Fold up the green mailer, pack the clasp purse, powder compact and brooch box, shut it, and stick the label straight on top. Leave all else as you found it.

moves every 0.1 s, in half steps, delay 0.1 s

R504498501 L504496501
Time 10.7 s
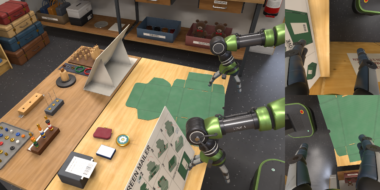C542 R593705484500600500411500546126t500425646i512574647m488574647e660622481 L552719372500600500589500454126t500575645i512426647m488426647e616629376

hold
hold
hold
L502498500
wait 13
R504498501500502500500t500501500i500499500m500499500 L507496504499498502500t500499500i500501500m500501500
R502496501500510500500t500509500i500491500m500491500 L518494516495490514500t500491500i500509500m500509500
R503492503500518500500t500512500i500488500m500488500 L534490533490480527500t500488500i500512500m500512500
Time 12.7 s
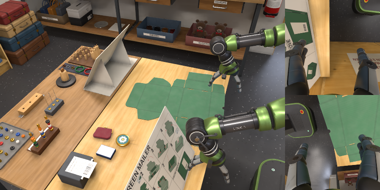C542 R593705484500600500411500546126t500425646i512573647m488573647e660622481 L551719372500600500589500454126t500575645i512426647m488426647e616629376

R503490505500526502500t500511500i500489500m500489500 L548486546486472538500t500489500i500511500m500511500
R504488507500534502500t500510499i500490499m500490499 L561482560485462549500t500489500i500511500m500511500
R504488507500540502500t500502500i500499500m500499500 L571478568485452557500t500489500i500511500m500511500
R500486508500544500500t500513501i500491501m500491501 L577476575488444562500t500489500i500511500m500511500
R500486508502546500500t500504500i500497500m500497500 L580476578494438563500t500489500i500511500m500511500
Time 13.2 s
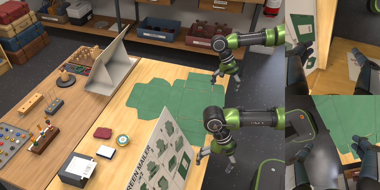C542 R593704485500600501423499563101t500440646i512559647m488559647e663625482 L560716382473595487594523474093t500556646i512446647m488446647e646644379

R500486508502548500500t500511501i500491501m500491501 L578476578502434561500t500489497i500511496m500511496
R500486508502548500500t500498499i500501499m500501499 L578478578509430557500t500489493i500511492m500511492
R500486508500548502500i500501499m500501499 L578478578515428554500t500488487i500513486m500513486
R500486508500548502500 L578478578522426550500t500490491i500506495m500506495
R500488508500548502500 L577478576527426545500t500490498i500506499m500506499
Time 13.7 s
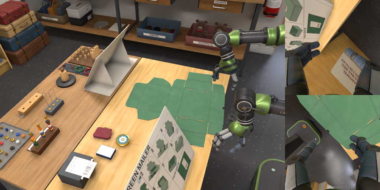C542 R593701487501600502447499585091t500446646i512554647m488554647e667628484 L574711397448579469579559516056t500538637i512465637m488465637e670648375

R500486508502548501500 L575478577534426539500t500496494i500503495m500503495
R500488508502548500500 L573478577539426534500t500496498i500504498m500504498
R500486508502546500500 L571478576544426529500t500504497i500498497m500498497
R500486508500546500500 L571478574550426521500t500500499i500500499m500500499
R497486507500548502500 L571476574553428516500t500491496i500507497m500507497
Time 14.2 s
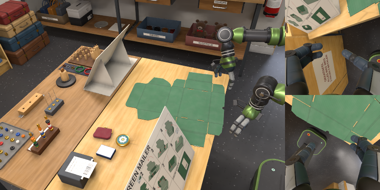C542 R592699488501600503474498596092t500445645i512554646m488554646e670631484 L587707410446573459546567558046t500531632i512468634m488468634e677648370

R497486507500548502500 L568476572558430509500t500500499i500499500m500499500
R499488506502548501500 L568476572558432503500t500494496i500506496m500506496
R500486508502548501500 L568476570563434496500t500505499i500498498m500498498
R500486508502548501500 L567476569564436491500
R500486508500548502500 L567476567567440487500
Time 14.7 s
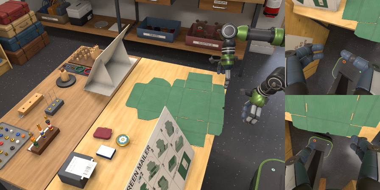C542 R592697490501600503506497600092t500445645i512554646m488554646e675634484 L600703425459585466505540592038t500528629i512472630m488472630e681648365

R498486509500546502500 L564476565567442480500t500502501
R499486506500546500500 L564478563568446474500
R499486506502546500500 L562478562569448470500
R499486506502548500500 L562478562570452465500
R499488506502546501500 L559478558567458462500
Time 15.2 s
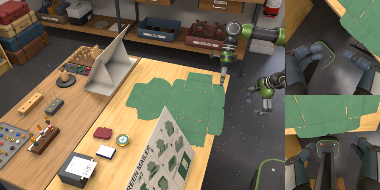C542 R591694492502600503537496593092t500445645i512554646m488554646e680636483 L613699439480598495469498595046t500532630i512470630m488470630e686646359

R499490506502534501500 L543482543550470470500
R501492504500520502500 L526490525
hold
hold
hold
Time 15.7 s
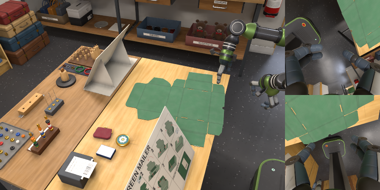C542 R591693493503600503556496583092t500445645i512554646m488554646e683638483 L621696448495597524449477583046t500532630i512470630m488470630e690645355

hold
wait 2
L504498499
R504498499 L506498499
hold
hold
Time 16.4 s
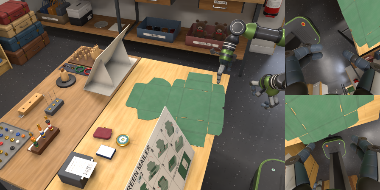C542 R591693493502600503556496583092t500445645i512554646m488554646e683638483 L621696448496597524449477583046t500532630i512470630m488470630e690645355

hold
hold
B504495504
B510486513
L500500502 B519475523
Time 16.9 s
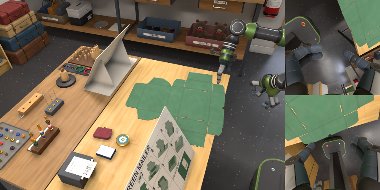C542 R590692492502600504556496583092t500445645i512554646m488554646e683638483 L621696448495597524449477583046t500532630i512470630m488470630e690645355

B527466532
B534458538
B538453544
B541450547
B542450548
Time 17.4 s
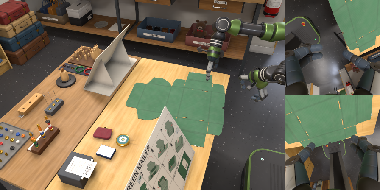C542 R573693502502600503543496590092t500445645i512554646m488554646e665638506 L610696462492597523437477574046t500532630i512470630m488470630e692645381

B540451546
B537455543
B531461537
B524470529
B516480519
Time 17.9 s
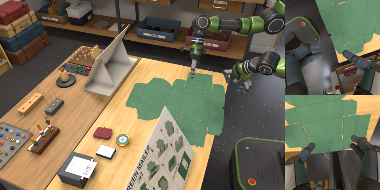C542 R556693508502600504530496595092t500445645i512554646m488554646e649638523 L598696474489597521428478565046t500532630i512470630m488470630e691645402

B508490509
hold
R504496493
hold
hold
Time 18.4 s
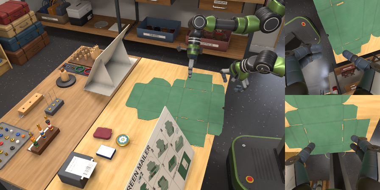C542 R554692507501600504528496596092t500445645i512554646m488554646e644638527 L597696474488597521426477563046t500532630i512470630m488470630e690645407

hold
hold
hold
hold
hold
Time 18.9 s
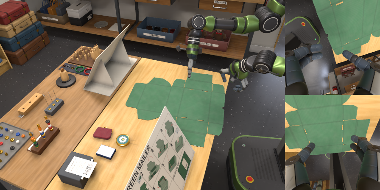C542 R553693509501600504528496596092t500445645i512554646m488554646e644638527 L596696475489597521426477563046t500532630i512470630m488470630e690645408

hold
hold
hold
hold
R502504501 L502504500
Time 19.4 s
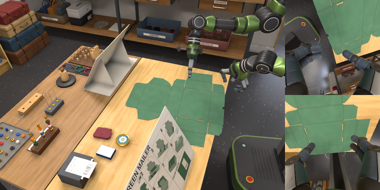C542 R553693508501600504528496596092t500445645i512554646m488554646e644638527 L596696475488597521426477563046t500532630i512470630m488470630e690645407

R504514499e500514500 L504514499e500516500
R504528499e498530500 L504528499e498530500
R504544499e498546500 L502544500e498546500
R502556500e498552500 L502558501e498554500
R500564500e498556500 L500566502e498556500
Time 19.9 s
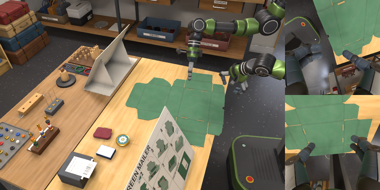C542 R553698508501600504528496596092t500445645i512554646m488554646e644642527 L596701475488597521426477563046t500532630i512470630m488470630e690648407

R500566500e498556500 L502566501e498558500
R502562500e498556500 L502562500e498558500
R502554501e498556500 L502554500e500558500
R504554501e498556500 L502554500e498558500
R502554501e498556500 L502554500e498558500
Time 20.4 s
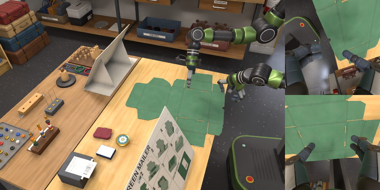C542 R553710508501600504528496596092t500445645i512554646m488554646e644653527 L596714475489597521426477563046t500532630i512470630m488470630e690659407

R502556500e498556500 L502556500e498558500
R502556500e498556500 L502556500e498558500
R502554500e498556500 L502556500e498558500
R502556500e498556500 L502556500e498558500
R502556500e498556500 L502556500e498558500
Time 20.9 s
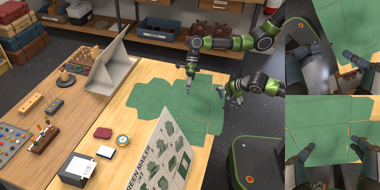C542 R553721508501600504528496596092t500445645i512554646m488554646e644664527 L596725475488597521426477563046t500532630i512470630m488470630e690671407

R502556500e498556500 L502556501e498558500
R502554500e498556500 L502554501e498558500
R502550500e498556500 L502550501e498558500
R502540501e498556500 L500540500e499556502
R502526501e498540500 L500528500e499542502
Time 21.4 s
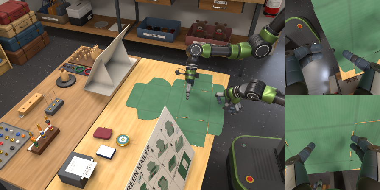C542 R553733508501600504528496596092t500445645i512554646m488554646e644677527 L596736475488597521426477563046t500532630i512470630m488470630e690684407

L502514500
hold
hold
hold
hold
R500524498 L500504500
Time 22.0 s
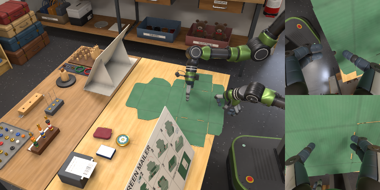C542 R553735508501600504528496596092t500445645i512554646m488554646e644680527 L596738475488597521426477563046t500532630i512470630m488470630e690687407

R500546498 L500508500
R500558498 L500512500
R502550500 L500512500500500502500
R502532500
hold
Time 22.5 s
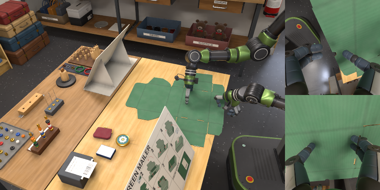C542 R553741508500600502528498596092t500446645i512554646m488554646e643680527 L596740475488597521426477563046t500532630i512470630m488470630e690687407

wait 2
L498502499
Rt500498501
L498504500
R504526501m500499501 L496514501
R504530501i500499501 L492526502
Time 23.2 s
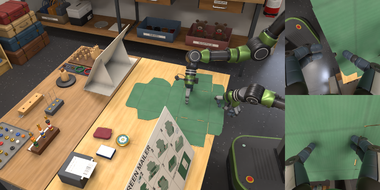C542 R553741508500600501528499596092t500446645i512555646m488555646e643680528 L596740475487597521426476563046t500532630i512470630m488470630e690687408

Rt500497501 L490534502
L490534502
L486524503
Rt500496501 L482514504
L479506505
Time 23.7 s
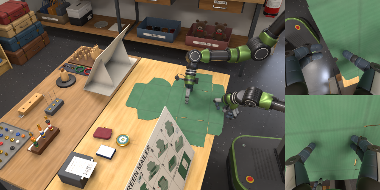C542 R553741508500600501528499596092t500446645i512555647m488555647e643680528 L595746475488597521426477563046t500532630i512470630m488470630e688687409

L479502505
L482500504
Rt500495500 L486500503
R504532501i500499500
L494500501502500501500
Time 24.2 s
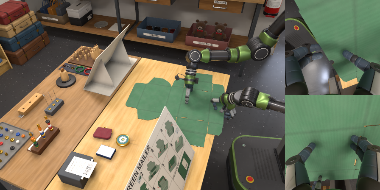C542 R553741508500600501528499596092t500446646i512554647m488554647e643680528 L592746476488597521426477563047t500532630i512468631m488470630e686688410

L496496501511500510500
Rt500495500 L498490499519500518500i500503500
L500484498525500527500
L501480498528500532500i500504500
L499476496528500532500i500505499
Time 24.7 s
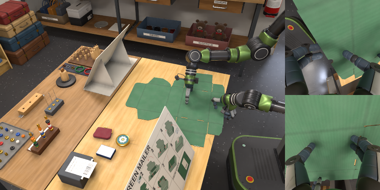C542 R553741508500600501528499596092t500445646i512554647m488554647e643680528 L592745476480594529428466561047t500532630i512466631m488470630e690687408

Rt500494500 L497472497525500529500
L491466496517498521500i500505499
L488460501507496513500i500506498
L481454505497496505500
L474450510490496500500i500507498
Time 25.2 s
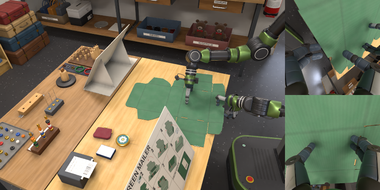C542 R553741508500600501528499596092t500445646i512554647m488554647e643680528 L592739476464584541436446554047t500532630i512466632m488470630e698684406

L462448513485496497500i500508498
L450450516483496496500
L439458518485502499500i500509497
L432468524488510503500i500509497
L432484534494522510500
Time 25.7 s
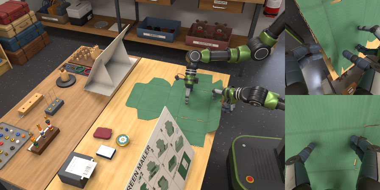C542 R553741508500600501528499596092t500445646i512554647m488554647e643680528 L586730478464587534435450557047t500532630i512467631m488470630e692686407

Rt500493499 L435496548498530517500i500507499
L441510555501536520500
Ri500501500 L446520558501538522500
L451530546501532522500i500505500
L454536533503524522500i500503501
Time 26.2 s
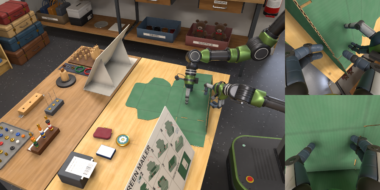C542 R553741508500600501528499596092t500445645i512554647m488554647e643680528 L574728486462584538451446569045t500532630i512472629m488470630e681689414

Rm500501500 L460542513504514518500i500501501
L465542498503508512500i500500502
L473540490502504508500i500498502
L476536485i500495504
Rt500496501 L481532490i500491506
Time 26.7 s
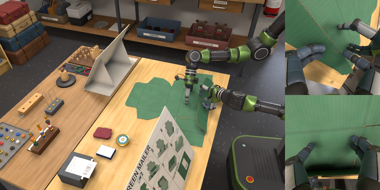C542 R552741508500600502528499596094t500442645i512554646m488554646e643680527 L568734489457579544465440572041t500532630i512478626m488470630e676690417

Rt500497501 L486522495i500487508m500499501
R508528500t500499501m500502501 L499500506499502496500i500483510m500497502
R506526501t500500501m500503501 L510480516498502492500i500479510m500496502
Rt500502501i500499501m500500501 L522468513499498488500i500478510m500496502
R508526500t500507501i500495501m500496501 L531466501500492482500i500478508m500499501
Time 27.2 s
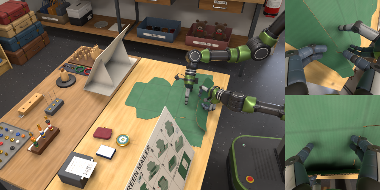C542 R552741508500600501529499596095t500441646i512554647m488553647e643680528 L568733489457579543464441573044t500532630i512474629m488469631e676690417

Rt500511501i500491501m500492501 L537468481499482480500i500484505m500501500
Rt500515501i500488500m500489500 L541468464499474478500i500490502
Rt500514501 L546464452498468476500i500497500
Rt500513501i500492500m500492500 L545460448497466478500i500502499
R509526504t500511501i500498501m500497501 L536468459498472484500i500508498
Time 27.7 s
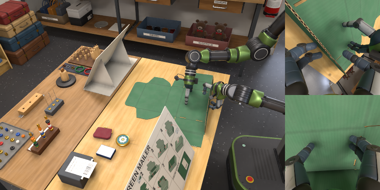C542 R552741507500600502528499596089t500443645i512549647m488549646e643680527 L575728485462585538449447568053t500532630i512456635m488469631e682689414

Rt500508501i500500501m500500501 L521480477i500511497
Rt500506501i500501501m500501501 Li500510497
Rt500505501i500502500m500502500
Rt500504501i500503500m500503500
Rt500503501 Li500503499
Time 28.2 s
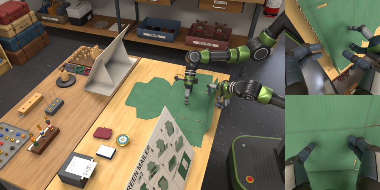C542 R552741507500600502528498596088t500444645i512549647m488549647e643680527 L579724479464587533438451561047t500532630i512467632m488469631e687688411

Ri500504500m500504500
Rt500502501 Li500502499
L497502503i500502499
L495502503
Ri500504500 Li500502499
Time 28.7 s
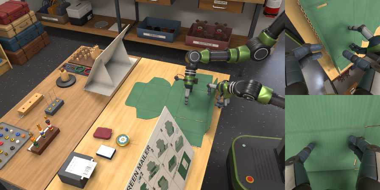C542 R552741507500600502528498596088t500444645i512549647m488549647e643680527 L579724480464587533438451561046t500532630i512469631m488469631e686688411

hold
hold
R512480506506500517500m500505500 Lt500503503i500498503m500497503
R514434505507498539500 Lt500511514i500488516m500488514
R515386505506498554500 Lt500519515i500481517m500485514
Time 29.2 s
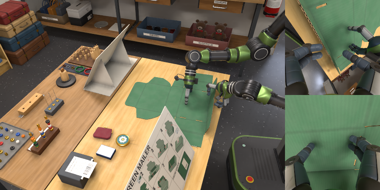C542 R553741508497600503528498596091t500444645i512552647m488551647e648682527 L578724480464587533438451561049t500534631i512468632m488467633e686688411

R519354502505496558500t500500499i500502500m500502500 L502494500498502500500t500517511i500478512m500481511
R546362504504498552500t500499500 L494472499487516507500t500512504i500488503m500488504
R576390509504498544500 L476454502474530512500
R608436516505498532500 L448452508462542513500
R630478521506500517500 L427464515457548510500
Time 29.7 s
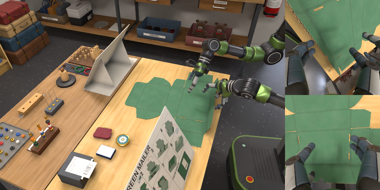C542 R557718509464593505526505596092t500445646i512554647m488554647e665688528 L577721480464588530443453567091t500554645i512446647m488447647e684689412

R645508524506500507500 L412478520456550506500i500501500
R653522522506500501500 L407488524458554504500t500502500
R653526524507502496500 L405496524459556499500
R650528529507504494500 L409502523460556497500
R636534546506510490500 L415510522463556490500
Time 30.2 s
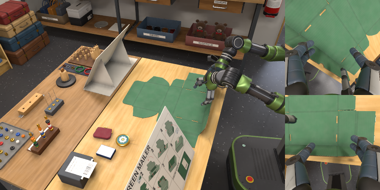C542 R587718514458590509526503596092t500445646i512554647m488554647e701689530 L559717483468594515476477594092t500555646i512445647m488446647e655689426

R615542570506518488500 L424518520466556485500
R582548598505530486500 L440532516468556479500
R553558615505536486500 L456544512471554472500
R532576610504536483500 L471552507475552465500
R519590592504528481500 L484558504479548462500
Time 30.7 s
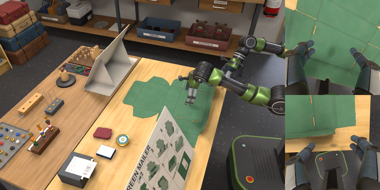C542 R605726528466593516538498592092t500445646i512554647m488554647e715686526 L547722487481598503509498600092t500555646i512446647m488446647e634683434

R510574559502518483500 L494568501485534471500
R505544532 L500580500
L504580499
L504570499500502498500
L503556497
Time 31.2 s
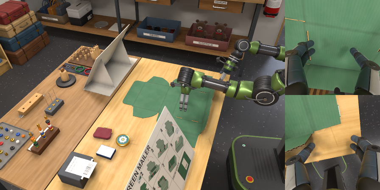C542 R607738540477595521549493587092t500445646i512554647m488554647e713686523 L545736487499600495531505595092t500555646i512446647m488446647e620675440

R500500500 L503544497
R488504503 L501530498
R475508508
R455508517497498503500
R439506522491498504500
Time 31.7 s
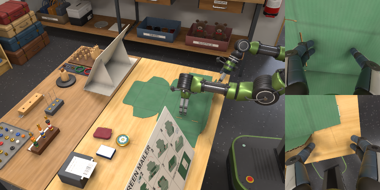C542 R606738540477595522549492587092t500445646i512554647m488554647e711687523 L545741487499600499531501595093t500556645i512446647m488446646e619674440

R424502520487496507500 Lt500500501
R418500509483494508500
R416498493480494501500
R418498476475494491500t500500499
R427494460479496480500 Lt500500501
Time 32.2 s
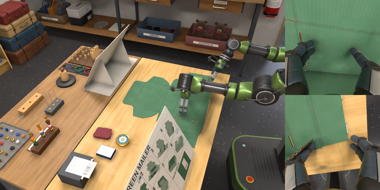C542 R593739542473595513547501588092t500445646i512554647m488554647e698690526 L545741487499600499531501595093t500555645i512445646m488446646e619674440

R436492445483498471500 Lt500500502i500501500
R452492433489500463500
R466494424491502461500t500499500
R486498421491502461500
R501500424490500465500
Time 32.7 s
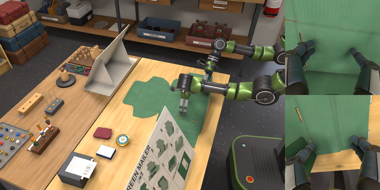C542 R582738532491600502546502589092t500445645i512554647m488554647e679690531 L545741487500600499532501595092t500555646i512445646m488446646e619674440

R517502430492500473500t500499500 Li500501501
R529504438494500481500
R532504452 Li500502501
R526502471 L504528499m500499501
R499500504500500500500
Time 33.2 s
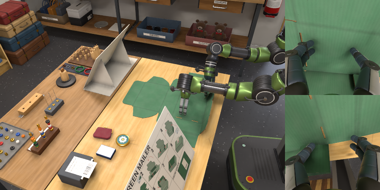C542 R585738518509600497547498588092t500445645i512554647m488554647e674690530 L545741487500600499532501595092t500555646i512446647m488446646e619674440

R475500541501500506500 Lm500500501
R469500585506498525500 Li500502500m500500499
R478496618510498543500 Li500501500
R498486613510500541500 Lt500496500i500503500m500503500
R509474590508500527500 Lt500492501i500506501m500506501
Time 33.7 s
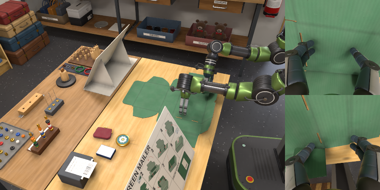C542 R582738529496600500547502588093t500444645i512554647m488554647e679690531 L545741487500600499532501595093t500555646i512446646m488446646e619674440

R509476555t500501500 Lt500494501i500505501m500504501
R504484526503500503500 Lt500496501i500504501m500503501
R500494508 Li500503500
Lt500498500i500502500m500502500
Lm500501500
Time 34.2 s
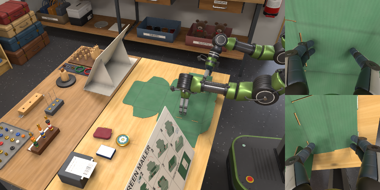C542 R583734538487599502546504588092t500445645i512554647m488554647e681690531 L545741487499600499532501595091t500555645i512446647m488446647e619674440

Lt500499501i500501500
L503526497
hold
R496502501
R494504501 Lt500499501m500500501
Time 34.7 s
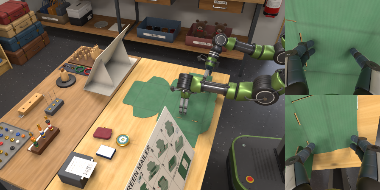C542 R583734538487599502546504588092t500445645i512554647m488554647e681690531 L545741487499600499532501595092t500555645i512446646m488447646e619674440

hold
hold
hold
R494500501t500502500m500499500
R475502506499502502500t500510500i500491500m500491500
R452504513497506503500t500513496i500489498m500488497
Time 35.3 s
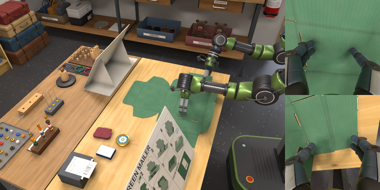C542 R583735538487599502546504588092t500445645i512554647m488554647e680690531 L545741487500600499532501595091t500555645i512446646m488447646e619674440

R435506519497508505500t500513493i500489496m500488495
R425506522495510505500t500514485i500488489m500487487
R423506522497510503500t500509490i500489490m500491491
R423504522495510503500t500506499i500494498m500495499
R423504524497510503500t500501497i500499497m500499497
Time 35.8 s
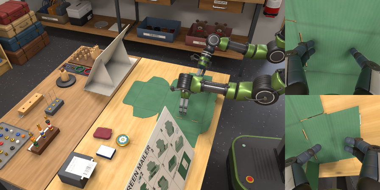C542 R571736542485599501551507586053t500465633i512536638m488535636e671689533 L545741487500600499532501595091t500555645i512447646m488447647e619674440

R423504524495510503500t500502496i500498493m500497494
R423504524496510501500t500501495i500498493m500498493
R423504522494510501500t500500499i500501500m500501500
R423506522496510499500t500509496i500494498m500494497
R423506522496510499500t500500499i500498499m500499499
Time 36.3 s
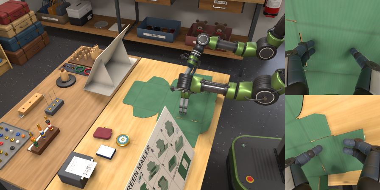C542 R555736546484599498557511582048t500468630i512533633m488532632e655685538 L545741487500600499532501595091t500555645i512447646m488447647e619674440

R423506524495510497500t500499500
R427508521495510497500
R445526513t500498501
R466546504
R485554495
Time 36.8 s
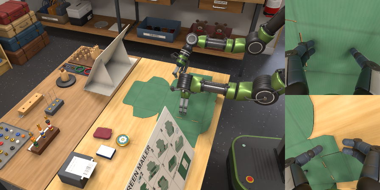C542 R542738550486599496562512578045t500468629i512530631m488530630e643679542 L545741487500600499532501595091t500555645i512447646m488447647e619674440

R494546493
R496528491
R495514487
R494510483m500501501
R493508479i500501500m500501502
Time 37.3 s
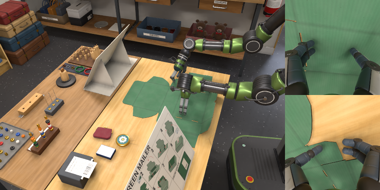C542 R540745549486599496562512577045t500468629i512531631m488530629e640678542 L545741487500600499532502595091t500555645i512447646m488447647e619674440

R494508483
R497508486m500501503
hold
R501508494496500501500
R501504496488500509500m500499503
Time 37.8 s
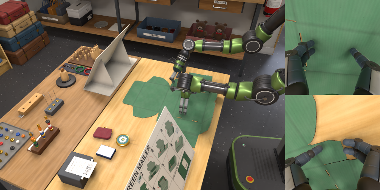C542 R539745547486599497562512578047t500468629i512531631m488533630e640677541 L545741487500600499532501595091t500555645i512447646m488446647e619674440

R501500498477500518500
R504494499469502524500m500498503
R504490499465502527500m500497503
R504486499466502529500
R503482495467500526500m500496501
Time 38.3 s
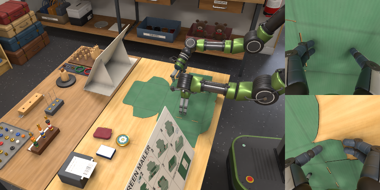C542 R539743547476596484560528575047t500468629i512531631m488534631e643679543 L545741487500600499532502595091t500555645i512447646m488446647e619674440

R500476492475500518500m500495500
R497470488483500508500m500493499
R494460481490498500500
R492454473491496498500m500489497
R486448458489496496500m500488497
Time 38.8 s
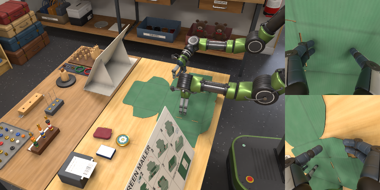C542 R539738546467589470556544570049t500468629i512531631m488538633e646680545 L545741487500600499532501595091t500554645i512447646m488446647e619674440

R481446445483494498500m500485496
R477456427478496503500m500484496
R473468420476498510500m500487497
R470486417473500517500m500492499
R472492422474500520500m500497500
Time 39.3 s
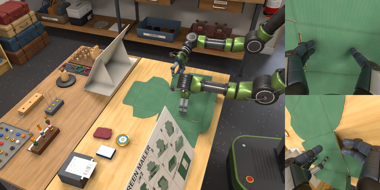C542 R535728535467585459553553566043t500468629i512531631m488525628e644679543 L545741487500600499532501595091t500555645i512447646m488446647e619674440

R473504426477500518500m500500501
R475516428481500515500m500502501
R474528434m500503502
R478540439493500506500m500504502
R481546453m500504501
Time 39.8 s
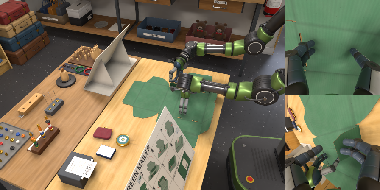C542 R530729521459575448547566559043t500468629i512531631m488525629e642679540 L545741487500600499532502595091t500555645i512448646m488446647e619674440

R487550464m500504501
R491540478m500504501
R496524491
R508482517m500503500
R517446545
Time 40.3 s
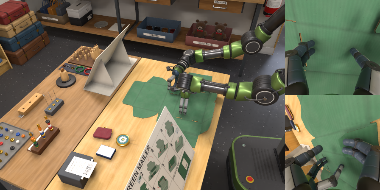C542 R527736515458574448547567558046t500468629i512531631m488530631e638677539 L545741487499600499532502595091t500555645i512448646m488446647e619674440

R524434566503500497500
R527446574509500494500
R531462581516500488500m500499500
R530472583519500483500m500499500
R523482564515500486500
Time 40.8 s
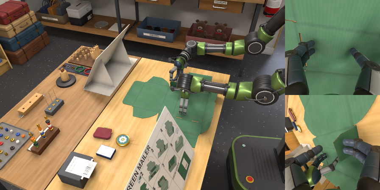C542 R532726527461578452549562561046t500468629i512531631m488532631e644680542 L545741487500600499532502595091t500555645i512447646m488446647e619674440

hold
R506498515
hold
hold
R498500500
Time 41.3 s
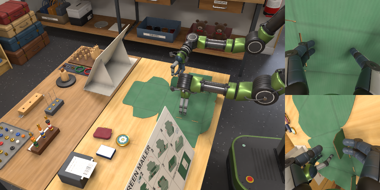C542 R535725534465583456552556564046t500468629i512531631m488531631e645680543 L545741487500600499532502595091t500555645i512447646m488446647e619674440

hold
R503502503502500500500
R531510519510500498500
R562520539519502495500
R588528553529504491500
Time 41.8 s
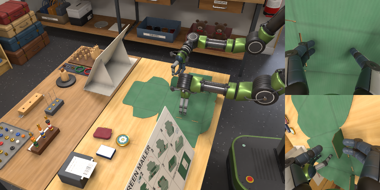C542 R537725536465584458552555566046t500468629i512531631m488531631e646680543 L545741487500600499532502595091t500555645i512447646m488446647e619674440

R598530561532504488500
R601530565532506486500
R601532565531506483500
R601532565530508481500
R601532565529510477500
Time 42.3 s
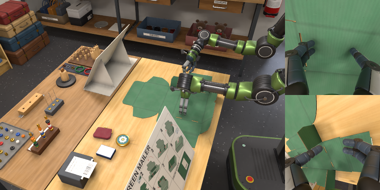C542 R556731548471593477558536573046t500468629i512531631m488531631e660686540 L545741487500600499532502595091t500555645i512447646m488446647e619674440

R601532565529510475500
R597534562527512473500
R570546543520508481500
R538558520
R513558503505502495500
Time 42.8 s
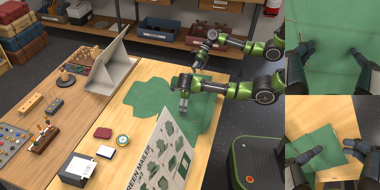C542 R575740560484599496567513573046t500468629i512531631m488531631e672689537 L545741487499600499532502595091t500555645i512447646m488446647e619674440

R501548496
R496530491
R495516487
R494510481
R493508479
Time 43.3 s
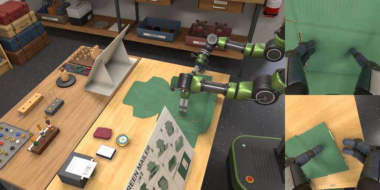C542 R575745559486599497567512573046t500468629i512531631m488531629e672689536 L545741487499600499532502595091t500555645i512447646m488446647e619674440

R494508481m500501502
R495508487
Rm500501503
R499508494497500503500
R499502496488500509500
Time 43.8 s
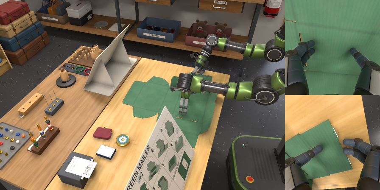C542 R574745557486599497567511573046t500468629i512531631m488531629e672689536 L545741487499600499532502595091t500555645i512447646m488446647e619674440

R501498498480500519500m500500504
R502492500471500525500
R502488500468500530500
R502484500468502530500
R500480500469502528500
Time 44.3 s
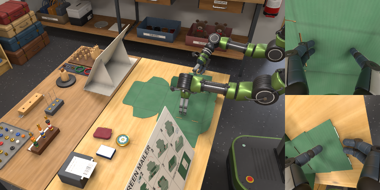C542 R574742557472594481564533570047t500468629i512531631m488533632e675690536 L545741487499600499532502595091t500555645i512447646m488446647e619674440

R499472496476500520500m500498501
R496466493
R494456485490498502500m500496498
R490450476493496497500m500495498
R486446464491496496500m500493497
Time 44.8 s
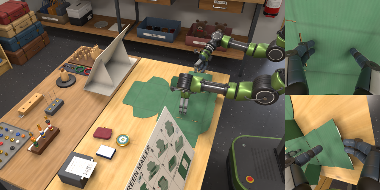C542 R574735556465589471560545566049t500468629i512531631m488536633e676690536 L545741487499600499532502595091t500554645i512447646m488446647e619674440

R483448453489496496500m500492497
R478456439484496502500m500490497
R473466428481496506500m500490498
R471482420478498511500m500491499
R469492421479500515500m500494501
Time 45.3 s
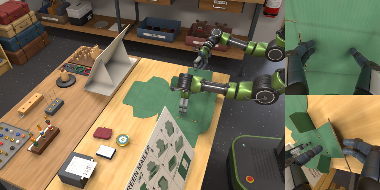C542 R571727547466587464558550564045t500468629i512531631m488529629e675689536 L545741487499600499532501595091t500554645i512447646m488446647e619674440

R472498424479500517500m500497500
R475504428479500517500m500498501
R481506447
R489504472m500499501
R502502508502502500500m500501502
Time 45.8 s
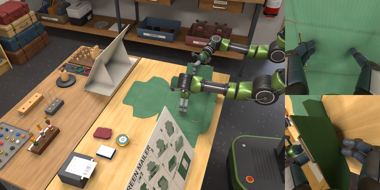C542 R566726534458578453552563557044t500468629i512531631m488526628e676690534 L545741487499600499532502595091t500554645i512447646m488446647e619674440

R511500537510502491500m500503504
R517500558515500486500m500505504
R523496573519500483500m500504502
R531490587519500483500
R535478597521502485500
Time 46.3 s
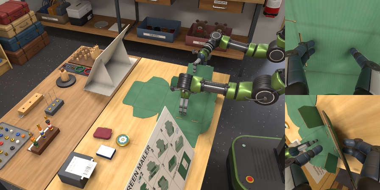C542 R569726542463583459556555562046t500468629i512531631m488531632e675690535 L545741487499600499532502595091t500555645i512447646m488446647e619674440

R530448583528496487500m500500499
R519416555539490489500
R504398516547484489500
R494396483551482488500
R481412455553480490500
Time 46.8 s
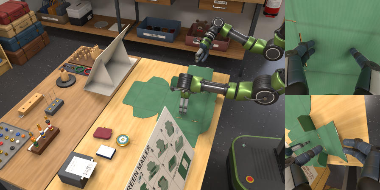C542 R573714554471593478556535575046t500468629i512531631m488531631e672689538 L545741487499600499532502595091t500555645i512447646m488446647e619674440

R476430442551480490500
R480456451537486493500
R487476470521492495500
hold
hold
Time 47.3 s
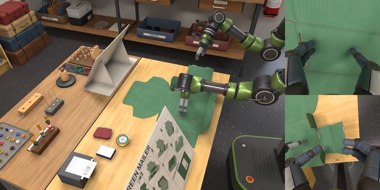C542 R570703547477597501549511586046t500468629i512531631m488531631e665688536 L545741487500600499532502595091t500555645i512447646m488446647e619674440

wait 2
Rt500498502i500501502m500502502
Rt500488510i500510509m500511509
Rt500473516i500526515m500526515
Rt500464514i500532514m500532514
Rt500471506i500527507m500527507
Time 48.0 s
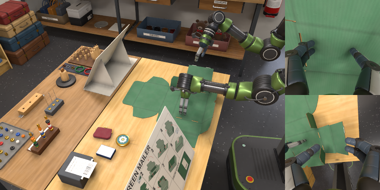C542 R570702546477597501549510587070t500456639i512543640m488543640e665688536 L545741487500600499532502595091t500555645i512447646m488446647e619674440

Rt500484501i500514502
Rt500493499i500509499m500509499
hold
hold
Rt500509500i500491500m500491500 L505488497501502520500
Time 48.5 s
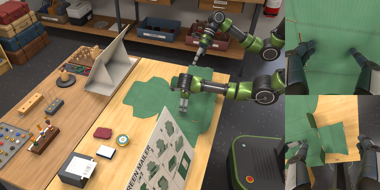C542 R570702546477597501549510586126t500426646i512572647m488573647e665688536 L545741487500600499532502595091t500555645i512447646m488446647e619674440

Rt500512500i500488500m500488500 L507450496509504539500
Rt500511500i500488500m500489500 L509404496515508554500
R505498495t500510500i500489500m500489500 L511362495518510559500t500501500i500499500m500499499
R514504464499508496500t500502500i500498500m500499500 L528358477517510556500t500501500
R519516424498516490500t500512501i500491501m500491501 L547376454513506548500m500499500
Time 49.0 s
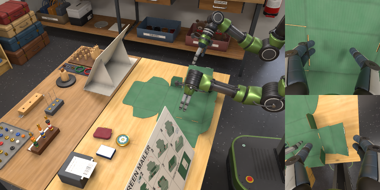C542 R570703546478597501549510586101t500440646i512557647m488558647e665688536 L545728487473596507535503594091t500555645i512447646m488446647e636684434

R524526390498524484500t500504500i500497500m500496500 L567420425508502535500i500499500
R525530371498526484500t500503499m500497499 L582466403503498522500
R526530367496528484500t500505500i500495500m500496500 L593500388498494511500
R528530366495528487500t500499499i500501499m500501499 L598518383497492505500
R528530366495526489500m500501500 L600524382494490501500
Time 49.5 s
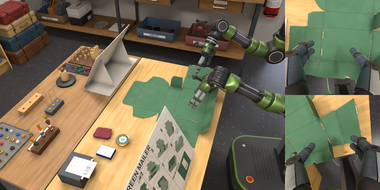C542 R574707528487599503562506579090t500446646i512553647m488553647e670689531 L556716474455589511535506594092t500555645i512446647m488445647e654689425

R531532368496526491500i500503500 L596528381493488497500
R528542374496526491500t500499500 L572534376492482494500
R525558385497528488500 L538540372494478491500
R517576416498530484500 L493548372496474491500
R511590448500534482500 L457554377495476489500
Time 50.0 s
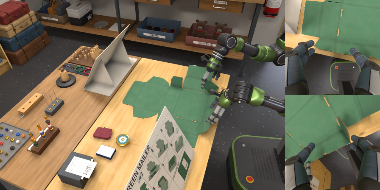C542 R580715502495600502575502566093t500445645i512555647m488554647e675690527 L572721450456590504526509596092t500555645i512446647m488445647e675690419

R505598476501528485500 L440570393496480482500
R502600491 L443586413497486478500
R504590499 L462576441497492480500
R504578501 L480548468
R504562501m500497500
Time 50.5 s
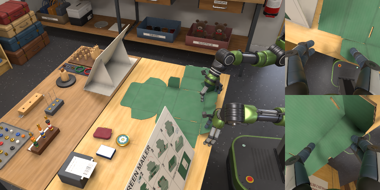C542 R581733496505600503585494553094t500445645i512554647m488557646e675690526 L563735429467594498515508599092t500555645i512446647m488445647e665690420

R502548501498500500500
R502532501i500499500m500497500 L495504503
Rm500497500 L487506507
R502516501i500498500m500496500 L468508512504502499500
L447504519508504498500
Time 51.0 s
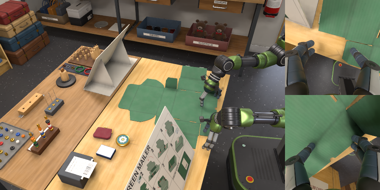C542 R581741496504600501585496552094t500445645i512555647m488556646e677690527 L562738428469595497515508599092t500555645i512446647m488445647e661690420

Ri500498500m500496501 L435502530514506497500
L432500543518506496500
Rt500498501 L441498555518506490500
L452498567516506480500
Rt500497500i500501500 L468494575506504472500
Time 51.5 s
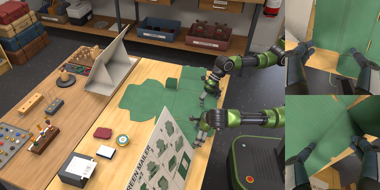C542 R581741495503600501585497553090t500446645i512554647m488553647e677690527 L551739434471596506518500598092t500555645i512446646m488445647e650689419

Rt500496500 L486492581497502468500
Rm500499500 L505492583488500466500
L521494579484500465500
L537496571482500465500
Rt500495500 L549498560484500467500
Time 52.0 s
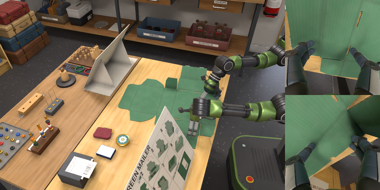C542 R581741495502600501585498553090t500446645i512554647m488553647e677690527 L548738449492600504519497598092t500555645i512446646m488445647e636685423

Rm500501500 L558500546487500472500
L563502533494500481500
Rt500495500 L558502519495500489500
Rt500494500 L545502508
L506500499500500500500
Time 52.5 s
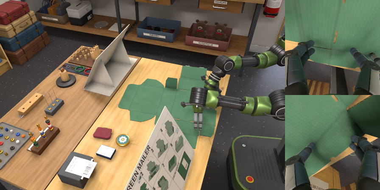C542 R581741496502600501585498553091t500446645i512554647m488553647e677690527 L560738459509599496519502598092t500555645i512446646m488445647e637685427

L463498490503500503500
Rt500494500m500502500 L427496460511500520500
L411496426519500539500
L424488413520500541500
L446474420
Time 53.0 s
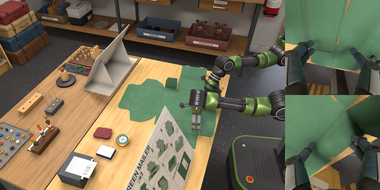C542 R581741496502600500585498553091t500446646i512554647m488554647e677690527 L553738454502600500519500598092t500555645i512446646m488445647e634684425

Rt500493500 L471472447
L485482471
hold
Rt500493499
hold
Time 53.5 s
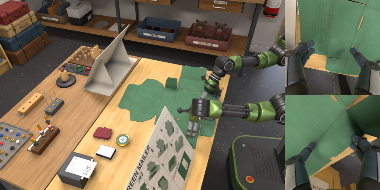C542 R581741496502600501585498553092t500445646i512554647m488554647e678690527 L546735444489599506519496598092t500555645i512446646m488445647e634684421

Rm500501499
hold
hold
Rm500501500 L502498500
Rm500500501
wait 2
R515512503m500499500 L503502524495502497500
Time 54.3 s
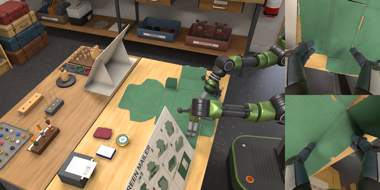C542 R581741496502600501585498553093t500445646i512554647m488555647e678690527 L546734443489599506519496598092t500555645i512446646m488445647e634684421

R528510506 L505506546492506494500
R541510507t500494499m500499500 L506508568489510490500
R549510507t500498500 L507508574487512489500
R553508508503500495500t500507501i500497500m500497500 L510506578487512489500
R553506508t500517503i500492501m500492501 L509508574488510491500
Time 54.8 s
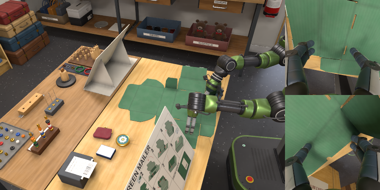C542 R585741497503600501585497552103t500434644i512554646m488554647e683690528 L546736453495600500524501597092t500555645i512446646m488445647e631683426

R541506507t500526503i500486501m500487501 L507518556492508494500
Rt500527502i500486500m500487500 L505530532
Rt500519501i500495500m500495500 L503536514
Rt500497500i500512499m500511499 L501538504
Rt500491500 L502526500500500500500
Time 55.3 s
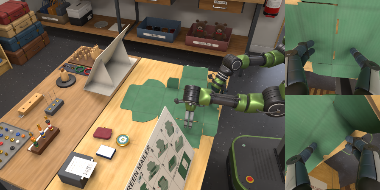C542 R590741497502600501585498552072t500452646i512541647m488541647e687690530 L547740461498600496528504596092t500555645i512446646m488445647e628681429

Rt500490499
Rt500491500i500504500 L502520500
Rt500492499
Lt500502501
hold
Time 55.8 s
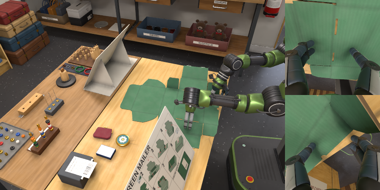C542 R592741498502600501586497552091t500446645i512554647m488554646e688690530 L547741462499600499528502596091t500554645i512446646m488445647e627681429

R500508500t500494500 Lt500503501
R500498500t500494500
R500484498
R495466495503494495500
R488446491501488498500t500499500 L502518500t500503500m500500499
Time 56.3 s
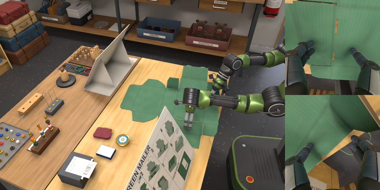C542 R592740498504600502585496552097t500440645i512554647m488554646e687690530 L547741462499600499528501596091t500555645i512446646m488446647e627681429

R485434487501484498500t500503500
R484434485500482498500t500505500
R489450490 Lt500503501
hold
hold
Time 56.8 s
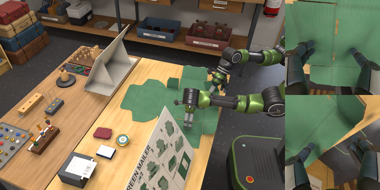C542 R589728495505600503580495560093t500444645i512554647m488554646e682690528 L547741461499600499529501596092t500555645i512446646m488446646e627681428

R498496500 Lm500500501
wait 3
Lt500502500
hold
R502500501
hold
hold
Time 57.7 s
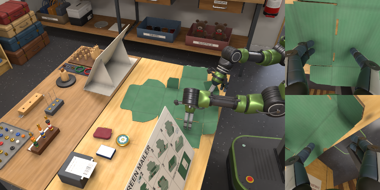C542 R589728495505600503580495560093t500444645i512554647m488554646e681690528 L547741461499600499529501596092t500555645i512446646m488446647e627681429

hold
hold
R525514482505488530500
R546526469509478557500
R547542471515478574500
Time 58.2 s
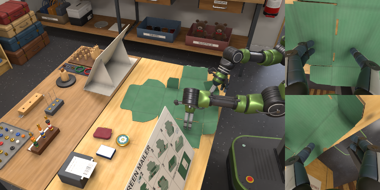C542 R590729494498600504578499562093t500444645i512554647m488554646e683690528 L547741461499600499529501596092t500555645i512446646m488446647e627681429

R525548484517486572500
R500542498512492553500
R484532504 Lm500500499
R479518505
R477506505
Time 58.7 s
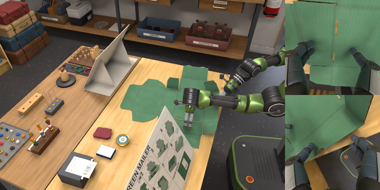C542 R593736492462592510569521569093t500444645i512554647m488554646e702689538 L547741461499600499529501596092t500555645i512446646m488446646e627681428

R479494507
R481484506 Lm500500501
R479474507499500496500
R473470508498500492500
R465468510496500484500
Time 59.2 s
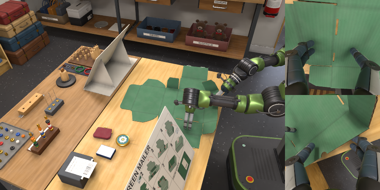C542 R588734493462592510569521569093t500444645i512554647m488554646e699689535 L547741461499600499529501596092t500555645i512446646m488446647e627681429

R458472512494500475500
R452482513490500467500
R450498516489502460500
R458528522488512449500
R469552528491522443500
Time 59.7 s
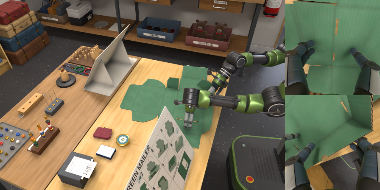C542 R581731495480598506573511568093t500444645i512555647m488554646e688690530 L547741461499600499529501596092t500555645i512446646m488446647e627681429

R483560524493520454500i500498500
R493552516498512472500 Lt500502501
R500540508
R501528504 Lm500501500
R500520502
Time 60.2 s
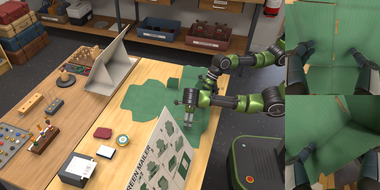C542 R579740498504600504580495560093t500444645i512555646m488554646e674690526 L547741461499600499529501596092t500555646i512446646m488446647e627681429

Ri500497500
R500516502500500498500
Rt500500501i500496501 Lm500499500
hold
hold
L504474501497500523500
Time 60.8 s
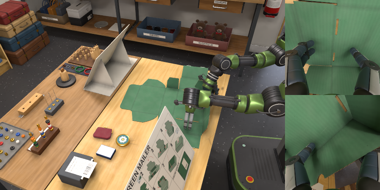C542 R578741498502600503580497560092t500445645i512555646m488554646e675690527 L547741461499600499528501596092t500555646i512446646m488446647e627680428

L506426501502500543500
L508380500505500558500t500502500
Rt500498500i500496501 L510348498508502562500t500499499
L510342498510502559500t500498499
Ri500497501 L513346495509502555500
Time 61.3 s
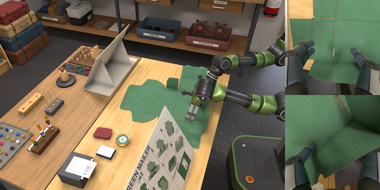C542 R578741498502600502580497560092t500445645i512554646m488554646e675690527 L548724462470595502528506596094t500557646i512446646m488446647e640686426

Rt500499501i500498501 L534372480507500546500
L563406461504496536500
L591460440503492522500
Ri500498501 L608504428500490508500
L619536421500488498500
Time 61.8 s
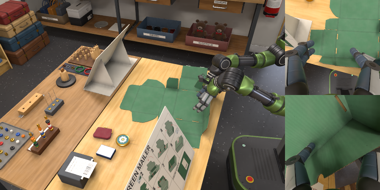C542 R578741498502600502580497560092t500445646i512554647m488554646e675690527 L557704456446584505524509597092t500555645i512446646m488446647e657690422

L618550417498484490500
L603564414497480486500
L576578412497478480500
L525592414497478478500
Rt500499500i500498500 L478606421498478476500
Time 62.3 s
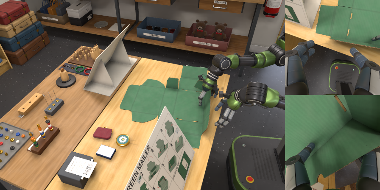C542 R578741498502600502580497560092t500445646i512554647m488554646e675690527 L577715439452588498513509599092t500555645i512446646m488446647e683689420

L450618436498482474500
L444624453499488471500
Rt500499500i500499500 L445598476
L443560495
Ri500499500 L436526509505500495500
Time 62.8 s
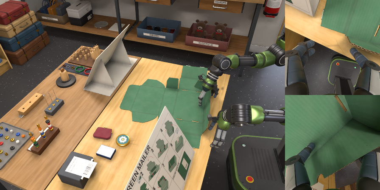C542 R578741498502600502580497560092t500445646i512554647m488554646e675690527 L569737428468594494505508600092t500555645i512446646m488446647e673690421

L430508516510502498500
Ri500499500 L426502527514504499500
L427500538518506496500
Ri500501500 L436498552518506490500
L447496564516506480500
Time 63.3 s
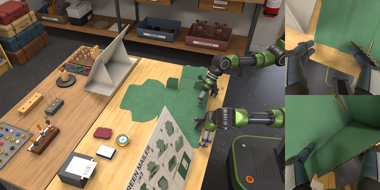C542 R578741498502600502580498560092t500445645i512553647m488554646e675690527 L556739433470595502508500600092t500555645i512446646m488446647e659690420

L464494574508502472500
L480490581499500467500
L499492582490500465500
L517494580486500464500
L534498574486500464500
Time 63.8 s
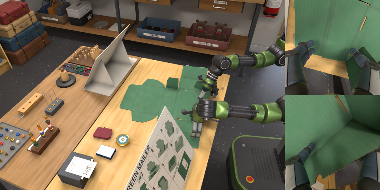C542 R578741498502600501580498560092t500445645i512554647m488554646e675690527 L550738447489599505509496600092t500555645i512446646m488446647e642687421

L546500563487500464500
L555502549491500471500
L558502536495500481500
L554502522t500501501
L540500511
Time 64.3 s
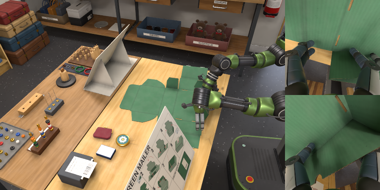C542 R578741498501600501580498560092t500444645i512554647m488554646e675690527 L561738458509600497508502600092t500555646i512446646m488446647e639686426

L500500498500500500500
L457498481502500508500t500501500
L428498445508500527500
L420494414516500541500
L439484405513500540500t500500499
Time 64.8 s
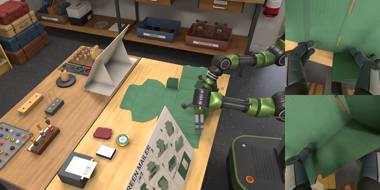C542 R578741498502600501580498560092t500444645i512554647m488554646e675690527 L554738453499600501508499600093t500556646i512446646m488446647e639686424

L461472419t500499499
L478474450
Rt500500501 L490484476501500504500
hold
Ri500501500
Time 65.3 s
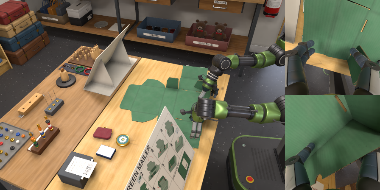C542 R578741498501600501580498560092t500444645i512554647m488554646e675690527 L549735442488599505509496600092t500555645i512446646m488446647e640686421

hold
hold
L475498508502498510500t500491500i500509500m500508500
L448496516503498520500t500487496i500512497m500512498
Ri500499499 L423494524504496528500t500487494i500512495m500512497
L414494526505496532500t500486486i500513487m500512489
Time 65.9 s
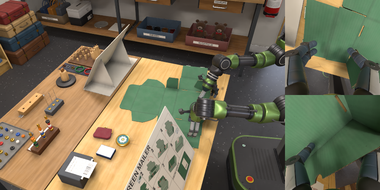C542 R578741498501600501580498560093t500444646i512555647m488554646e675690527 L544734444482598506508496600073t500545643i512455645m488454646e639686421

L410494527505496532500t500490490i500509491m500511490
L410494527505496532500t500493499i500505499m500506498
L408494530503496532500t500499497i500501497m500501497
Ri500500501 L408492530503496530500t500498496i500503495m500503494
L410490529501496531500i500502493m500502493
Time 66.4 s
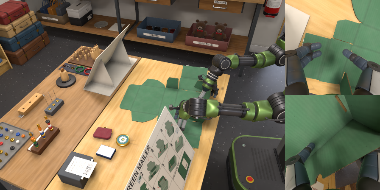C542 R578741498501600501580498560092t500445646i512554646m488554646e675690527 L526733449462592508506494600050t500533634i512467636m488466637e632683422

L416490528501494529500t500500498i500500498m500501497
L432496524500494527500t500493497i500505499m500504500
L449504520500494527500t500500499i500501500m500501499
L478518513498494525500t500501500i500500499
L501534506497494521500
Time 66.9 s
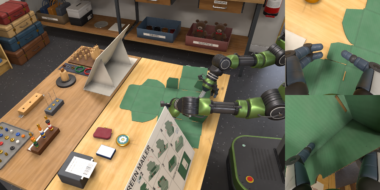C542 R578741498501600501580498560093t500445646i512555646m488554646e675690527 L511732454446584506504495600042t500530629i512470631m488470632e626680424

L515552505497496515500
Ri500499501 L514564505
Rt500500499 L508560506
L504548507
Ri500498500 L504528507
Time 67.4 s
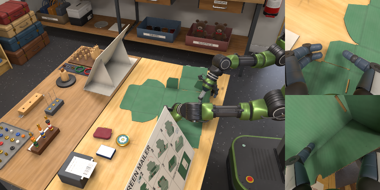C542 R578741498501600502580498560093t500444645i512555647m488554646e675690527 L512742455439579504502497600046t500532630i512469631m488469631e630682425

Rt500501501 L504512509
L507512513
L508510519
L508510517
Rt500501501 L508510515
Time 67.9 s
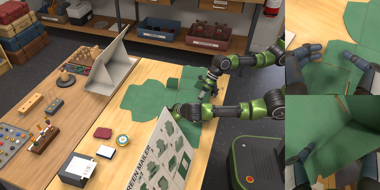C542 R578741498502600502580498560092t500444645i512554647m488554646e675690527 L512743457439579503502497600047t500532630i512469631m488467630e630682426

Lm500503502
L505510505506498499500
Rt500501501 L504506501516500500500m500504502
L506500499530500503500
L505496497540500505500m500505502
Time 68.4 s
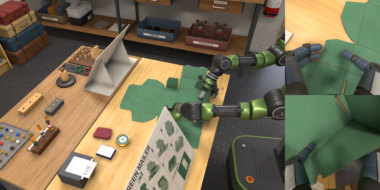C542 R578741498501600502580498560092t500444645i512554647m488554646e675690527 L513743458439579506502494600047t500532630i512469631m488467630e630682426

Rt500502501i500500499 L505490497545500508500
L506486499545500508500m500505502
L504480501541500507500
Rt500501501 L503474505530500503500
Ri500500501 L504466509518500500500m500506499
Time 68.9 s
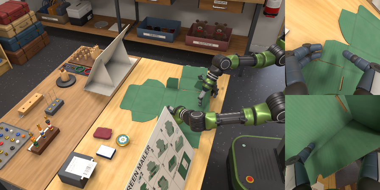C542 R578741498501600502580498560092t500445646i512554646m488554646e675690527 L513740457435571527503467594048t500532630i512469631m488466633e632683422

L506456517510502498500m500508498
L510450524507504494500m500509497
L513446540510506489500m500510496
L517446554515506484500m500511495
L520454567524508478500m500511495
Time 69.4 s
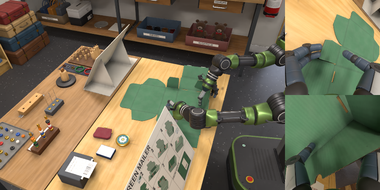C542 R578741498501600502580498560091t500446646i512555647m488554646e675690527 L514731460437571532503462592048t500532630i512469631m488465633e633684422

R504514501 L524468577531508472500m500511495
Rt500497500 L527488582538510469500m500510497
L518490576538508471500m500499501
Rt500497500i500498500 L517504574534510470500m500494502
Rt500497500 L519516572530510470500
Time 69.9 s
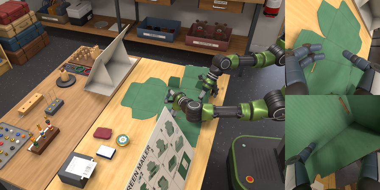C542 R578741498502600502580498560091t500447646i512555647m488554646e675690527 L518726475453572550500443582043t500532630i512469631m488475629e630682424

Rt500496500 L516530568521508475500m500496501
L516542560512506481500m500498501
Rt500495500i500499501 L513546548506504488500
L510548535
L507538523
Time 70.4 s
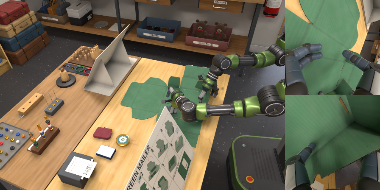C542 R578741498502600502580498560091t500446646i512554647m488554646e675690527 L521734488466572560495434575046t500532630i512469631m488469631e622678428

Rt500495499 L504524509
Rt500494499 L495480481499500504500
Ri500498500 L487440452498498509500
L484430432491494516500
Rt500494500 L482442424485492522500
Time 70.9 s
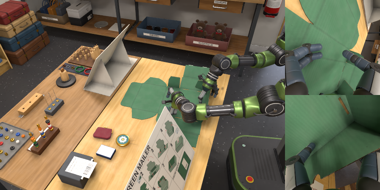C542 R578741498502600502580497560091t500446645i512554647m488554646e675690527 L520731486464571560496435576046t500532630i512469631m488469631e622678427

L481460418475490526500
L481468416471490527500
Rt500493500 L485478436476492520500
L491488461
hold
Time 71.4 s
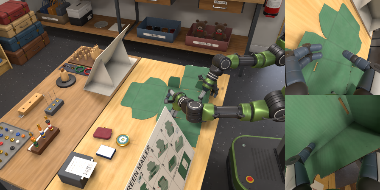C542 R578741498502600502580497560091t500446646i512553647m488554646e675690527 L517724471449573546501446584046t500532630i512469631m488469631e630682423

Ri500499500
Ri500500499
Ri500501500
Ri500501500 L498502499496500499500
R502516500t500493499 L489514488482494494500
R502518500 L476530475467486489500
L467542463454478486500
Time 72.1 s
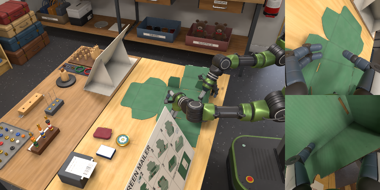C542 R578741498502600502580497560092t500445646i512554646m488554646e675690527 L516724469449574543500450587046t500532630i512469631m488469631e630682423

L461546456447474484500
L459548454445472484500
L459550456447472486500
L470558468461480491500
L484564485
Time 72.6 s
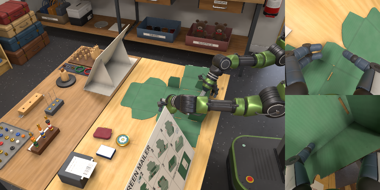C542 R578741498501600502580498560092t500445645i512555646m488554646e675690527 L508735459454589504479485597046t500532630i512469631m488469631e621678428

L499552502498494500500
L508532515512498506500
Ri500499501 L511512522518498508500
L512502524518500508500
L509488521525500511500
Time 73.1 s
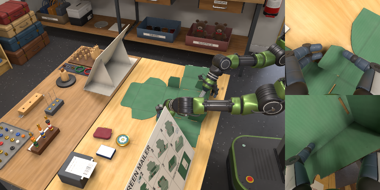C542 R578741498501600502580498560093t500445645i512555646m488554646e675690527 L508742460453589501476486596046t500532630i512469631m488469631e621677428

Ri500498500 L508474517532502513500
L509466512535510519500
L512458516534518523500
L518454526529528520500
L522448540524534513500i500501500
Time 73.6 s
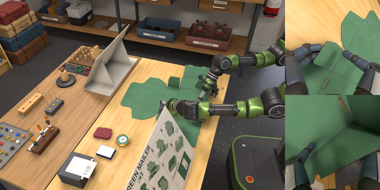C542 R578741498501600502580498560092t500445645i512554647m488554646e675690527 L510738464446582520482466592046t500532630i512468631m488469631e626681426

L527450553524536505500
L527456562526534496500
L526468566532528486500
L524480568534520480500
L522494569533514474500
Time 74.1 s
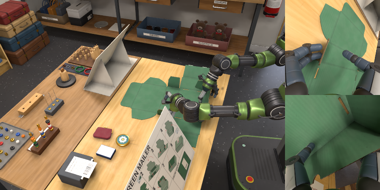C542 R578741498501600502580498560092t500444645i512554647m488554646e675690527 L515728476452574548503447585047t500532630i512469631m488468631e624679425

L520508569528510471500m500502499
L520522567518510473500
Rt500494500 L518534561510508479500
L516542550
L513544536
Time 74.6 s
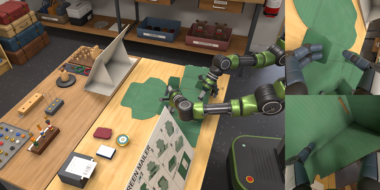C542 R578741498501600502580498560092t500444645i512554647m488554646e675690527 L519731489468572561499435576046t500532630i512469631m488469630e617675429

L510540524501500498500
Ri500499500 L504524509
Ri500500501 L494484481501498504500
Ri500500501 L487450452498496509500m500499501
Ri500500501 L480438431493494516500
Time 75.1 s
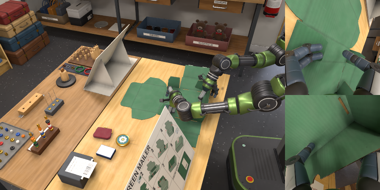C542 R578741498501600502580498560092t500444646i512554647m488554646e675690527 L520736492469572562499435576045t500532630i512469631m488470630e616674430

Ri500499499 L478448423485492524500m500499501
L477464419478490528500
L477474419472490529500
Ri500499500 L482480439478494521500
L487490464486496511500
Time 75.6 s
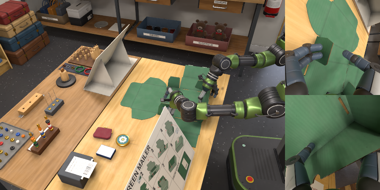C542 R578741498501600502580498560092t500445646i512554646m488554646e675690527 L516726478456572553504443582046t500532630i512469631m488469631e624679425

hold
hold
L500500498
Rt500495499
hold
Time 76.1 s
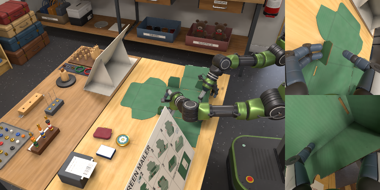C542 R578741498501600502580498560092t500445646i512554646m488554646e675690527 L514725473451573547505448585046t500532630i512469631m488469631e625680424

R504518499i500500501 L502500500
R508516498 L506500499 B502500500
R516516498i500499501 L512500499 B506500500
R522516497 L520500497 B509500500
R528516496t500495500 L524502497 B512500500
R530516495 L528502496 B513500500
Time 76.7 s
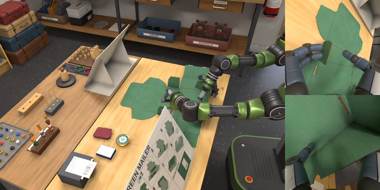C542 R578741498501600502580498560093t500444645i512555647m488554646e675690527 L514725473451573547505448585046t500532630i512469631m488469631e625681424

R532516497i500498500 L530502495 B512500500
R530516497 L526500496 B510500500
R524516498 L522498497 B507500500
L512498497
R510516500t500497501 L506500499
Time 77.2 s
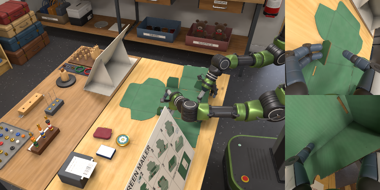C542 R577741498501600502580498560094t500443645i512554647m488554646e674690529 L513725473451573547505448585046t500532630i512469631m488469631e625684425

Rt500498501
Rt500499501
Rt500500501
Rt500501501
hold
Rt500502501
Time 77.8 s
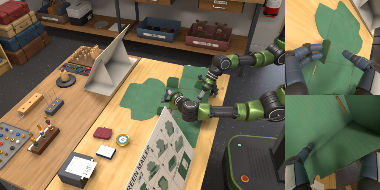C542 R577741498501600501580499559095t500442646i512554647m488554646e675690529 L514725473451573547505448585046t500532630i512469631m488469631e626684424

Ri500501500
Rt500503501
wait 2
R500500500500500500500t500504500 L504480499487510489500t500505505i500495505m500495505
L506462499472518478500t500510512i500490512m500490512
Rt500505500 L509446496459526466500
L513448495454528461500
Ri500499500 L511476495452528460500
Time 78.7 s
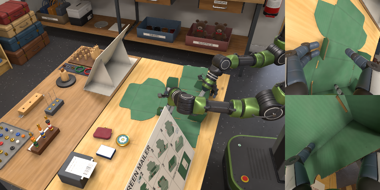C542 R577741498500600501581499559092t500445645i512555647m488554646e675690530 L515720473464584541508459591065t500542640i512459642m488459642e621682425

L508508498452528460500
L504536499452528460500
R502500500t500500501 L500548502452530462500
L499550502455528463500
L499548504459526466500
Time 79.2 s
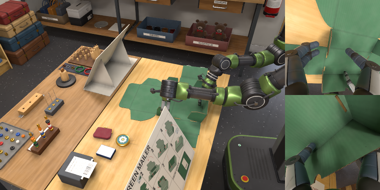C542 R577741498500600501581499559090t500446646i512554647m488554646e675690530 L516724472495599515519486597066t500542642i512459642m488459643e603670431

Rt500499500 L501536504467520473500
L502520501479514482500
L504508499
Rt500499499
hold
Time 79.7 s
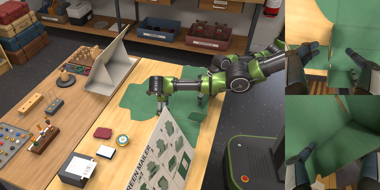C542 R577741498500600501581499559091t500446646i512554647m488554646e675690530 L516730472510599497529500596066t500542642i512459642m488459643e588654438

Rt500499500
Rt500499500
hold
Lt500488504i500508504m500508504
Lt500492506
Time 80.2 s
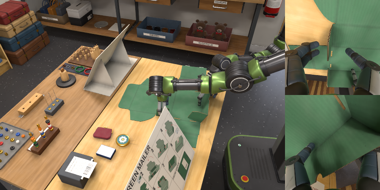C542 R577741498500600501581499559093t500444645i512554647m488554646e675690530 L516730472510599497529500596066t500542642i512459643m488459643e587653438

Lt500484502i500518498m500518498
Lt500480499i500520496m500520496
Lt500478496i500519495m500519495
Lt500480496i500516496m500516496
Lt500481495i500515496m500515496
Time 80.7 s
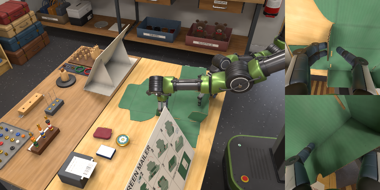C542 R577741498500600501581499559093t500444645i512554647m488554646e675690530 L516730472510599497529500596015t500515644i512483641m488483642e587653438

Lt500482495i500514496m500514496
Lt500485495i500514495m500514495
Rt500501500 Lt500481492i500515494m500515494
Lt500479489m500515493
Lt500477486
Lm500515492
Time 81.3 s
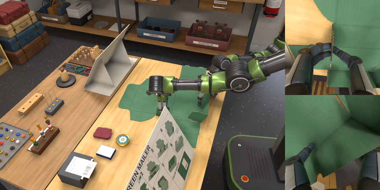C542 R577741498500600501581499559093t500444645i512554647m488554646e675690530 L516730472510599497529500596000t500505643i512490641m488491641e587653438

hold
Rt500501501
L506500499501500504500
R502504500 L518500496503500514500
R502506501500498500500 L529500491506500525500
R500506502500494500500 L540498489510500535500
R499506504501490498500 L550498484512500542500
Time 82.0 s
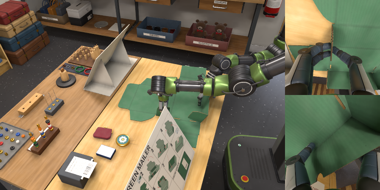C542 R577741498500600501580500559092t500445646i512554647m488554646e675690530 L517730472505600499529500596000t500504643i512490641m488491641e593660437

R497506507501486498500 L554500483515500546500
R496504507501482498500 L556504483516500550500
R494504508501478498500t500500499 L558510483516500552500
R492504508501476498500t500499499 L560516484516500550500
R492506508501476498500 L560522484515500546500
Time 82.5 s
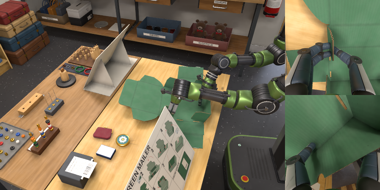C542 R577741499500600501575500567091t500446646i512555646m488554646e674690530 L525729469473596508529500596000t500505643i512489641m488492640e619680430

R492504508502476500500t500498500i500497501 L560532484513502540500
R491504506500480498500 L556542485513502536500
R493504506500484498500 L550550486512502534500
Rt500499500 L542556486509502531500
L532558488509500529500
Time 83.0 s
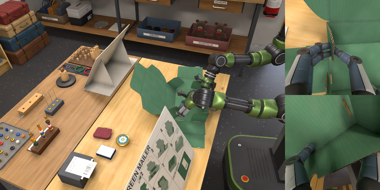C542 R575741501500600502565499576092t500445645i512554647m488554646e671690529 L534730467446582516529500596000t500504643i512488641m488492640e643689425

R496504501500496498500 L516556490508500525500
L504550493507500523500
R496504501 L497540497506502517500
L495532497505502513500
Rt500502501i500501500 L494522499
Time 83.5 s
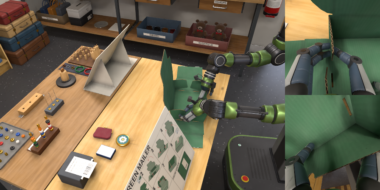C542 R575741501500600501563499578093t500443645i512553647m488554646e671690529 L538737465430568521529500596000t500504642i512489640m488491641e657690422

R502504500500502498500
R505502497500510498500t500503501i500501499
R507500494501520498500 L496520501
R510498491502528500500t500504500
R508496490502530500500i500501500
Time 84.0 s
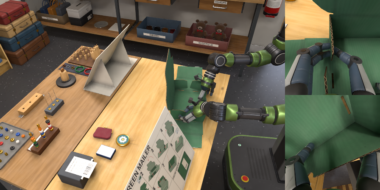C542 R576741500500600501566499575094t500443645i512553647m488554646e671690529 L538737465429567522529500596000t500504642i512489640m488491641e657690422

R506498492t500503500
Rt500500501
Rt500499500
R498500499500502500500
hold
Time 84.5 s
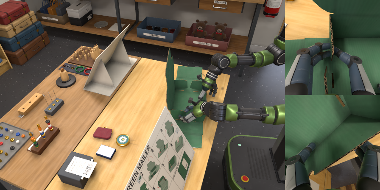C542 R577741499500600502575499566091t500446646i512555646m488554646e674690529 L538737465429567522529500596000t500504642i512489640m488491641e657690422

Rt500499500
R498500500
R494500501500498498500
R484498504503498495500
R479500505504496493500
R483510506
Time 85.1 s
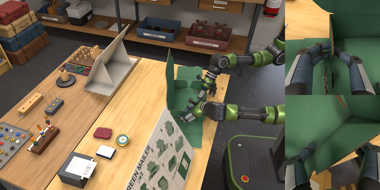C542 R576740499501600502575498566093t500444646i512555646m488554646e673690529 L538737465429567522529500596000t500504642i512489640m488491641e657690422

R489516505501494496500 L498518500500498498500
R493516506501488498500 L499516496498490490500
R492514508501482498500 L501516494496484484500
R492514510503478497500 L502514491495480479500
R492514510503476495500t500499500 L502510491495480481500
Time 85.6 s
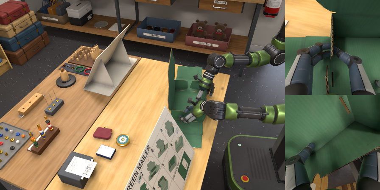C542 R574741500502600502570497571092t500446645i512555646m488554646e669690529 L538738464431571518525500597000t500504642i512490640m488490641e656690422

R492514510503476497500 L501508494496486484500
R492512510503478495500
R494512508503480495500t500499500
R496512507503484495500t500499500i500499500 L501508498500498498500
L501508498499500502500
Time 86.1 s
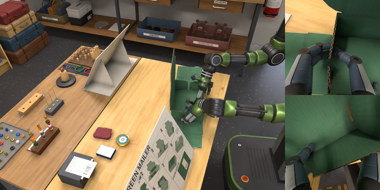C542 R572741502501600503558497581092t500445645i512555646m488554646e667690528 L538738463435575512518500598000t500504642i512490640m488489642e655690423

L503508497499500506500
Rt500499501 L504510499500500508500
L504512499502500510500
L504514499502500510500
Ri500500501 L503514497502500510500
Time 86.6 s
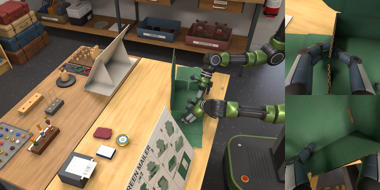C542 R572741502501600503557497582092t500445645i512554646m488554646e666690528 L538739463430571513518500598000t500504642i512490640m488489642e658690422

hold
R502512501503502495500
R506510499503508495500
R509508496503518495500i500499500 L500510500500498498500
R511504493503526495500
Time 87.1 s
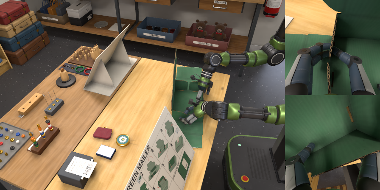C542 R572741502501600503559497580093t500444646i512554647m488554646e667690529 L538739463428568513518500598000t500504642i512490640m488489642e659690422

R512502491503528495500
hold
hold
Rt500501500i500500499
hold
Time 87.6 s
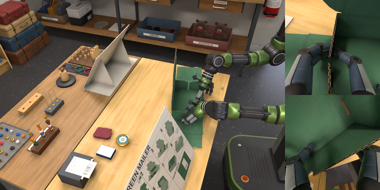C542 R573740501503600503569496573093t500443646i512554647m488554646e668690528 L538739463428569513517500598000t500504642i512490640m488489642e659690422

hold
Rt500502500i500501500
R502492500t500507500i500493500m500493500
R502466501t500512500i500487500m500488500
R502432500t500513500m500488500
R500396500t500512500i500488500m500488500
R500382500t500512500i500488500m500488500
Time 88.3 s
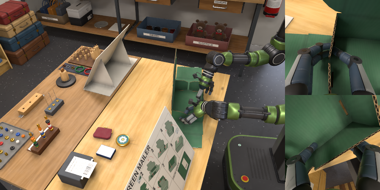C542 R574737501503600503569495572073t500454645i512544646m488544646e668690528 L538739463428569513517500598000t500504642i512490640m488489642e659690422

R500388500t500512500i500488500m500488500
R498412517502496501500t500505500i500496500m500496500
R488448556503484505500i500499500m500499500
R479480597505472511500t500505499i500497499m500497499
R472500626504462516500t500516496i500488498m500488498
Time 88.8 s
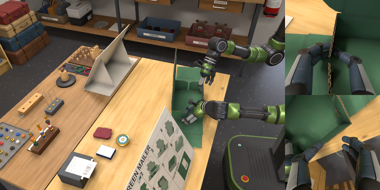C542 R573717503502600504567496574049t500466645i512532646m488533647e664689528 L538739463428569513517500598000t500504642i512490640m488489642e659690422

R470508636505460519500t500501500i500499500m500499500
R469510641503460524500t500508498i500493499m500493499
R469510641502460528500t500494502i500503501m500503501
R470510643501462531500
R470510643499464533500i500504501
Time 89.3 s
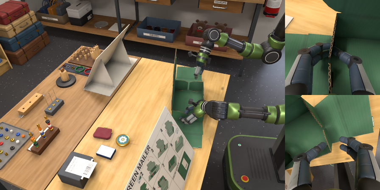C542 R566718532485599504544502590036t500473644i512526646m488526646e663689533 L538739463428569513517500598000t500504642i512490640m488489642e659690422

R469510641498466535500
R469510641498468537500
R471512638497470540500
R472520634495472538500
R473540623488474536500
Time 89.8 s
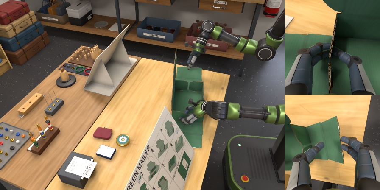C542 R560720556464593497523511597042t500470645i512529646m488529646e660688539 L538739463428569513517500598000t500504642i512490640m488489642e659690422

R478564602480474529500
R487588569472474523500
R493588530471478517500
R497562497480486511500
R495524470487492507500
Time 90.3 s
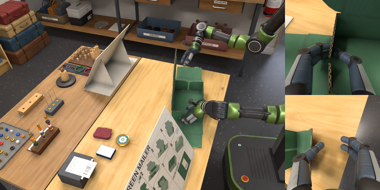C542 R555732574449583477502528596042t500470645i512529646m488529646e652684551 L538739463428569513517500598000t500504642i512490640m488489642e659690422

R492482455489492505500
R489452445486492503500
R487434437
R487428427
R484428415 L501510498
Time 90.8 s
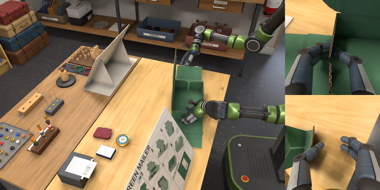C542 R554730567448578466495537593042t500470645i512529646m488529646e651684551 L538739463428569513517500598000t500504642i512490640m488489642e659690422

R484430405499498502500
R481436392499498506500
R481444383507502511500
R483456381520510514500
R487466384530520516500
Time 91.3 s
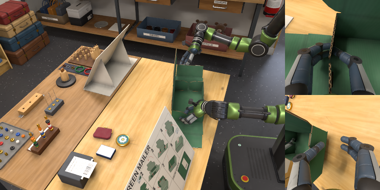C542 R550717548446577465493537593042t500470645i512529646m488529646e655686543 L538739463428569512517500598000t500504642i512490640m488489642e659690422

R491482389541528515500
R495498399543532517500
R498512412545534516500t500498500
R501518432541530515500
R503514458527520512500
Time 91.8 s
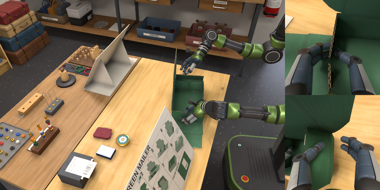C542 R548715527435576499510510599041t500471645i512529646m488529646e670690532 L538739463428569512517500598000t500504642i512490640m488489642e659690422

Rt500497501
R500504492505504503500t500496501
hold
Rt500495501
hold
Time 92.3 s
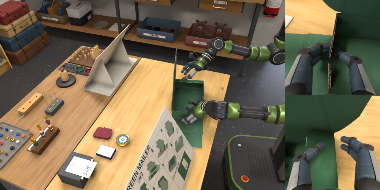C542 R548716523432573511517501599040t500472645i512529646m488529646e673690531 L538739463428569513517500598000t500504642i512490640m488489642e659690422

R499508496500500502500t500494502
R500522490504500507500t500494502
R501538485505502513500t500494501
R501548485506502517500t500495501
R502552491504502518500
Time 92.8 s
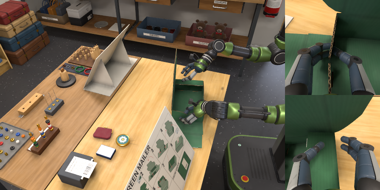C542 R548718522430570512517501599042t500470646i512529646m488529646e675690531 L538739463428569513517500598000t500504642i512490640m488489642e659690422

R501552496503500512500
R501552498505500505500t500498500
R501558498516498498500
R501562498526498496500t500500499
R501558496532500495500t500501499
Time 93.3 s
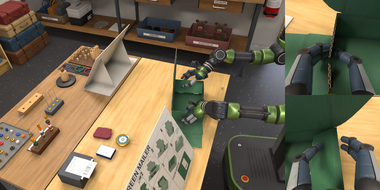C542 R548728521425564516518496598046t500466646i512529646m488529646e679690531 L538739463428569513517500598000t500504642i512490640m488489642e659690422

R501546496530500495500t500502499
R501528498t500502500
Rt500503500
R500506500
Rt500503500
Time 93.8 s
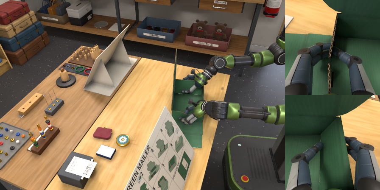C542 R548735521426563525517482597044t500468645i512529646m488529646e678690530 L538739463428569513517500598000t500504642i512490640m488489642e659690422

hold
hold
hold
R500502502504500499500t500501500i500496500m500496500
R500504502508500498500t500499500
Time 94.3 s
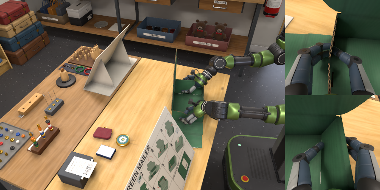C542 R548736521426563525517481597042t500470645i512529646m488529646e677690530 L538739463428569513517500598000t500504642i512490640m488489642e659690422

R501504504t500499500i500495500m500495500
R501502506i500496500m500496500
R502500508i500501500m500496500
R502500508m500496500
R502498510496500501500i500502500m500496500
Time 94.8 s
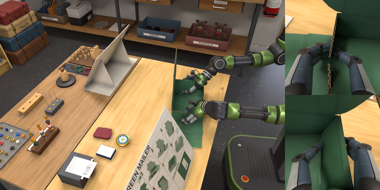C542 R548736522427563527517478596039t500468646i512526646m488522646e677690530 L538739463429569513517500598000t500504642i512490640m488489642e659690422

R502498510492500502500m500496500
R503496512486500501500t500501500m500496500
R503496512482500502500t500501500m500496500
R503496512480500503500t500501500m500496500
R502496510479500505500m500496500
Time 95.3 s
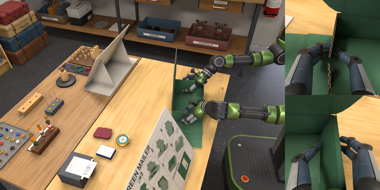C542 R548736523426564522517486597039t500466646i512527647m488517646e678690531 L538739463429569513517500598000t500504642i512490640m488489642e659690422

R502498508481500505500t500501499m500496500
R501498506484500504500m500496500
Rt500501499m500496500
Rt500501500m500496500
Rt500501500m500495500
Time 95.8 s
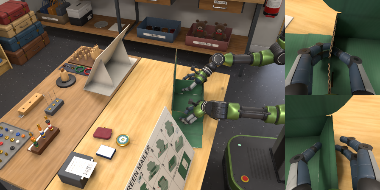C542 R548735524425564515517497598039t500463645i512527647m488511646e679690531 L538739463429569513517500598000t500504642i512490640m488489642e659690422

Rt500501500m500501500
Rt500511498i500492498m500494497
Rt500522495i500485496m500487494
Rt500529491i500480493m500481490
Rt500522493i500486495m500481490
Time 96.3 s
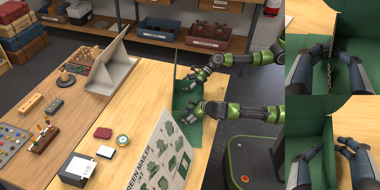C542 R548735524425564515517497598020t500474643i512514643m488508646e679690531 L538739463429569513517500598000t500504642i512490640m488489642e659690422

Rt500520494i500488497m500476489
Rt500517495i500493499m500478491
Rt500507498i500497499m500491496
Rt500500499i500501499m500501499
Rt500500499i500502499m500502499
hold
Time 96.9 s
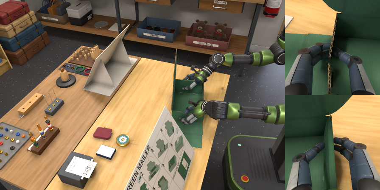C542 R548735524425564515517497598020t500472643i512510642m488509646e679690531 L538739463429569513517500598000t500504642i512490640m488489642e659690422

R501500498504500499500t500501500
R501500496508500500500m500499500
R501502494514500499500t500502500
R500502492516500498500t500503500
R500502490518500496500m500498499
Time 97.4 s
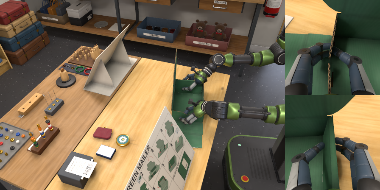C542 R548735524425564518517492598022t500472643i512512642m488511646e679690531 L538739463428569513517500598000t500504642i512490640m488489642e659690422

R498502490518500496500
R498504490518500496500t500502499
R498504490518500496500i500496498m500496498
R500504492514500497500i500495498m500495498
Ri500494498
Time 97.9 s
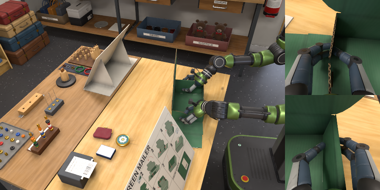C542 R548736523427563526517479596023t500474643i512516643m488512646e678690530 L538739463429569513517500598000t500504642i512490640m488489642e659690422

Ri500493498m500494498
R501502496502500500500i500492497m500493498
Ri500491497
Ri500490496m500492497
Rt500498502i500501502m500495498
Rt500508499i500498501m500490496
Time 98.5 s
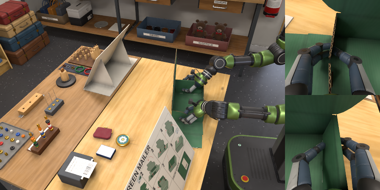C542 R548736523427562528517478596024t500473644i512517644m488512646e678690530 L538739463429569512517500598000t500504642i512490640m488489642e659690422

R501500496t500518495i500491498m500484493
R500498500496500499500t500523492i500485495m500480491
R500498502490500500500m500479490
R501496506484500502500t500520493i500482494m500477490
R504496507481500505500m500477490
R503496505479498505500t500516494i500484494m500477490
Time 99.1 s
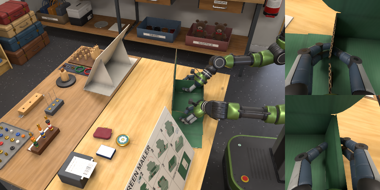C542 R548736523427563526518481597011t500482642i512513644m488509646e678690530 L538739463429569512517500599000t500504642i512490640m488489642e659690422

R503496505479498505500t500513495i500486494m500479490
R503496505481500505500t500513495i500488495m500480490
R501496504484500504500
Rt500516493m500480490
R500498502494500501500t500517493i500489496m500479490
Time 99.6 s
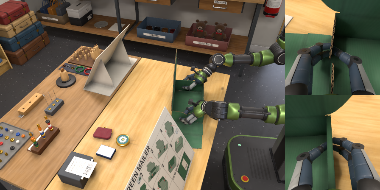C542 R548735524425564517517495598004t500484642i512506642m488504645e679690531 L538739463429569512517500599000t500504642i512490640m488489642e659690422

hold
hold
hold
R499506496496500501500
R498512492494500501500t500515494i500493496m500484492
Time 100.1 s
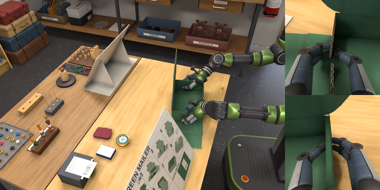C542 R548735524425565515517497598004t500484643i512505643m488504646e679690531 L538739463429569512517500599000t500504642i512490640m488489642e659690422

R498520492t500512495i500495497m500485493
R500530492496500501500t500510497i500496498m500487494
R501536494t500508497i500496498m500487494
R501542494498500499500i500498499
Rt500507498m500487494
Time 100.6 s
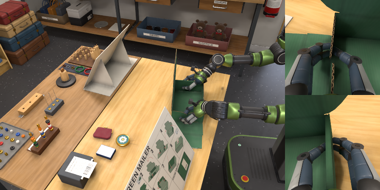C542 R548736524424564514518499598004t500485642i512507643m488506647e679690531 L539739463428569512517500599000t500504642i512490640m488489642e659690422

R501538496t500506498
R501526496i500498500
R501514496m500487495
R499512496
Rt500505499
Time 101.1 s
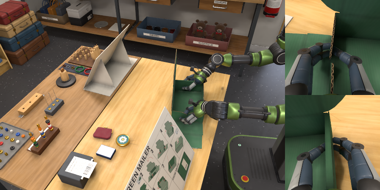C542 R548737524426566513517500598005t500485642i512508644m488507647e678690531 L538739463428569512517500599000t500504642i512490640m488489642e659690422

hold
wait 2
R499506496 L500504502t500489494i500508497m500509496
R499500496m500487494 L501500504t500501500i500501500m500501500
R499498496 L502496508t500501501i500499500m500498500
L505488511t500502501i500497499m500497499
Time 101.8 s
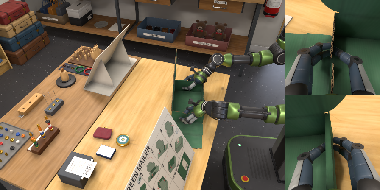C542 R548737524426566513517500598006t500485643i512508644m488507647e678691531 L539739463429569512517500599000t500506643i512489641m488488643e659691422

Rt500507498i500496499m500486494 L511468512t500502501i500496499m500496499
L519440512t500518504i500491496m500491496
L534404506t500532504i500485493m500486494
Rt500508497m500486494 L544388494500500500500t500533502i500483492m500482493
R508500500 L542422459500494492500t500524499m500487493
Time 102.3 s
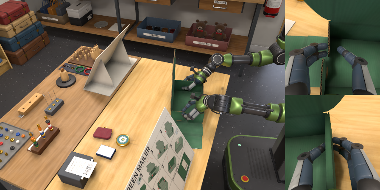C542 R548737523425565513517500599005t500484643i512507645m488506648e678690531 L542729465429569512517500599033t500528648i512478635m488478637e662690421

R514500505 L533474420500488482500i500493497m500493495
R523500511 L527520397500482475500t500504499i500498499
R531500519 L529542388501480471500t500499497i500500499
R538500524 L536550389503478470500t500497494m500500499
R543500525 L540552388503478470500t500496492
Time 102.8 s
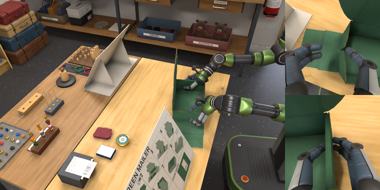C542 R551737525425565513517500598005t500484643i512507645m488506648e681690530 L548726449437578507508498600057t500543645i512469631m488468631e667690421

R543500527 L542554390507478470500t500496493
R538500524t500507498i500498499m500488495 L541556394508480472500t500497494
R527500518499498502500t500506499i500499500m500489496 L529540423506484480500t500498496
Rt500507498i500498499m500488495 L516520455t500497496
Rt500509497i500497499m500487495 Lt500496495
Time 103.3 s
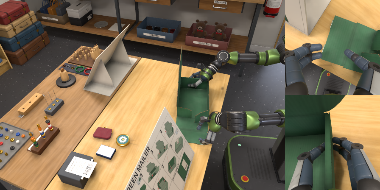C542 R558737530425565513517500599006t500484644i512507645m488506648e688690529 L556736430451587504495492600052t500538635i512469631m488469631e669690423

R505500503t500510496i500496498m500487494 Lt500495495
R504500501500500502500t500511496i500495498m500486494
hold
R502502500 L500498502501498498500
R502512500 L495496515514482489500
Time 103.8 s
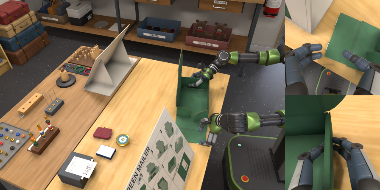C542 R559737530425565513517500599005t500484644i512507645m488505648e689690529 L556736428452588504493492599046t500532630i512469631m488469631e669690423

R502522500 L490494529526466480500
R502524500 L485494541539452472500
L482494545544448469500
Rt500509496m500485493 L480494546548446466500
L482494545548448466500
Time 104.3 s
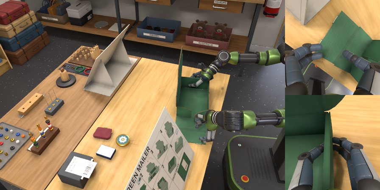C542 R559737530425564512517500599005t500484644i512507644m488505648e688690529 L554736434464593511467476591046t500532629i512469631m488469631e666690422

L482494545550448466500
L483494543550450466500
L483494541552450465500
L485496541551452463500
L482496539551452463500
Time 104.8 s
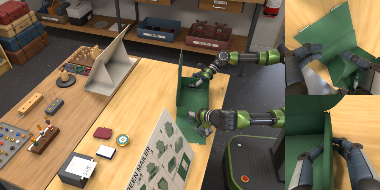C542 R559737530425565513517500599005t500484643i512506644m488505648e688690529 L551735443479592533432462562046t500532629i512469631m488469631e661690422

L485498542549456464500
L495498557537468475500
L507498572
L515498583509492494500
L518500588
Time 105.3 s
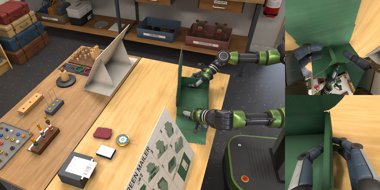C542 R559737530425565513517500599005t500484643i512506644m488505648e688690529 L550734454485584552413464534046t500532629i512469631m488469631e659690422

L518500584
L517500580
L514500571
L512500559
L509500539
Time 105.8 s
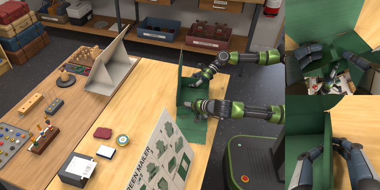C542 R559737530425565513517500599005t500484643i512506644m488505648e688690529 L553734470485584552413464533046t500532629i512469631m488468631e662690421

L504500518
L497500488m500501500
L491500461
L485500436
L481500420
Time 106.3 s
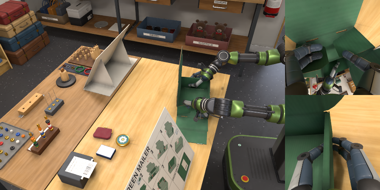C542 R559737530425565512516501599005t500484643i512506644m488505648e688690529 L553734470486584553413464533046t500532629i512469631m488469631e662690421

L480502414
L481500420
L487500444
L493500469
hold
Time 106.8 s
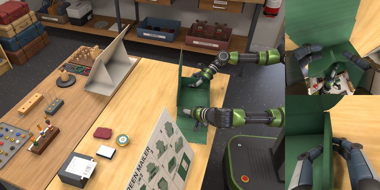C542 R559737530425565512516500599005t500484643i512506644m488505648e688690529 L550734455485584553413464533046t500532629i512469631m488469631e660690422

hold
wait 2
L500500492490508509500
L502500483481518515500
L503502477472524519500
L502502473468528522500
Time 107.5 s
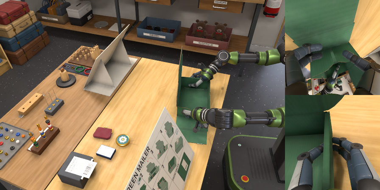C542 R559737530425565512516500599005t500484643i512506644m488505648e688690529 L550734453484586548416462539046t500532629i512469631m488469631e660690422

L502504473468528522500
L501502471468530522500
L501502471468530522500
L501502471468530522500
L503504470470532521500
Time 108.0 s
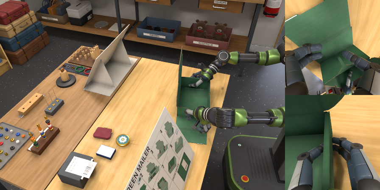C542 R559737530425565512516500599005t500484643i512506644m488505648e688690529 L551734447479592533432462563046t500532629i512469631m488469631e661690422

L503502470470532521500
L503502469470532521500
L501502469470532521500
L503504469470532521500
L503504469472532519500
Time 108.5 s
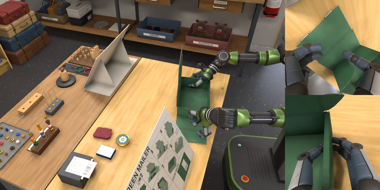C542 R559737530425565512516500599005t500484643i512506644m488505648e688690529 L551735441471594520451467581046t500532629i512469631m488469631e662690422

L503504469472532519500
L502504467472534519500
L502504467472534521500
L504504464474536520500
L504504464474536520500
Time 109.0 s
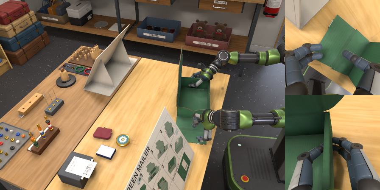C542 R559737530425565512516500599005t500484643i512506644m488505648e688690529 L552736433460591509477481596046t500532629i512469631m488469631e663690422

L502508467475534518500
L501528477482524512500
L502548491489514507500
L502554501
L501546506
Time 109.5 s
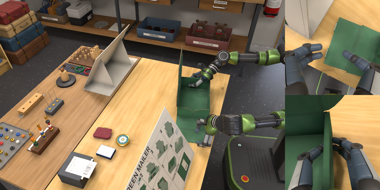C542 R559737530425565512516500599005t500484643i512506644m488505648e688690529 L552739428453588505496492600046t500532629i512469631m488469631e664690422

L500528510
L502514516
L505510521m500499501
L505510523
L504508518m500500502
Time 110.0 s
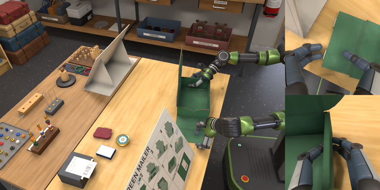C542 R559737530425565512516500599005t500484643i512506644m488505648e688690529 L552744430452588504497493600046t500532629i512469631m488469629e664690422

L503508514m500501503
hold
L502508508504500501500
L503506503517500502500m500504503
L502500501530500503500
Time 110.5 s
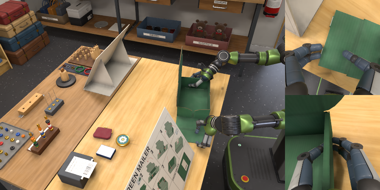C542 R559737530425565512516500599005t500484643i512506644m488505648e688690529 L553743432452588504497494600048t500532629i512469631m488466630e665690422

L502496500540500505500m500506502
L502492500545500506500
L502486500545498508500m500507501
L500480500543498507500m500508501
L501472506531500503500m500509500
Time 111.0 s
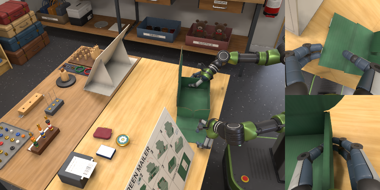C542 R559737530425565512516500599005t500484643i512506644m488505648e688690529 L553741431449583523498472596048t500532629i512469631m488465632e664690423

L500466510m500511499
L502456518510502498500m500512497
L502450528507502494500m500514496
L506446542508504490500m500516495
L508448554509506488500m500518494
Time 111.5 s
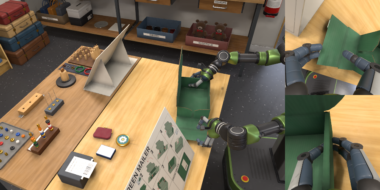C542 R559737530425565513517500599005t500484643i512506644m488505648e688690529 L553734432449579534499460592050t500532629i512469631m488461634e664690423

L513456567517506484500m500521494
L513468575525506482500m500513496
L513476573528504481500m500497501
L512492567527504483500m500492502
L507516539513502493500m500492502
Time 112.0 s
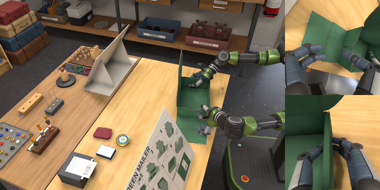C542 R559737530425565512517500599005t500484643i512506644m488505648e688690529 L555726444458580544498451587042t500532629i512469631m488477629e663690422

L502540508495500503500
L498556484480496513500
L497564476475496518500
L498560484477494518500
L499552494483494514500
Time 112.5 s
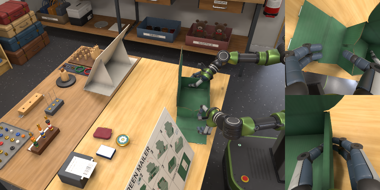C542 R559737530425565512517500599005t500484643i512506644m488505648e688690529 L556734447456580541498453588046t500532629i512469631m488469630e666690422

L502536508
L504520516495498505500
L504496518
L504478516
L502460516503502497500
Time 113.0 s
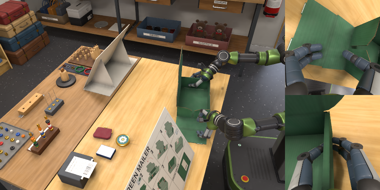C542 R559737530425565512517500599005t500484643i512506644m488505648e688690529 L556739448451579535499459591046t500532629i512469631m488469631e669690423

L503448520506504492500
L503444524513504487500
L504440528521506483500
L504442536526506482500
L506444542528506481500
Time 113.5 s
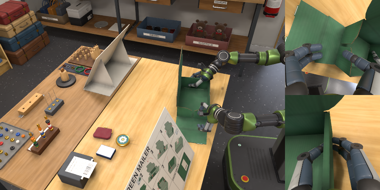C542 R559737530425565512517500599005t500484643i512506644m488505648e688690529 L557730452456580541498454589046t500532629i512469631m488469631e668690422

L507450548528506481500
L510456553529506483500
L511466557522504487500
L508472552
L503474524
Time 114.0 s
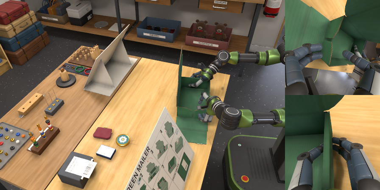C542 R559737530425565512517500599005t500484643i512506644m488505648e688690529 L559720461467575557495439579046t500532629i512469631m488469631e664690422

L497472488500500500500
L489468451491498506500
L483464428482496510500
L484456422476496514500
L485446426471496517500
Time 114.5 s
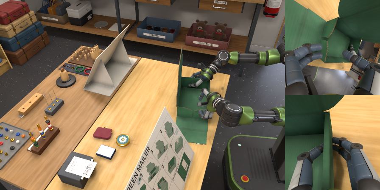C542 R559737530425565512517500599005t500484643i512506644m488505648e688690529 L558713457465576554495441581046t500532629i512469631m488469631e663690422

L488446439461500526500
L491452453448504533500
L493460461439508537500
L494464466437508537500
L496474474453506527500
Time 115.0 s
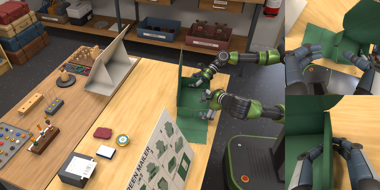C542 R559737530425565512517500599005t500484643i512506644m488505648e688690529 L556705446452581534504464593046t500532629i512469631m488469631e664690422

L497486486473504517500
hold
hold
hold
hold
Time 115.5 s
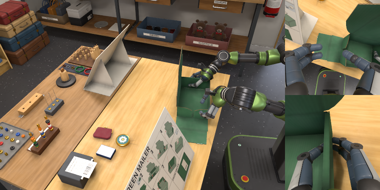C542 R559737530425565512517500599005t500484643i512506644m488505648e688690529 L555701443443580519510484598046t500532629i512469631m488469631e665690422

hold
hold
hold
L499502502
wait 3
L497534486497496497500
L493568471496492491500
L490596459493490489500
L487606454493488487500
L487610454491488488500
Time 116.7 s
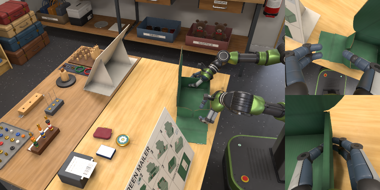C542 R559737530425565512517500599005t500484643i512506644m488505648e688690529 L554711438445582515506486599046t500532629i512469631m488469631e666690422

L487610452491488488500
L487610454491490488500
L488608456491492488500
L493600471
L497588486495496495500
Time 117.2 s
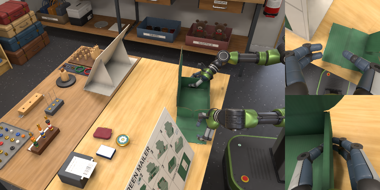C542 R559737530425565512517500599005t500484643i512506644m488505648e688690529 L552731430451587507499491600046t500532629i512469631m488469631e664690422

L500568500
L501550506
L503530512
L504514516
R501522498 L507512521
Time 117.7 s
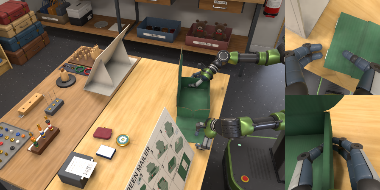C542 R559737530425565512517500599005t500484643i512506644m488505648e688690529 L552744429452588504497493600046t500532629i512469631m488469629e664690422

L505510521m500500502
L504510518
L503510514m500501503
hold
L502510508506500499500m500501504
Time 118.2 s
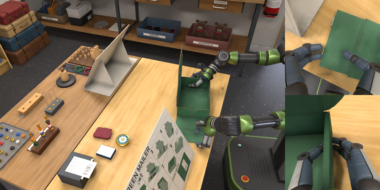C542 R559737530425565512517500599005t500484643i512506644m488505648e688690529 L552744431453588504497494600047t500532629i512469631m488467629e664690422

L503506503517500502500m500502504
L502500501530500503500m500503504
L502496500540500505500
L502492500545500506500m500504503
L500486500545500508500
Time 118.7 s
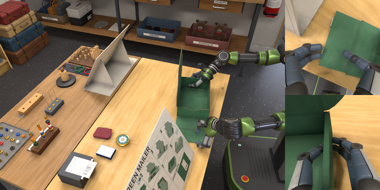C542 R559737530425565512517500599005t500484643i512506644m488505648e688690529 L553743431451586513497484599047t500532629i512469631m488467631e664690422

L500480502543500508500m500505502
L499474504532500505500m500506501
L498466511521500501500m500508499
L500458518509502496500
L504450528504504493500m500511496
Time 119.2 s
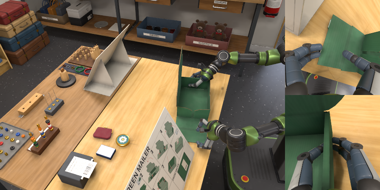C542 R559737530425565512517500599005t500484643i512506644m488505648e688690529 L553738431448579533498461592049t500532629i512469631m488463634e663690422

L507446539506504490500m500514496
L510446551510506489500m500516495
L513456565517506486500m500519494
L516468578525506482500m500522493
L518486588532506478500m500524494
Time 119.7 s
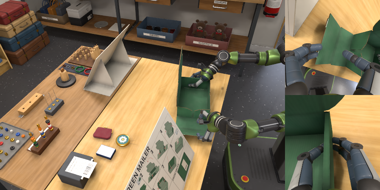C542 R559737530425565512516500599005t500484643i512506644m488505648e688690529 L553727436453580536499458591051t500532629i512469631m488458632e663690422

L520508588532504478500m500519497
L512530553516500490500m500505503
L503546514499498502500m500497506
L499556486485496514500m500496504
L497564478477496518500m500493505
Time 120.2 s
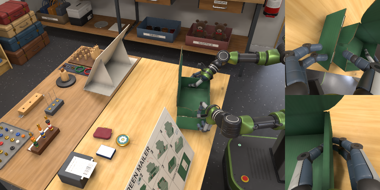C542 R559737530425565512516500599005t500484643i512506644m488505648e688690529 L556729448461579547497448586040t500532629i512469631m488482626e663690422

L498560484477494518500m500491504
L499552496483494516500m500491504
L502536508m500493502
L504520518m500495501
L502496518
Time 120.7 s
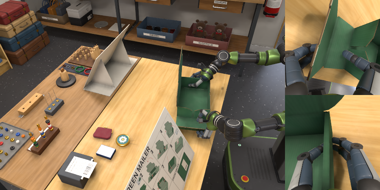C542 R559737530425565512516500599005t500484643i512506644m488505648e688690529 L556739446452580536499458591045t500532629i512469631m488470632e667690423

L502476516
L502460518501502496500m500500499
L503450520506504492500i500501500m500501499
L504444526513504487500m500503499
L503442530521504483500m500504498
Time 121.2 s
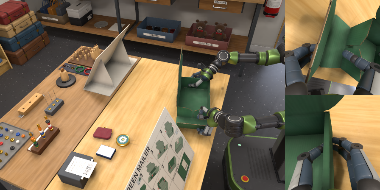C542 R559737530425565512516500599005t500484643i512506644m488505648e688690529 L556735449452580536499458591048t500532629i512468631m488465632e668690422

L504442536526504482500m500506498
L506444544528506481500
L508450552530506481500m500508498
L511458557528506481500
L512468561522504487500m500506500
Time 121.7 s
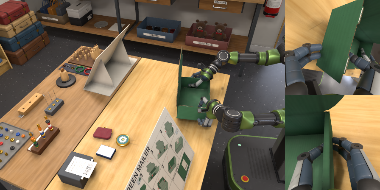C542 R559737530425565512516500599005t500484643i512506644m488505648e688690529 L558722457464578552496443582046t500532629i512469631m488468629e664690422

L511474555
L504474526507500496500
L498472490502500500500m500501501
L489468453493498506500
L484466430484496510500m500500501
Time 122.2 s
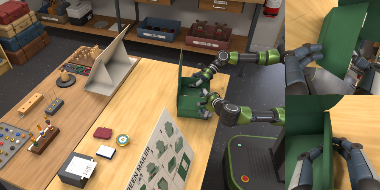C542 R559737530425565512516501599005t500484643i512506644m488505648e688690529 L559716463468575558494438578045t500532629i512469631m488471630e663690422

L482456422476494514500
L483446426471496517500
L488446439461500526500m500499500
L491452451448504533500m500498500
L493460461439508537500
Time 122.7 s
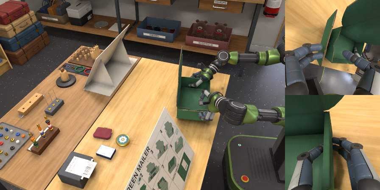C542 R559737530425565512516500599005t500484643i512506644m488505648e688690529 L556707449458580543499452588045t500532629i512469631m488471631e663690422

L494464466437508537500
L495474477453506527500
L497484486473504517500
hold
hold
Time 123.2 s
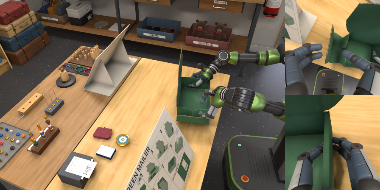C542 R559737530425565512516500599005t500484643i512506644m488505648e688690529 L555702443444580519509483598046t500532629i512469631m488469631e665690422

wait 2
Lt500502502i500498502m500498502
Lt500512510i500489509m500489509
Lt500527516i500474516m500474516
Lt500536514i500468514m500468514
Lt500529506i500473507m500473507
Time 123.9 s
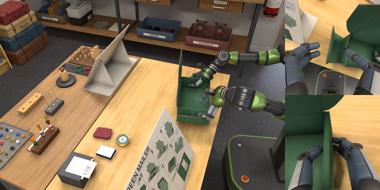C542 R559737530425565512516500599005t500484643i512506644m488505648e688690529 L555702442443580518510484598070t500544639i512457640m488457641e665690422

Lt500516501
Lt500507499i500491499m500491499
hold
hold
L495506489500502500500t500491500i500509500m500509500
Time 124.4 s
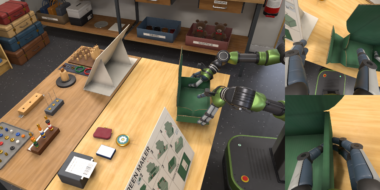C542 R559737530425565512516500599005t500484643i512506644m488505648e688690529 L555702442443580518510484598126t500575646i512427647m488427647e665690422

L495512477500506502500t500488500i500512500m500512500
L492516467501508504500t500489500i500511500m500511500
L491518463501508504500t500490499i500511499m500510499
L491518463501508504500t500489500i500511500m500511500
L491518463501508504500t500489500i500511500m500511500
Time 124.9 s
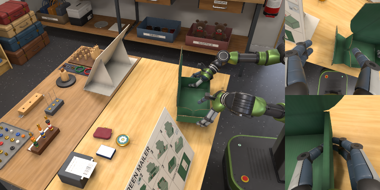C542 R559737530425565512516500599005t500484643i512506644m488505648e688690529 L554704437442579521514484598100t500560646i512443647m488442647e664690422

L491518463501508504500t500488500i500512500m500512500
L491520463501508504500t500489500i500512500m500511500
L491522463503508505500t500489500i500512500m500511500
L491524463503508505500t500488500i500512500m500512500
L492524465505508505500t500488500i500512500m500512500
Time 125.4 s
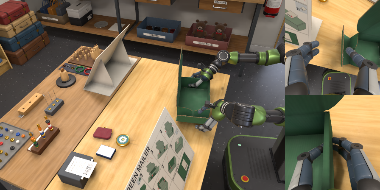C542 R559737530425565512516500599005t500484643i512506644m488505648e688690529 L553708430441577526520483597066t500543646i512460647m488459647e662690422

L492522465505508505500t500499500i500501500m500501500
L492522465505508505500t500491498i500507499m500507499
L492522467505508505500t500496500i500504500m500504500
L495524479505510503500t500492499i500506499m500507499
L498524492506510501500t500482495i500515497m500515497
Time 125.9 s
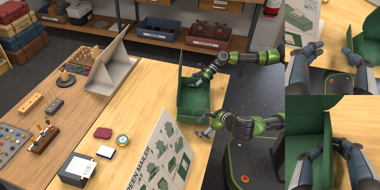C542 R559737530425565512516500599005t500484643i512506644m488505648e688690529 L551712423440573532527480594043t500531645i512471646m488470647e658690421

L500524502506512501500t500496499i500503499m500504499
L499522506506512501500t500504501i500497501m500497501
L500524508506512501500m500493502
L500524508506512501500
L500522510509512502500
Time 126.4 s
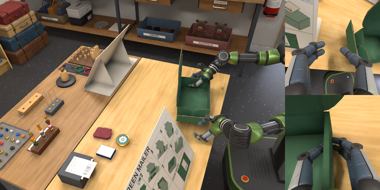C542 R559737530425565512516500599005t500484643i512506644m488505648e688690529 L551716424442571540534477591040t500529645i512472646m488472647e656690420

L501520512509512502500
L501520512509510502500
L503518514506510501500
L504518516506512501500
L504518516506512501500
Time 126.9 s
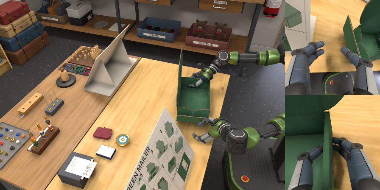C542 R559737530425565512516500599005t500484643i512506644m488505648e688690529 L552720426445568548542472587042t500530645i512471647m488471647e654690419

L502518516509512502500
L502516516509510502500
L503512524
L504504536
L501486557
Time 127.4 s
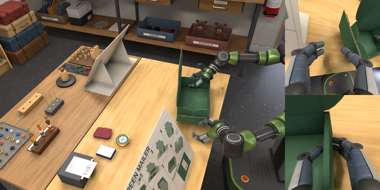C542 R559737530425565512516500599005t500484643i512506644m488505648e688690529 L553723430447565555547469583042t500530645i512471647m488471647e653690418

L495466577
L491454594499500502500
L491454605497498505500
L490460609489490507500
L490468609482480510500
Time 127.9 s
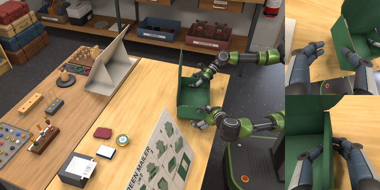C542 R559737530425565512516500599005t500484643i512506644m488505648e688690529 L551716448446566552546471584042t500530645i512471647m488471647e657690421

L490482607474470512500t500501501
L487496604471464515500
L484512592467462516500
L482522580469462515500
L483532561476472514500
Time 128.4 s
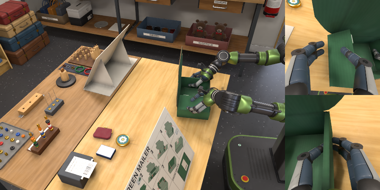C542 R559737530425565512516500599005t500484643i512506644m488505648e688690529 L549715465433569528530490595042t500530646i512471647m488471647e665690421

L486540544487482513500
L492546527494492510500
L495548514498496509500t500502500
L497548507
L499550502499500502500
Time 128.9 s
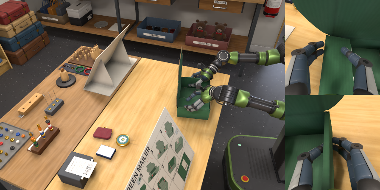C542 R559737530425565512516500599005t500484643i512506644m488505648e688690529 L546723472425565515520500598044t500531646i512471647m488470647e666690420

L499554502488500503500
L501558504479500505500
L501558504471500507500t500499500
L501552504468500505500
L500536502476500503500
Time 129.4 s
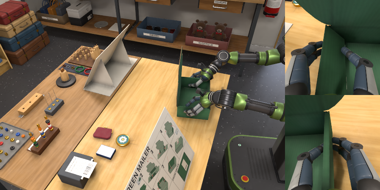C542 R559737530425565512516500599005t500484643i512506644m488505648e688690529 L547734472423564507519513597044t500531646i512471647m488470647e666690420

L500520502
hold
Lt500499500
hold
hold
L498506500497500503500i500505500
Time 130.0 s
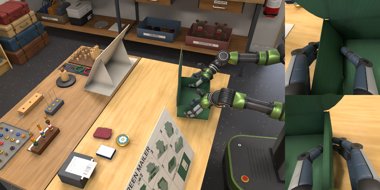C542 R559737530425565512516500599005t500484643i512506644m488505648e688690529 L547736472423564503520519596043t500531646i512471647m488470647e665690420

L498508500493500504500
L498508499i500505500
L499508494i500505500
L498506492t500495499i500503499m500504499
L498506492t500484495i500510497m500512497
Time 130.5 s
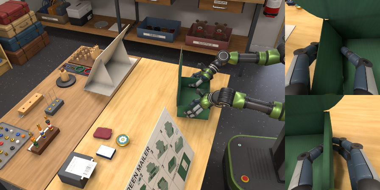C542 R559737530425565512516500599005t500484643i512506644m488505648e688690529 L547736472423563501520522595040t500531646i512476647m488471647e665690420

L496504491504500499500t500475491i500516495m500519495
L498500490510500500500t500473490i500518494m500517495
L497498488516500496500t500476491i500521493m500512497
L497498486520500497500i500521492m500510497
L497498486519500495500i500521492m500510497
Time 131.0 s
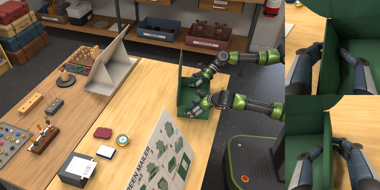C542 R559737530425565512516501599005t500484643i512506644m488505648e688690529 L546736471423564504520517596017t500518642i512483645m488485644e665690420

L497498488521500495500t500480493i500519493
L497498488519500495500t500479492m500508498
L498498490516500498500
L498500490512500499500t500478490i500517493m500509497
hold
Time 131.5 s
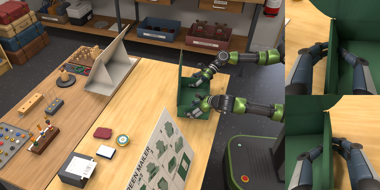C542 R559737530425565512516501599005t500483643i512506644m488504647e688690529 L546736470425565512520505598014t500518643i512487645m488487644e666690420

hold
hold
hold
L497504495504502501500t500475488i500518492m500511496
L497506495508502500500
L497512495i500519492
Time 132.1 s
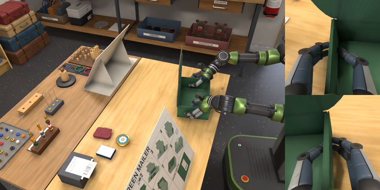C542 R559737530425565512516501599005t500483643i512506644m488504647e688690529 L546736470425565512519504598013t500518643i512487645m488487644e666690420

L497518495m500512496
L496524493
L498528492i500518492m500515494
hold
L499526494
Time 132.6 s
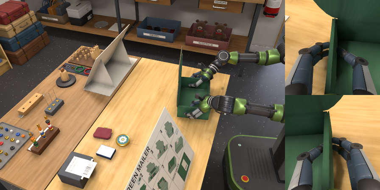C542 R559737530425565512516501599005t500483644i512505644m488504647e687690529 L546736470426566512517502598011t500516643i512488644m488488644e665690420

L499518494
L499508494
L497502495
L497498495
hold
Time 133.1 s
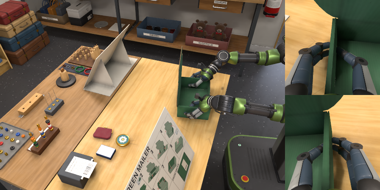C542 R559737530425565512516501599005t500483643i512505644m488504647e688690529 L546736469426567512518502598010t500516643i512488644m488488644e666690420

L497498497
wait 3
L497502495
L497504495
L497510495
L499516494
L499522494
L499526494
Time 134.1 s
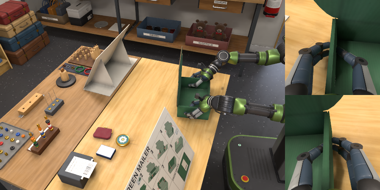C542 R559737530425565512516501599005t500483643i512505644m488504647e688690529 L546736469426566512518502598010t500515643i512488644m488488644e666690420

hold
hold
L499516496
L499508496
L499502496
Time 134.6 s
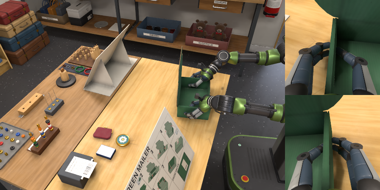C542 R559737530425565512516501599005t500483643i512505644m488504647e687690529 L546737469426567511517502598009t500515643i512488644m488488644e665690420

L499498496
L497498497
hold
L497498497
hold
hold
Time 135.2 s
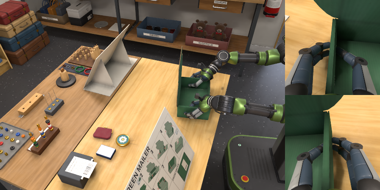C542 R559737530425565512516501599005t500483643i512505644m488504647e688690529 L546736469426566512518502598009t500515643i512488644m488488644e666690420

L499502496
L499504496
L499510496
L499516496
L499522496
L499526496
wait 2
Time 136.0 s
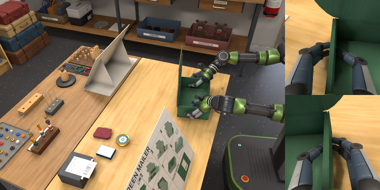C542 R559737530425565512516501599005t500483644i512505644m488504647e687690529 L546737469426566512517502598008t500514642i512488644m488488644e665690420

L499516496
L499508496
L499502496
L499498496
hold
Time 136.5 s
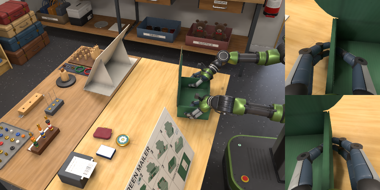C542 R559737530425565512516501599005t500483643i512505644m488504647e688690529 L546736469427567512518502598008t500514642i512489644m488489644e665690420

L499498496
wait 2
Lt500483493i500513495m500511496
Lt500494498i500505499m500504499
Lt500501500i500499500m500499500
Lt500502500i500498500m500498500
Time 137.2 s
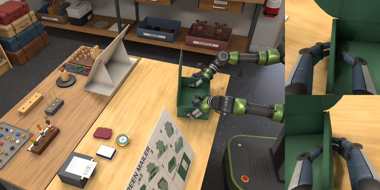C542 R559737530425565512516501599005t500483643i512505644m488504647e688690529 L546736469426566513518502598010t500515643i512488645m488488644e666690420

L497500497t500502499i500497499m500497499
Lt500501499m500497500
Li500498500
hold
L498502499t500498499
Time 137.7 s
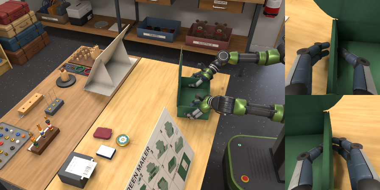C542 R559737530425565512516501599005t500483643i512505644m488504647e688690529 L546736469426566514519501598019t500520643i512485644m488484644e666690420

L498504500497502505500t500497499
L499504502491502504500
L499504504485502506500t500497499
L499504506483502506500t500497499
L500504508481502506500t500497499
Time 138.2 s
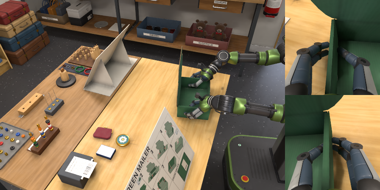C542 R559737530425565512516501599005t500483643i512505644m488504647e688690529 L546736469425566510520507598018t500519643i512484644m488484644e666690420

L502504508481500506500
L502504508479500507500
L502504508481500506500
Lt500499500
L499502504492500502500i500504498
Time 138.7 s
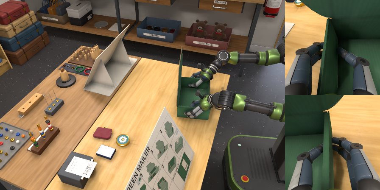C542 R559737530425565512516500599005t500483643i512506644m488504647e688690529 L546736470423563503519519596018t500517642i512481645m488483644e665690420

L499502502m500501499
Li500506498
Lt500500501i500507498
Li500508498
Lt500503502i500502500m500498502
Lt500493498i500508498m500505499
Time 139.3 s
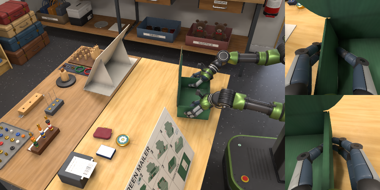C542 R559737530425565512516500599005t500483643i512506644m488504647e688690529 L546737471422563501519523595019t500518643i512480645m488483644e665690420

L498500500t500483493i500515495m500513496
L498498499506500499500t500480490i500518493m500516494
L497498495512500497500t500482492i500520493m500516494
L499496494518500496500t500485493i500519493m500515494
L498496492519500495500m500515495
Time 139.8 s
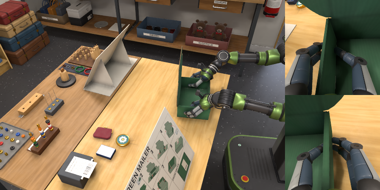C542 R559737530425565512516500599005t500483643i512505644m488504647e688690529 L546736470423563503519519596009t500511641i512484644m488487644e665690420

L498496492521500495500t500486494i500515495m500512496
L498498490519502495500t500489496i500511497m500509497
L498498492518502498500t500486494i500512496m500511496
L496498493516502498500t500483492i500513495m500513495
L497498495t500481491i500513495
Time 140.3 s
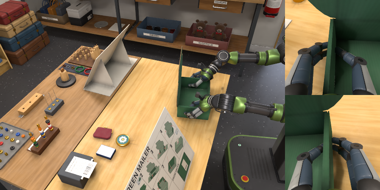C542 R559737530425565512516501599005t500483643i512505644m488504647e688690529 L546736470425565510519508598009t500513643i512487645m488488644e666690420

Lt500480490i500515494m500515494
hold
Lm500516493
hold
hold
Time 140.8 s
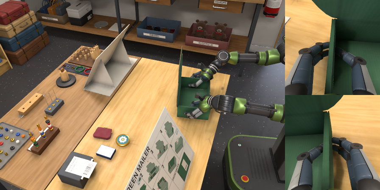C542 R559737530425565512516501599005t500483643i512505644m488504647e688690529 L546736469425566511518504598007t500512642i512488645m488488645e666690420

L497502497507504503500t500478489i500516494m500517493
L497506497509504502500t500478488i500516493
L497510497m500518492
L497516495t500478488i500517493
L497522495
L497526495
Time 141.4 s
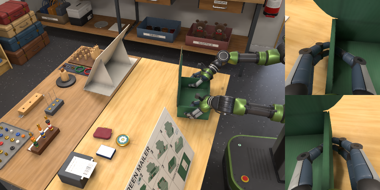C542 R559737530425565512516501599005t500483643i512505644m488504647e688690529 L546736469426566512518502598006t500511642i512488645m488488645e666690420

L497528497505504503500i500517492
L497526497
L499518496
L499508496
L497502497
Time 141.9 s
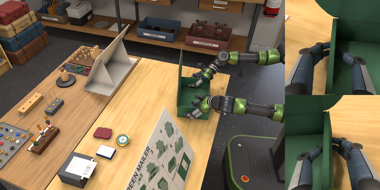C542 R559737530425565512516501599005t500483644i512505644m488504647e687690529 L546736469426566512517502598005t500511642i512489644m488489644e665690420

L497498497
hold
hold
hold
R502514500 L499506496t500481490i500515493m500516493
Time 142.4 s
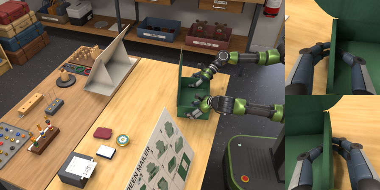C542 R559737530425565512516501599005t500483643i512505644m488504647e688690529 L546736469426566513518501598005t500511642i512489644m488489644e666690420

R502510500 L501512496t500485493i500512495m500513495
L501522496t500487494i500510496m500511496
R501510498 L501532496t500489495i500508497m500509497
L501540496t500490496m500508497
R501510498 L501546496t500491497i500507498
L501546496503504505500t500492497i500506498m500507498
L501542496t500493497
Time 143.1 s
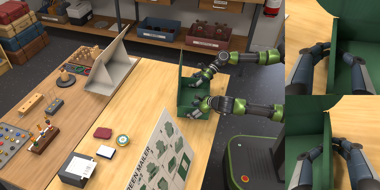C542 R559737530425565512516500599005t500483644i512505644m488504648e688690529 L546737469427567512517501598004t500510642i512489644m488489645e665690420

L501530496t500494497i500505498m500506498
L501518496
L501516496i500506498
hold
Lt500493498
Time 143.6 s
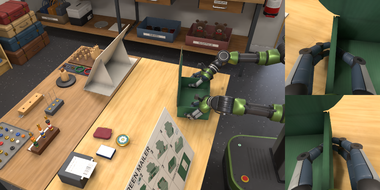C542 R559737530425565512517500599005t500483644i512505644m488504647e688690529 L546737469427568512517501599005t500511642i512489644m488489645e665690420

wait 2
R501506498t500506498i500498499m500493497 L500512498t500497498i500503499m500503499
R501502498t500499500i500499500m500499500 L500508498t500500499i500501500m500501500
R500498498t500498500i500502500m500501500 L500504498t500502500i500499500m500499500
R500492498t500497500i500503500m500503500 L499498496t500503500i500497500m500497500
R500488498t500497500i500504500m500504499 L499494496t500504500i500496500m500496500
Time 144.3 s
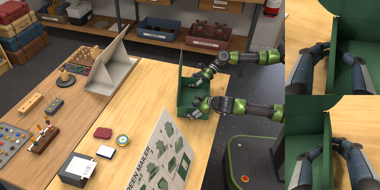C542 R559737530425565512517500599008t500481644i512506644m488505648e688690529 L546737469427567512517501598007t500512643i512488645m488488645e666690420

R500484498t500492501i500512501m500512499 L500490498t500509501i500491500m500491500
R502486500t500484501i500519502m500521499 L501490498t500514502i500487501m500487501
R502490500t500487501i500517502m500520500 L502490500t500513502i500488501m500488501
Rt500494501i500512501m500514500 Li500492501
R502496500t500501501 Lt500504501m500496501
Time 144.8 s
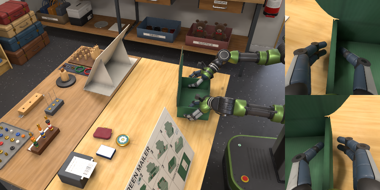C542 R559735530425565513517500599039t500467645i512523646m488523647e689690529 L546736469426565514519500598033t500526645i512475646m488475646e667690420

Rt500504500
Lt500501500
Lt500501500m500499500
Li500499500
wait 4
L504498499
R504498499
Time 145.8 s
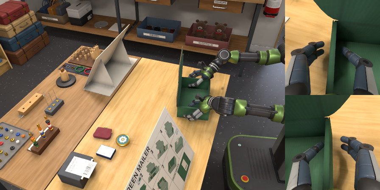C542 R559734530425564513517500599043t500469645i512529646m488529647e689690529 L546735469425565515519500598042t500530645i512471646m488471647e667690420

hold
hold
R502500500
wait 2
R508484498t500495500i500506500m500505499 L508484498t500509500i500491500m500491500
R516466496 L516466496t500517500i500483500m500483500
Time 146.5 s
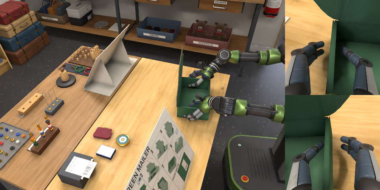C542 R559734530425564513517500599043t500469645i512529646m488529647e689690529 L546735469425565515519500598042t500530645i512471646m488471647e667690420

R525438494m500504500 L525438494t500524500i500476500m500476500
R536418496 L534420488500498498500
R546402512498496492500 L537416463504494489500i500489500
R557400532494494485500 L536422436508488480500
R575416558494494473500 L533432412512484471500t500501500
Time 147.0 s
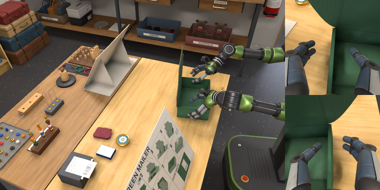C542 R564723530425565512516500599052t500465645i512534646m488534647e694689528 L551724467426566514519500598090t500554646i512447646m488447647e672690419

R594440579492498465500 L533436402511480467500
R610458593494500458500 L532438398510478465500
R617468598493504454500 L534438398508478465500
R620470599495504452500 L534438398506478466500
R612474595497504451500 L533440404505478468500
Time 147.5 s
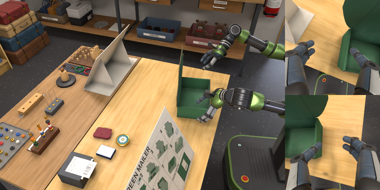C542 R584710546443582507515502599053t500465645i512534646m488534647e692689524 L558711447441580511504489599092t500555645i512446647m488446647e673690422

R584480571498502464500 L524456429503484477500
R549490542 L515474458
R523496517
R508498506501502496500
hold
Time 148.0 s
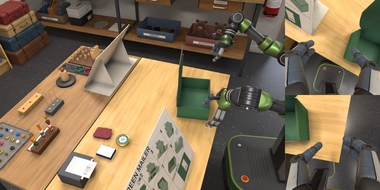C542 R596708557459591506516501599053t500465645i512534646m488534647e687690524 L562704436451587509494487599092t500555645i512446647m488446647e670690423

hold
hold
R502494500e498494500 L502492500e500494500
R502482500e500482500 L502480500e500482500
R502464500e500464500 L502464500e502464500
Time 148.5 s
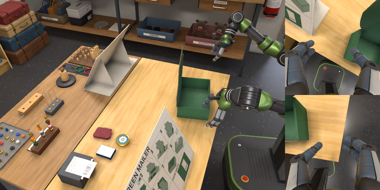C542 R597707557460591507517500599053t500465645i512534646m488534647e687689525 L562703436451587508494487599092t500555645i512446647m488446647e670689423

R502448500e498452500 L502448500e500450500
R502434500e495444503 L502434500e498444499
R502432500e495442503 L502432500e496442499
R502432500e495442503 L502432500e496442499
R502436500e497442503 L502436500e498442500
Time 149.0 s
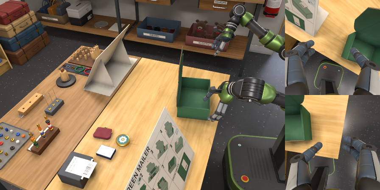C542 R597697557460591507517500599053t500465645i512534646m488534647e687681525 L562693436451587508494487599092t500555645i512446647m488446647e669681423

R502438500e498442500 L502438500e500442500
R502440500e498442500 L502442500500498500500e500442500
R502442500e500442500 L502442500e502442500
R504444499e500442500 L502444500e502442500
R504444499e500442500 L504444499e502442500
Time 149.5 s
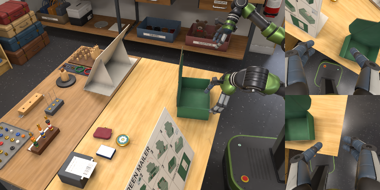C542 R597685557460591507517500599053t500465645i512534646m488534647e686670525 L562681436451587508493487599092t500555645i512446647m488446647e669670423

R504444499e500442500 L504444499e502442500
R502442500e498442500 L504442499e500442500
R502444500e500442500 L502444500e500442500
R502450500e502442500 L502450500e502442501
R502464500e503450497 L502464500e504450501
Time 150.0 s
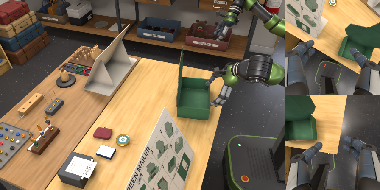C542 R597673557460591507517500599053t500465645i512534646m488534647e687656525 L562669436451587508493487599092t500555645i512446647m488446647e669657423

hold
hold
hold
hold
B500501499
B502506493
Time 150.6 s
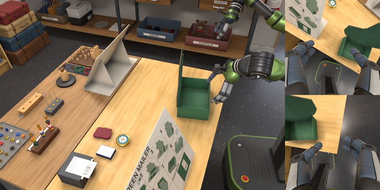C542 R597671557460591507517500599053t500465645i512534646m488534647e687653525 L562667436451587508493487599092t500555645i512446647m488446647e670653423

B505515482
B509526469
B513535458
B517543448
B520551439
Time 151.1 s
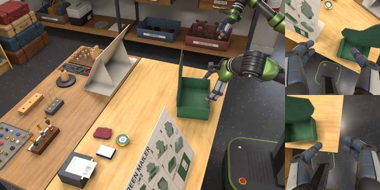C542 R600671556460591510525500597053t500465645i512534646m488534647e687652516 L555667438451587511501488599092t500555645i512446647m488446647e661653416

B522557431
B524561425
B526563421
B527565419
B527566419
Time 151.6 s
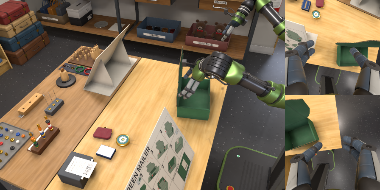C542 R605670549464591520548500588053t500465645i512534646m488534647e679653489 L532667446456587523526487596092t500555645i512446647m488446647e630653398

B527565421
B525562424
B523558429
B520552436
B518545445
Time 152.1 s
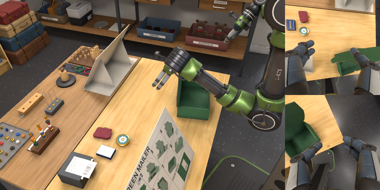C542 R608670541471591529570500571053t500465645i512534646m488534647e664653463 L509667461464587535551487585092t500555645i512446647m488446647e591653389

L507496503 B514537454
B511529465
B507519477
R506498499 B503509489
hold
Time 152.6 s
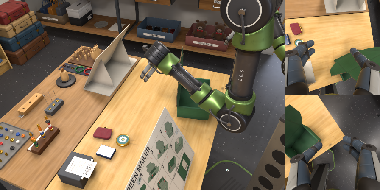C542 R609671536476591533580500560053t500465645i512534646m488534647e652652450 L500667473470587540563487576092t500555645i512446647m488446647e569653389

hold
hold
hold
hold
hold
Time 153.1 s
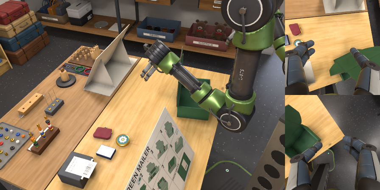C542 R610670536476591533581500559053t500465645i512534646m488534647e652652450 L501667474470587540564487576092t500555645i512446647m488446647e569653389

hold
hold
hold
L491522496494514518500t500507500i500493500m500493500
L478546495488530536500t500512500i500488500m500488500
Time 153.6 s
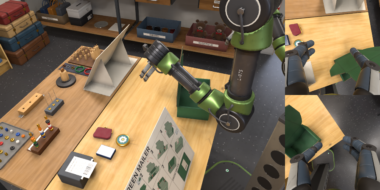C542 R609670536476591533581500559053t500465645i512534646m488534647e652652450 L500667473470587540564487576092t500555645i512446647m488446647e569653389

L469568491481542550500
L467574489480548556500
L467576489478550556500
L467576489478550556500
L467576489478550556500
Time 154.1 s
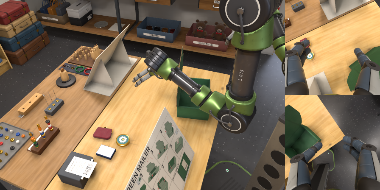C542 R609670536476591533581500559053t500465645i512534646m488534647e652652450 L494678472455580540580516557116t500567645i512434647m488434647e570652388

L465576490478552556500
L461572491478554554500
L459570491477556551500
L457566490474558547500
L457562490473560543500
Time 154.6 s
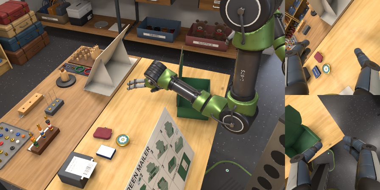C542 R609670536476591533581500559053t500465645i512534646m488534647e652652450 L485694471443566549581556518116t500567645i512434647m488434647e571652388

L454556488472562539500
L454552486471564535500
L454548486470564532500
L453544484470566530500
L451540485469568528500
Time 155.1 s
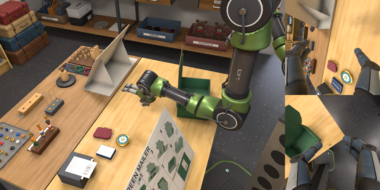C542 R609670536476591533581500559053t500465645i512534646m488534647e652652450 L477704469449562559564574479116t500567645i512434647m488434647e566653392

L451536483469568526500
L450532481471568523500
L450530481471568523500
L450528479471570523500
L450528479471570523500
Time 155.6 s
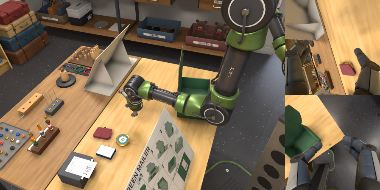C542 R609670536476591533581500559053t500465645i512534646m488534647e652652450 L467712466467567566532574441116t500567645i512434647m488434647e556653398

L451526476471570523500
L453524476472570523500
L453524476472570523500
L453522476475570524500
L455522475475570524500
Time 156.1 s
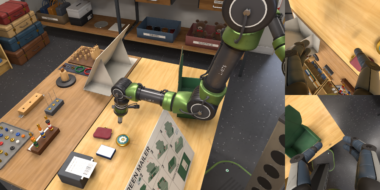C542 R609670536476591533581500559053t500465645i512534646m488534647e652652450 L458717462488576564487563423116t500567645i512434647m488434647e544651403

L457520475475570526500
L461518474473570525500
L464518476473570525500
L465516475473570525500
L468518477471568523500
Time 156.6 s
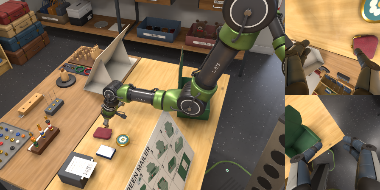C542 R609670536476591533581500559053t500465645i512534646m488534647e652652450 L449722457504586550438542433116t500567645i512434647m488434647e535648406

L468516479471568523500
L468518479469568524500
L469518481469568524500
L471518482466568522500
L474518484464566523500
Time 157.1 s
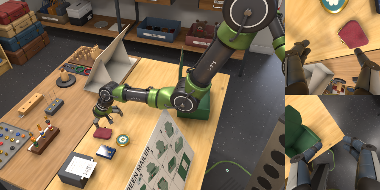C542 R609670536476591533581500559053t500465645i512534646m488534647e652652450 L443726452509595531411521460116t500567645i512434647m488434647e531647408

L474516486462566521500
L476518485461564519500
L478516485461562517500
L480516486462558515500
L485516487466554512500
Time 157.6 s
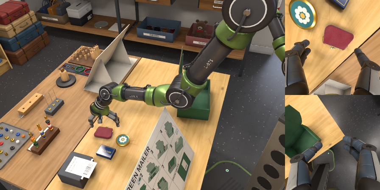C542 R609670536476591533581500559053t500465645i512534646m488534647e652652450 L437731448502600500400502505116t500567645i512434647m488434647e526645412

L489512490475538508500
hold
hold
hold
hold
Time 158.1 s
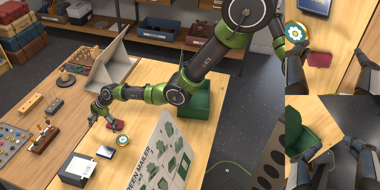C542 R609670536476591533581500559053t500465645i512534646m488534647e652652450 L435733447497599486403500525116t500567645i512434647m488434647e525644413

hold
hold
L513486528497502505500
L527476555495504505500
L554476572491504504500
L574486571490504500500
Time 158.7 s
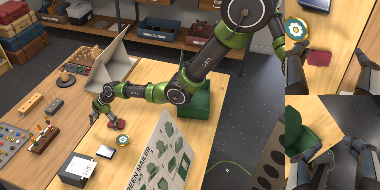C542 R609670536476591533581500559053t500465645i512534646m488534647e652652450 L438730453495599484404499526116t500567645i512434647m488434647e528644415

L582506561490504500500
L579520547494506501500
L556520530
hold
L512504506
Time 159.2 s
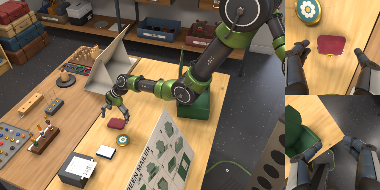C542 R609670536476591533581500559053t500465645i512534646m488534647e652652450 L451732462493598480404500529116t500567645i512434647m488434647e534646417

hold
hold
hold
L499516496t500496500i500504500m500504500
L499532494500498498500t500495500i500505500
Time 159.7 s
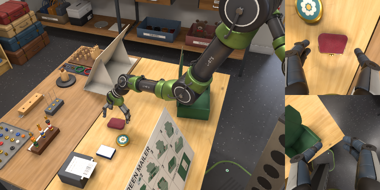C542 R609670536476591533581500559053t500465645i512534646m488534647e652652450 L451733462494598480404500529115t500567645i512435647m488435647e534646417

L496544493t500495500m500504500
L496542493t500495500i500504500m500504500
L498534492t500495500i500504500m500504500
L501522494t500495500i500505500m500504500
Lt500495500i500505500m500504500
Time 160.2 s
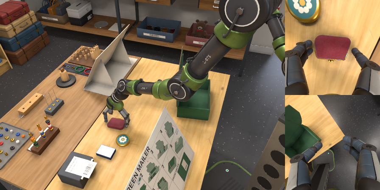C542 R609670536476591533581500559053t500465645i512534646m488534647e652652450 L451741461495598480404501528099t500558645i512442647m488441647e530644420

L501504498t500495500i500505500m500504500
Lt500495500i500505500m500505500
Lt500495500i500505500m500506500
Lt500495500i500505500
Lt500500501i500499500m500507501
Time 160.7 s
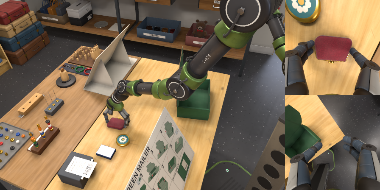C542 R609670536476591533581500559053t500465645i512534646m488534647e652652450 L451741461495598480404501528091t500553645i512447646m488442646e529643421

Lt500501500i500499500
Lm500508501
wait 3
Lt500497500i500503500m500505501
Lt500491501i500507501m500509502
Lt500486500i500511500m500513501
Lt500486500i500512501m500515502
Lt500487499i500514500m500516501
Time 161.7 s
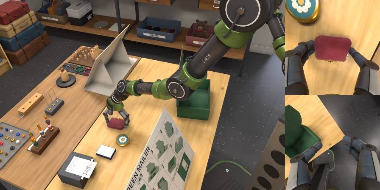C542 R609670536476591533581500559053t500465645i512534646m488534647e652652450 L451741461496598480404502528087t500550646i512447647m488445646e529643421

Lt500487500i500516500
Li500516500m500516501
L500500498t500488500i500517500
L502494500
L502484501
L503466505
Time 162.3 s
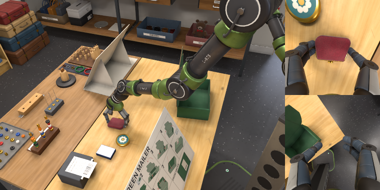C542 R609670536476591533581500559053t500465645i512534646m488534647e652652450 L451741461496598480404502528081t500548646i512450647m488449647e529643420

L509444512501500504500t500487499i500513500m500511500
L530432534503500505500
L554428557508500508500
L573428575511500512500
L583428581513502513500
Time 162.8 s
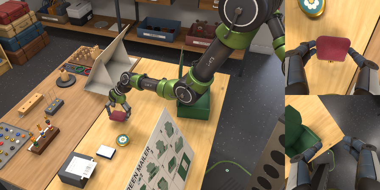C542 R609670536476591533581500559053t500465645i512534646m488534647e652652450 L455730467492598482404497528080t500548645i512451647m488450647e536647417

L585428583515504513500
L586426580517504510500
L586424580518506508500
L586424579520506508500
L586422577522506505500
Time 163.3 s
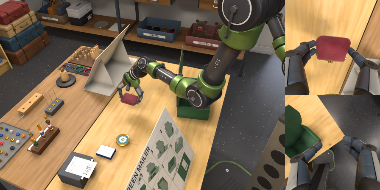C542 R609670536476591533581500559053t500465645i512534646m488534647e652652450 L471716484483598493406486530080t500547645i512451647m488450647e547650414

L584422577523506503500
L583420575524506498500
L580420578524506497500
L577418576525506492500
L577418576524506490500
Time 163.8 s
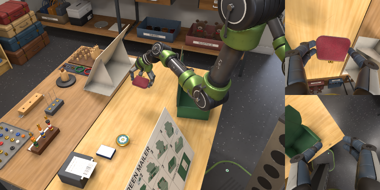C542 R609670536476591533581500559053t500465645i512534646m488534647e652652450 L489699501483598511407480531080t500547645i512451647m488450647e553651412

L576416579524506488500
L576416579524504486500
L574416579523504484500
L574418581523504484500
L573418584521506485500
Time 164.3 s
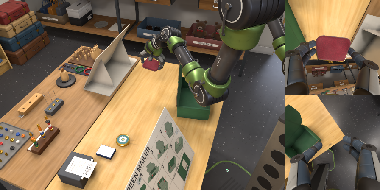C542 R609670536476591533581500559053t500465645i512534646m488534647e652652450 L502685516491596525406483531080t500547645i512451647m488450647e553650416

L575422583521506485500
L575424585519506485500
L578428587517506486500
L582434586515506486500
L589440584513506487500
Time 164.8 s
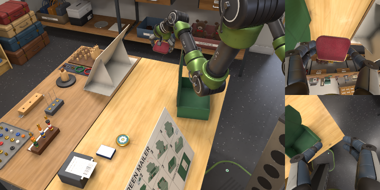C542 R609670536476591533581500559053t500465645i512534646m488534647e652652450 L517670534501593538406487532080t500547645i512451647m488450647e553647426

L601452573510508489500
L612464556504506491500
L624484529499506494500
L630500505491504498500
L629522480485504499500
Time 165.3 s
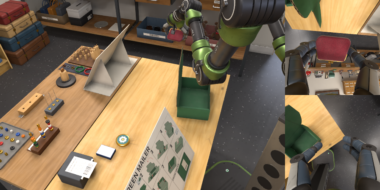C542 R610671536476591533581500559053t500465645i512534646m488534647e652652450 L541663546508591541407492536080t500547645i512451647m488450647e558643436

L625536465480502501500
L614552451476502502500
L601566441472500502500
L583580431470498505500
L563590426466494506500
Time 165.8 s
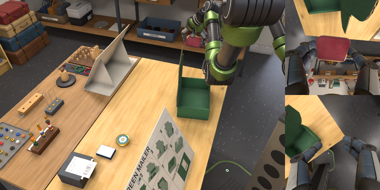C542 R610670536476591533581500559053t500465645i512534646m488534647e652652450 L561672539507596527407496538080t500547645i512451647m488450647e565644435

L539598421464492506500
L520602419463490507500
L502608419463488507500
L492610422465486508500
L481610426465486508500
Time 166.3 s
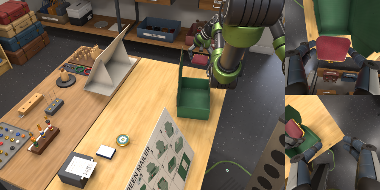C542 R610670536476591533581500559053t500465645i512534646m488534647e652652450 L567692523502600504405501532080t500547645i512451647m488450647e568646431

L475608430467486510500
L470602435469486509500
L472592441473488508500
L478564458481492506500
hold
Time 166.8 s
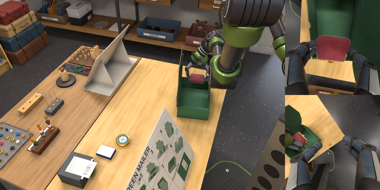C542 R610670536476591533581500559053t500465645i512534646m488534647e652652450 L563712510497598483403501523080t500547645i512451647m488450647e568646431

L495512489
hold
hold
hold
L500528498
L500556498
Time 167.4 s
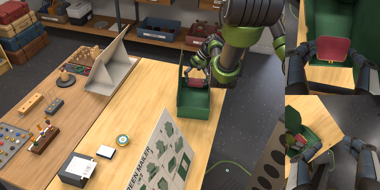C542 R610670536476591533581500559053t500465645i512534646m488534647e652652450 L562715508496598480402500522080t500547645i512451647m488450647e567645432

L500580498
L500588498
L500590498m500509500
L500588498
L500572498
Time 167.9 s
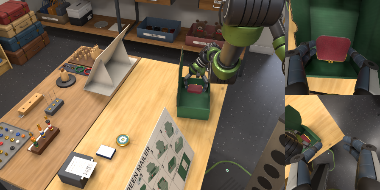C542 R610671536476591533581500559053t500465645i512534646m488534647e652652450 L562731508496598479402500522080t500547645i512451647m488450647e569642439

L499552496
L499530496
hold
hold
hold
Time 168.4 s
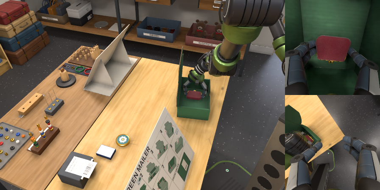C542 R610671536476591533581500559053t500465645i512534646m488534647e652652450 L561740508496598479402501522080t500547645i512451647m488450647e569639444

hold
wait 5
L499500496t500493500i500506500m500505500
L499502496t500499500i500500501m500500501
L499498496t500502500i500498500m500498500
L499490496t500502500i500497500m500497500
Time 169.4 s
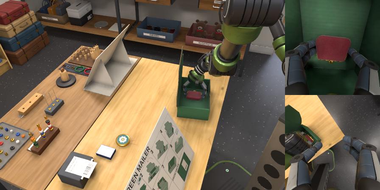C542 R610670536476591533581500559053t500465645i512534646m488534647e652652450 L561740508496598480402501522082t500549645i512450647m488449647e569639443

L497466488t500503500i500497500m500496500
L496434482t500508500i500494500m500493500
L494402473t500509500i500494500
L496382472502496500500t500506500i500497500m500498500
L505388497511478495500t500502500m500501499
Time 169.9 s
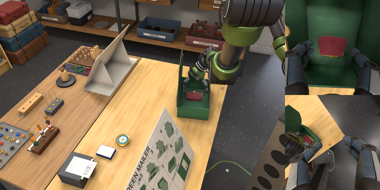C542 R610670536476591533581500559053t500465645i512534646m488534647e652652450 L561728505496598480402500522099t500558645i512443647m488442647e567645432

L519406528522458491500t500499500
L528422557530442487500m500501500
L531428573535434484500
L527426580535432482500
L524422585537432481500
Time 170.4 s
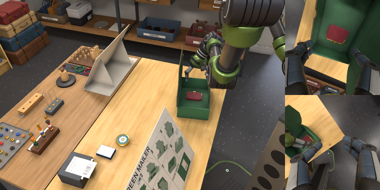C542 R610671536476591533581500559053t500465645i512534646m488534647e652652450 L565713514506600497401506492098t500558645i512443647m488443647e567646431

L517418589536432479500
L511414592536432477500
L501410594535432475500
L494408598535432475500
L484408598535434473500
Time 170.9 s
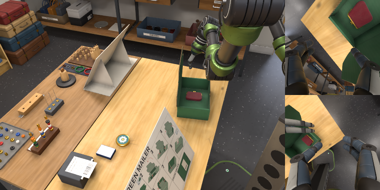C542 R610670536476591533581500559053t500465645i512534646m488534647e652652450 L568695535515594530419529449098t500558645i512443647m488443647e566641441

L471408595535432473500
L453412589532432472500
L437418580529430473500
L412434564522430472500
L390450546516430472500
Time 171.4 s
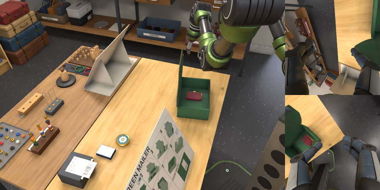C542 R610671536476591533581500559053t500465645i512534646m488534647e652652450 L560679552512584554452552429098t500558645i512443647m488443647e562637448

L373478519510432473500
L363502495504438472500
L364524472500444473500
L368538455498450476500
L375550441498456476500
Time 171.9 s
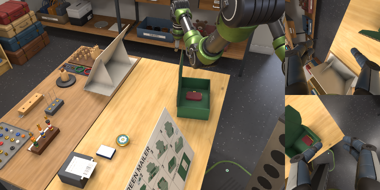C542 R610671536476591533581500559053t500465645i512534646m488534647e652652450 L535677554502580561496561421098t500558645i512443647m488443647e552634451

L383560429497460478500
L393564420497462480500
L400568414496464482500
L406570407494464483500
L411570402492466483500
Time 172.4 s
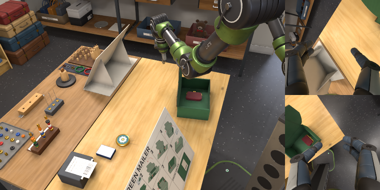C542 R609670536476591533581500559053t500465645i512534646m488534647e652652450 L513689540497581559526557422098t500558645i512443647m488443647e543638442

L419568398490464484500
L422566395490464484500
L426564392490462484500
L427562388488462484500
L428562385490460482500
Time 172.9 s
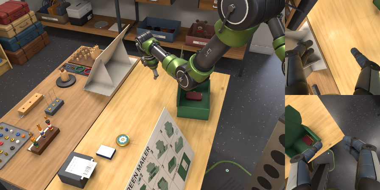C542 R609670536476591533581500559053t500465645i512534646m488534647e652652450 L496704518493585552553547430098t500558645i512443647m488443647e538643430

L430562385490460482500
L434562382491460479500
L435560382491460478500
L437556379491456478500
L438554377488452476500
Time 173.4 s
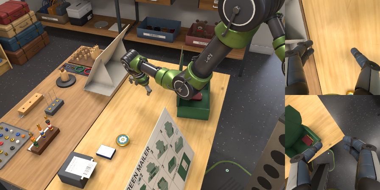C542 R609670536476591533581500559053t500465645i512534646m488534647e652652450 L483715497492589545574535443098t500558645i512443647m488443647e535645423

L442550374486448476500
L443546371486444475500
L447540369484440475500
L451536368484436475500
L454530365482432477500
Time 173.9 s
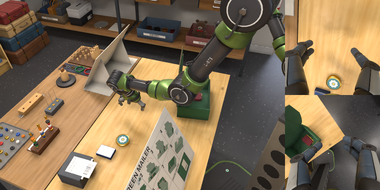C542 R609670536476591533581500559053t500465645i512534646m488534647e652652450 L471726470493594532596515476098t500558645i512443647m488443647e529645414

L458528362481432480500
L462526363481432482500
L464522365482434486500
L466520372485438487500
L471518384485444489500
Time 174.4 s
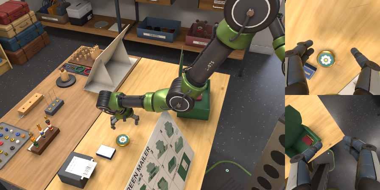C542 R609670536476591533581500559053t500465645i512534646m488534647e652652450 L463731443494598518598502520098t500558645i512443647m488443647e526646405

L481512416490460492500
hold
L498500482
hold
hold
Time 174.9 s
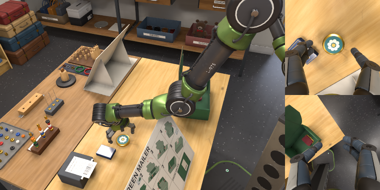C542 R609670536476591533581500559053t500465645i512534646m488534647e652652450 L460733432495599513593500537098t500558645i512443647m488443647e525645402

hold
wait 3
L504498501
hold
hold
hold
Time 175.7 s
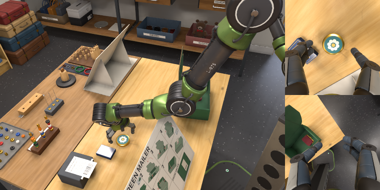C542 R609670536476591533581500559053t500465645i512534646m488534647e652652450 L460733433495599513593500537098t500558645i512443647m488443647e525646402

hold
L502516501t500495500i500503499m500504500
L503532503
L503544505t500495500i500504500m500504500
L503544503t500495500i500505500m500504500
L503534503t500495500i500505500m500505500
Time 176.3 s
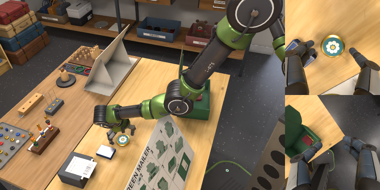C542 R609670536476591533581500559053t500465645i512534646m488534647e652652450 L461738433495599513593500537089t500553645i512446647m488447647e523645403

L500522502t500495500i500505500
Lt500495500i500505500m500505500
L502506500500500500500t500495500i500505500m500505500
Lt500495500i500505500m500505500
Lt500495500i500505500m500506500
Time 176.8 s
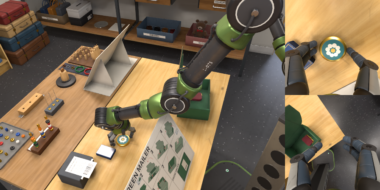C542 R609670536476591533581500559053t500465645i512534646m488534647e652652450 L460741434494599513593501537076t500545645i512454647m488451646e520643404

Lt500495500i500505500
Lt500495500i500505500m500506501
Lt500499500i500505500m500506501
Li500500501
Lt500496500i500502500m500504501
Lt500491499i500507499m500508500
Lt500486498i500511498m500512500
Lt500487498i500512499m500513500
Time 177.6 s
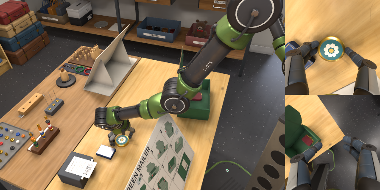C542 R609670536476591533581500559053t500465645i512534646m488534647e652652450 L460741434494599512593501537068t500540645i512458647m488452646e520643404

Lt500487498i500515498m500513500
Li500516498m500513500
L506502501
L508494498
L508484498
L507464494
L505444497502500500500
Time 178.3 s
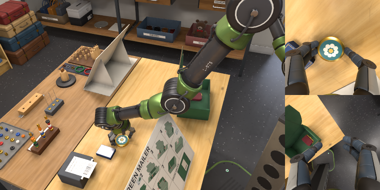C542 R609670536476591533581500559053t500465645i512534646m488534647e652653450 L461741434495599512593501537064t500538645i512458646m488456646e521644404

L520428522506500509500t500487498i500515499m500509500
L533416554510500518500
L550412581515500527500
L559410595518500533500
L564410600518498535500
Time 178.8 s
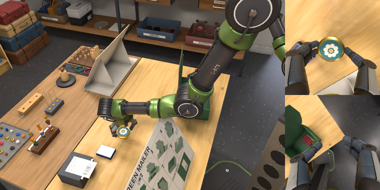C542 R609670536476591533581500559053t500465645i512534646m488534647e652652450 L465726441485597517593507537064t500538645i512458647m488456646e540650401

L565412602518498535500
L563416602516498535500
L561420605514500536500
L558422608513500536500
L556422610512500534500
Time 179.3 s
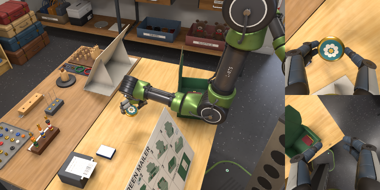C542 R609670536476591533581500559053t500465645i512534646m488534647e652652450 L475711460465590526589523540064t500538645i512458647m488456646e555653398

L556422610514500532500
L558422610515502529500
L559418605517504527500
L562414599516504523500
L566408589515504519500
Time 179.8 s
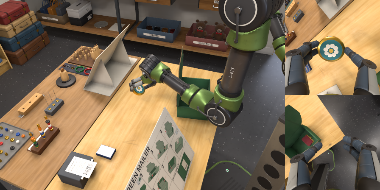C542 R609670536476591533581500559053t500465645i512534646m488534647e652652450 L485696482446578532582539542064t500538645i512458647m488456646e561653395

L570402580514502517500
L577398566513498513500
L584396554511494510500
L593394538507492504500
L598394524504490501500
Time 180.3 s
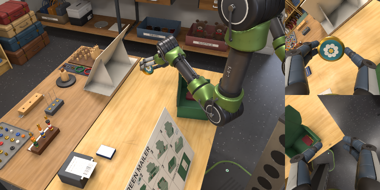C542 R609670536476591533581500559053t500465645i512534646m488534647e652652450 L501675499437568539577545546064t500539645i512458647m488456646e561653396

L605398509501488496500
L611406499500486490500
L619422491498486482500
L626446485497486478500
L631478482496488474500
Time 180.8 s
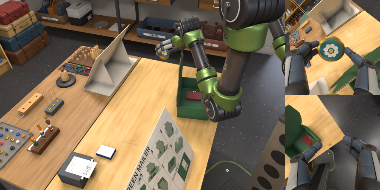C542 R609670536476591533581500559053t500465645i512534646m488534647e652652450 L519658501437570534575542552064t500538645i512458647m488456646e560653399

L633508479495488470500
L628540476497488468500
L619564472496488464500
L602590470495488460500
L581606469494488456500
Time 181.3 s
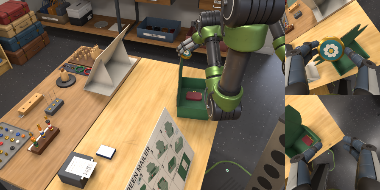C542 R610670536476591533581500559053t500465645i512534646m488534647e652652450 L547661497451583527577527558064t500538645i512458647m488456646e561653395

L557622470492486455500
L537630473492486455500
L522636472490486459500
L516640472491484463500
L516638472491482469500
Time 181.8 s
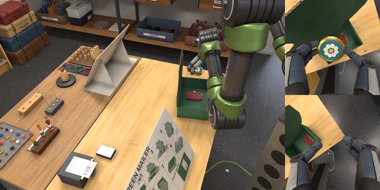C542 R609670536476591533581500559053t500465645i512534646m488534647e652652450 L557683492472594519576509564064t500538645i512458647m488456646e562653387

L518636471492480475500
L518626471491480479500
L516614472492482483500
L512580479
L507544486497492495500
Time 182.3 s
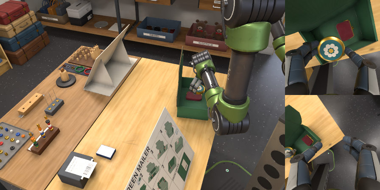C542 R609670536476591533581500559053t500465645i512534646m488534647e652653450 L561712486488599510568501574064t500538645i512458647m488456646e562652382

hold
hold
hold
hold
L500526500
L502556500
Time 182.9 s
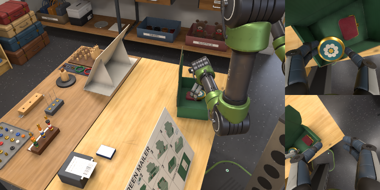C542 R609670536476591533581500559053t500465645i512534646m488534647e652652450 L561715485490599508566501575064t500538645i512458647m488456646e562652382

L502580500
L501588498
L501590498
L501588496
L501576496
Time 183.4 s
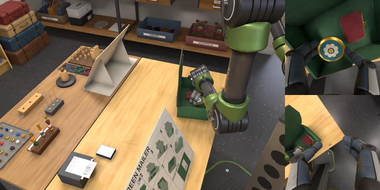C542 R609670536476591533581500559053t500465645i512534646m488534647e652652450 L562729486489599508566501575064t500538645i512458647m488456646e562653384

L500556498
L500534498
hold
hold
hold
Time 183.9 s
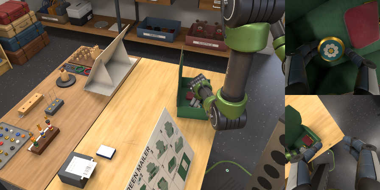C542 R609670536476591533581500559053t500465645i512534646m488534647e652652450 L561740485489599508566501575064t500538645i512458647m488456646e562653388

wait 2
L501502498t500490499i500511499m500507499
L501504498t500497500i500504500m500502500
L501500498t500501500i500499500m500499500
L502492500t500502500i500498500m500498501
L503466505t500503500i500497500m500496501
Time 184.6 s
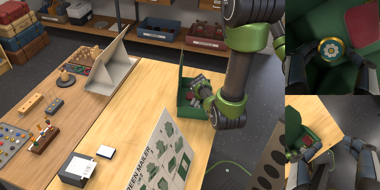C542 R609670536476591533581500559053t500465645i512534646m488534647e652652450 L562740485489599508566501575067t500540645i512457647m488455646e562653388

L504436516t500504500i500496500m500495500
L505400521t500511500i500492500m500492500
L505376521t500509500i500494500m500495500
L503360512501498496500m500499500
L499354502501498494500i500499500m500502500
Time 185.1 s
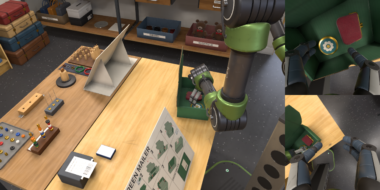C542 R609670536476591533581500559053t500465645i512534646m488534647e652653450 L562725489490599509566500575084t500550645i512450647m488447647e562653386

L494354493500500492500
L490354492500500492500
L488354491498500492500
L482354492496500493500
L476356493494498491500
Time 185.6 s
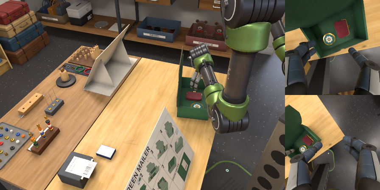C542 R609670536476591533581500559053t500465645i512534646m488534647e652652450 L561694488495599509565496576085t500551645i512449647m488449647e563653385

L470356495491498490500
L460360497489496490500
L451364501489494490500
L431374504489492488500
L413390506491490488500
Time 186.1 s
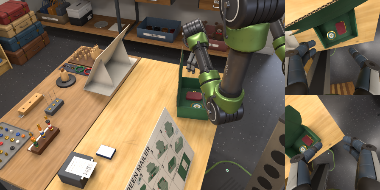C542 R609670536476591533581500559053t500465645i512534646m488534647e652652450 L554669488501600504563496577085t500551645i512449647m488449647e561653395

L388424505493488487500
L372460505495490487500
L365500501497490488500
L364530497
L369554492501494496500
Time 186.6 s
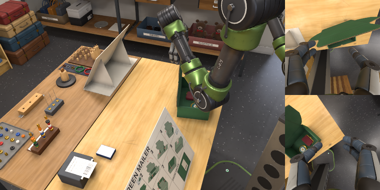C542 R609671536476591533581500559053t500465645i512534646m488534647e652652450 L532658489511599501557493582085t500551645i512449647m488449647e553651411

L376570488501496498500
L383580484502494500500
L388588479502492501500
L392592476501490504500
L394594469501488506500
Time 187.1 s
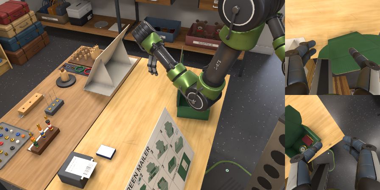C542 R609670536476591533581500559053t500465645i512534646m488534647e652652450 L508673487513599502554491584085t500551645i512449647m488449647e546650412

L397594462500488508500
L401594453500488510500
L403590445501490512500
L407586435501490514500
L409582425501492514500
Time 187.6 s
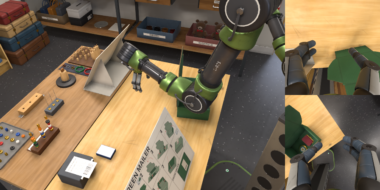C542 R609670536476591533581500559053t500465645i512534646m488534647e652652450 L488691479508600503548493588085t500551645i512449647m488449647e543650409

L413578418501492514500
L416576411503494512500
L421574406503494512500
L424572401502496510500
L427570396500498510500
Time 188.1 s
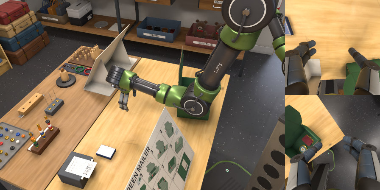C542 R609670536476591533581500559053t500465645i512534646m488534647e652652450 L470707462500600505544495590085t500551645i512449647m488449647e540650406

L428568394500498510500
L431564389
L434562386500498508500
L436558383499496506500
L440556385497496507500
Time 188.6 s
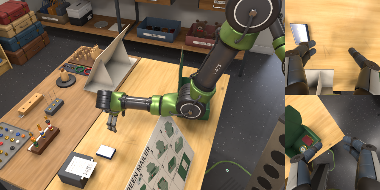C542 R609670536476591533581500559053t500465645i512534646m488534647e652652450 L456721441495600506543497590085t500551645i512449647m488449647e534649402

L443554386497494507500
L448552391497492507500
L453546402498490509500
L467532430
hold
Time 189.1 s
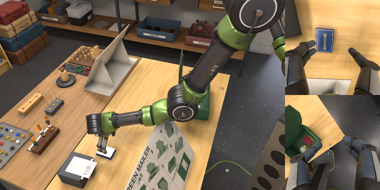C542 R609670536476591533581500559053t500465645i512534646m488534647e652652450 L445731420490599505539499592085t500551645i512449647m488449647e525646397

hold
hold
hold
hold
L498516499t500495500i500504500m500504500
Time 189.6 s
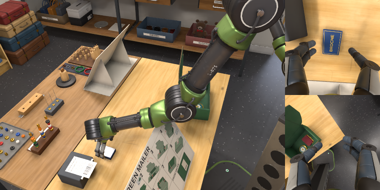C542 R609670536476591533581500559053t500465645i512534646m488534647e652652450 L443733417489599504537500593085t500551645i512449647m488449647e523645396

L493532497t500494500m500505500
L491544498t500494500i500504500m500505500
L492542500t500494500i500505500m500505500
L496534501t500494500i500505500m500505500
L498522500t500495500i500505500m500505500
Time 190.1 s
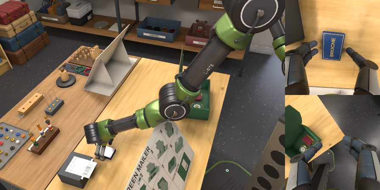C542 R609670536476591533581500559053t500465645i512534646m488534647e652652450 L442739416489599504538500593072t500544645i512455647m488455647e518642396

Lt500495500i500505500m500505500
Lt500495500i500505500m500505500
Lt500495500i500505500m500505500
Lt500495500i500505500m500505500
Lt500495500i500505500m500505500
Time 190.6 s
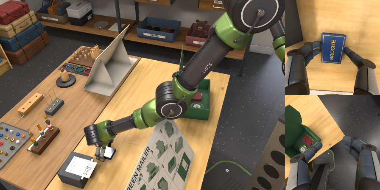C542 R609670536476591533581500559053t500465645i512534646m488534647e652652450 L441741416489599504537501593059t500536645i512462647m488459646e515641396

L504502501502500500500t500495500i500505500m500505500
Lt500501500i500501500
Lt500501500m500505500
Lt500497499i500503499m500502500
Lt500490499i500507499m500506500
Lt500486497i500511498m500510499
Lt500487497i500512498m500512499
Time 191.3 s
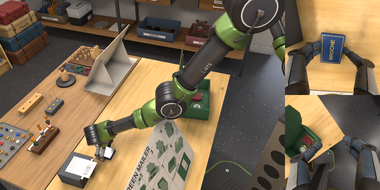C542 R609670536476591533581500559053t500465645i512534646m488534647e652652450 L441741416488599504537501593054t500533645i512464647m488460646e515641396

Lt500488497i500514498
hold
L504500501
L506492499
L506482499
L508462498
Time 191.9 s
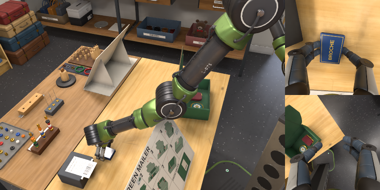C542 R609670536476591533581500559053t500465645i512534646m488534647e652652450 L441741417489599504538500593050t500531645i512464647m488463646e515641396

L511444504
L525438535499502502500
L540442573
L551446603497502505500
L554448619497502507500
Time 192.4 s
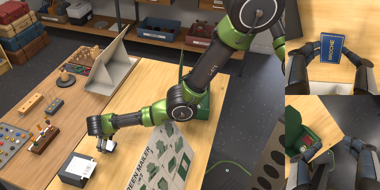C542 R609670536476591533581500559053t500465645i512534646m488534647e652652450 L445731423488599504538501592050t500531645i512464647m488463646e524645397

L557448622498500509500
L559448622498498509500
L563446619498496511500
L564444617498494511500
L566440614499492515500
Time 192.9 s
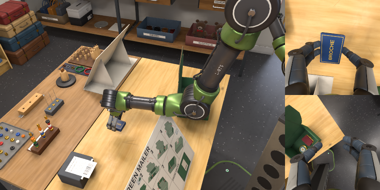C542 R609670536476591533581500559053t500465645i512534646m488534647e652652450 L455721446482598501537506593050t500531645i512464647m488463646e538650402

L567438612500492516500
L571434609500494518500
L574432606501496520500
L575428602501500520500
L576428597503502522500
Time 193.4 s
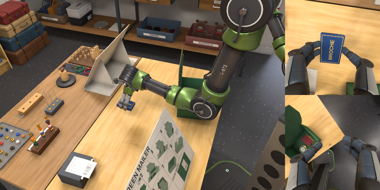C542 R609670536476591533581500559053t500465645i512534646m488534647e652652450 L468709468471596499532511594050t500531645i512464647m488463646e549652403

L576424595503502522500
L579422591505504519500
L580420588506506519500
L582418586510508516500
L585416581511508514500
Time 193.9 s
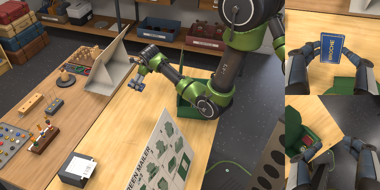C542 R609670536476591533581500559053t500465645i512534646m488534647e652652450 L483694487458591501532514594050t500531645i512464647m488463646e554652403

L586414577511510512500
L589414572510512508500
L588412568510514506500
L591410563508514500500
L591408557506514499500
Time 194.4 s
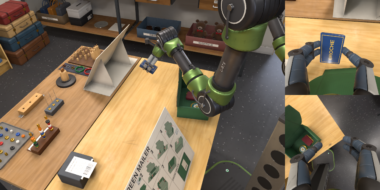C542 R609670536476591533581500559053t500465645i512534646m488534647e652652450 L499677502452587511538510592050t500531645i512464647m488463646e556652405

L596408550501514496500
L600408542499512494500
L610416532496510493500
L618424524496510491500
L626442514493508489500
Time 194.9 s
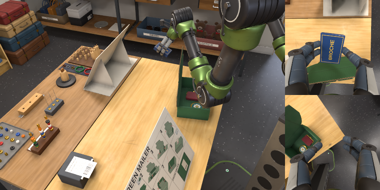C542 R609670536476591533581500559053t500465645i512534646m488534647e652652450 L519660512455588515546509588050t500531645i512464647m488463646e556651414

L632462504493508487500
L635486497493508487500
L635510491492508485500
L626540487494510483500
L613566484498510482500
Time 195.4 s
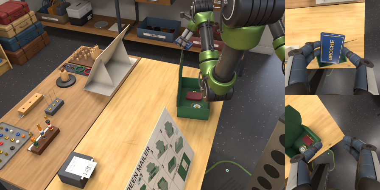C542 R610670536476591533581500559053t500465645i512534646m488534647e652652450 L545655513463592513552508585050t500531645i512464647m488463646e560650419

L593592485499510480500
L573610485502508481500
L552624486502506481500
L536634486502504481500
L524638486500502482500
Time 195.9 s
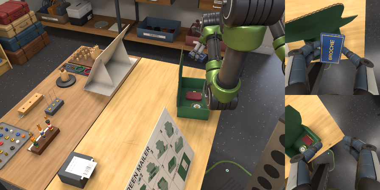C542 R610670536476591533581500559053t500465645i512534646m488534647e652652450 L562675511475596514557502582050t500531645i512464647m488463646e562652409

L516640488496498482500
L508638490492496483500
L504636489491494486500
L499628488491494488500
L497614486493494489500
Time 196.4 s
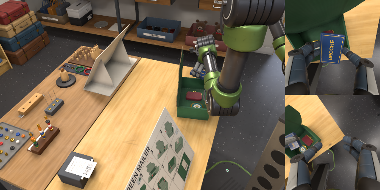C542 R609670536476591533581500559053t500465645i512534646m488534647e652652450 L564702509486599510556500583050t500531645i512464647m488463646e562653403

L495580489494494493500
hold
hold
hold
L501500498502500500500
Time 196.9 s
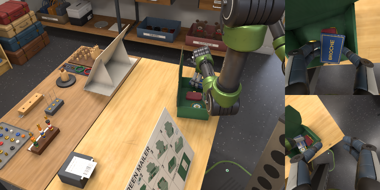C542 R609670536476591533581500559053t500465645i512534646m488534647e652652450 L564715508490599506553500585050t500531645i512464647m488463646e561653403

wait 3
L500498498
hold
hold
L498498499
hold
hold
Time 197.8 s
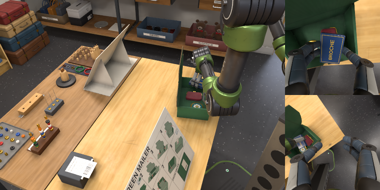C542 R610670536476591533581500559053t500465645i512534646m488534647e652652450 L564715508490599507553500585050t500531645i512464647m488463646e561653403

hold
hold
L501532498
L501566498
L501596496
L501602496
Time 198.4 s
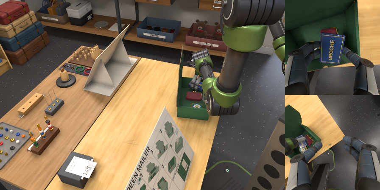C542 R610670536476591533581500559053t500465645i512534646m488534647e652652450 L564721508490599506553500585050t500531645i512464647m488463646e561653404

L499586496
L499562496
L500534498
hold
hold
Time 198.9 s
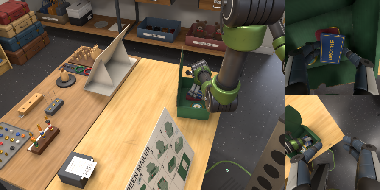C542 R609670536476591533581500559053t500465645i512534646m488534647e652652450 L564735508490599506553500585050t500531645i512464647m488463646e561652407

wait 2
L501502498t500494499i500507499m500505499
Lt500499500i500501500m500501500
L501498498t500501500i500498500m500498500
L499488496t500502500i500497500m500497500
L498464490t500503500i500496500m500496500
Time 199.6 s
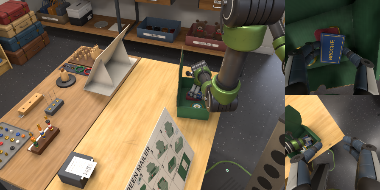C542 R609670536476591533581500559053t500465645i512534646m488534647e652652450 L564736508490599507553500585054t500533645i512462647m488462646e561652407

L495438481t500510500i500493500m500493500
L494420475t500510500i500495500m500495500
L495416470500502500500i500498499m500499500
L497438478503510503500i500500499
L499464486507522504500i500501500
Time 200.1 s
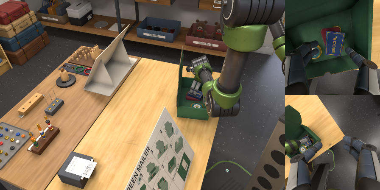C542 R610670536476591533581500559053t500465645i512534646m488534647e652652450 L563725505490599507553499585069t500543645i512456647m488456646e561653401

L499486494512530507500
L499496496514532507500
L499500496512524506500
L501498498507514503500
L501498498
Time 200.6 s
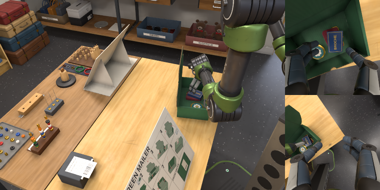C542 R609671536476591533581500559053t500465645i512534646m488534647e652652450 L563721503488598515567497574069t500544645i512457647m488457646e561653396

hold
hold
hold
R500494498 L500494498
R500482498e500482500 L500482498e500482500
R500464498e500466500 L500466498e500466500
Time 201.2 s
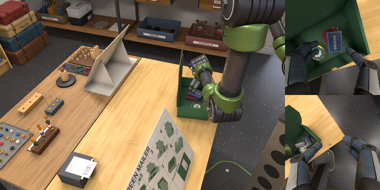C542 R609670536476591533581500559053t500465645i512534646m488534647e652652450 L563720503488598517569496572069t500544645i512457647m488457646e561653396

R501452498e500452500 L501454498e500452502
R501454498e500452500 L501456498e500454502
R501468498e500466500 L501468498e500466502
hold
hold
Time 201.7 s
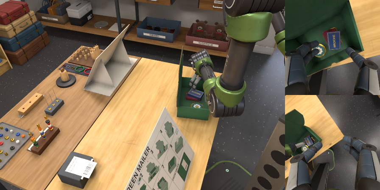C542 R610663536476591533581500559053t500465645i512534646m488534647e652645450 L563713503488598517569496573069t500544645i512457647m488457646e561645396

hold
hold
B499499502
B497493508
B494484518
B491473530
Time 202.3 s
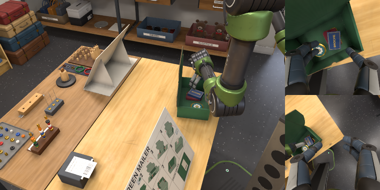C542 R609662536476591533580500560053t500465645i512534646m488534647e654644452 L563713503488598517568496574069t500544645i512457647m488457646e565645395

B488464541
B485455550
B483448558
B481442565
B480438571
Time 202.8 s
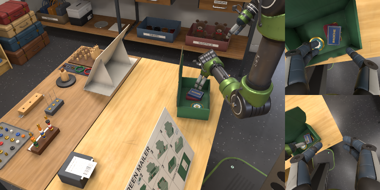C542 R610662541471591529570500571053t500465645i512534646m488534647e666644462 L569713500485598515556496583069t500544645i512457647m488457646e585645394

R500500500 B479435575
B480433576
B480433576
B480434574
B480438571
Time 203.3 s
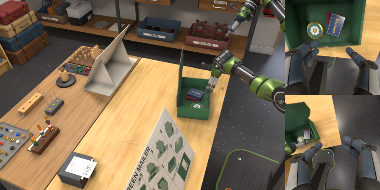C542 R608662548464591519546500589053t500465645i512534646m488534647e685644492 L581713498482598510530496595069t500544645i512457647m488457646e630645402

B481442565
B483449558
B485456550
B488465540
B491474530
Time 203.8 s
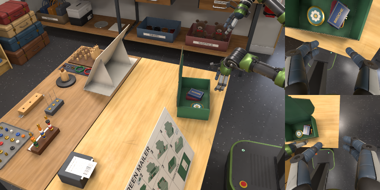C542 R606662554461591511528500596053t500465645i512534646m488534647e692644511 L590713499480598506510496599069t500544645i512457647m488457646e653645413

B495485518
B498494508
hold
hold
hold
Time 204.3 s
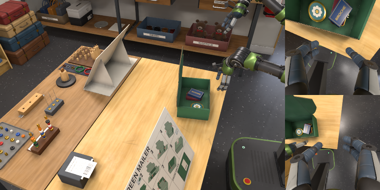C542 R605662555460591509522500598053t500465645i512534646m488534647e694644517 L591713499480598505504496600069t500544645i512457647m488457646e661645417

hold
R502504500499500502500t500501500i500499500m500499500 L500496502499504502500
R481532488491496516500t500505500i500495500m500495500 L487482499492518518500t500509500i500491500m500491500
R457564473483492533500 L470466497483536535500t500512500i500488500m500489500
R440592463478490546500t500505500i500495500m500495500 L455454494474552547500i500490500
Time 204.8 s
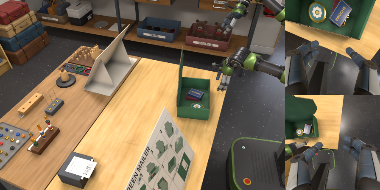C542 R604663554459591508522501598050t500466645i512533646m488533647e694644517 L591712499478597504507497600072t500545645i512456647m488456646e660645417

R432604456477494553500t500505500i500495500m500495500 L449448491469558552500t500505500m500495500
R430608457481498552500t500505500i500495500m500495500 L445444492467560553500
R428608455483502549500t500506499i500495500m500494499 L445442494465560553500
R428608457488504546500t500501500i500498500m500498500 L443440495461562552500
R428610455493506543500 L441442493458560551500
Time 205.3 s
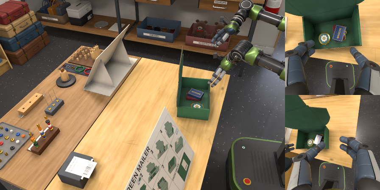C542 R590682546433574494514521597035t500474645i512526646m488525647e698644514 L580702498448585500539524589092t500555645i512446647m488446646e660645418

R428610455498510537500 L439440492456560549500
R426610454503510532500 L436438490454560548500
R425608452510512526500 L434436491451560544500
R425608452517510521500 L432434491448558543500
R427608451524510515500 L430432492446556539500
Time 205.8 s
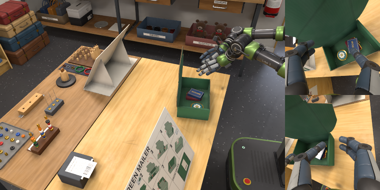C542 R575703538416555496513526596034t500474645i512525646m488525647e694644519 L567690497423564505556562555092t500555645i512446647m488446646e658645420

R426610456528510508500 L428430490443556538500
R428612465535512500500 L425428489440554532500
R432610475537512493500 L428430490441552528500
R453580484529508491500 L447448492456536521500
R475546491
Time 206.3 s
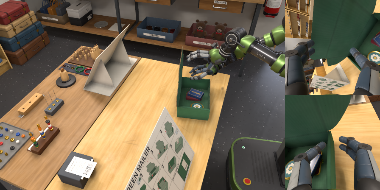C542 R559727530414549515520506598034t500473645i512525646m488525647e672644526 L551675495413547517548588500092t500555645i512446647m488446646e652644426

L491488498489508505500
hold
hold
hold
hold
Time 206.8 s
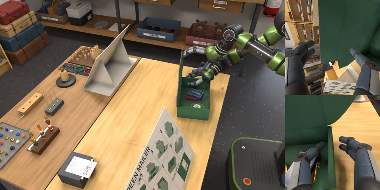C542 R557731530415550518521500598034t500473645i512525646m488525647e670644527 L549673495413546519544589490092t500555645i512446647m488446646e651644426

hold
R500498498
R500498498
hold
hold
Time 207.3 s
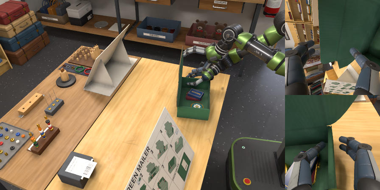C542 R556731530415550518521500598034t500473645i512525646m488525647e669644527 L548673495413546519545589490092t500555645i512446647m488446646e651644427

hold
hold
R503504497t500504500i500496500m500495500 L470502503500500498500
R505510495502500501500 L442504505499500494500
R505514495t500504500i500496500m500495500 L426514509
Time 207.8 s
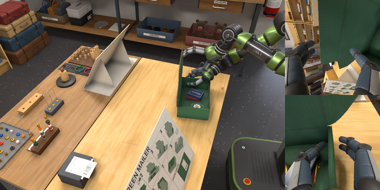C542 R557731529415550518521501598031t500475645i512523646m488523647e669644527 L547673495413546519545589490092t500555645i512446647m488446646e650644427

R503516497t500504500i500496500m500494500 L434524509
Rt500504500i500496500m500495500 L459536508503500503500
Rt500504500i500496500m500494500 L480544503505500511500
Rt500504500i500496500m500494500 L494544499505500523500
Rt500504500i500496500m500494500 L500538498508500533500
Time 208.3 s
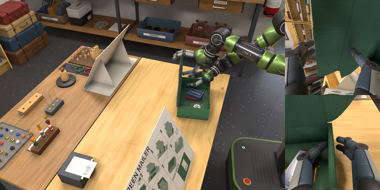C542 R557733529416552518521500598018t500481645i512518646m488515647e667643527 L536679496413545519544589491092t500555645i512446647m488446646e643642432

Rt500504500i500496500m500494499 L510528498508500543500
Rt500504500i500496500m500494499 L519520495512500551500
Rt500504500i500496500m500497500 L529518493513500556500
Rt500499500i500496500m500500499 L535520490512500561500
Rt500499500i500495500m500500499 L535528490513500563500
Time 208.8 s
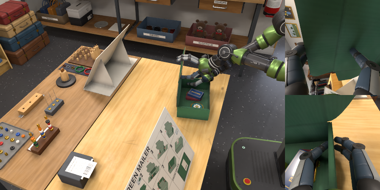C542 R557733529417552518521500598008t500486646i512512646m488510647e667643527 L539683496403515520515599497094t500555645i512444646m488444646e650644427

Ri500495500 L533534492513502563500t500501501i500503501m500503501
Rt500501500i500499500 L529542493514502558500i500504501m500504501
Rt500508497i500495497m500494498 L528548496512504553500i500505501
R504504499501500506500t500516493i500489494m500488495 L528554498509504531500i500506500m500505500
Rt500520490i500484492m500484493 L530558497503504505500t500499500i500503501m500503501
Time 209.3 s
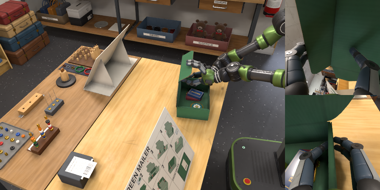C542 R557733529417552518521500598006t500486645i512509646m488510646e667643527 L544688494405476519477597504094t500554646i512443646m488443646e653644426

L532556495498502484500t500495500i500504501m500505501
L529552493494500473500t500500499i500502500m500502500
L523548495493500469500i500503500m500503500
Rm500485493 L518544496492500467500t500503500
L512542497492500465500i500504500
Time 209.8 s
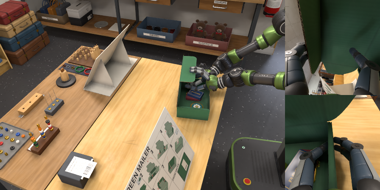C542 R556733529417553518521500598004t500488644i512509646m488509646e667643527 L550699493403487521487599503095t500554645i512443646m488443646e654644425

L508538498492500465500i500505501m500505501
L502534500492500465500i500506501m500506501
L500530500492500465500i500507501m500507501
L509508496493500471500i500508501m500508501
L524482490i500509501m500508501
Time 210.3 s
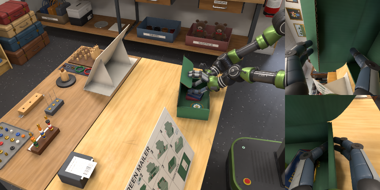C542 R556733529417553518521500598004t500488644i512509646m488509646e667643527 L551706493403511521511599498096t500555646i512443646m488443646e655644424

L541458484m500509501
L551444480i500507501
L561442463
L573444444
L565458444i500502500m500502501
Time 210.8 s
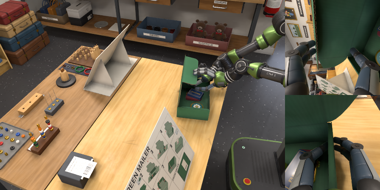C542 R556733529417553518521500598004t500488644i512509646m488509646e667643527 L560698490404516521516599497089t500555646i512450647m488450647e661645416

L544474461i500500499m500500501
Li500497500m500497500
Li500495500m500496499
Li500496500m500496499
hold
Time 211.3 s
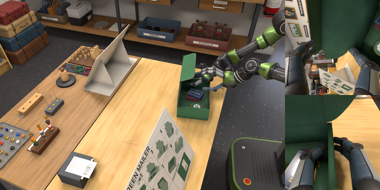C542 R556733529417553518521500598004t500488644i512509646m488509646e667643527 L567694484404516521516599497090t500555646i512448647m488448647e668644407

Rt500516492i500487494m500486493 L501500498t500499500i500500499m500501500
R504500499t500507497i500494498m500493497 L500500484507496486500t500491500i500509500m500510500
R504498499t500499500i500501500m500501500 L498500464517488467500t500489500i500511500m500512500
R504496499t500498500i500502500m500502500 L494500448528484452500t500489500i500511500m500510500
R504492499t500497500i500503500m500503500 L492500440534482445500t500495500i500504500m500503500
R506484499t500497500i500503500m500503500 L488500439541484445500t500499500m500501500
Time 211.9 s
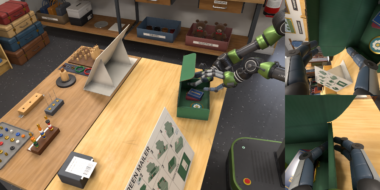C542 R556733529417552518521500598009t500485645i512511646m488511646e667643527 L566695478406530517532595507070t500544646i512457647m488457647e672644406

R510474498t500490500i500511500m500511500 L482500441547486446500t500495500i500504500m500504500
R516460496t500482500i500519500m500519500 L473500447552488451500t500485498i500511499m500511499
R521444495501500504500t500476501i500526501m500526501 L464498451555490454500t500499500i500501500m500501500
R519434504497494507500i500521500m500521500 L456498459561492461500
R514430515493484514500i500513500m500513500 L450500462564494465500
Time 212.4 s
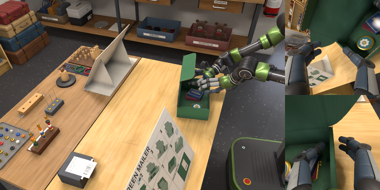C542 R559727528416550518521500598051t500464645i512532647m488532647e677645525 L562696467420555524560570538057t500537645i512463646m488463647e673644411

R506428527488474519500 L447502467567496470500
R502430534487470522500 L446502471568498474500
R500428537487466522500 L447502473569500478500
R500430537488464521500 L449502475570500482500
R500430535488462519500 L453502474572498483500
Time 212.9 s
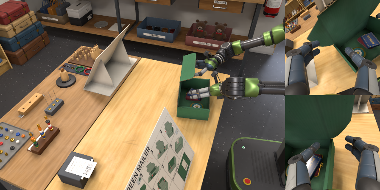C542 R559714533409542502506508600065t500458646i512541647m488541646e679645526 L553697462430555545569538562065t500542646i512459647m488460647e664645416

R500430535490462519500 L453502476573496485500
R500432535490460517500 L455502475573494485500
R499434533489460515500 L456502477571492486500
R500450527491468512500 L467500481555492489500
R500468516 L479500488534494494500
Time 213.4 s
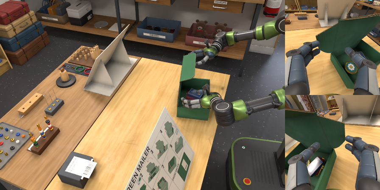C542 R559699539408529472476515596066t500458646i512541647m488541646e669643534 L542697458434532567569492572065t500542646i512459647m488460647e644643414

hold
R502494501500496500500
R504496499
L504498499
hold
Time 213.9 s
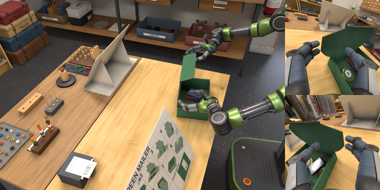C542 R559696541410526466469516594066t500458646i512541647m488541646e667643535 L541697457433526569567484572065t500542646i512459647m488460647e641643414

hold
R490500500 L491500506
R475500500 L478500511
R459500499 L465498518
R451500499 L460498522502498500500
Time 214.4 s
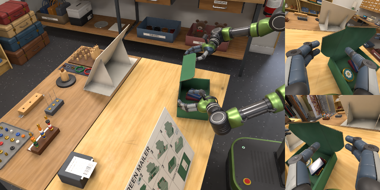C542 R557697541410526466469516594066t500458646i512541647m488541646e664642537 L539697458433527569567484572065t500542646i512459647m488460647e638642414

R453500490500498500500 L462498529
R458498479 L472500537
R470500466504514499500 L486500544494486501500
R480500459510534498500 L500502545488466503500
R495502460516550496500 L513502538484450504500
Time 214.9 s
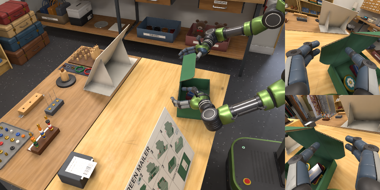C542 R548697538410527466470516594066t500458646i512541647m488541646e659640538 L532697464431527568566484573065t500542646i512459647m488460647e633641415

R509500467518556498500 L522500526482444504500
R517500476518558498500 L526500513482442504500
R520502481518556498500 L527502508482444504500
R518504481518556498500 L525506509482444504500
R518506481518556498500m500497500 L525506511483444506500m500503500
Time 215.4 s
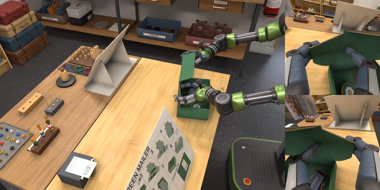C542 R548698533405531506507504600068t500458646i512542647m488544646e679645525 L535698468411531533534496594068t500542646i512458647m488457647e656645417

R518504479518556498500m500496500 L526504513483444506500i500501500
R519504477516554496500 L526504514483446506500m500504500
R516504480512542497500m500497500 L523504511486460503500
R511504487508526498500i500499500m500497500 L516504507492474500500
Ri500498500 L509504502496488499500t500500499m500502499
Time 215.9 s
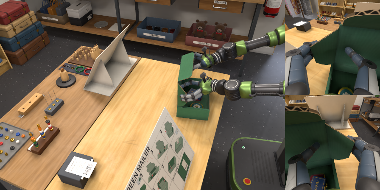C542 R551699530413530540540494591066t500458646i512542647m488541647e685645524 L538699470405530499501506600066t500542646i512458647m488459647e661645417

Ri500499500
L504500499
Rm500499500
R502498500t500502500i500498500 Lt500498501i500502500
R500494490498496499500t500505500i500495500 L504494509502506500500t500495501i500505500
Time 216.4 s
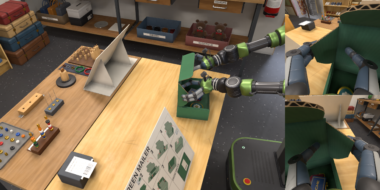C542 R552699529415530543543493590065t500458645i512541647m488540647e685645524 L539700470405530496498508600065t500542645i512459647m488460646e661645417

R499490478495488497500i500499500 L509490522503514497500m500500501
R502488473493480497500t500505500m500499500 L514488524507520494500t500495500i500499500
R509490477492476500500t500505500i500501500m500499500 L518490516507524494500t500495500i500499500
R515494484492474500500t500505500m500499500 L520494508507526496500t500495500m500501500
R518494490490474502500t500505500m500499500 L521494501508526498500t500495500m500500499
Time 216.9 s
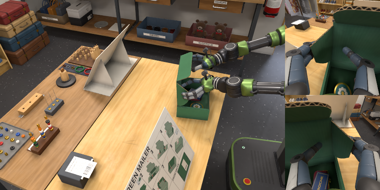C542 R552698526411532533533496594059t500465646i512541647m488541647e686645524 L541699473406533507509504600059t500535646i512458647m488458647e662645416

R519494492490474502500t500505500m500499500 L520494499510526498500t500495500
R519496494490474502500t500505500m500499500 L518494498510526498500t500495500
R517496494492474502500t500505500m500500499 L518496498510526498500t500495500m500501500
R516496496492474502500t500505500m500500499 L516496498508526500500t500494500m500501500
R514496497492474502500t500505500m500499500 L514496499508526500500t500495500m500501501
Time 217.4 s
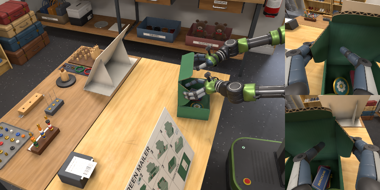C542 R555698524407533514516502599053t500472646i512541647m488544646e688645524 L544698474409533525526498596053t500527646i512458647m488456646e664645415

R514496497490474502500t500505500m500499500 L514496497508526498500t500495500m500501500
R511498495492480502500t500505500m500499500 L510496500508520498500t500494500m500501500
Rt500505500i500499500m500499500 L508498500t500494500i500500499m500501500
R505498495498494500500t500505500i500499500m500499500 L507498503t500494500i500501500m500501500
Rt500505500i500499500 L507500503t500494500i500501500m500501500
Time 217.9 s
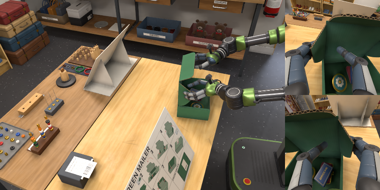C542 R557697523405532500502507600048t500480646i512543647m488547646e687645524 L546698474414532539539493592047t500519646i512456646m488453647e664645416

R503498495t500505500i500499500m500499500 Lt500494500i500501500m500501500
R503500495t500505500i500499500 Lt500494500i500501500m500501500
Rt500505500i500499500 Lt500494500i500501500m500501500
R501500498t500505500i500499500m500499500 Lt500494500i500501500m500501500
Rt500505500i500499500 Lt500494500i500501500m500501500
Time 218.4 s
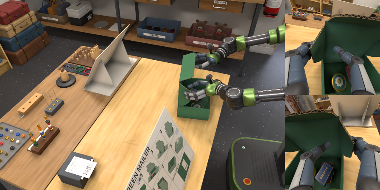C542 R557697523405532499501507600041t500488646i512545647m488548646e687645524 L547698474414532540539493592039t500509646i512455646m488451646e664645416

Rt500505500i500499500 Lt500497498i500504500m500504500
Rt500505500i500499500 Lt500494496i500508500m500508500
R502500500t500503499i500497500m500496501 Lt500491494i500512499m500512500
Rt500506496i500492499m500491500 Lm500511500
Rt500509494i500488499m500487500 L502498500t500493497i500510499m500511500
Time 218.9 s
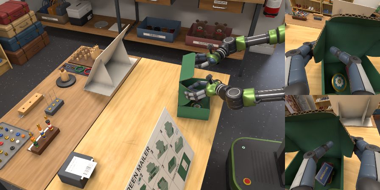C542 R557698523405532499501507600036t500494645i512545647m488549646e687645524 L547698474414532539539493592025t500500641i512460646m488457646e664645416

R502498500 Lt500495499i500509499m500509499
R502498500t500507497i500490499m500490499 Lt500496500i500508500
Rt500505499i500492499m500492499 Lt500496500i500508499m500507499
Rt500504500i500492500m500492500 Lt500496500i500508500m500507500
Rt500504500i500493500m500493500 Lt500496499i500508499m500507499
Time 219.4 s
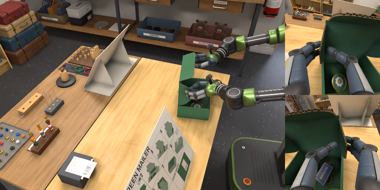C542 R557698523405532499501507600014t500505640i512535646m488537646e687645524 L547698474414532539539493592009t500493640i512467646m488465646e664645415

Rt500504500i500492500m500493500 Li500508499m500506499
Rt500504499i500492499m500493499 Li500508499m500506499
Ri500492499m500493499 Lt500499500
Ri500493499m500494499 Lm500505500
Rt500501500i500493499m500495499 Li500506499
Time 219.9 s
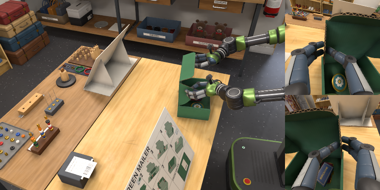C542 R557698523405532499502507600002t500510639i512528646m488530646e687645524 L547698474414532539539493592001t500490639i512472646m488471645e664645415

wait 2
Rm500496500
R501498494502502500500 L503498505
R498498484502504500500 L504498516498496500500
R503502477502506501500t500502499i500494499m500496499 L511502520499494502500
R515508478503506505500 L524508513499494504500
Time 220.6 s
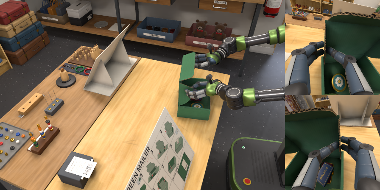C542 R557698522405532500502507600001t500509640i512527646m488528646e687645524 L547698475414532539539493592001t500490640i512472646m488472646e664645415

R531514483504504509500 L536516504500496508500
R540520487503502512500m500497499 L542520496500498510500t500497498
R542524488503500512500 L544526494501500512500i500507499m500503499
R542530488503500512500 L543530492503500512500
R539532489503500512500 L539532493503500512500
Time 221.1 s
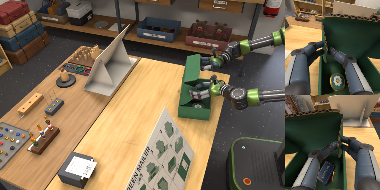C542 R562701519404526503505505600002t500509640i512528646m488528646e692645523 L553701475411527536536495593002t500491640i512471646m488472646e668645414

R537536489503500512500 L537536493503500512500m500502500
R535538492503498512500m500498500 L536538494503502512500
R533540492503498512500 L536540494503502512500
R531542493503500512500t500504498 L531542493503500512500
R527544494503500512500 L530544495503500512500
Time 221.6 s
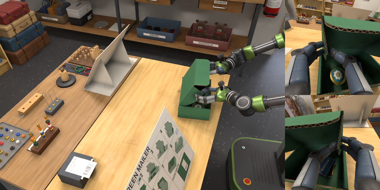C542 R569706518402519503504504600002t500509640i512528646m488527646e692645523 L559707474409520537537496593002t500491640i512471646m488472646e668645414

R525546494502500510500 L526546496503500512500
R521546495502498510500t500504497 L521548495503502512500
R520548497502500510500 L519548494503502512500
R516548498503500512500 L515550492503500512500
R513544501502500510500 L513542493500500510500
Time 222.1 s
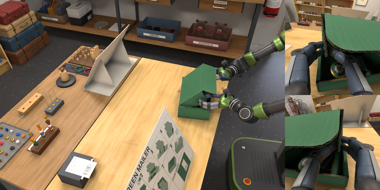C542 R573715517401511504504502600002t500509640i512528646m488527646e687645524 L564715473408511538538498593002t500491640i512471646m488473646e663645416

L507528496
hold
L502504500500500500500
hold
Lt500496497
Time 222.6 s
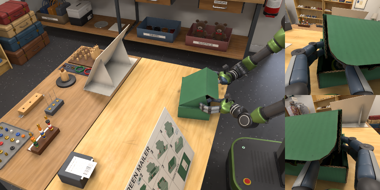C542 R575720517400507504504502600001t500510640i512528646m488527646e678645525 L565720472407507537537499593002t500491640i512472646m488473646e655645418

hold
R501500498t500502499i500496500m500499500 Lt500498499i500504500m500501500
R501496498t500501500i500499500m500499500 L502498501t500500501i500501500m500501500
R503494497t500499500i500501500m500501500 L502494501t500502500i500499500m500499500
R503492497t500497500i500503500m500503500 L504492501t500503500i500497500m500497500
R518494496t500496500i500503500m500504500 L518492496t500504500i500497500m500496500
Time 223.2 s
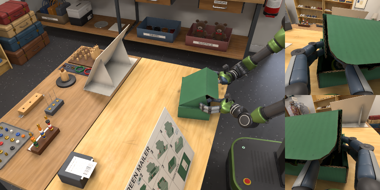C542 R575720517400507504504502600003t500509640i512530646m488529646e680645525 L565720472407507537537499593004t500492640i512470646m488472646e656645418

R542494494t500487502i500507500m500507500 L540494487t500513502i500493500m500492500
R568496492t500473504i500512500m500513500 L565494479t500524504i500487500m500487500
R588496490t500470504i500513500m500511500 L584494472t500528504i500487500m500489500
R584492501500502498500t500476503i500506500m500504500 L576492464499498496500t500524503i500494500m500496500
R564486526499506488500i500499500m500497500 L548486450497494488500i500502500m500503500
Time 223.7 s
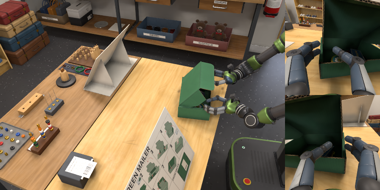C542 R583719516400508504504502600039t500485644i512541646m488541646e689645523 L573719470408508537537499593038t500514644i512458646m488459646e665645415

R540482550497510478500t500494501i500494500m500493500 L514482437493492479500i500507500m500507500
R524478568496512472500i500492500m500492500 L493478428492488473500t500503500i500508500m500508500
R517480564496512474500i500492500m500492500 L487480433492488475500i500508500m500508500
R510486545498508482500t500499500i500492500m500493500 L492486455i500507500m500507500
Ri500493500m500494500 Li500507500m500506500
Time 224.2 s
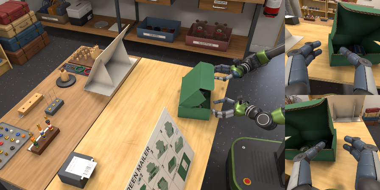C542 R592716525403522509510503599045t500472646i512536646m488533646e705643516 L578716457408522532532498595045t500528645i512465646m488467646e683642413

Ri500493500 L500498492499498496500i500506500
hold
R500500502 Li500503500
Ri500499500
hold
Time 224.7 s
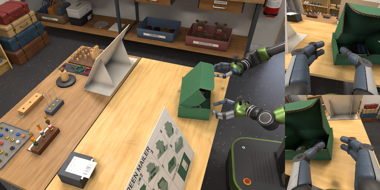C542 R593716527404524510511503599040t500471646i512528646m488528646e706642516 L577716455408525530531498595040t500528645i512472647m488472646e684642413

hold
hold
L500498502
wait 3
R500454500500498500500t500496500i500503500m500503500 L502462501493516504500t500504500i500496500m500497500
R500408500499496502500t500488500i500512500m500512500 L503430503485532508500t500506500i500495500m500495500
R502368500500496500500t500481500i500519500m500519500 L506410509475544506500
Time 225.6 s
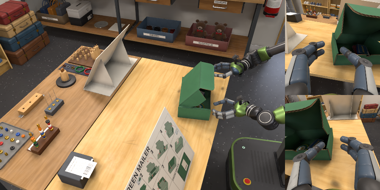C542 R592715527404524510511502599041t500471646i512528646m488529646e706642515 L577715456408525531532498595040t500529645i512472647m488471646e685642413

R500356498500494500500 L512414518468550503500
R478362495501492498500i500510500 L518426526461550501500
R447380492503488495500 L520438534457552500500
R408418484502484491500 L520450541455550500500
R380456481502482483500 L516458543454550498500
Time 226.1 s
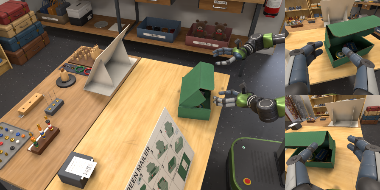C542 R588687526404526505505502600078t500452646i512547647m488547646e715639512 L581698461423533555563520575050t500534645i512467646m488467646e690640415

R363484476501482477500 L513462546452546499500
R356496474500486473500 L507464550451544501500
R354500472499488471500 L498466552448542504500
R353502470501492469500 L490466554446540506500
R355506470500496465500 L479468552442534507500
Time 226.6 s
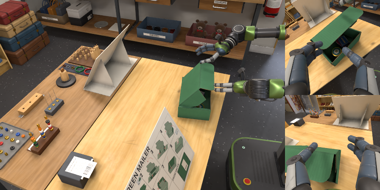C542 R564685522408539496496501600078t500452646i512547647m488547646e697644521 L583692470440550562580538546050t500534645i512467646m488467646e686642412

R360516471501500461500 L473468553440530508500
R386548477501506451500 L468468555439524510500
R414582483500510440500 L466470555437518511500
R450612489503514432500 L464470556437512513500
R474626494504516427500 L464470556435506513500
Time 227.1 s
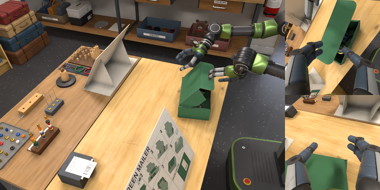C542 R539692517423563496497502600078t500452646i512547647m488547646e666643526 L577687480448571548583554510050t500534645i512467646m488467646e669645412

R489622496505518425500 L466472555437500513500
R495610497507518424500 L467472553440494514500
R500576498505514441500 L477478540455494510500
R501542498 L485486524473496508500
hold
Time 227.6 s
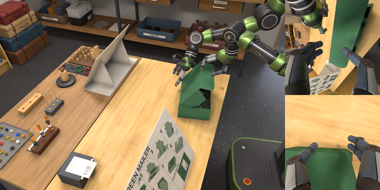C542 R535716516461592505508498600078t500452646i512547647m488547646e639633526 L570682490442580517579560486050t500534645i512467646m488467646e651644425

R506502499501500496500 L502496500
hold
L504498499500500500500
hold
hold
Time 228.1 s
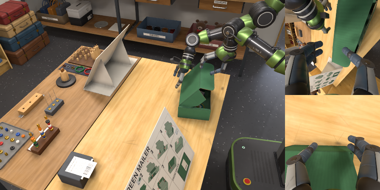C542 R536718516468594506509496600078t500452646i512547647m488547646e636631526 L570681491441579513578561483050t500534645i512467646m488467646e650644428

L500500500
hold
hold
R504520499 L498520499
R506540499501500498500 L494542499500500498500
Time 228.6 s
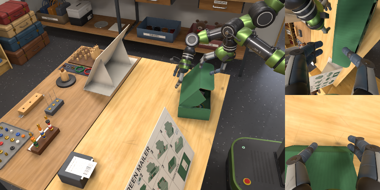C542 R536718516468594506509496600078t500452646i512547647m488547646e635631526 L569681491441580513578560483050t500534645i512467646m488467646e650644428

R510550500 L501564498498500490500
R516544498 L514576497495500481500
R518528496 L523580495494500473500
R519516495 L523582495493500471500
L518578496494500473500t500501501
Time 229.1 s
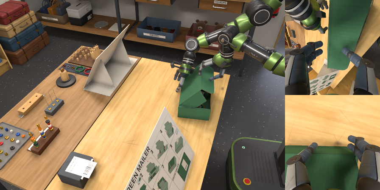C542 R538726516469595507509496599078t500452646i512547647m488547646e631628526 L570693490447584511582554482049t500534645i512467646m488467646e648643429

L510572498495500479500
L500556500498500484500
L492544500
Rt500499500 L484530502
L482522502500500500500t500498500
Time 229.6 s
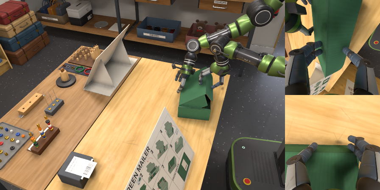C542 R539727516469595507509496599078t500452646i512547647m488547646e632629526 L572707490460591508589540481053t500536646i512466646m488466646e643642432

L482514502502500508500t500496499i500502500m500502500
L484508504502500516500t500493499i500504500m500504500
L488504503504500516500
Lt500494499i500505500m500504500
L498498499501500506500
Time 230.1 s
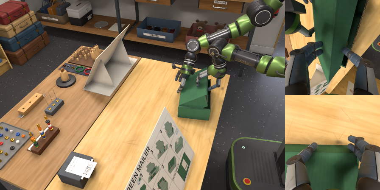C542 R539727516469595507509496599079t500451646i512547647m488547646e632629526 L569709491456589509587545481048t500533645i512469646m488469646e643642432

Lt500497500i500502500
L500500500t500498500i500501500m500501500
L500500500t500499500i500500499m500499500
Lt500498500i500501500m500501500
L506508499501500506500t500495499i500503499m500503499
L511516495503500512500
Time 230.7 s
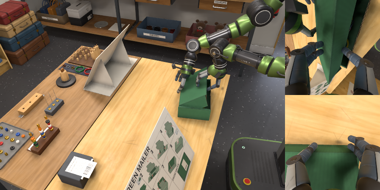C542 R539727516469595507509496599079t500451646i512547647m488547646e632629526 L568709491454588510586547482046t500533645i512469646m488469646e644642432

L517524494504500518500t500494499i500504499m500504499
L519528494505500519500m500504500
L519530494t500496500i500505500
L518528496
L513526495500502500500
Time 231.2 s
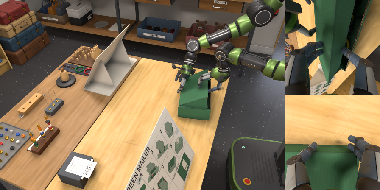C542 R539727516469595507509496599079t500451646i512547647m488547646e632629526 L571713490445583512581556483044t500531645i512469646m488469646e649643428

L511524495m500505499
L507518496499500496500i500505499
hold
hold
hold
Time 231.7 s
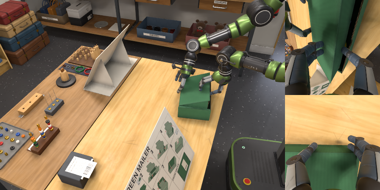C542 R539727516469595507509496599079t500451646i512547647m488547646e632629526 L572717490446583512581556482044t500531646i512470646m488470646e649643428

hold
R498492500t500505500i500495500m500495500 L510494498497500486500t500498500i500502500m500502500
R495484503 L516486496494500475500t500501500i500500501m500500501
R501462512t500501500i500500499m500499500 L518488496493500471500t500501500i500499500m500499500
R512442526t500507500i500495500m500494500 L518494496494500475500t500502500i500498500m500498500
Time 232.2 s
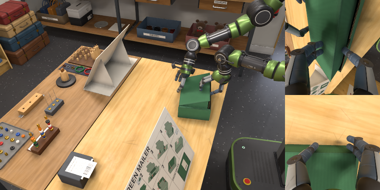C542 R538726516469595507509496599071t500455646i512543647m488544646e632629526 L573716490452587510585549482048t500533646i512468647m488468647e648643429

R528432549t500514498i500490499m500489499 L518508496495500479500t500503500i500497499m500497499
R540432567500502500500t500503500i500497500m500497500 L521520495496500482500t500508500i500494500m500493500
R557438561496508491500t500496500i500502500m500503500 L523532495496500484500t500509500i500491500m500491500
R569444541492514481500 L523538495497500486500i500492500m500492500
R579450523489518472500 L519542495i500495499m500494499
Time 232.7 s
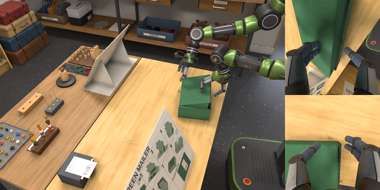C542 R545714526471595506511497599064t500459645i512540646m488540646e644636529 L577719489464593508591537480066t500541646i512458647m488458647e644642431

R576454511489520470500 L515542494
R557466507492516475500 L511538495
R533480502 L507530496i500502500m500500501
L505520497m500502501
L502506500i500505501m500503501
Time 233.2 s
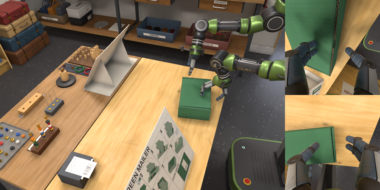C542 R557707528486599503521500598068t500457645i512542646m488542646e652639529 L579726488466594507592534480073t500543646i512453646m488452646e643642432

L502484500i500505501m500504501
L498460492502500500500i500506501m500505501
L479440464510496508500i500504500m500504500
L459430429518492516500i500501500
L442428403523490521500
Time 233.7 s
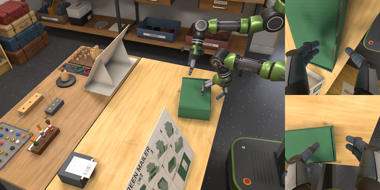C542 R557707528487599503521500598068t500457645i512542646m488542646e652639529 L578721486465593509591536482068t500543646i512459647m488457647e645642431

R503498497 L435428388524488523500i500499500
L432428384520488526500
L430430385518488526500
L431430387514488525500
L431430389512488526500
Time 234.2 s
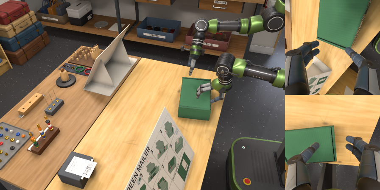C542 R557707528487599503521500598068t500457645i512542646m488542646e652639529 L564707465450584520585552495068t500543646i512458647m488458647e655645419

L433430388508488527500
L432430386506490527500
R502498500 L432430386504492528500
L431428387502492526500
L431428387500492527500
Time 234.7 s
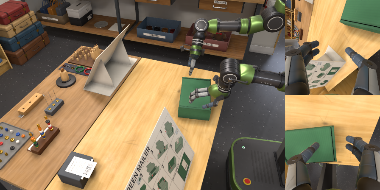C542 R557707528487599503521500598068t500457645i512542646m488542646e652639529 L551693443435573521575566504068t500543646i512458647m488458647e659645417

L431428389498494525500
L431430387496496526500
L431430389496498526500
L431428387493498524500
L433428388491498525500
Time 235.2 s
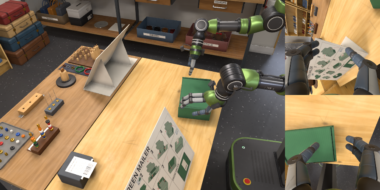C542 R557707528487599503521500598068t500457645i512542646m488542646e652639529 L535678419422560518562579505068t500543646i512458647m488458647e652645415

L431428389489500523500
L431430389488502521500
L431430387488502519500
L434432392488504517500
L453448421491502512500
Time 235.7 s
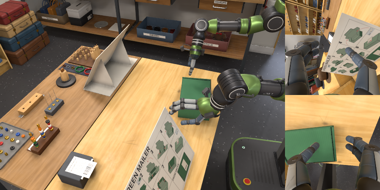C542 R557707528487599503521500598068t500457645i512542646m488542646e652639529 L521664396415550515550587498068t500543646i512458647m488458647e640642410

hold
hold
hold
hold
hold
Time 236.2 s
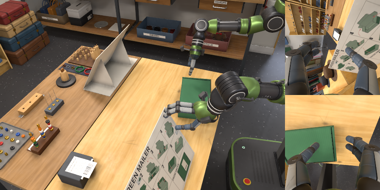C542 R557707528487599503521500598068t500457645i512542646m488542646e653639529 L517660391413548515548588496068t500543646i512458647m488458647e637641408

hold
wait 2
L504496501
R504498501
hold
hold
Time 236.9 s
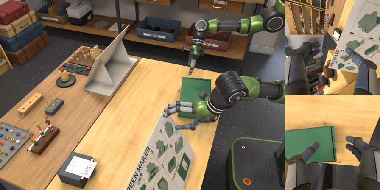C542 R557707528487599503521500598068t500457645i512542646m488542646e653639529 L517660391413548514548588496068t500543646i512458647m488458647e637641408

hold
B501501500
B504505498
B510512495
B517522491
B525531487
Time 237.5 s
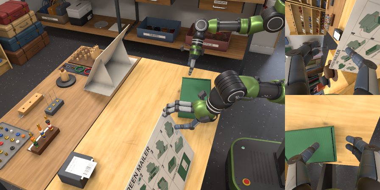C542 R555707527487599503522500598068t500457645i512542646m488542646e649639526 L514659391413547515547588495068t500543646i512458647m488458647e631641405

B531538483
B537544481
R498500499 B541549479
B543552478
B544553477
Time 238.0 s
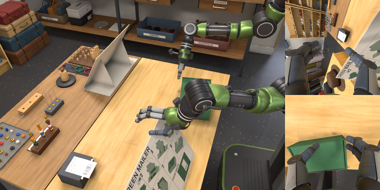C542 R538707519487599504528500596068t500457645i512542646m488542646e634639515 L490660385414548520547588493068t500543646i512458647m488458647e610641395

B544552477
B542550478
L504498501 B539547480
B534542482
B529535484
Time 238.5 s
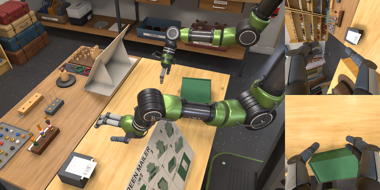C542 R515707511488599505535500594068t500457645i512542646m488542646e610639499 L456660381416548527547588489068t500543646i512458647m488458647e577641381

B522527488
B515519492
B507509496
hold
hold
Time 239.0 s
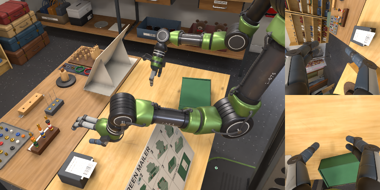C542 R504707508488599505539500592068t500457645i512542646m488542646e599639492 L440660380418548530546588487068t500543646i512458647m488458647e562642376

hold
hold
hold
hold
hold
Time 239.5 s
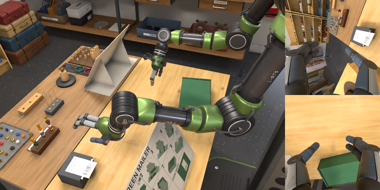C542 R505707508488599505539500592068t500457645i512542646m488542646e599639492 L441660381417548530546588487068t500543646i512458647m488458647e561641376

hold
hold
L503522503497500495500
L499548502496498491500
L497572503494498485500
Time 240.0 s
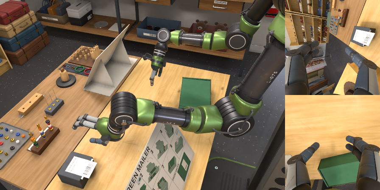C542 R505707508488599505539500592068t500457645i512542646m488542646e599639492 L441660380418548530546588487068t500543646i512458647m488458647e561641376

L497580503492498483500
L499582504492498481500
L501582504492498481500
L500580502492500481500
L499580502492500481500
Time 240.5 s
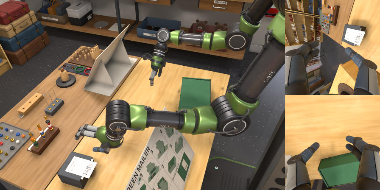C542 R505707508488599505539500592068t500457645i512542646m488542646e599639492 L440676381423558527556581484068t500543646i512458647m488458647e559641376

L499582502490500482500
L499582504489500480500
L497582503489500478500
L499580502490502476500
L497580503490502476500
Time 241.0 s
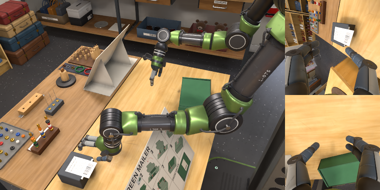C542 R505707508488599505539500592068t500457645i512542646m488542646e599639492 L439693381432569523566572479068t500543646i512458647m488458647e552638377

L499576504490502476500
L501556504
L502530501495500489500
hold
L504500499500500498500
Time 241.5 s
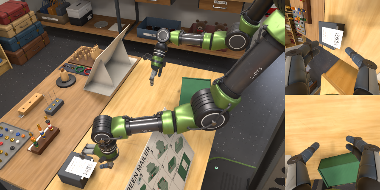C542 R505707508488599505539500592068t500457645i512542646m488542646e599639492 L438707382442579519575561474068t500543646i512458647m488458647e542634378

hold
hold
L500506502500500502500t500496500i500504500m500504500
L499514502501500504500t500488500i500512500m500512500
L499520502501500506500i500512500m500512500
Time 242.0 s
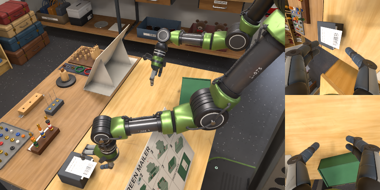C542 R505707508488599505539500592068t500457645i512542646m488542646e599639492 L439707382443580519575560474067t500542646i512458647m488459647e542634378

L498520500501500506500t500488500i500512500m500512500
L500522500501500506500t500497499i500502499m500502499
L498522500501500506500t500487497i500510498m500510498
L498522500501500506500t500498500i500502500m500502500
L498522500503500505500t500489497i500509498m500509498
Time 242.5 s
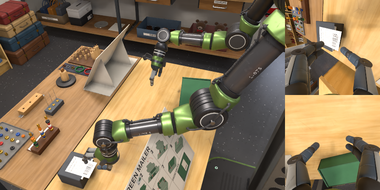C542 R505707508488599505539500592068t500457645i512542646m488542646e599639492 L438712382440578520573563475039t500528645i512472646m488472646e542634378

L498522500503500505500t500501501i500501501m500501501
L499522502503500505500t500494498i500505499m500505499
L500522502501500506500t500504502i500499501m500499501
L500522502i500499501
L500524502501500504500m500498501
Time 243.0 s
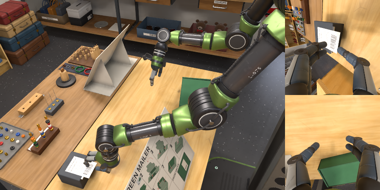C542 R505707508488599505539500592068t500457645i512542646m488542646e599639492 L437716382437575521571566476026t500521644i512478646m488478646e541633377

L497524503501500504500
L487530505
L477532507
L479526507500500502500
hold
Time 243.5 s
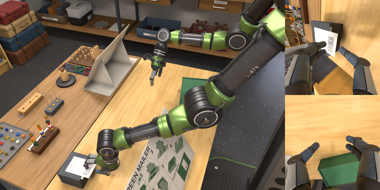C542 R505707508488599505539500592068t500457645i512542646m488542646e599639492 L435722383436573522569568476031t500525646i512476647m488477647e536630377

L499504502
hold
hold
hold
hold
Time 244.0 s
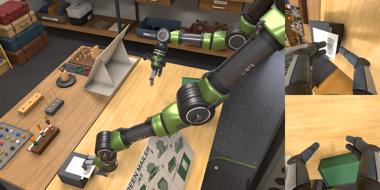C542 R505707508488599505539500592068t500457645i512542646m488542646e599639492 L433724383435573522569568476031t500525646i512476647m488477647e532627377

hold
hold
L504496501
L504494501
hold
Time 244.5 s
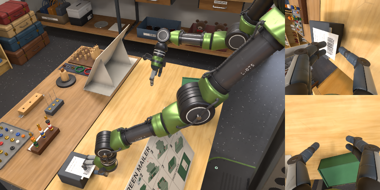C542 R505707508488599505539500592068t500457645i512542646m488542646e599639492 L433724383435573522569568476031t500525646i512476647m488477647e532627377

hold
hold
hold
L496504501t500495500i500505500m500505500
L493508504
L493508504t500495500i500505500m500505500
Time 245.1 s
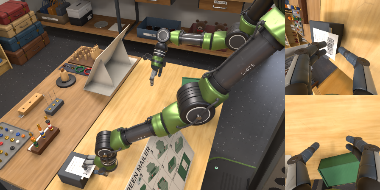C542 R505707508488599505539500592068t500457645i512542646m488542646e599639492 L432725384435573522569568476025t500522646i512479647m488480647e530626377

L497506503t500495500i500505500m500505500
Lt500495500i500505500m500505500
Lt500495500i500505500m500505500
Lt500495500i500505500m500505500
L504496501t500495500i500505500m500505500
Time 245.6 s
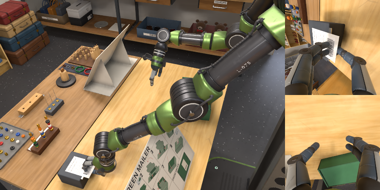C542 R505707508488599505539500592068t500457645i512542646m488542646e599639492 L431726384435573522569568476012t500515646i512486647m488486647e526623377

Lt500495500i500501500m500501500
Lt500494499m500500499
Lt500498499i500503499m500503499
Lt500496498i500506498m500506498
Lt500495497i500507497m500507498
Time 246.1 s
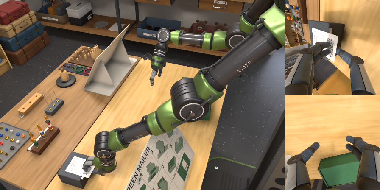C542 R505707508488599505539500592068t500457645i512542646m488542646e599639492 L431726384435573522569568476009t500512646i512486647m488486647e526623377

Li500507498
hold
hold
L506490501
L512476497
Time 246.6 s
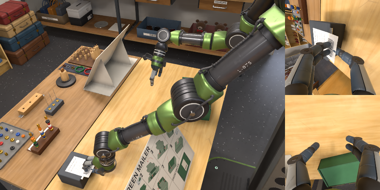C542 R505707508488599505539500592068t500457645i512542646m488542646e599639492 L431725384435573522569569476005t500509644i512487647m488488647e526623377

L523452495
L537430489t500497499i500505498m500504499
L539432489t500496499i500504498m500504499
Lt500496499i500504499m500504499
L514476497
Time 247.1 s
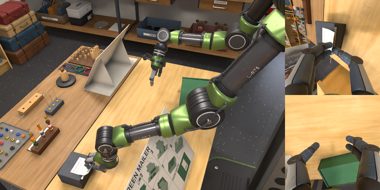C542 R505707508488599505539500592068t500457645i512542646m488542646e599639492 L436715382435573522569568476000t500506643i512492645m488492646e541633377

Lt500496499i500504499m500505499
Lm500505498
Li500505498
Rt500503500i500497500m500497500 Lt500495498
Rt500511500i500489500m500489500 L505472503
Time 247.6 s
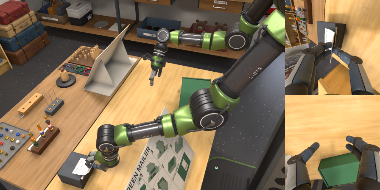C542 R504707508488599505539500592068t500457645i512542646m488542646e599639492 L436715382435573522569568476000t500506644i512492646m488493646e542634377

R502498500t500506500i500496500m500496500 L507442504
Rt500501500 L508418515
Rt500505500i500495500m500495500 L513412528
R500500500t500505500i500495500m500495500 L520418553
L533428579500500502500
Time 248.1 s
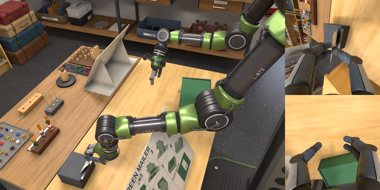C542 R504707508488599505539500592053t500465645i512535646m488535646e599639492 L437703385435573522569568476000t500506644i512492646m488493646e546636378

Rt500507499i500495500m500495500 L543438605503500505500
R500498500t500516496i500487498m500488498 L549444622504502507500
Rt500499500i500499500m500499500 L552452634505502511500
R500498498t500495501 L553458640505504513500
L555466641508502515500
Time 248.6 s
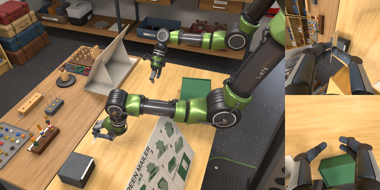C542 R504707508488599505539500592035t500474644i512526646m488527646e599639492 L445692406432570523566571477000t500506644i512492646m488493646e555639383

L555472641508504515500
R500500498 L559478640508504517500
L565484639508504517500
L573490635508504519500
L580496631508504519500
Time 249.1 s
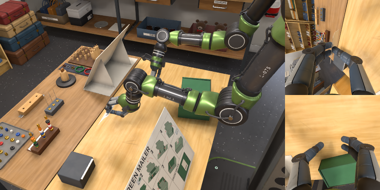C542 R504707508488599505539500592044t500469645i512530646m488530646e598639492 L456687434426562527558579479000t500506644i512492646m488493646e565642388

R500498498 L591502625508504519500
L601506618509504521500
L611512606509504521500
L621520595509506521500
R500498498 L630526583509506521500
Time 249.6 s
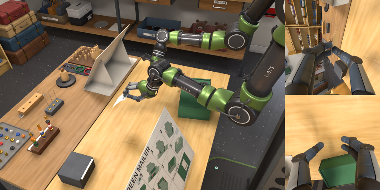C542 R503707507488599505539500592044t500469645i512530646m488530646e598639492 L474688458419550531547587482000t500506644i512492646m488493646e575644388

L638530571508506519500
L637532559508504519500
R500500498 L632534547508504515500
L615532535505504513500
R500500498 L596528525504504509500
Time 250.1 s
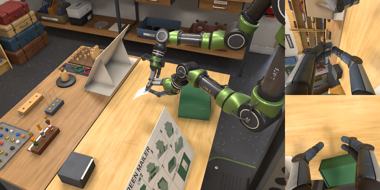C542 R503707507488599505539500592044t500469645i512530646m488530646e597638492 L501694472414537535534593486000t500506644i512492646m488493646e586645381

L565518516
hold
hold
hold
hold
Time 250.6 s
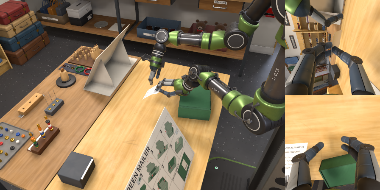C542 R503707507488599505539500592044t500469645i512530646m488530646e597638492 L509696474414535537532594486000t500506644i512492646m488493646e587645379

hold
B497497502
B492489505
L504498499 B485480508
B478471512
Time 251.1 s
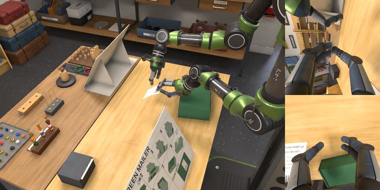C542 R505708507488599505538499593044t500469645i512530646m488530646e601638494 L512697474414535536532594487000t500506644i512492646m488493646e592645380

B471462516
B466455519
B462450521
B460447522
B459445523
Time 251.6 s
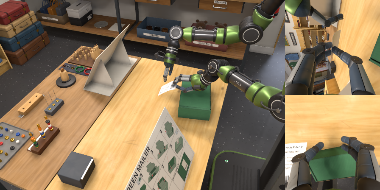C542 R526707514487599504531500595044t500469645i512530646m488530646e621638507 L535696482411535530533594489000t500506644i512492646m488493646e620645393

B459444523
B459446523
B461449522
B465454520
B470459517
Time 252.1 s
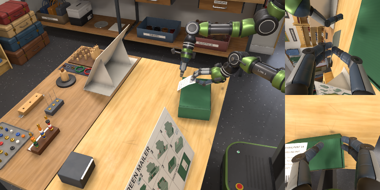C542 R546707523487599503524500597044t500469645i512530646m488530646e639638521 L558696492409535523533594491000t500506644i512492646m488493646e646645407

B475467514
B481476511
B489485507
hold
hold
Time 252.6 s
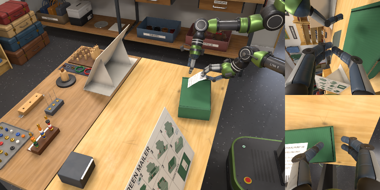C542 R557707529487599503520500598044t500469645i512530646m488530646e651638531 L570696497408535520534594492000t500506644i512492646m488493646e663645418

hold
hold
hold
hold
hold
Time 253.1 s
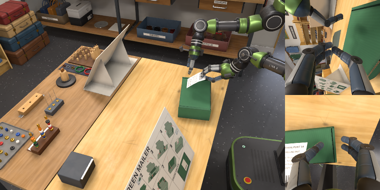C542 R556707528487599503520500598044t500469645i512530646m488530646e652638531 L569697497408535520534594493000t500506644i512492646m488493646e663645418

hold
hold
L500506498
L501538498
L501572498
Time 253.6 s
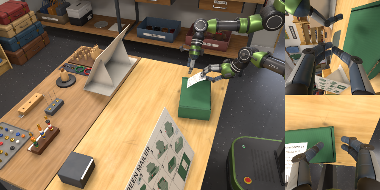C542 R556707528487599503520500598044t500469645i512530646m488530646e652638531 L569697497408535520534594493000t500506644i512492646m488493646e663645418

L500586498500500502500
R503500493 L498578499500500498500t500496499m500506498
R496508466 L501560498497500486500
R491518428 L507544496495500470500
R486530394 L513536495492500455500
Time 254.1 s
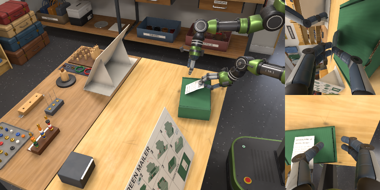C542 R556708526487599503520500598044t500469645i512530646m488530646e652638531 L568711497409537519536593492000t500506644i512492646m488493646e661645421

R485538374 L515530494490500447500
R487544376 L514524497489500445500
R487548390 L512522497488500449500
R493546426 L508514500491500463500
R497542460 L506508501
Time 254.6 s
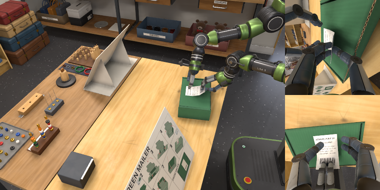C542 R553716504487599503520499598044t500469645i512530646m488530646e647636525 L571718496427566515565575486000t500506644i512492646m488493646e656644426

R501534485 Lt500495498i500506498
R503526497
R502516500
hold
hold
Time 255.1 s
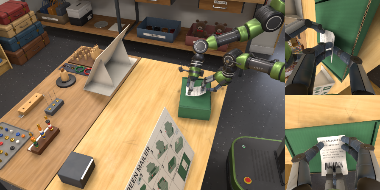C542 R552721500487599503520500598044t500469645i512530646m488530646e644635523 L572719496431571514569571485000t500507645i512493646m488493646e654644429

hold
Rm500500502
hold
hold
Rt500499501
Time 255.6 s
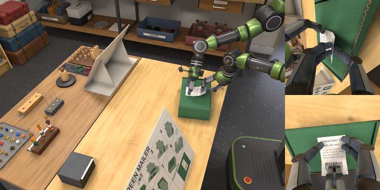C542 R552721500487599503521499598044t500469645i512530646m488530646e643634523 L572719496431571514569571485000t500507645i512493646m488493646e654644429

Rm500500502
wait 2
Lt500495498i500504499m500504498
Rm500501502 L500498498t500498499i500501499m500502499
Rt500498500 L498496499t500501500i500499500m500499500
L496494499t500502500i500498500m500498500
L494494499t500504500i500497500m500496500
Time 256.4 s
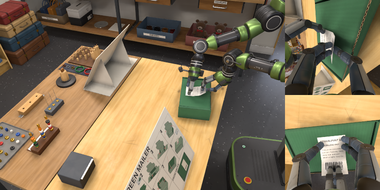C542 R552721500487599503521499598044t500469646i512530646m488530646e643634523 L572718496431571514569571485000t500507645i512492646m488492646e654644429

L494494501t500505500i500495500m500495500
L494494501t500515500i500488500m500488500
L496494501t500522500i500484500m500485500
L498492500t500522500m500487501
L501492498t500516499
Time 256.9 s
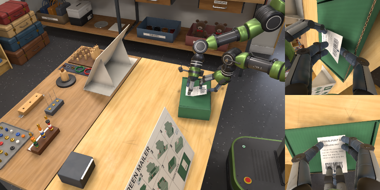C542 R552721500488599504521499598045t500468646i512530646m488530646e643634522 L570717496431571514569571486034t500528645i512477646m488477646e653644429

R504510501499500502500 L511492495t500510499
Rm500502502 L519492494
Rt500501500 L529490491t500503500
L539486489t500501501
L550482486t500498501
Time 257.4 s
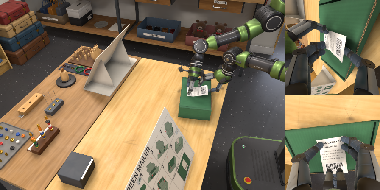C542 R552721500487599504521499598045t500467646i512530646m488529646e643635522 L572716496430570514569571486044t500535644i512474646m488474647e654644428

L555476481t500494501
R504498501m500504502 L556478456501500504500t500493500
R506488501 L553480426502500510500t500495500
R520480497 L549482400503500514500
R537478493 L548480388504500516500
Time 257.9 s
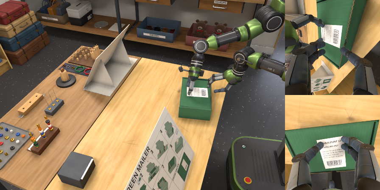C542 R552721500487599503521499598045t500468646i512530646m488531648e644635522 L582712488429569515568572486038t500529645i512474646m488474647e662645419

R551486490m500500499 L549478384504500518500
R555502489m500498498 L549478384504500518500
R541518492 L549480384504500518500
R521528495 L544482391502500516500
R508524498 L531486421
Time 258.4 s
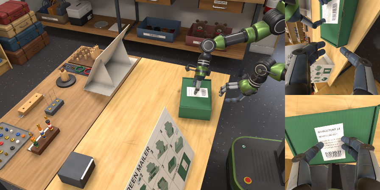C542 R561721499486599503521500598045t500468646i512530646m488531647e654639523 L592707464422560517559580488037t500528645i512474646m488474647e684640397

R502514500 L518492455
R502496501
R504484501
R520478497
R537476493
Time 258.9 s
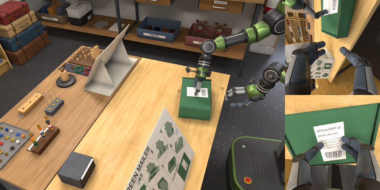C542 R561721498487599503521500598045t500468646i512530646m488531646e654639523 L594706458420558517556582488037t500528645i512474646m488474647e689638394

R555488489
R557500489
R543518492
R523528495
R510526498
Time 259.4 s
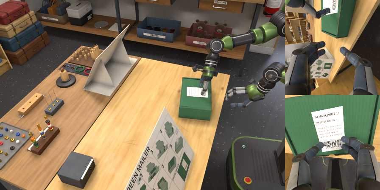C542 R570721497486599503521500598045t500468646i512530646m488531646e664642523 L594706458420558517556582488037t500528645i512474646m488474647e689638394

R502512500
R502492500
R502478501
R502476501m500499501
R502480501
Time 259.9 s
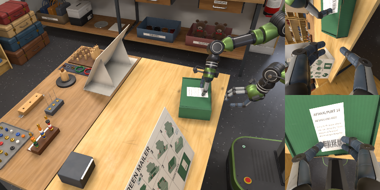C542 R570720496487599503521500598045t500468646i512530646m488531646e664642523 L594706458420558517556582488037t500528645i512474646m488474647e689638394

hold
hold
R502498500
hold
R496498501
R468494503
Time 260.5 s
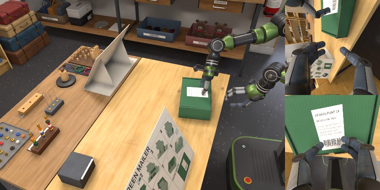C542 R570719497487599503521500598045t500468646i512530646m488530647e665642523 L594706458420558517556582488037t500528645i512474646m488474647e689638394

R436492507500498500500
R404492510
R394496510
R406504512
R430512508
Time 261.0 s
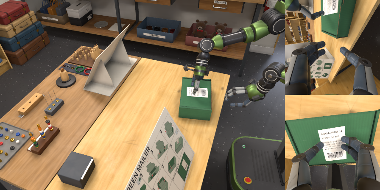C542 R556718498487599503520500598045t500468646i512530646m488530647e651638522 L594706458420558517556582488037t500528645i512474646m488474647e689638394

R463520507
R484524504
R499518502
R502508500
R502494500m500501500
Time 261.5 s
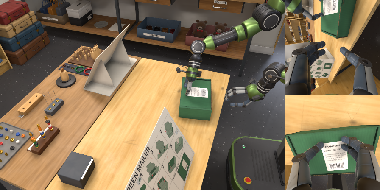C542 R549721499487599503520499598044t500468646i512530646m488530646e639632522 L594706458420558517556582488037t500528645i512474646m488474647e689638394

R502480500
R502476500
hold
hold
hold
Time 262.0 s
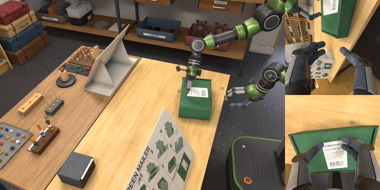C542 R549718499487599503520500598045t500468646i512530646m488531646e641633522 L594706458420558517556582488037t500528645i512474646m488474647e689638394

hold
hold
R523488528498498519500t500496500i500505500m500504500 L500492500t500504500i500496500m500495500
R546474555498494537500t500487500i500513500m500513500 L500482500t500512500i500487500m500487500
R570460580499494549500t500480500i500521500m500520500 L502476501t500520500i500479500m500479500
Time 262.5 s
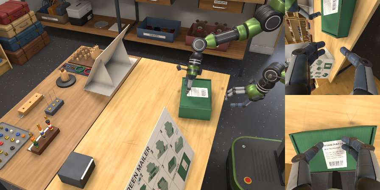C542 R551717502480598502519502598053t500464646i512534647m488534646e648637524 L593706458420558517557582488045t500532645i512470646m488470647e690638394

R579450591500494553500t500481500i500520500m500520500 L504472501t500523500i500476500m500476500
R581448594503496549500 L504472501500500502500t500517500
R579450594505496546500 L502472500
R578452595508500541500 L500474500
R578452595510502541500t500499500 L500474500
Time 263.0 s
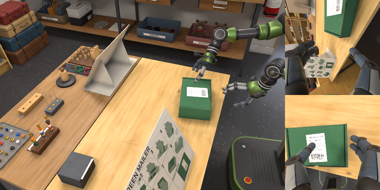C542 R564709518452588502514506599091t500446646i512554647m488554646e674644527 L594701458420557517556582488091t500555646i512447647m488447647e690637393

R578450595511504539500 L500472500
R579450594513506536500 L502472500
R579450592514510534500 L502472500
R574452588515512531500 L502474500
R554464563 L502480500
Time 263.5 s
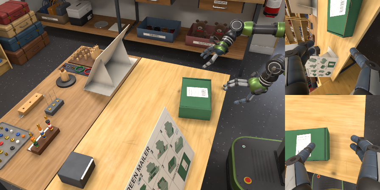C542 R579698538431572510517502598092t500445646i512554647m488554646e701644521 L594695458420557517556582488092t500555646i512446646m488446647e691637392

R531480538509506512500
hold
hold
hold
hold
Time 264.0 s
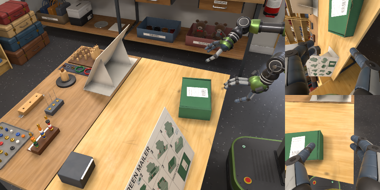C542 R583695543428567515520500598092t500445646i512554647m488554646e705643518 L594694458420557517556582488092t500555646i512446646m488446647e691637392

hold
hold
hold
hold
hold
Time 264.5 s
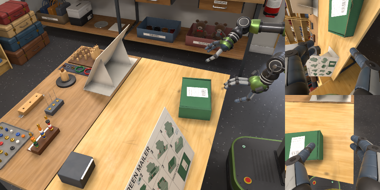C542 R583695543428567515520500598092t500445646i512554647m488554646e705643518 L594694458420557517556582488092t500555646i512446646m488446647e691637392

hold
hold
hold
hold
hold
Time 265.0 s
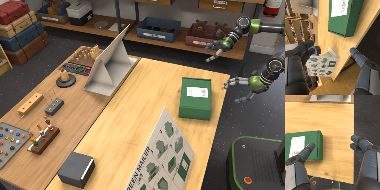C542 R583695543428567515520500598092t500445646i512554647m488554646e705643518 L594694458420557517556582488092t500555646i512446646m488446647e691637392

done
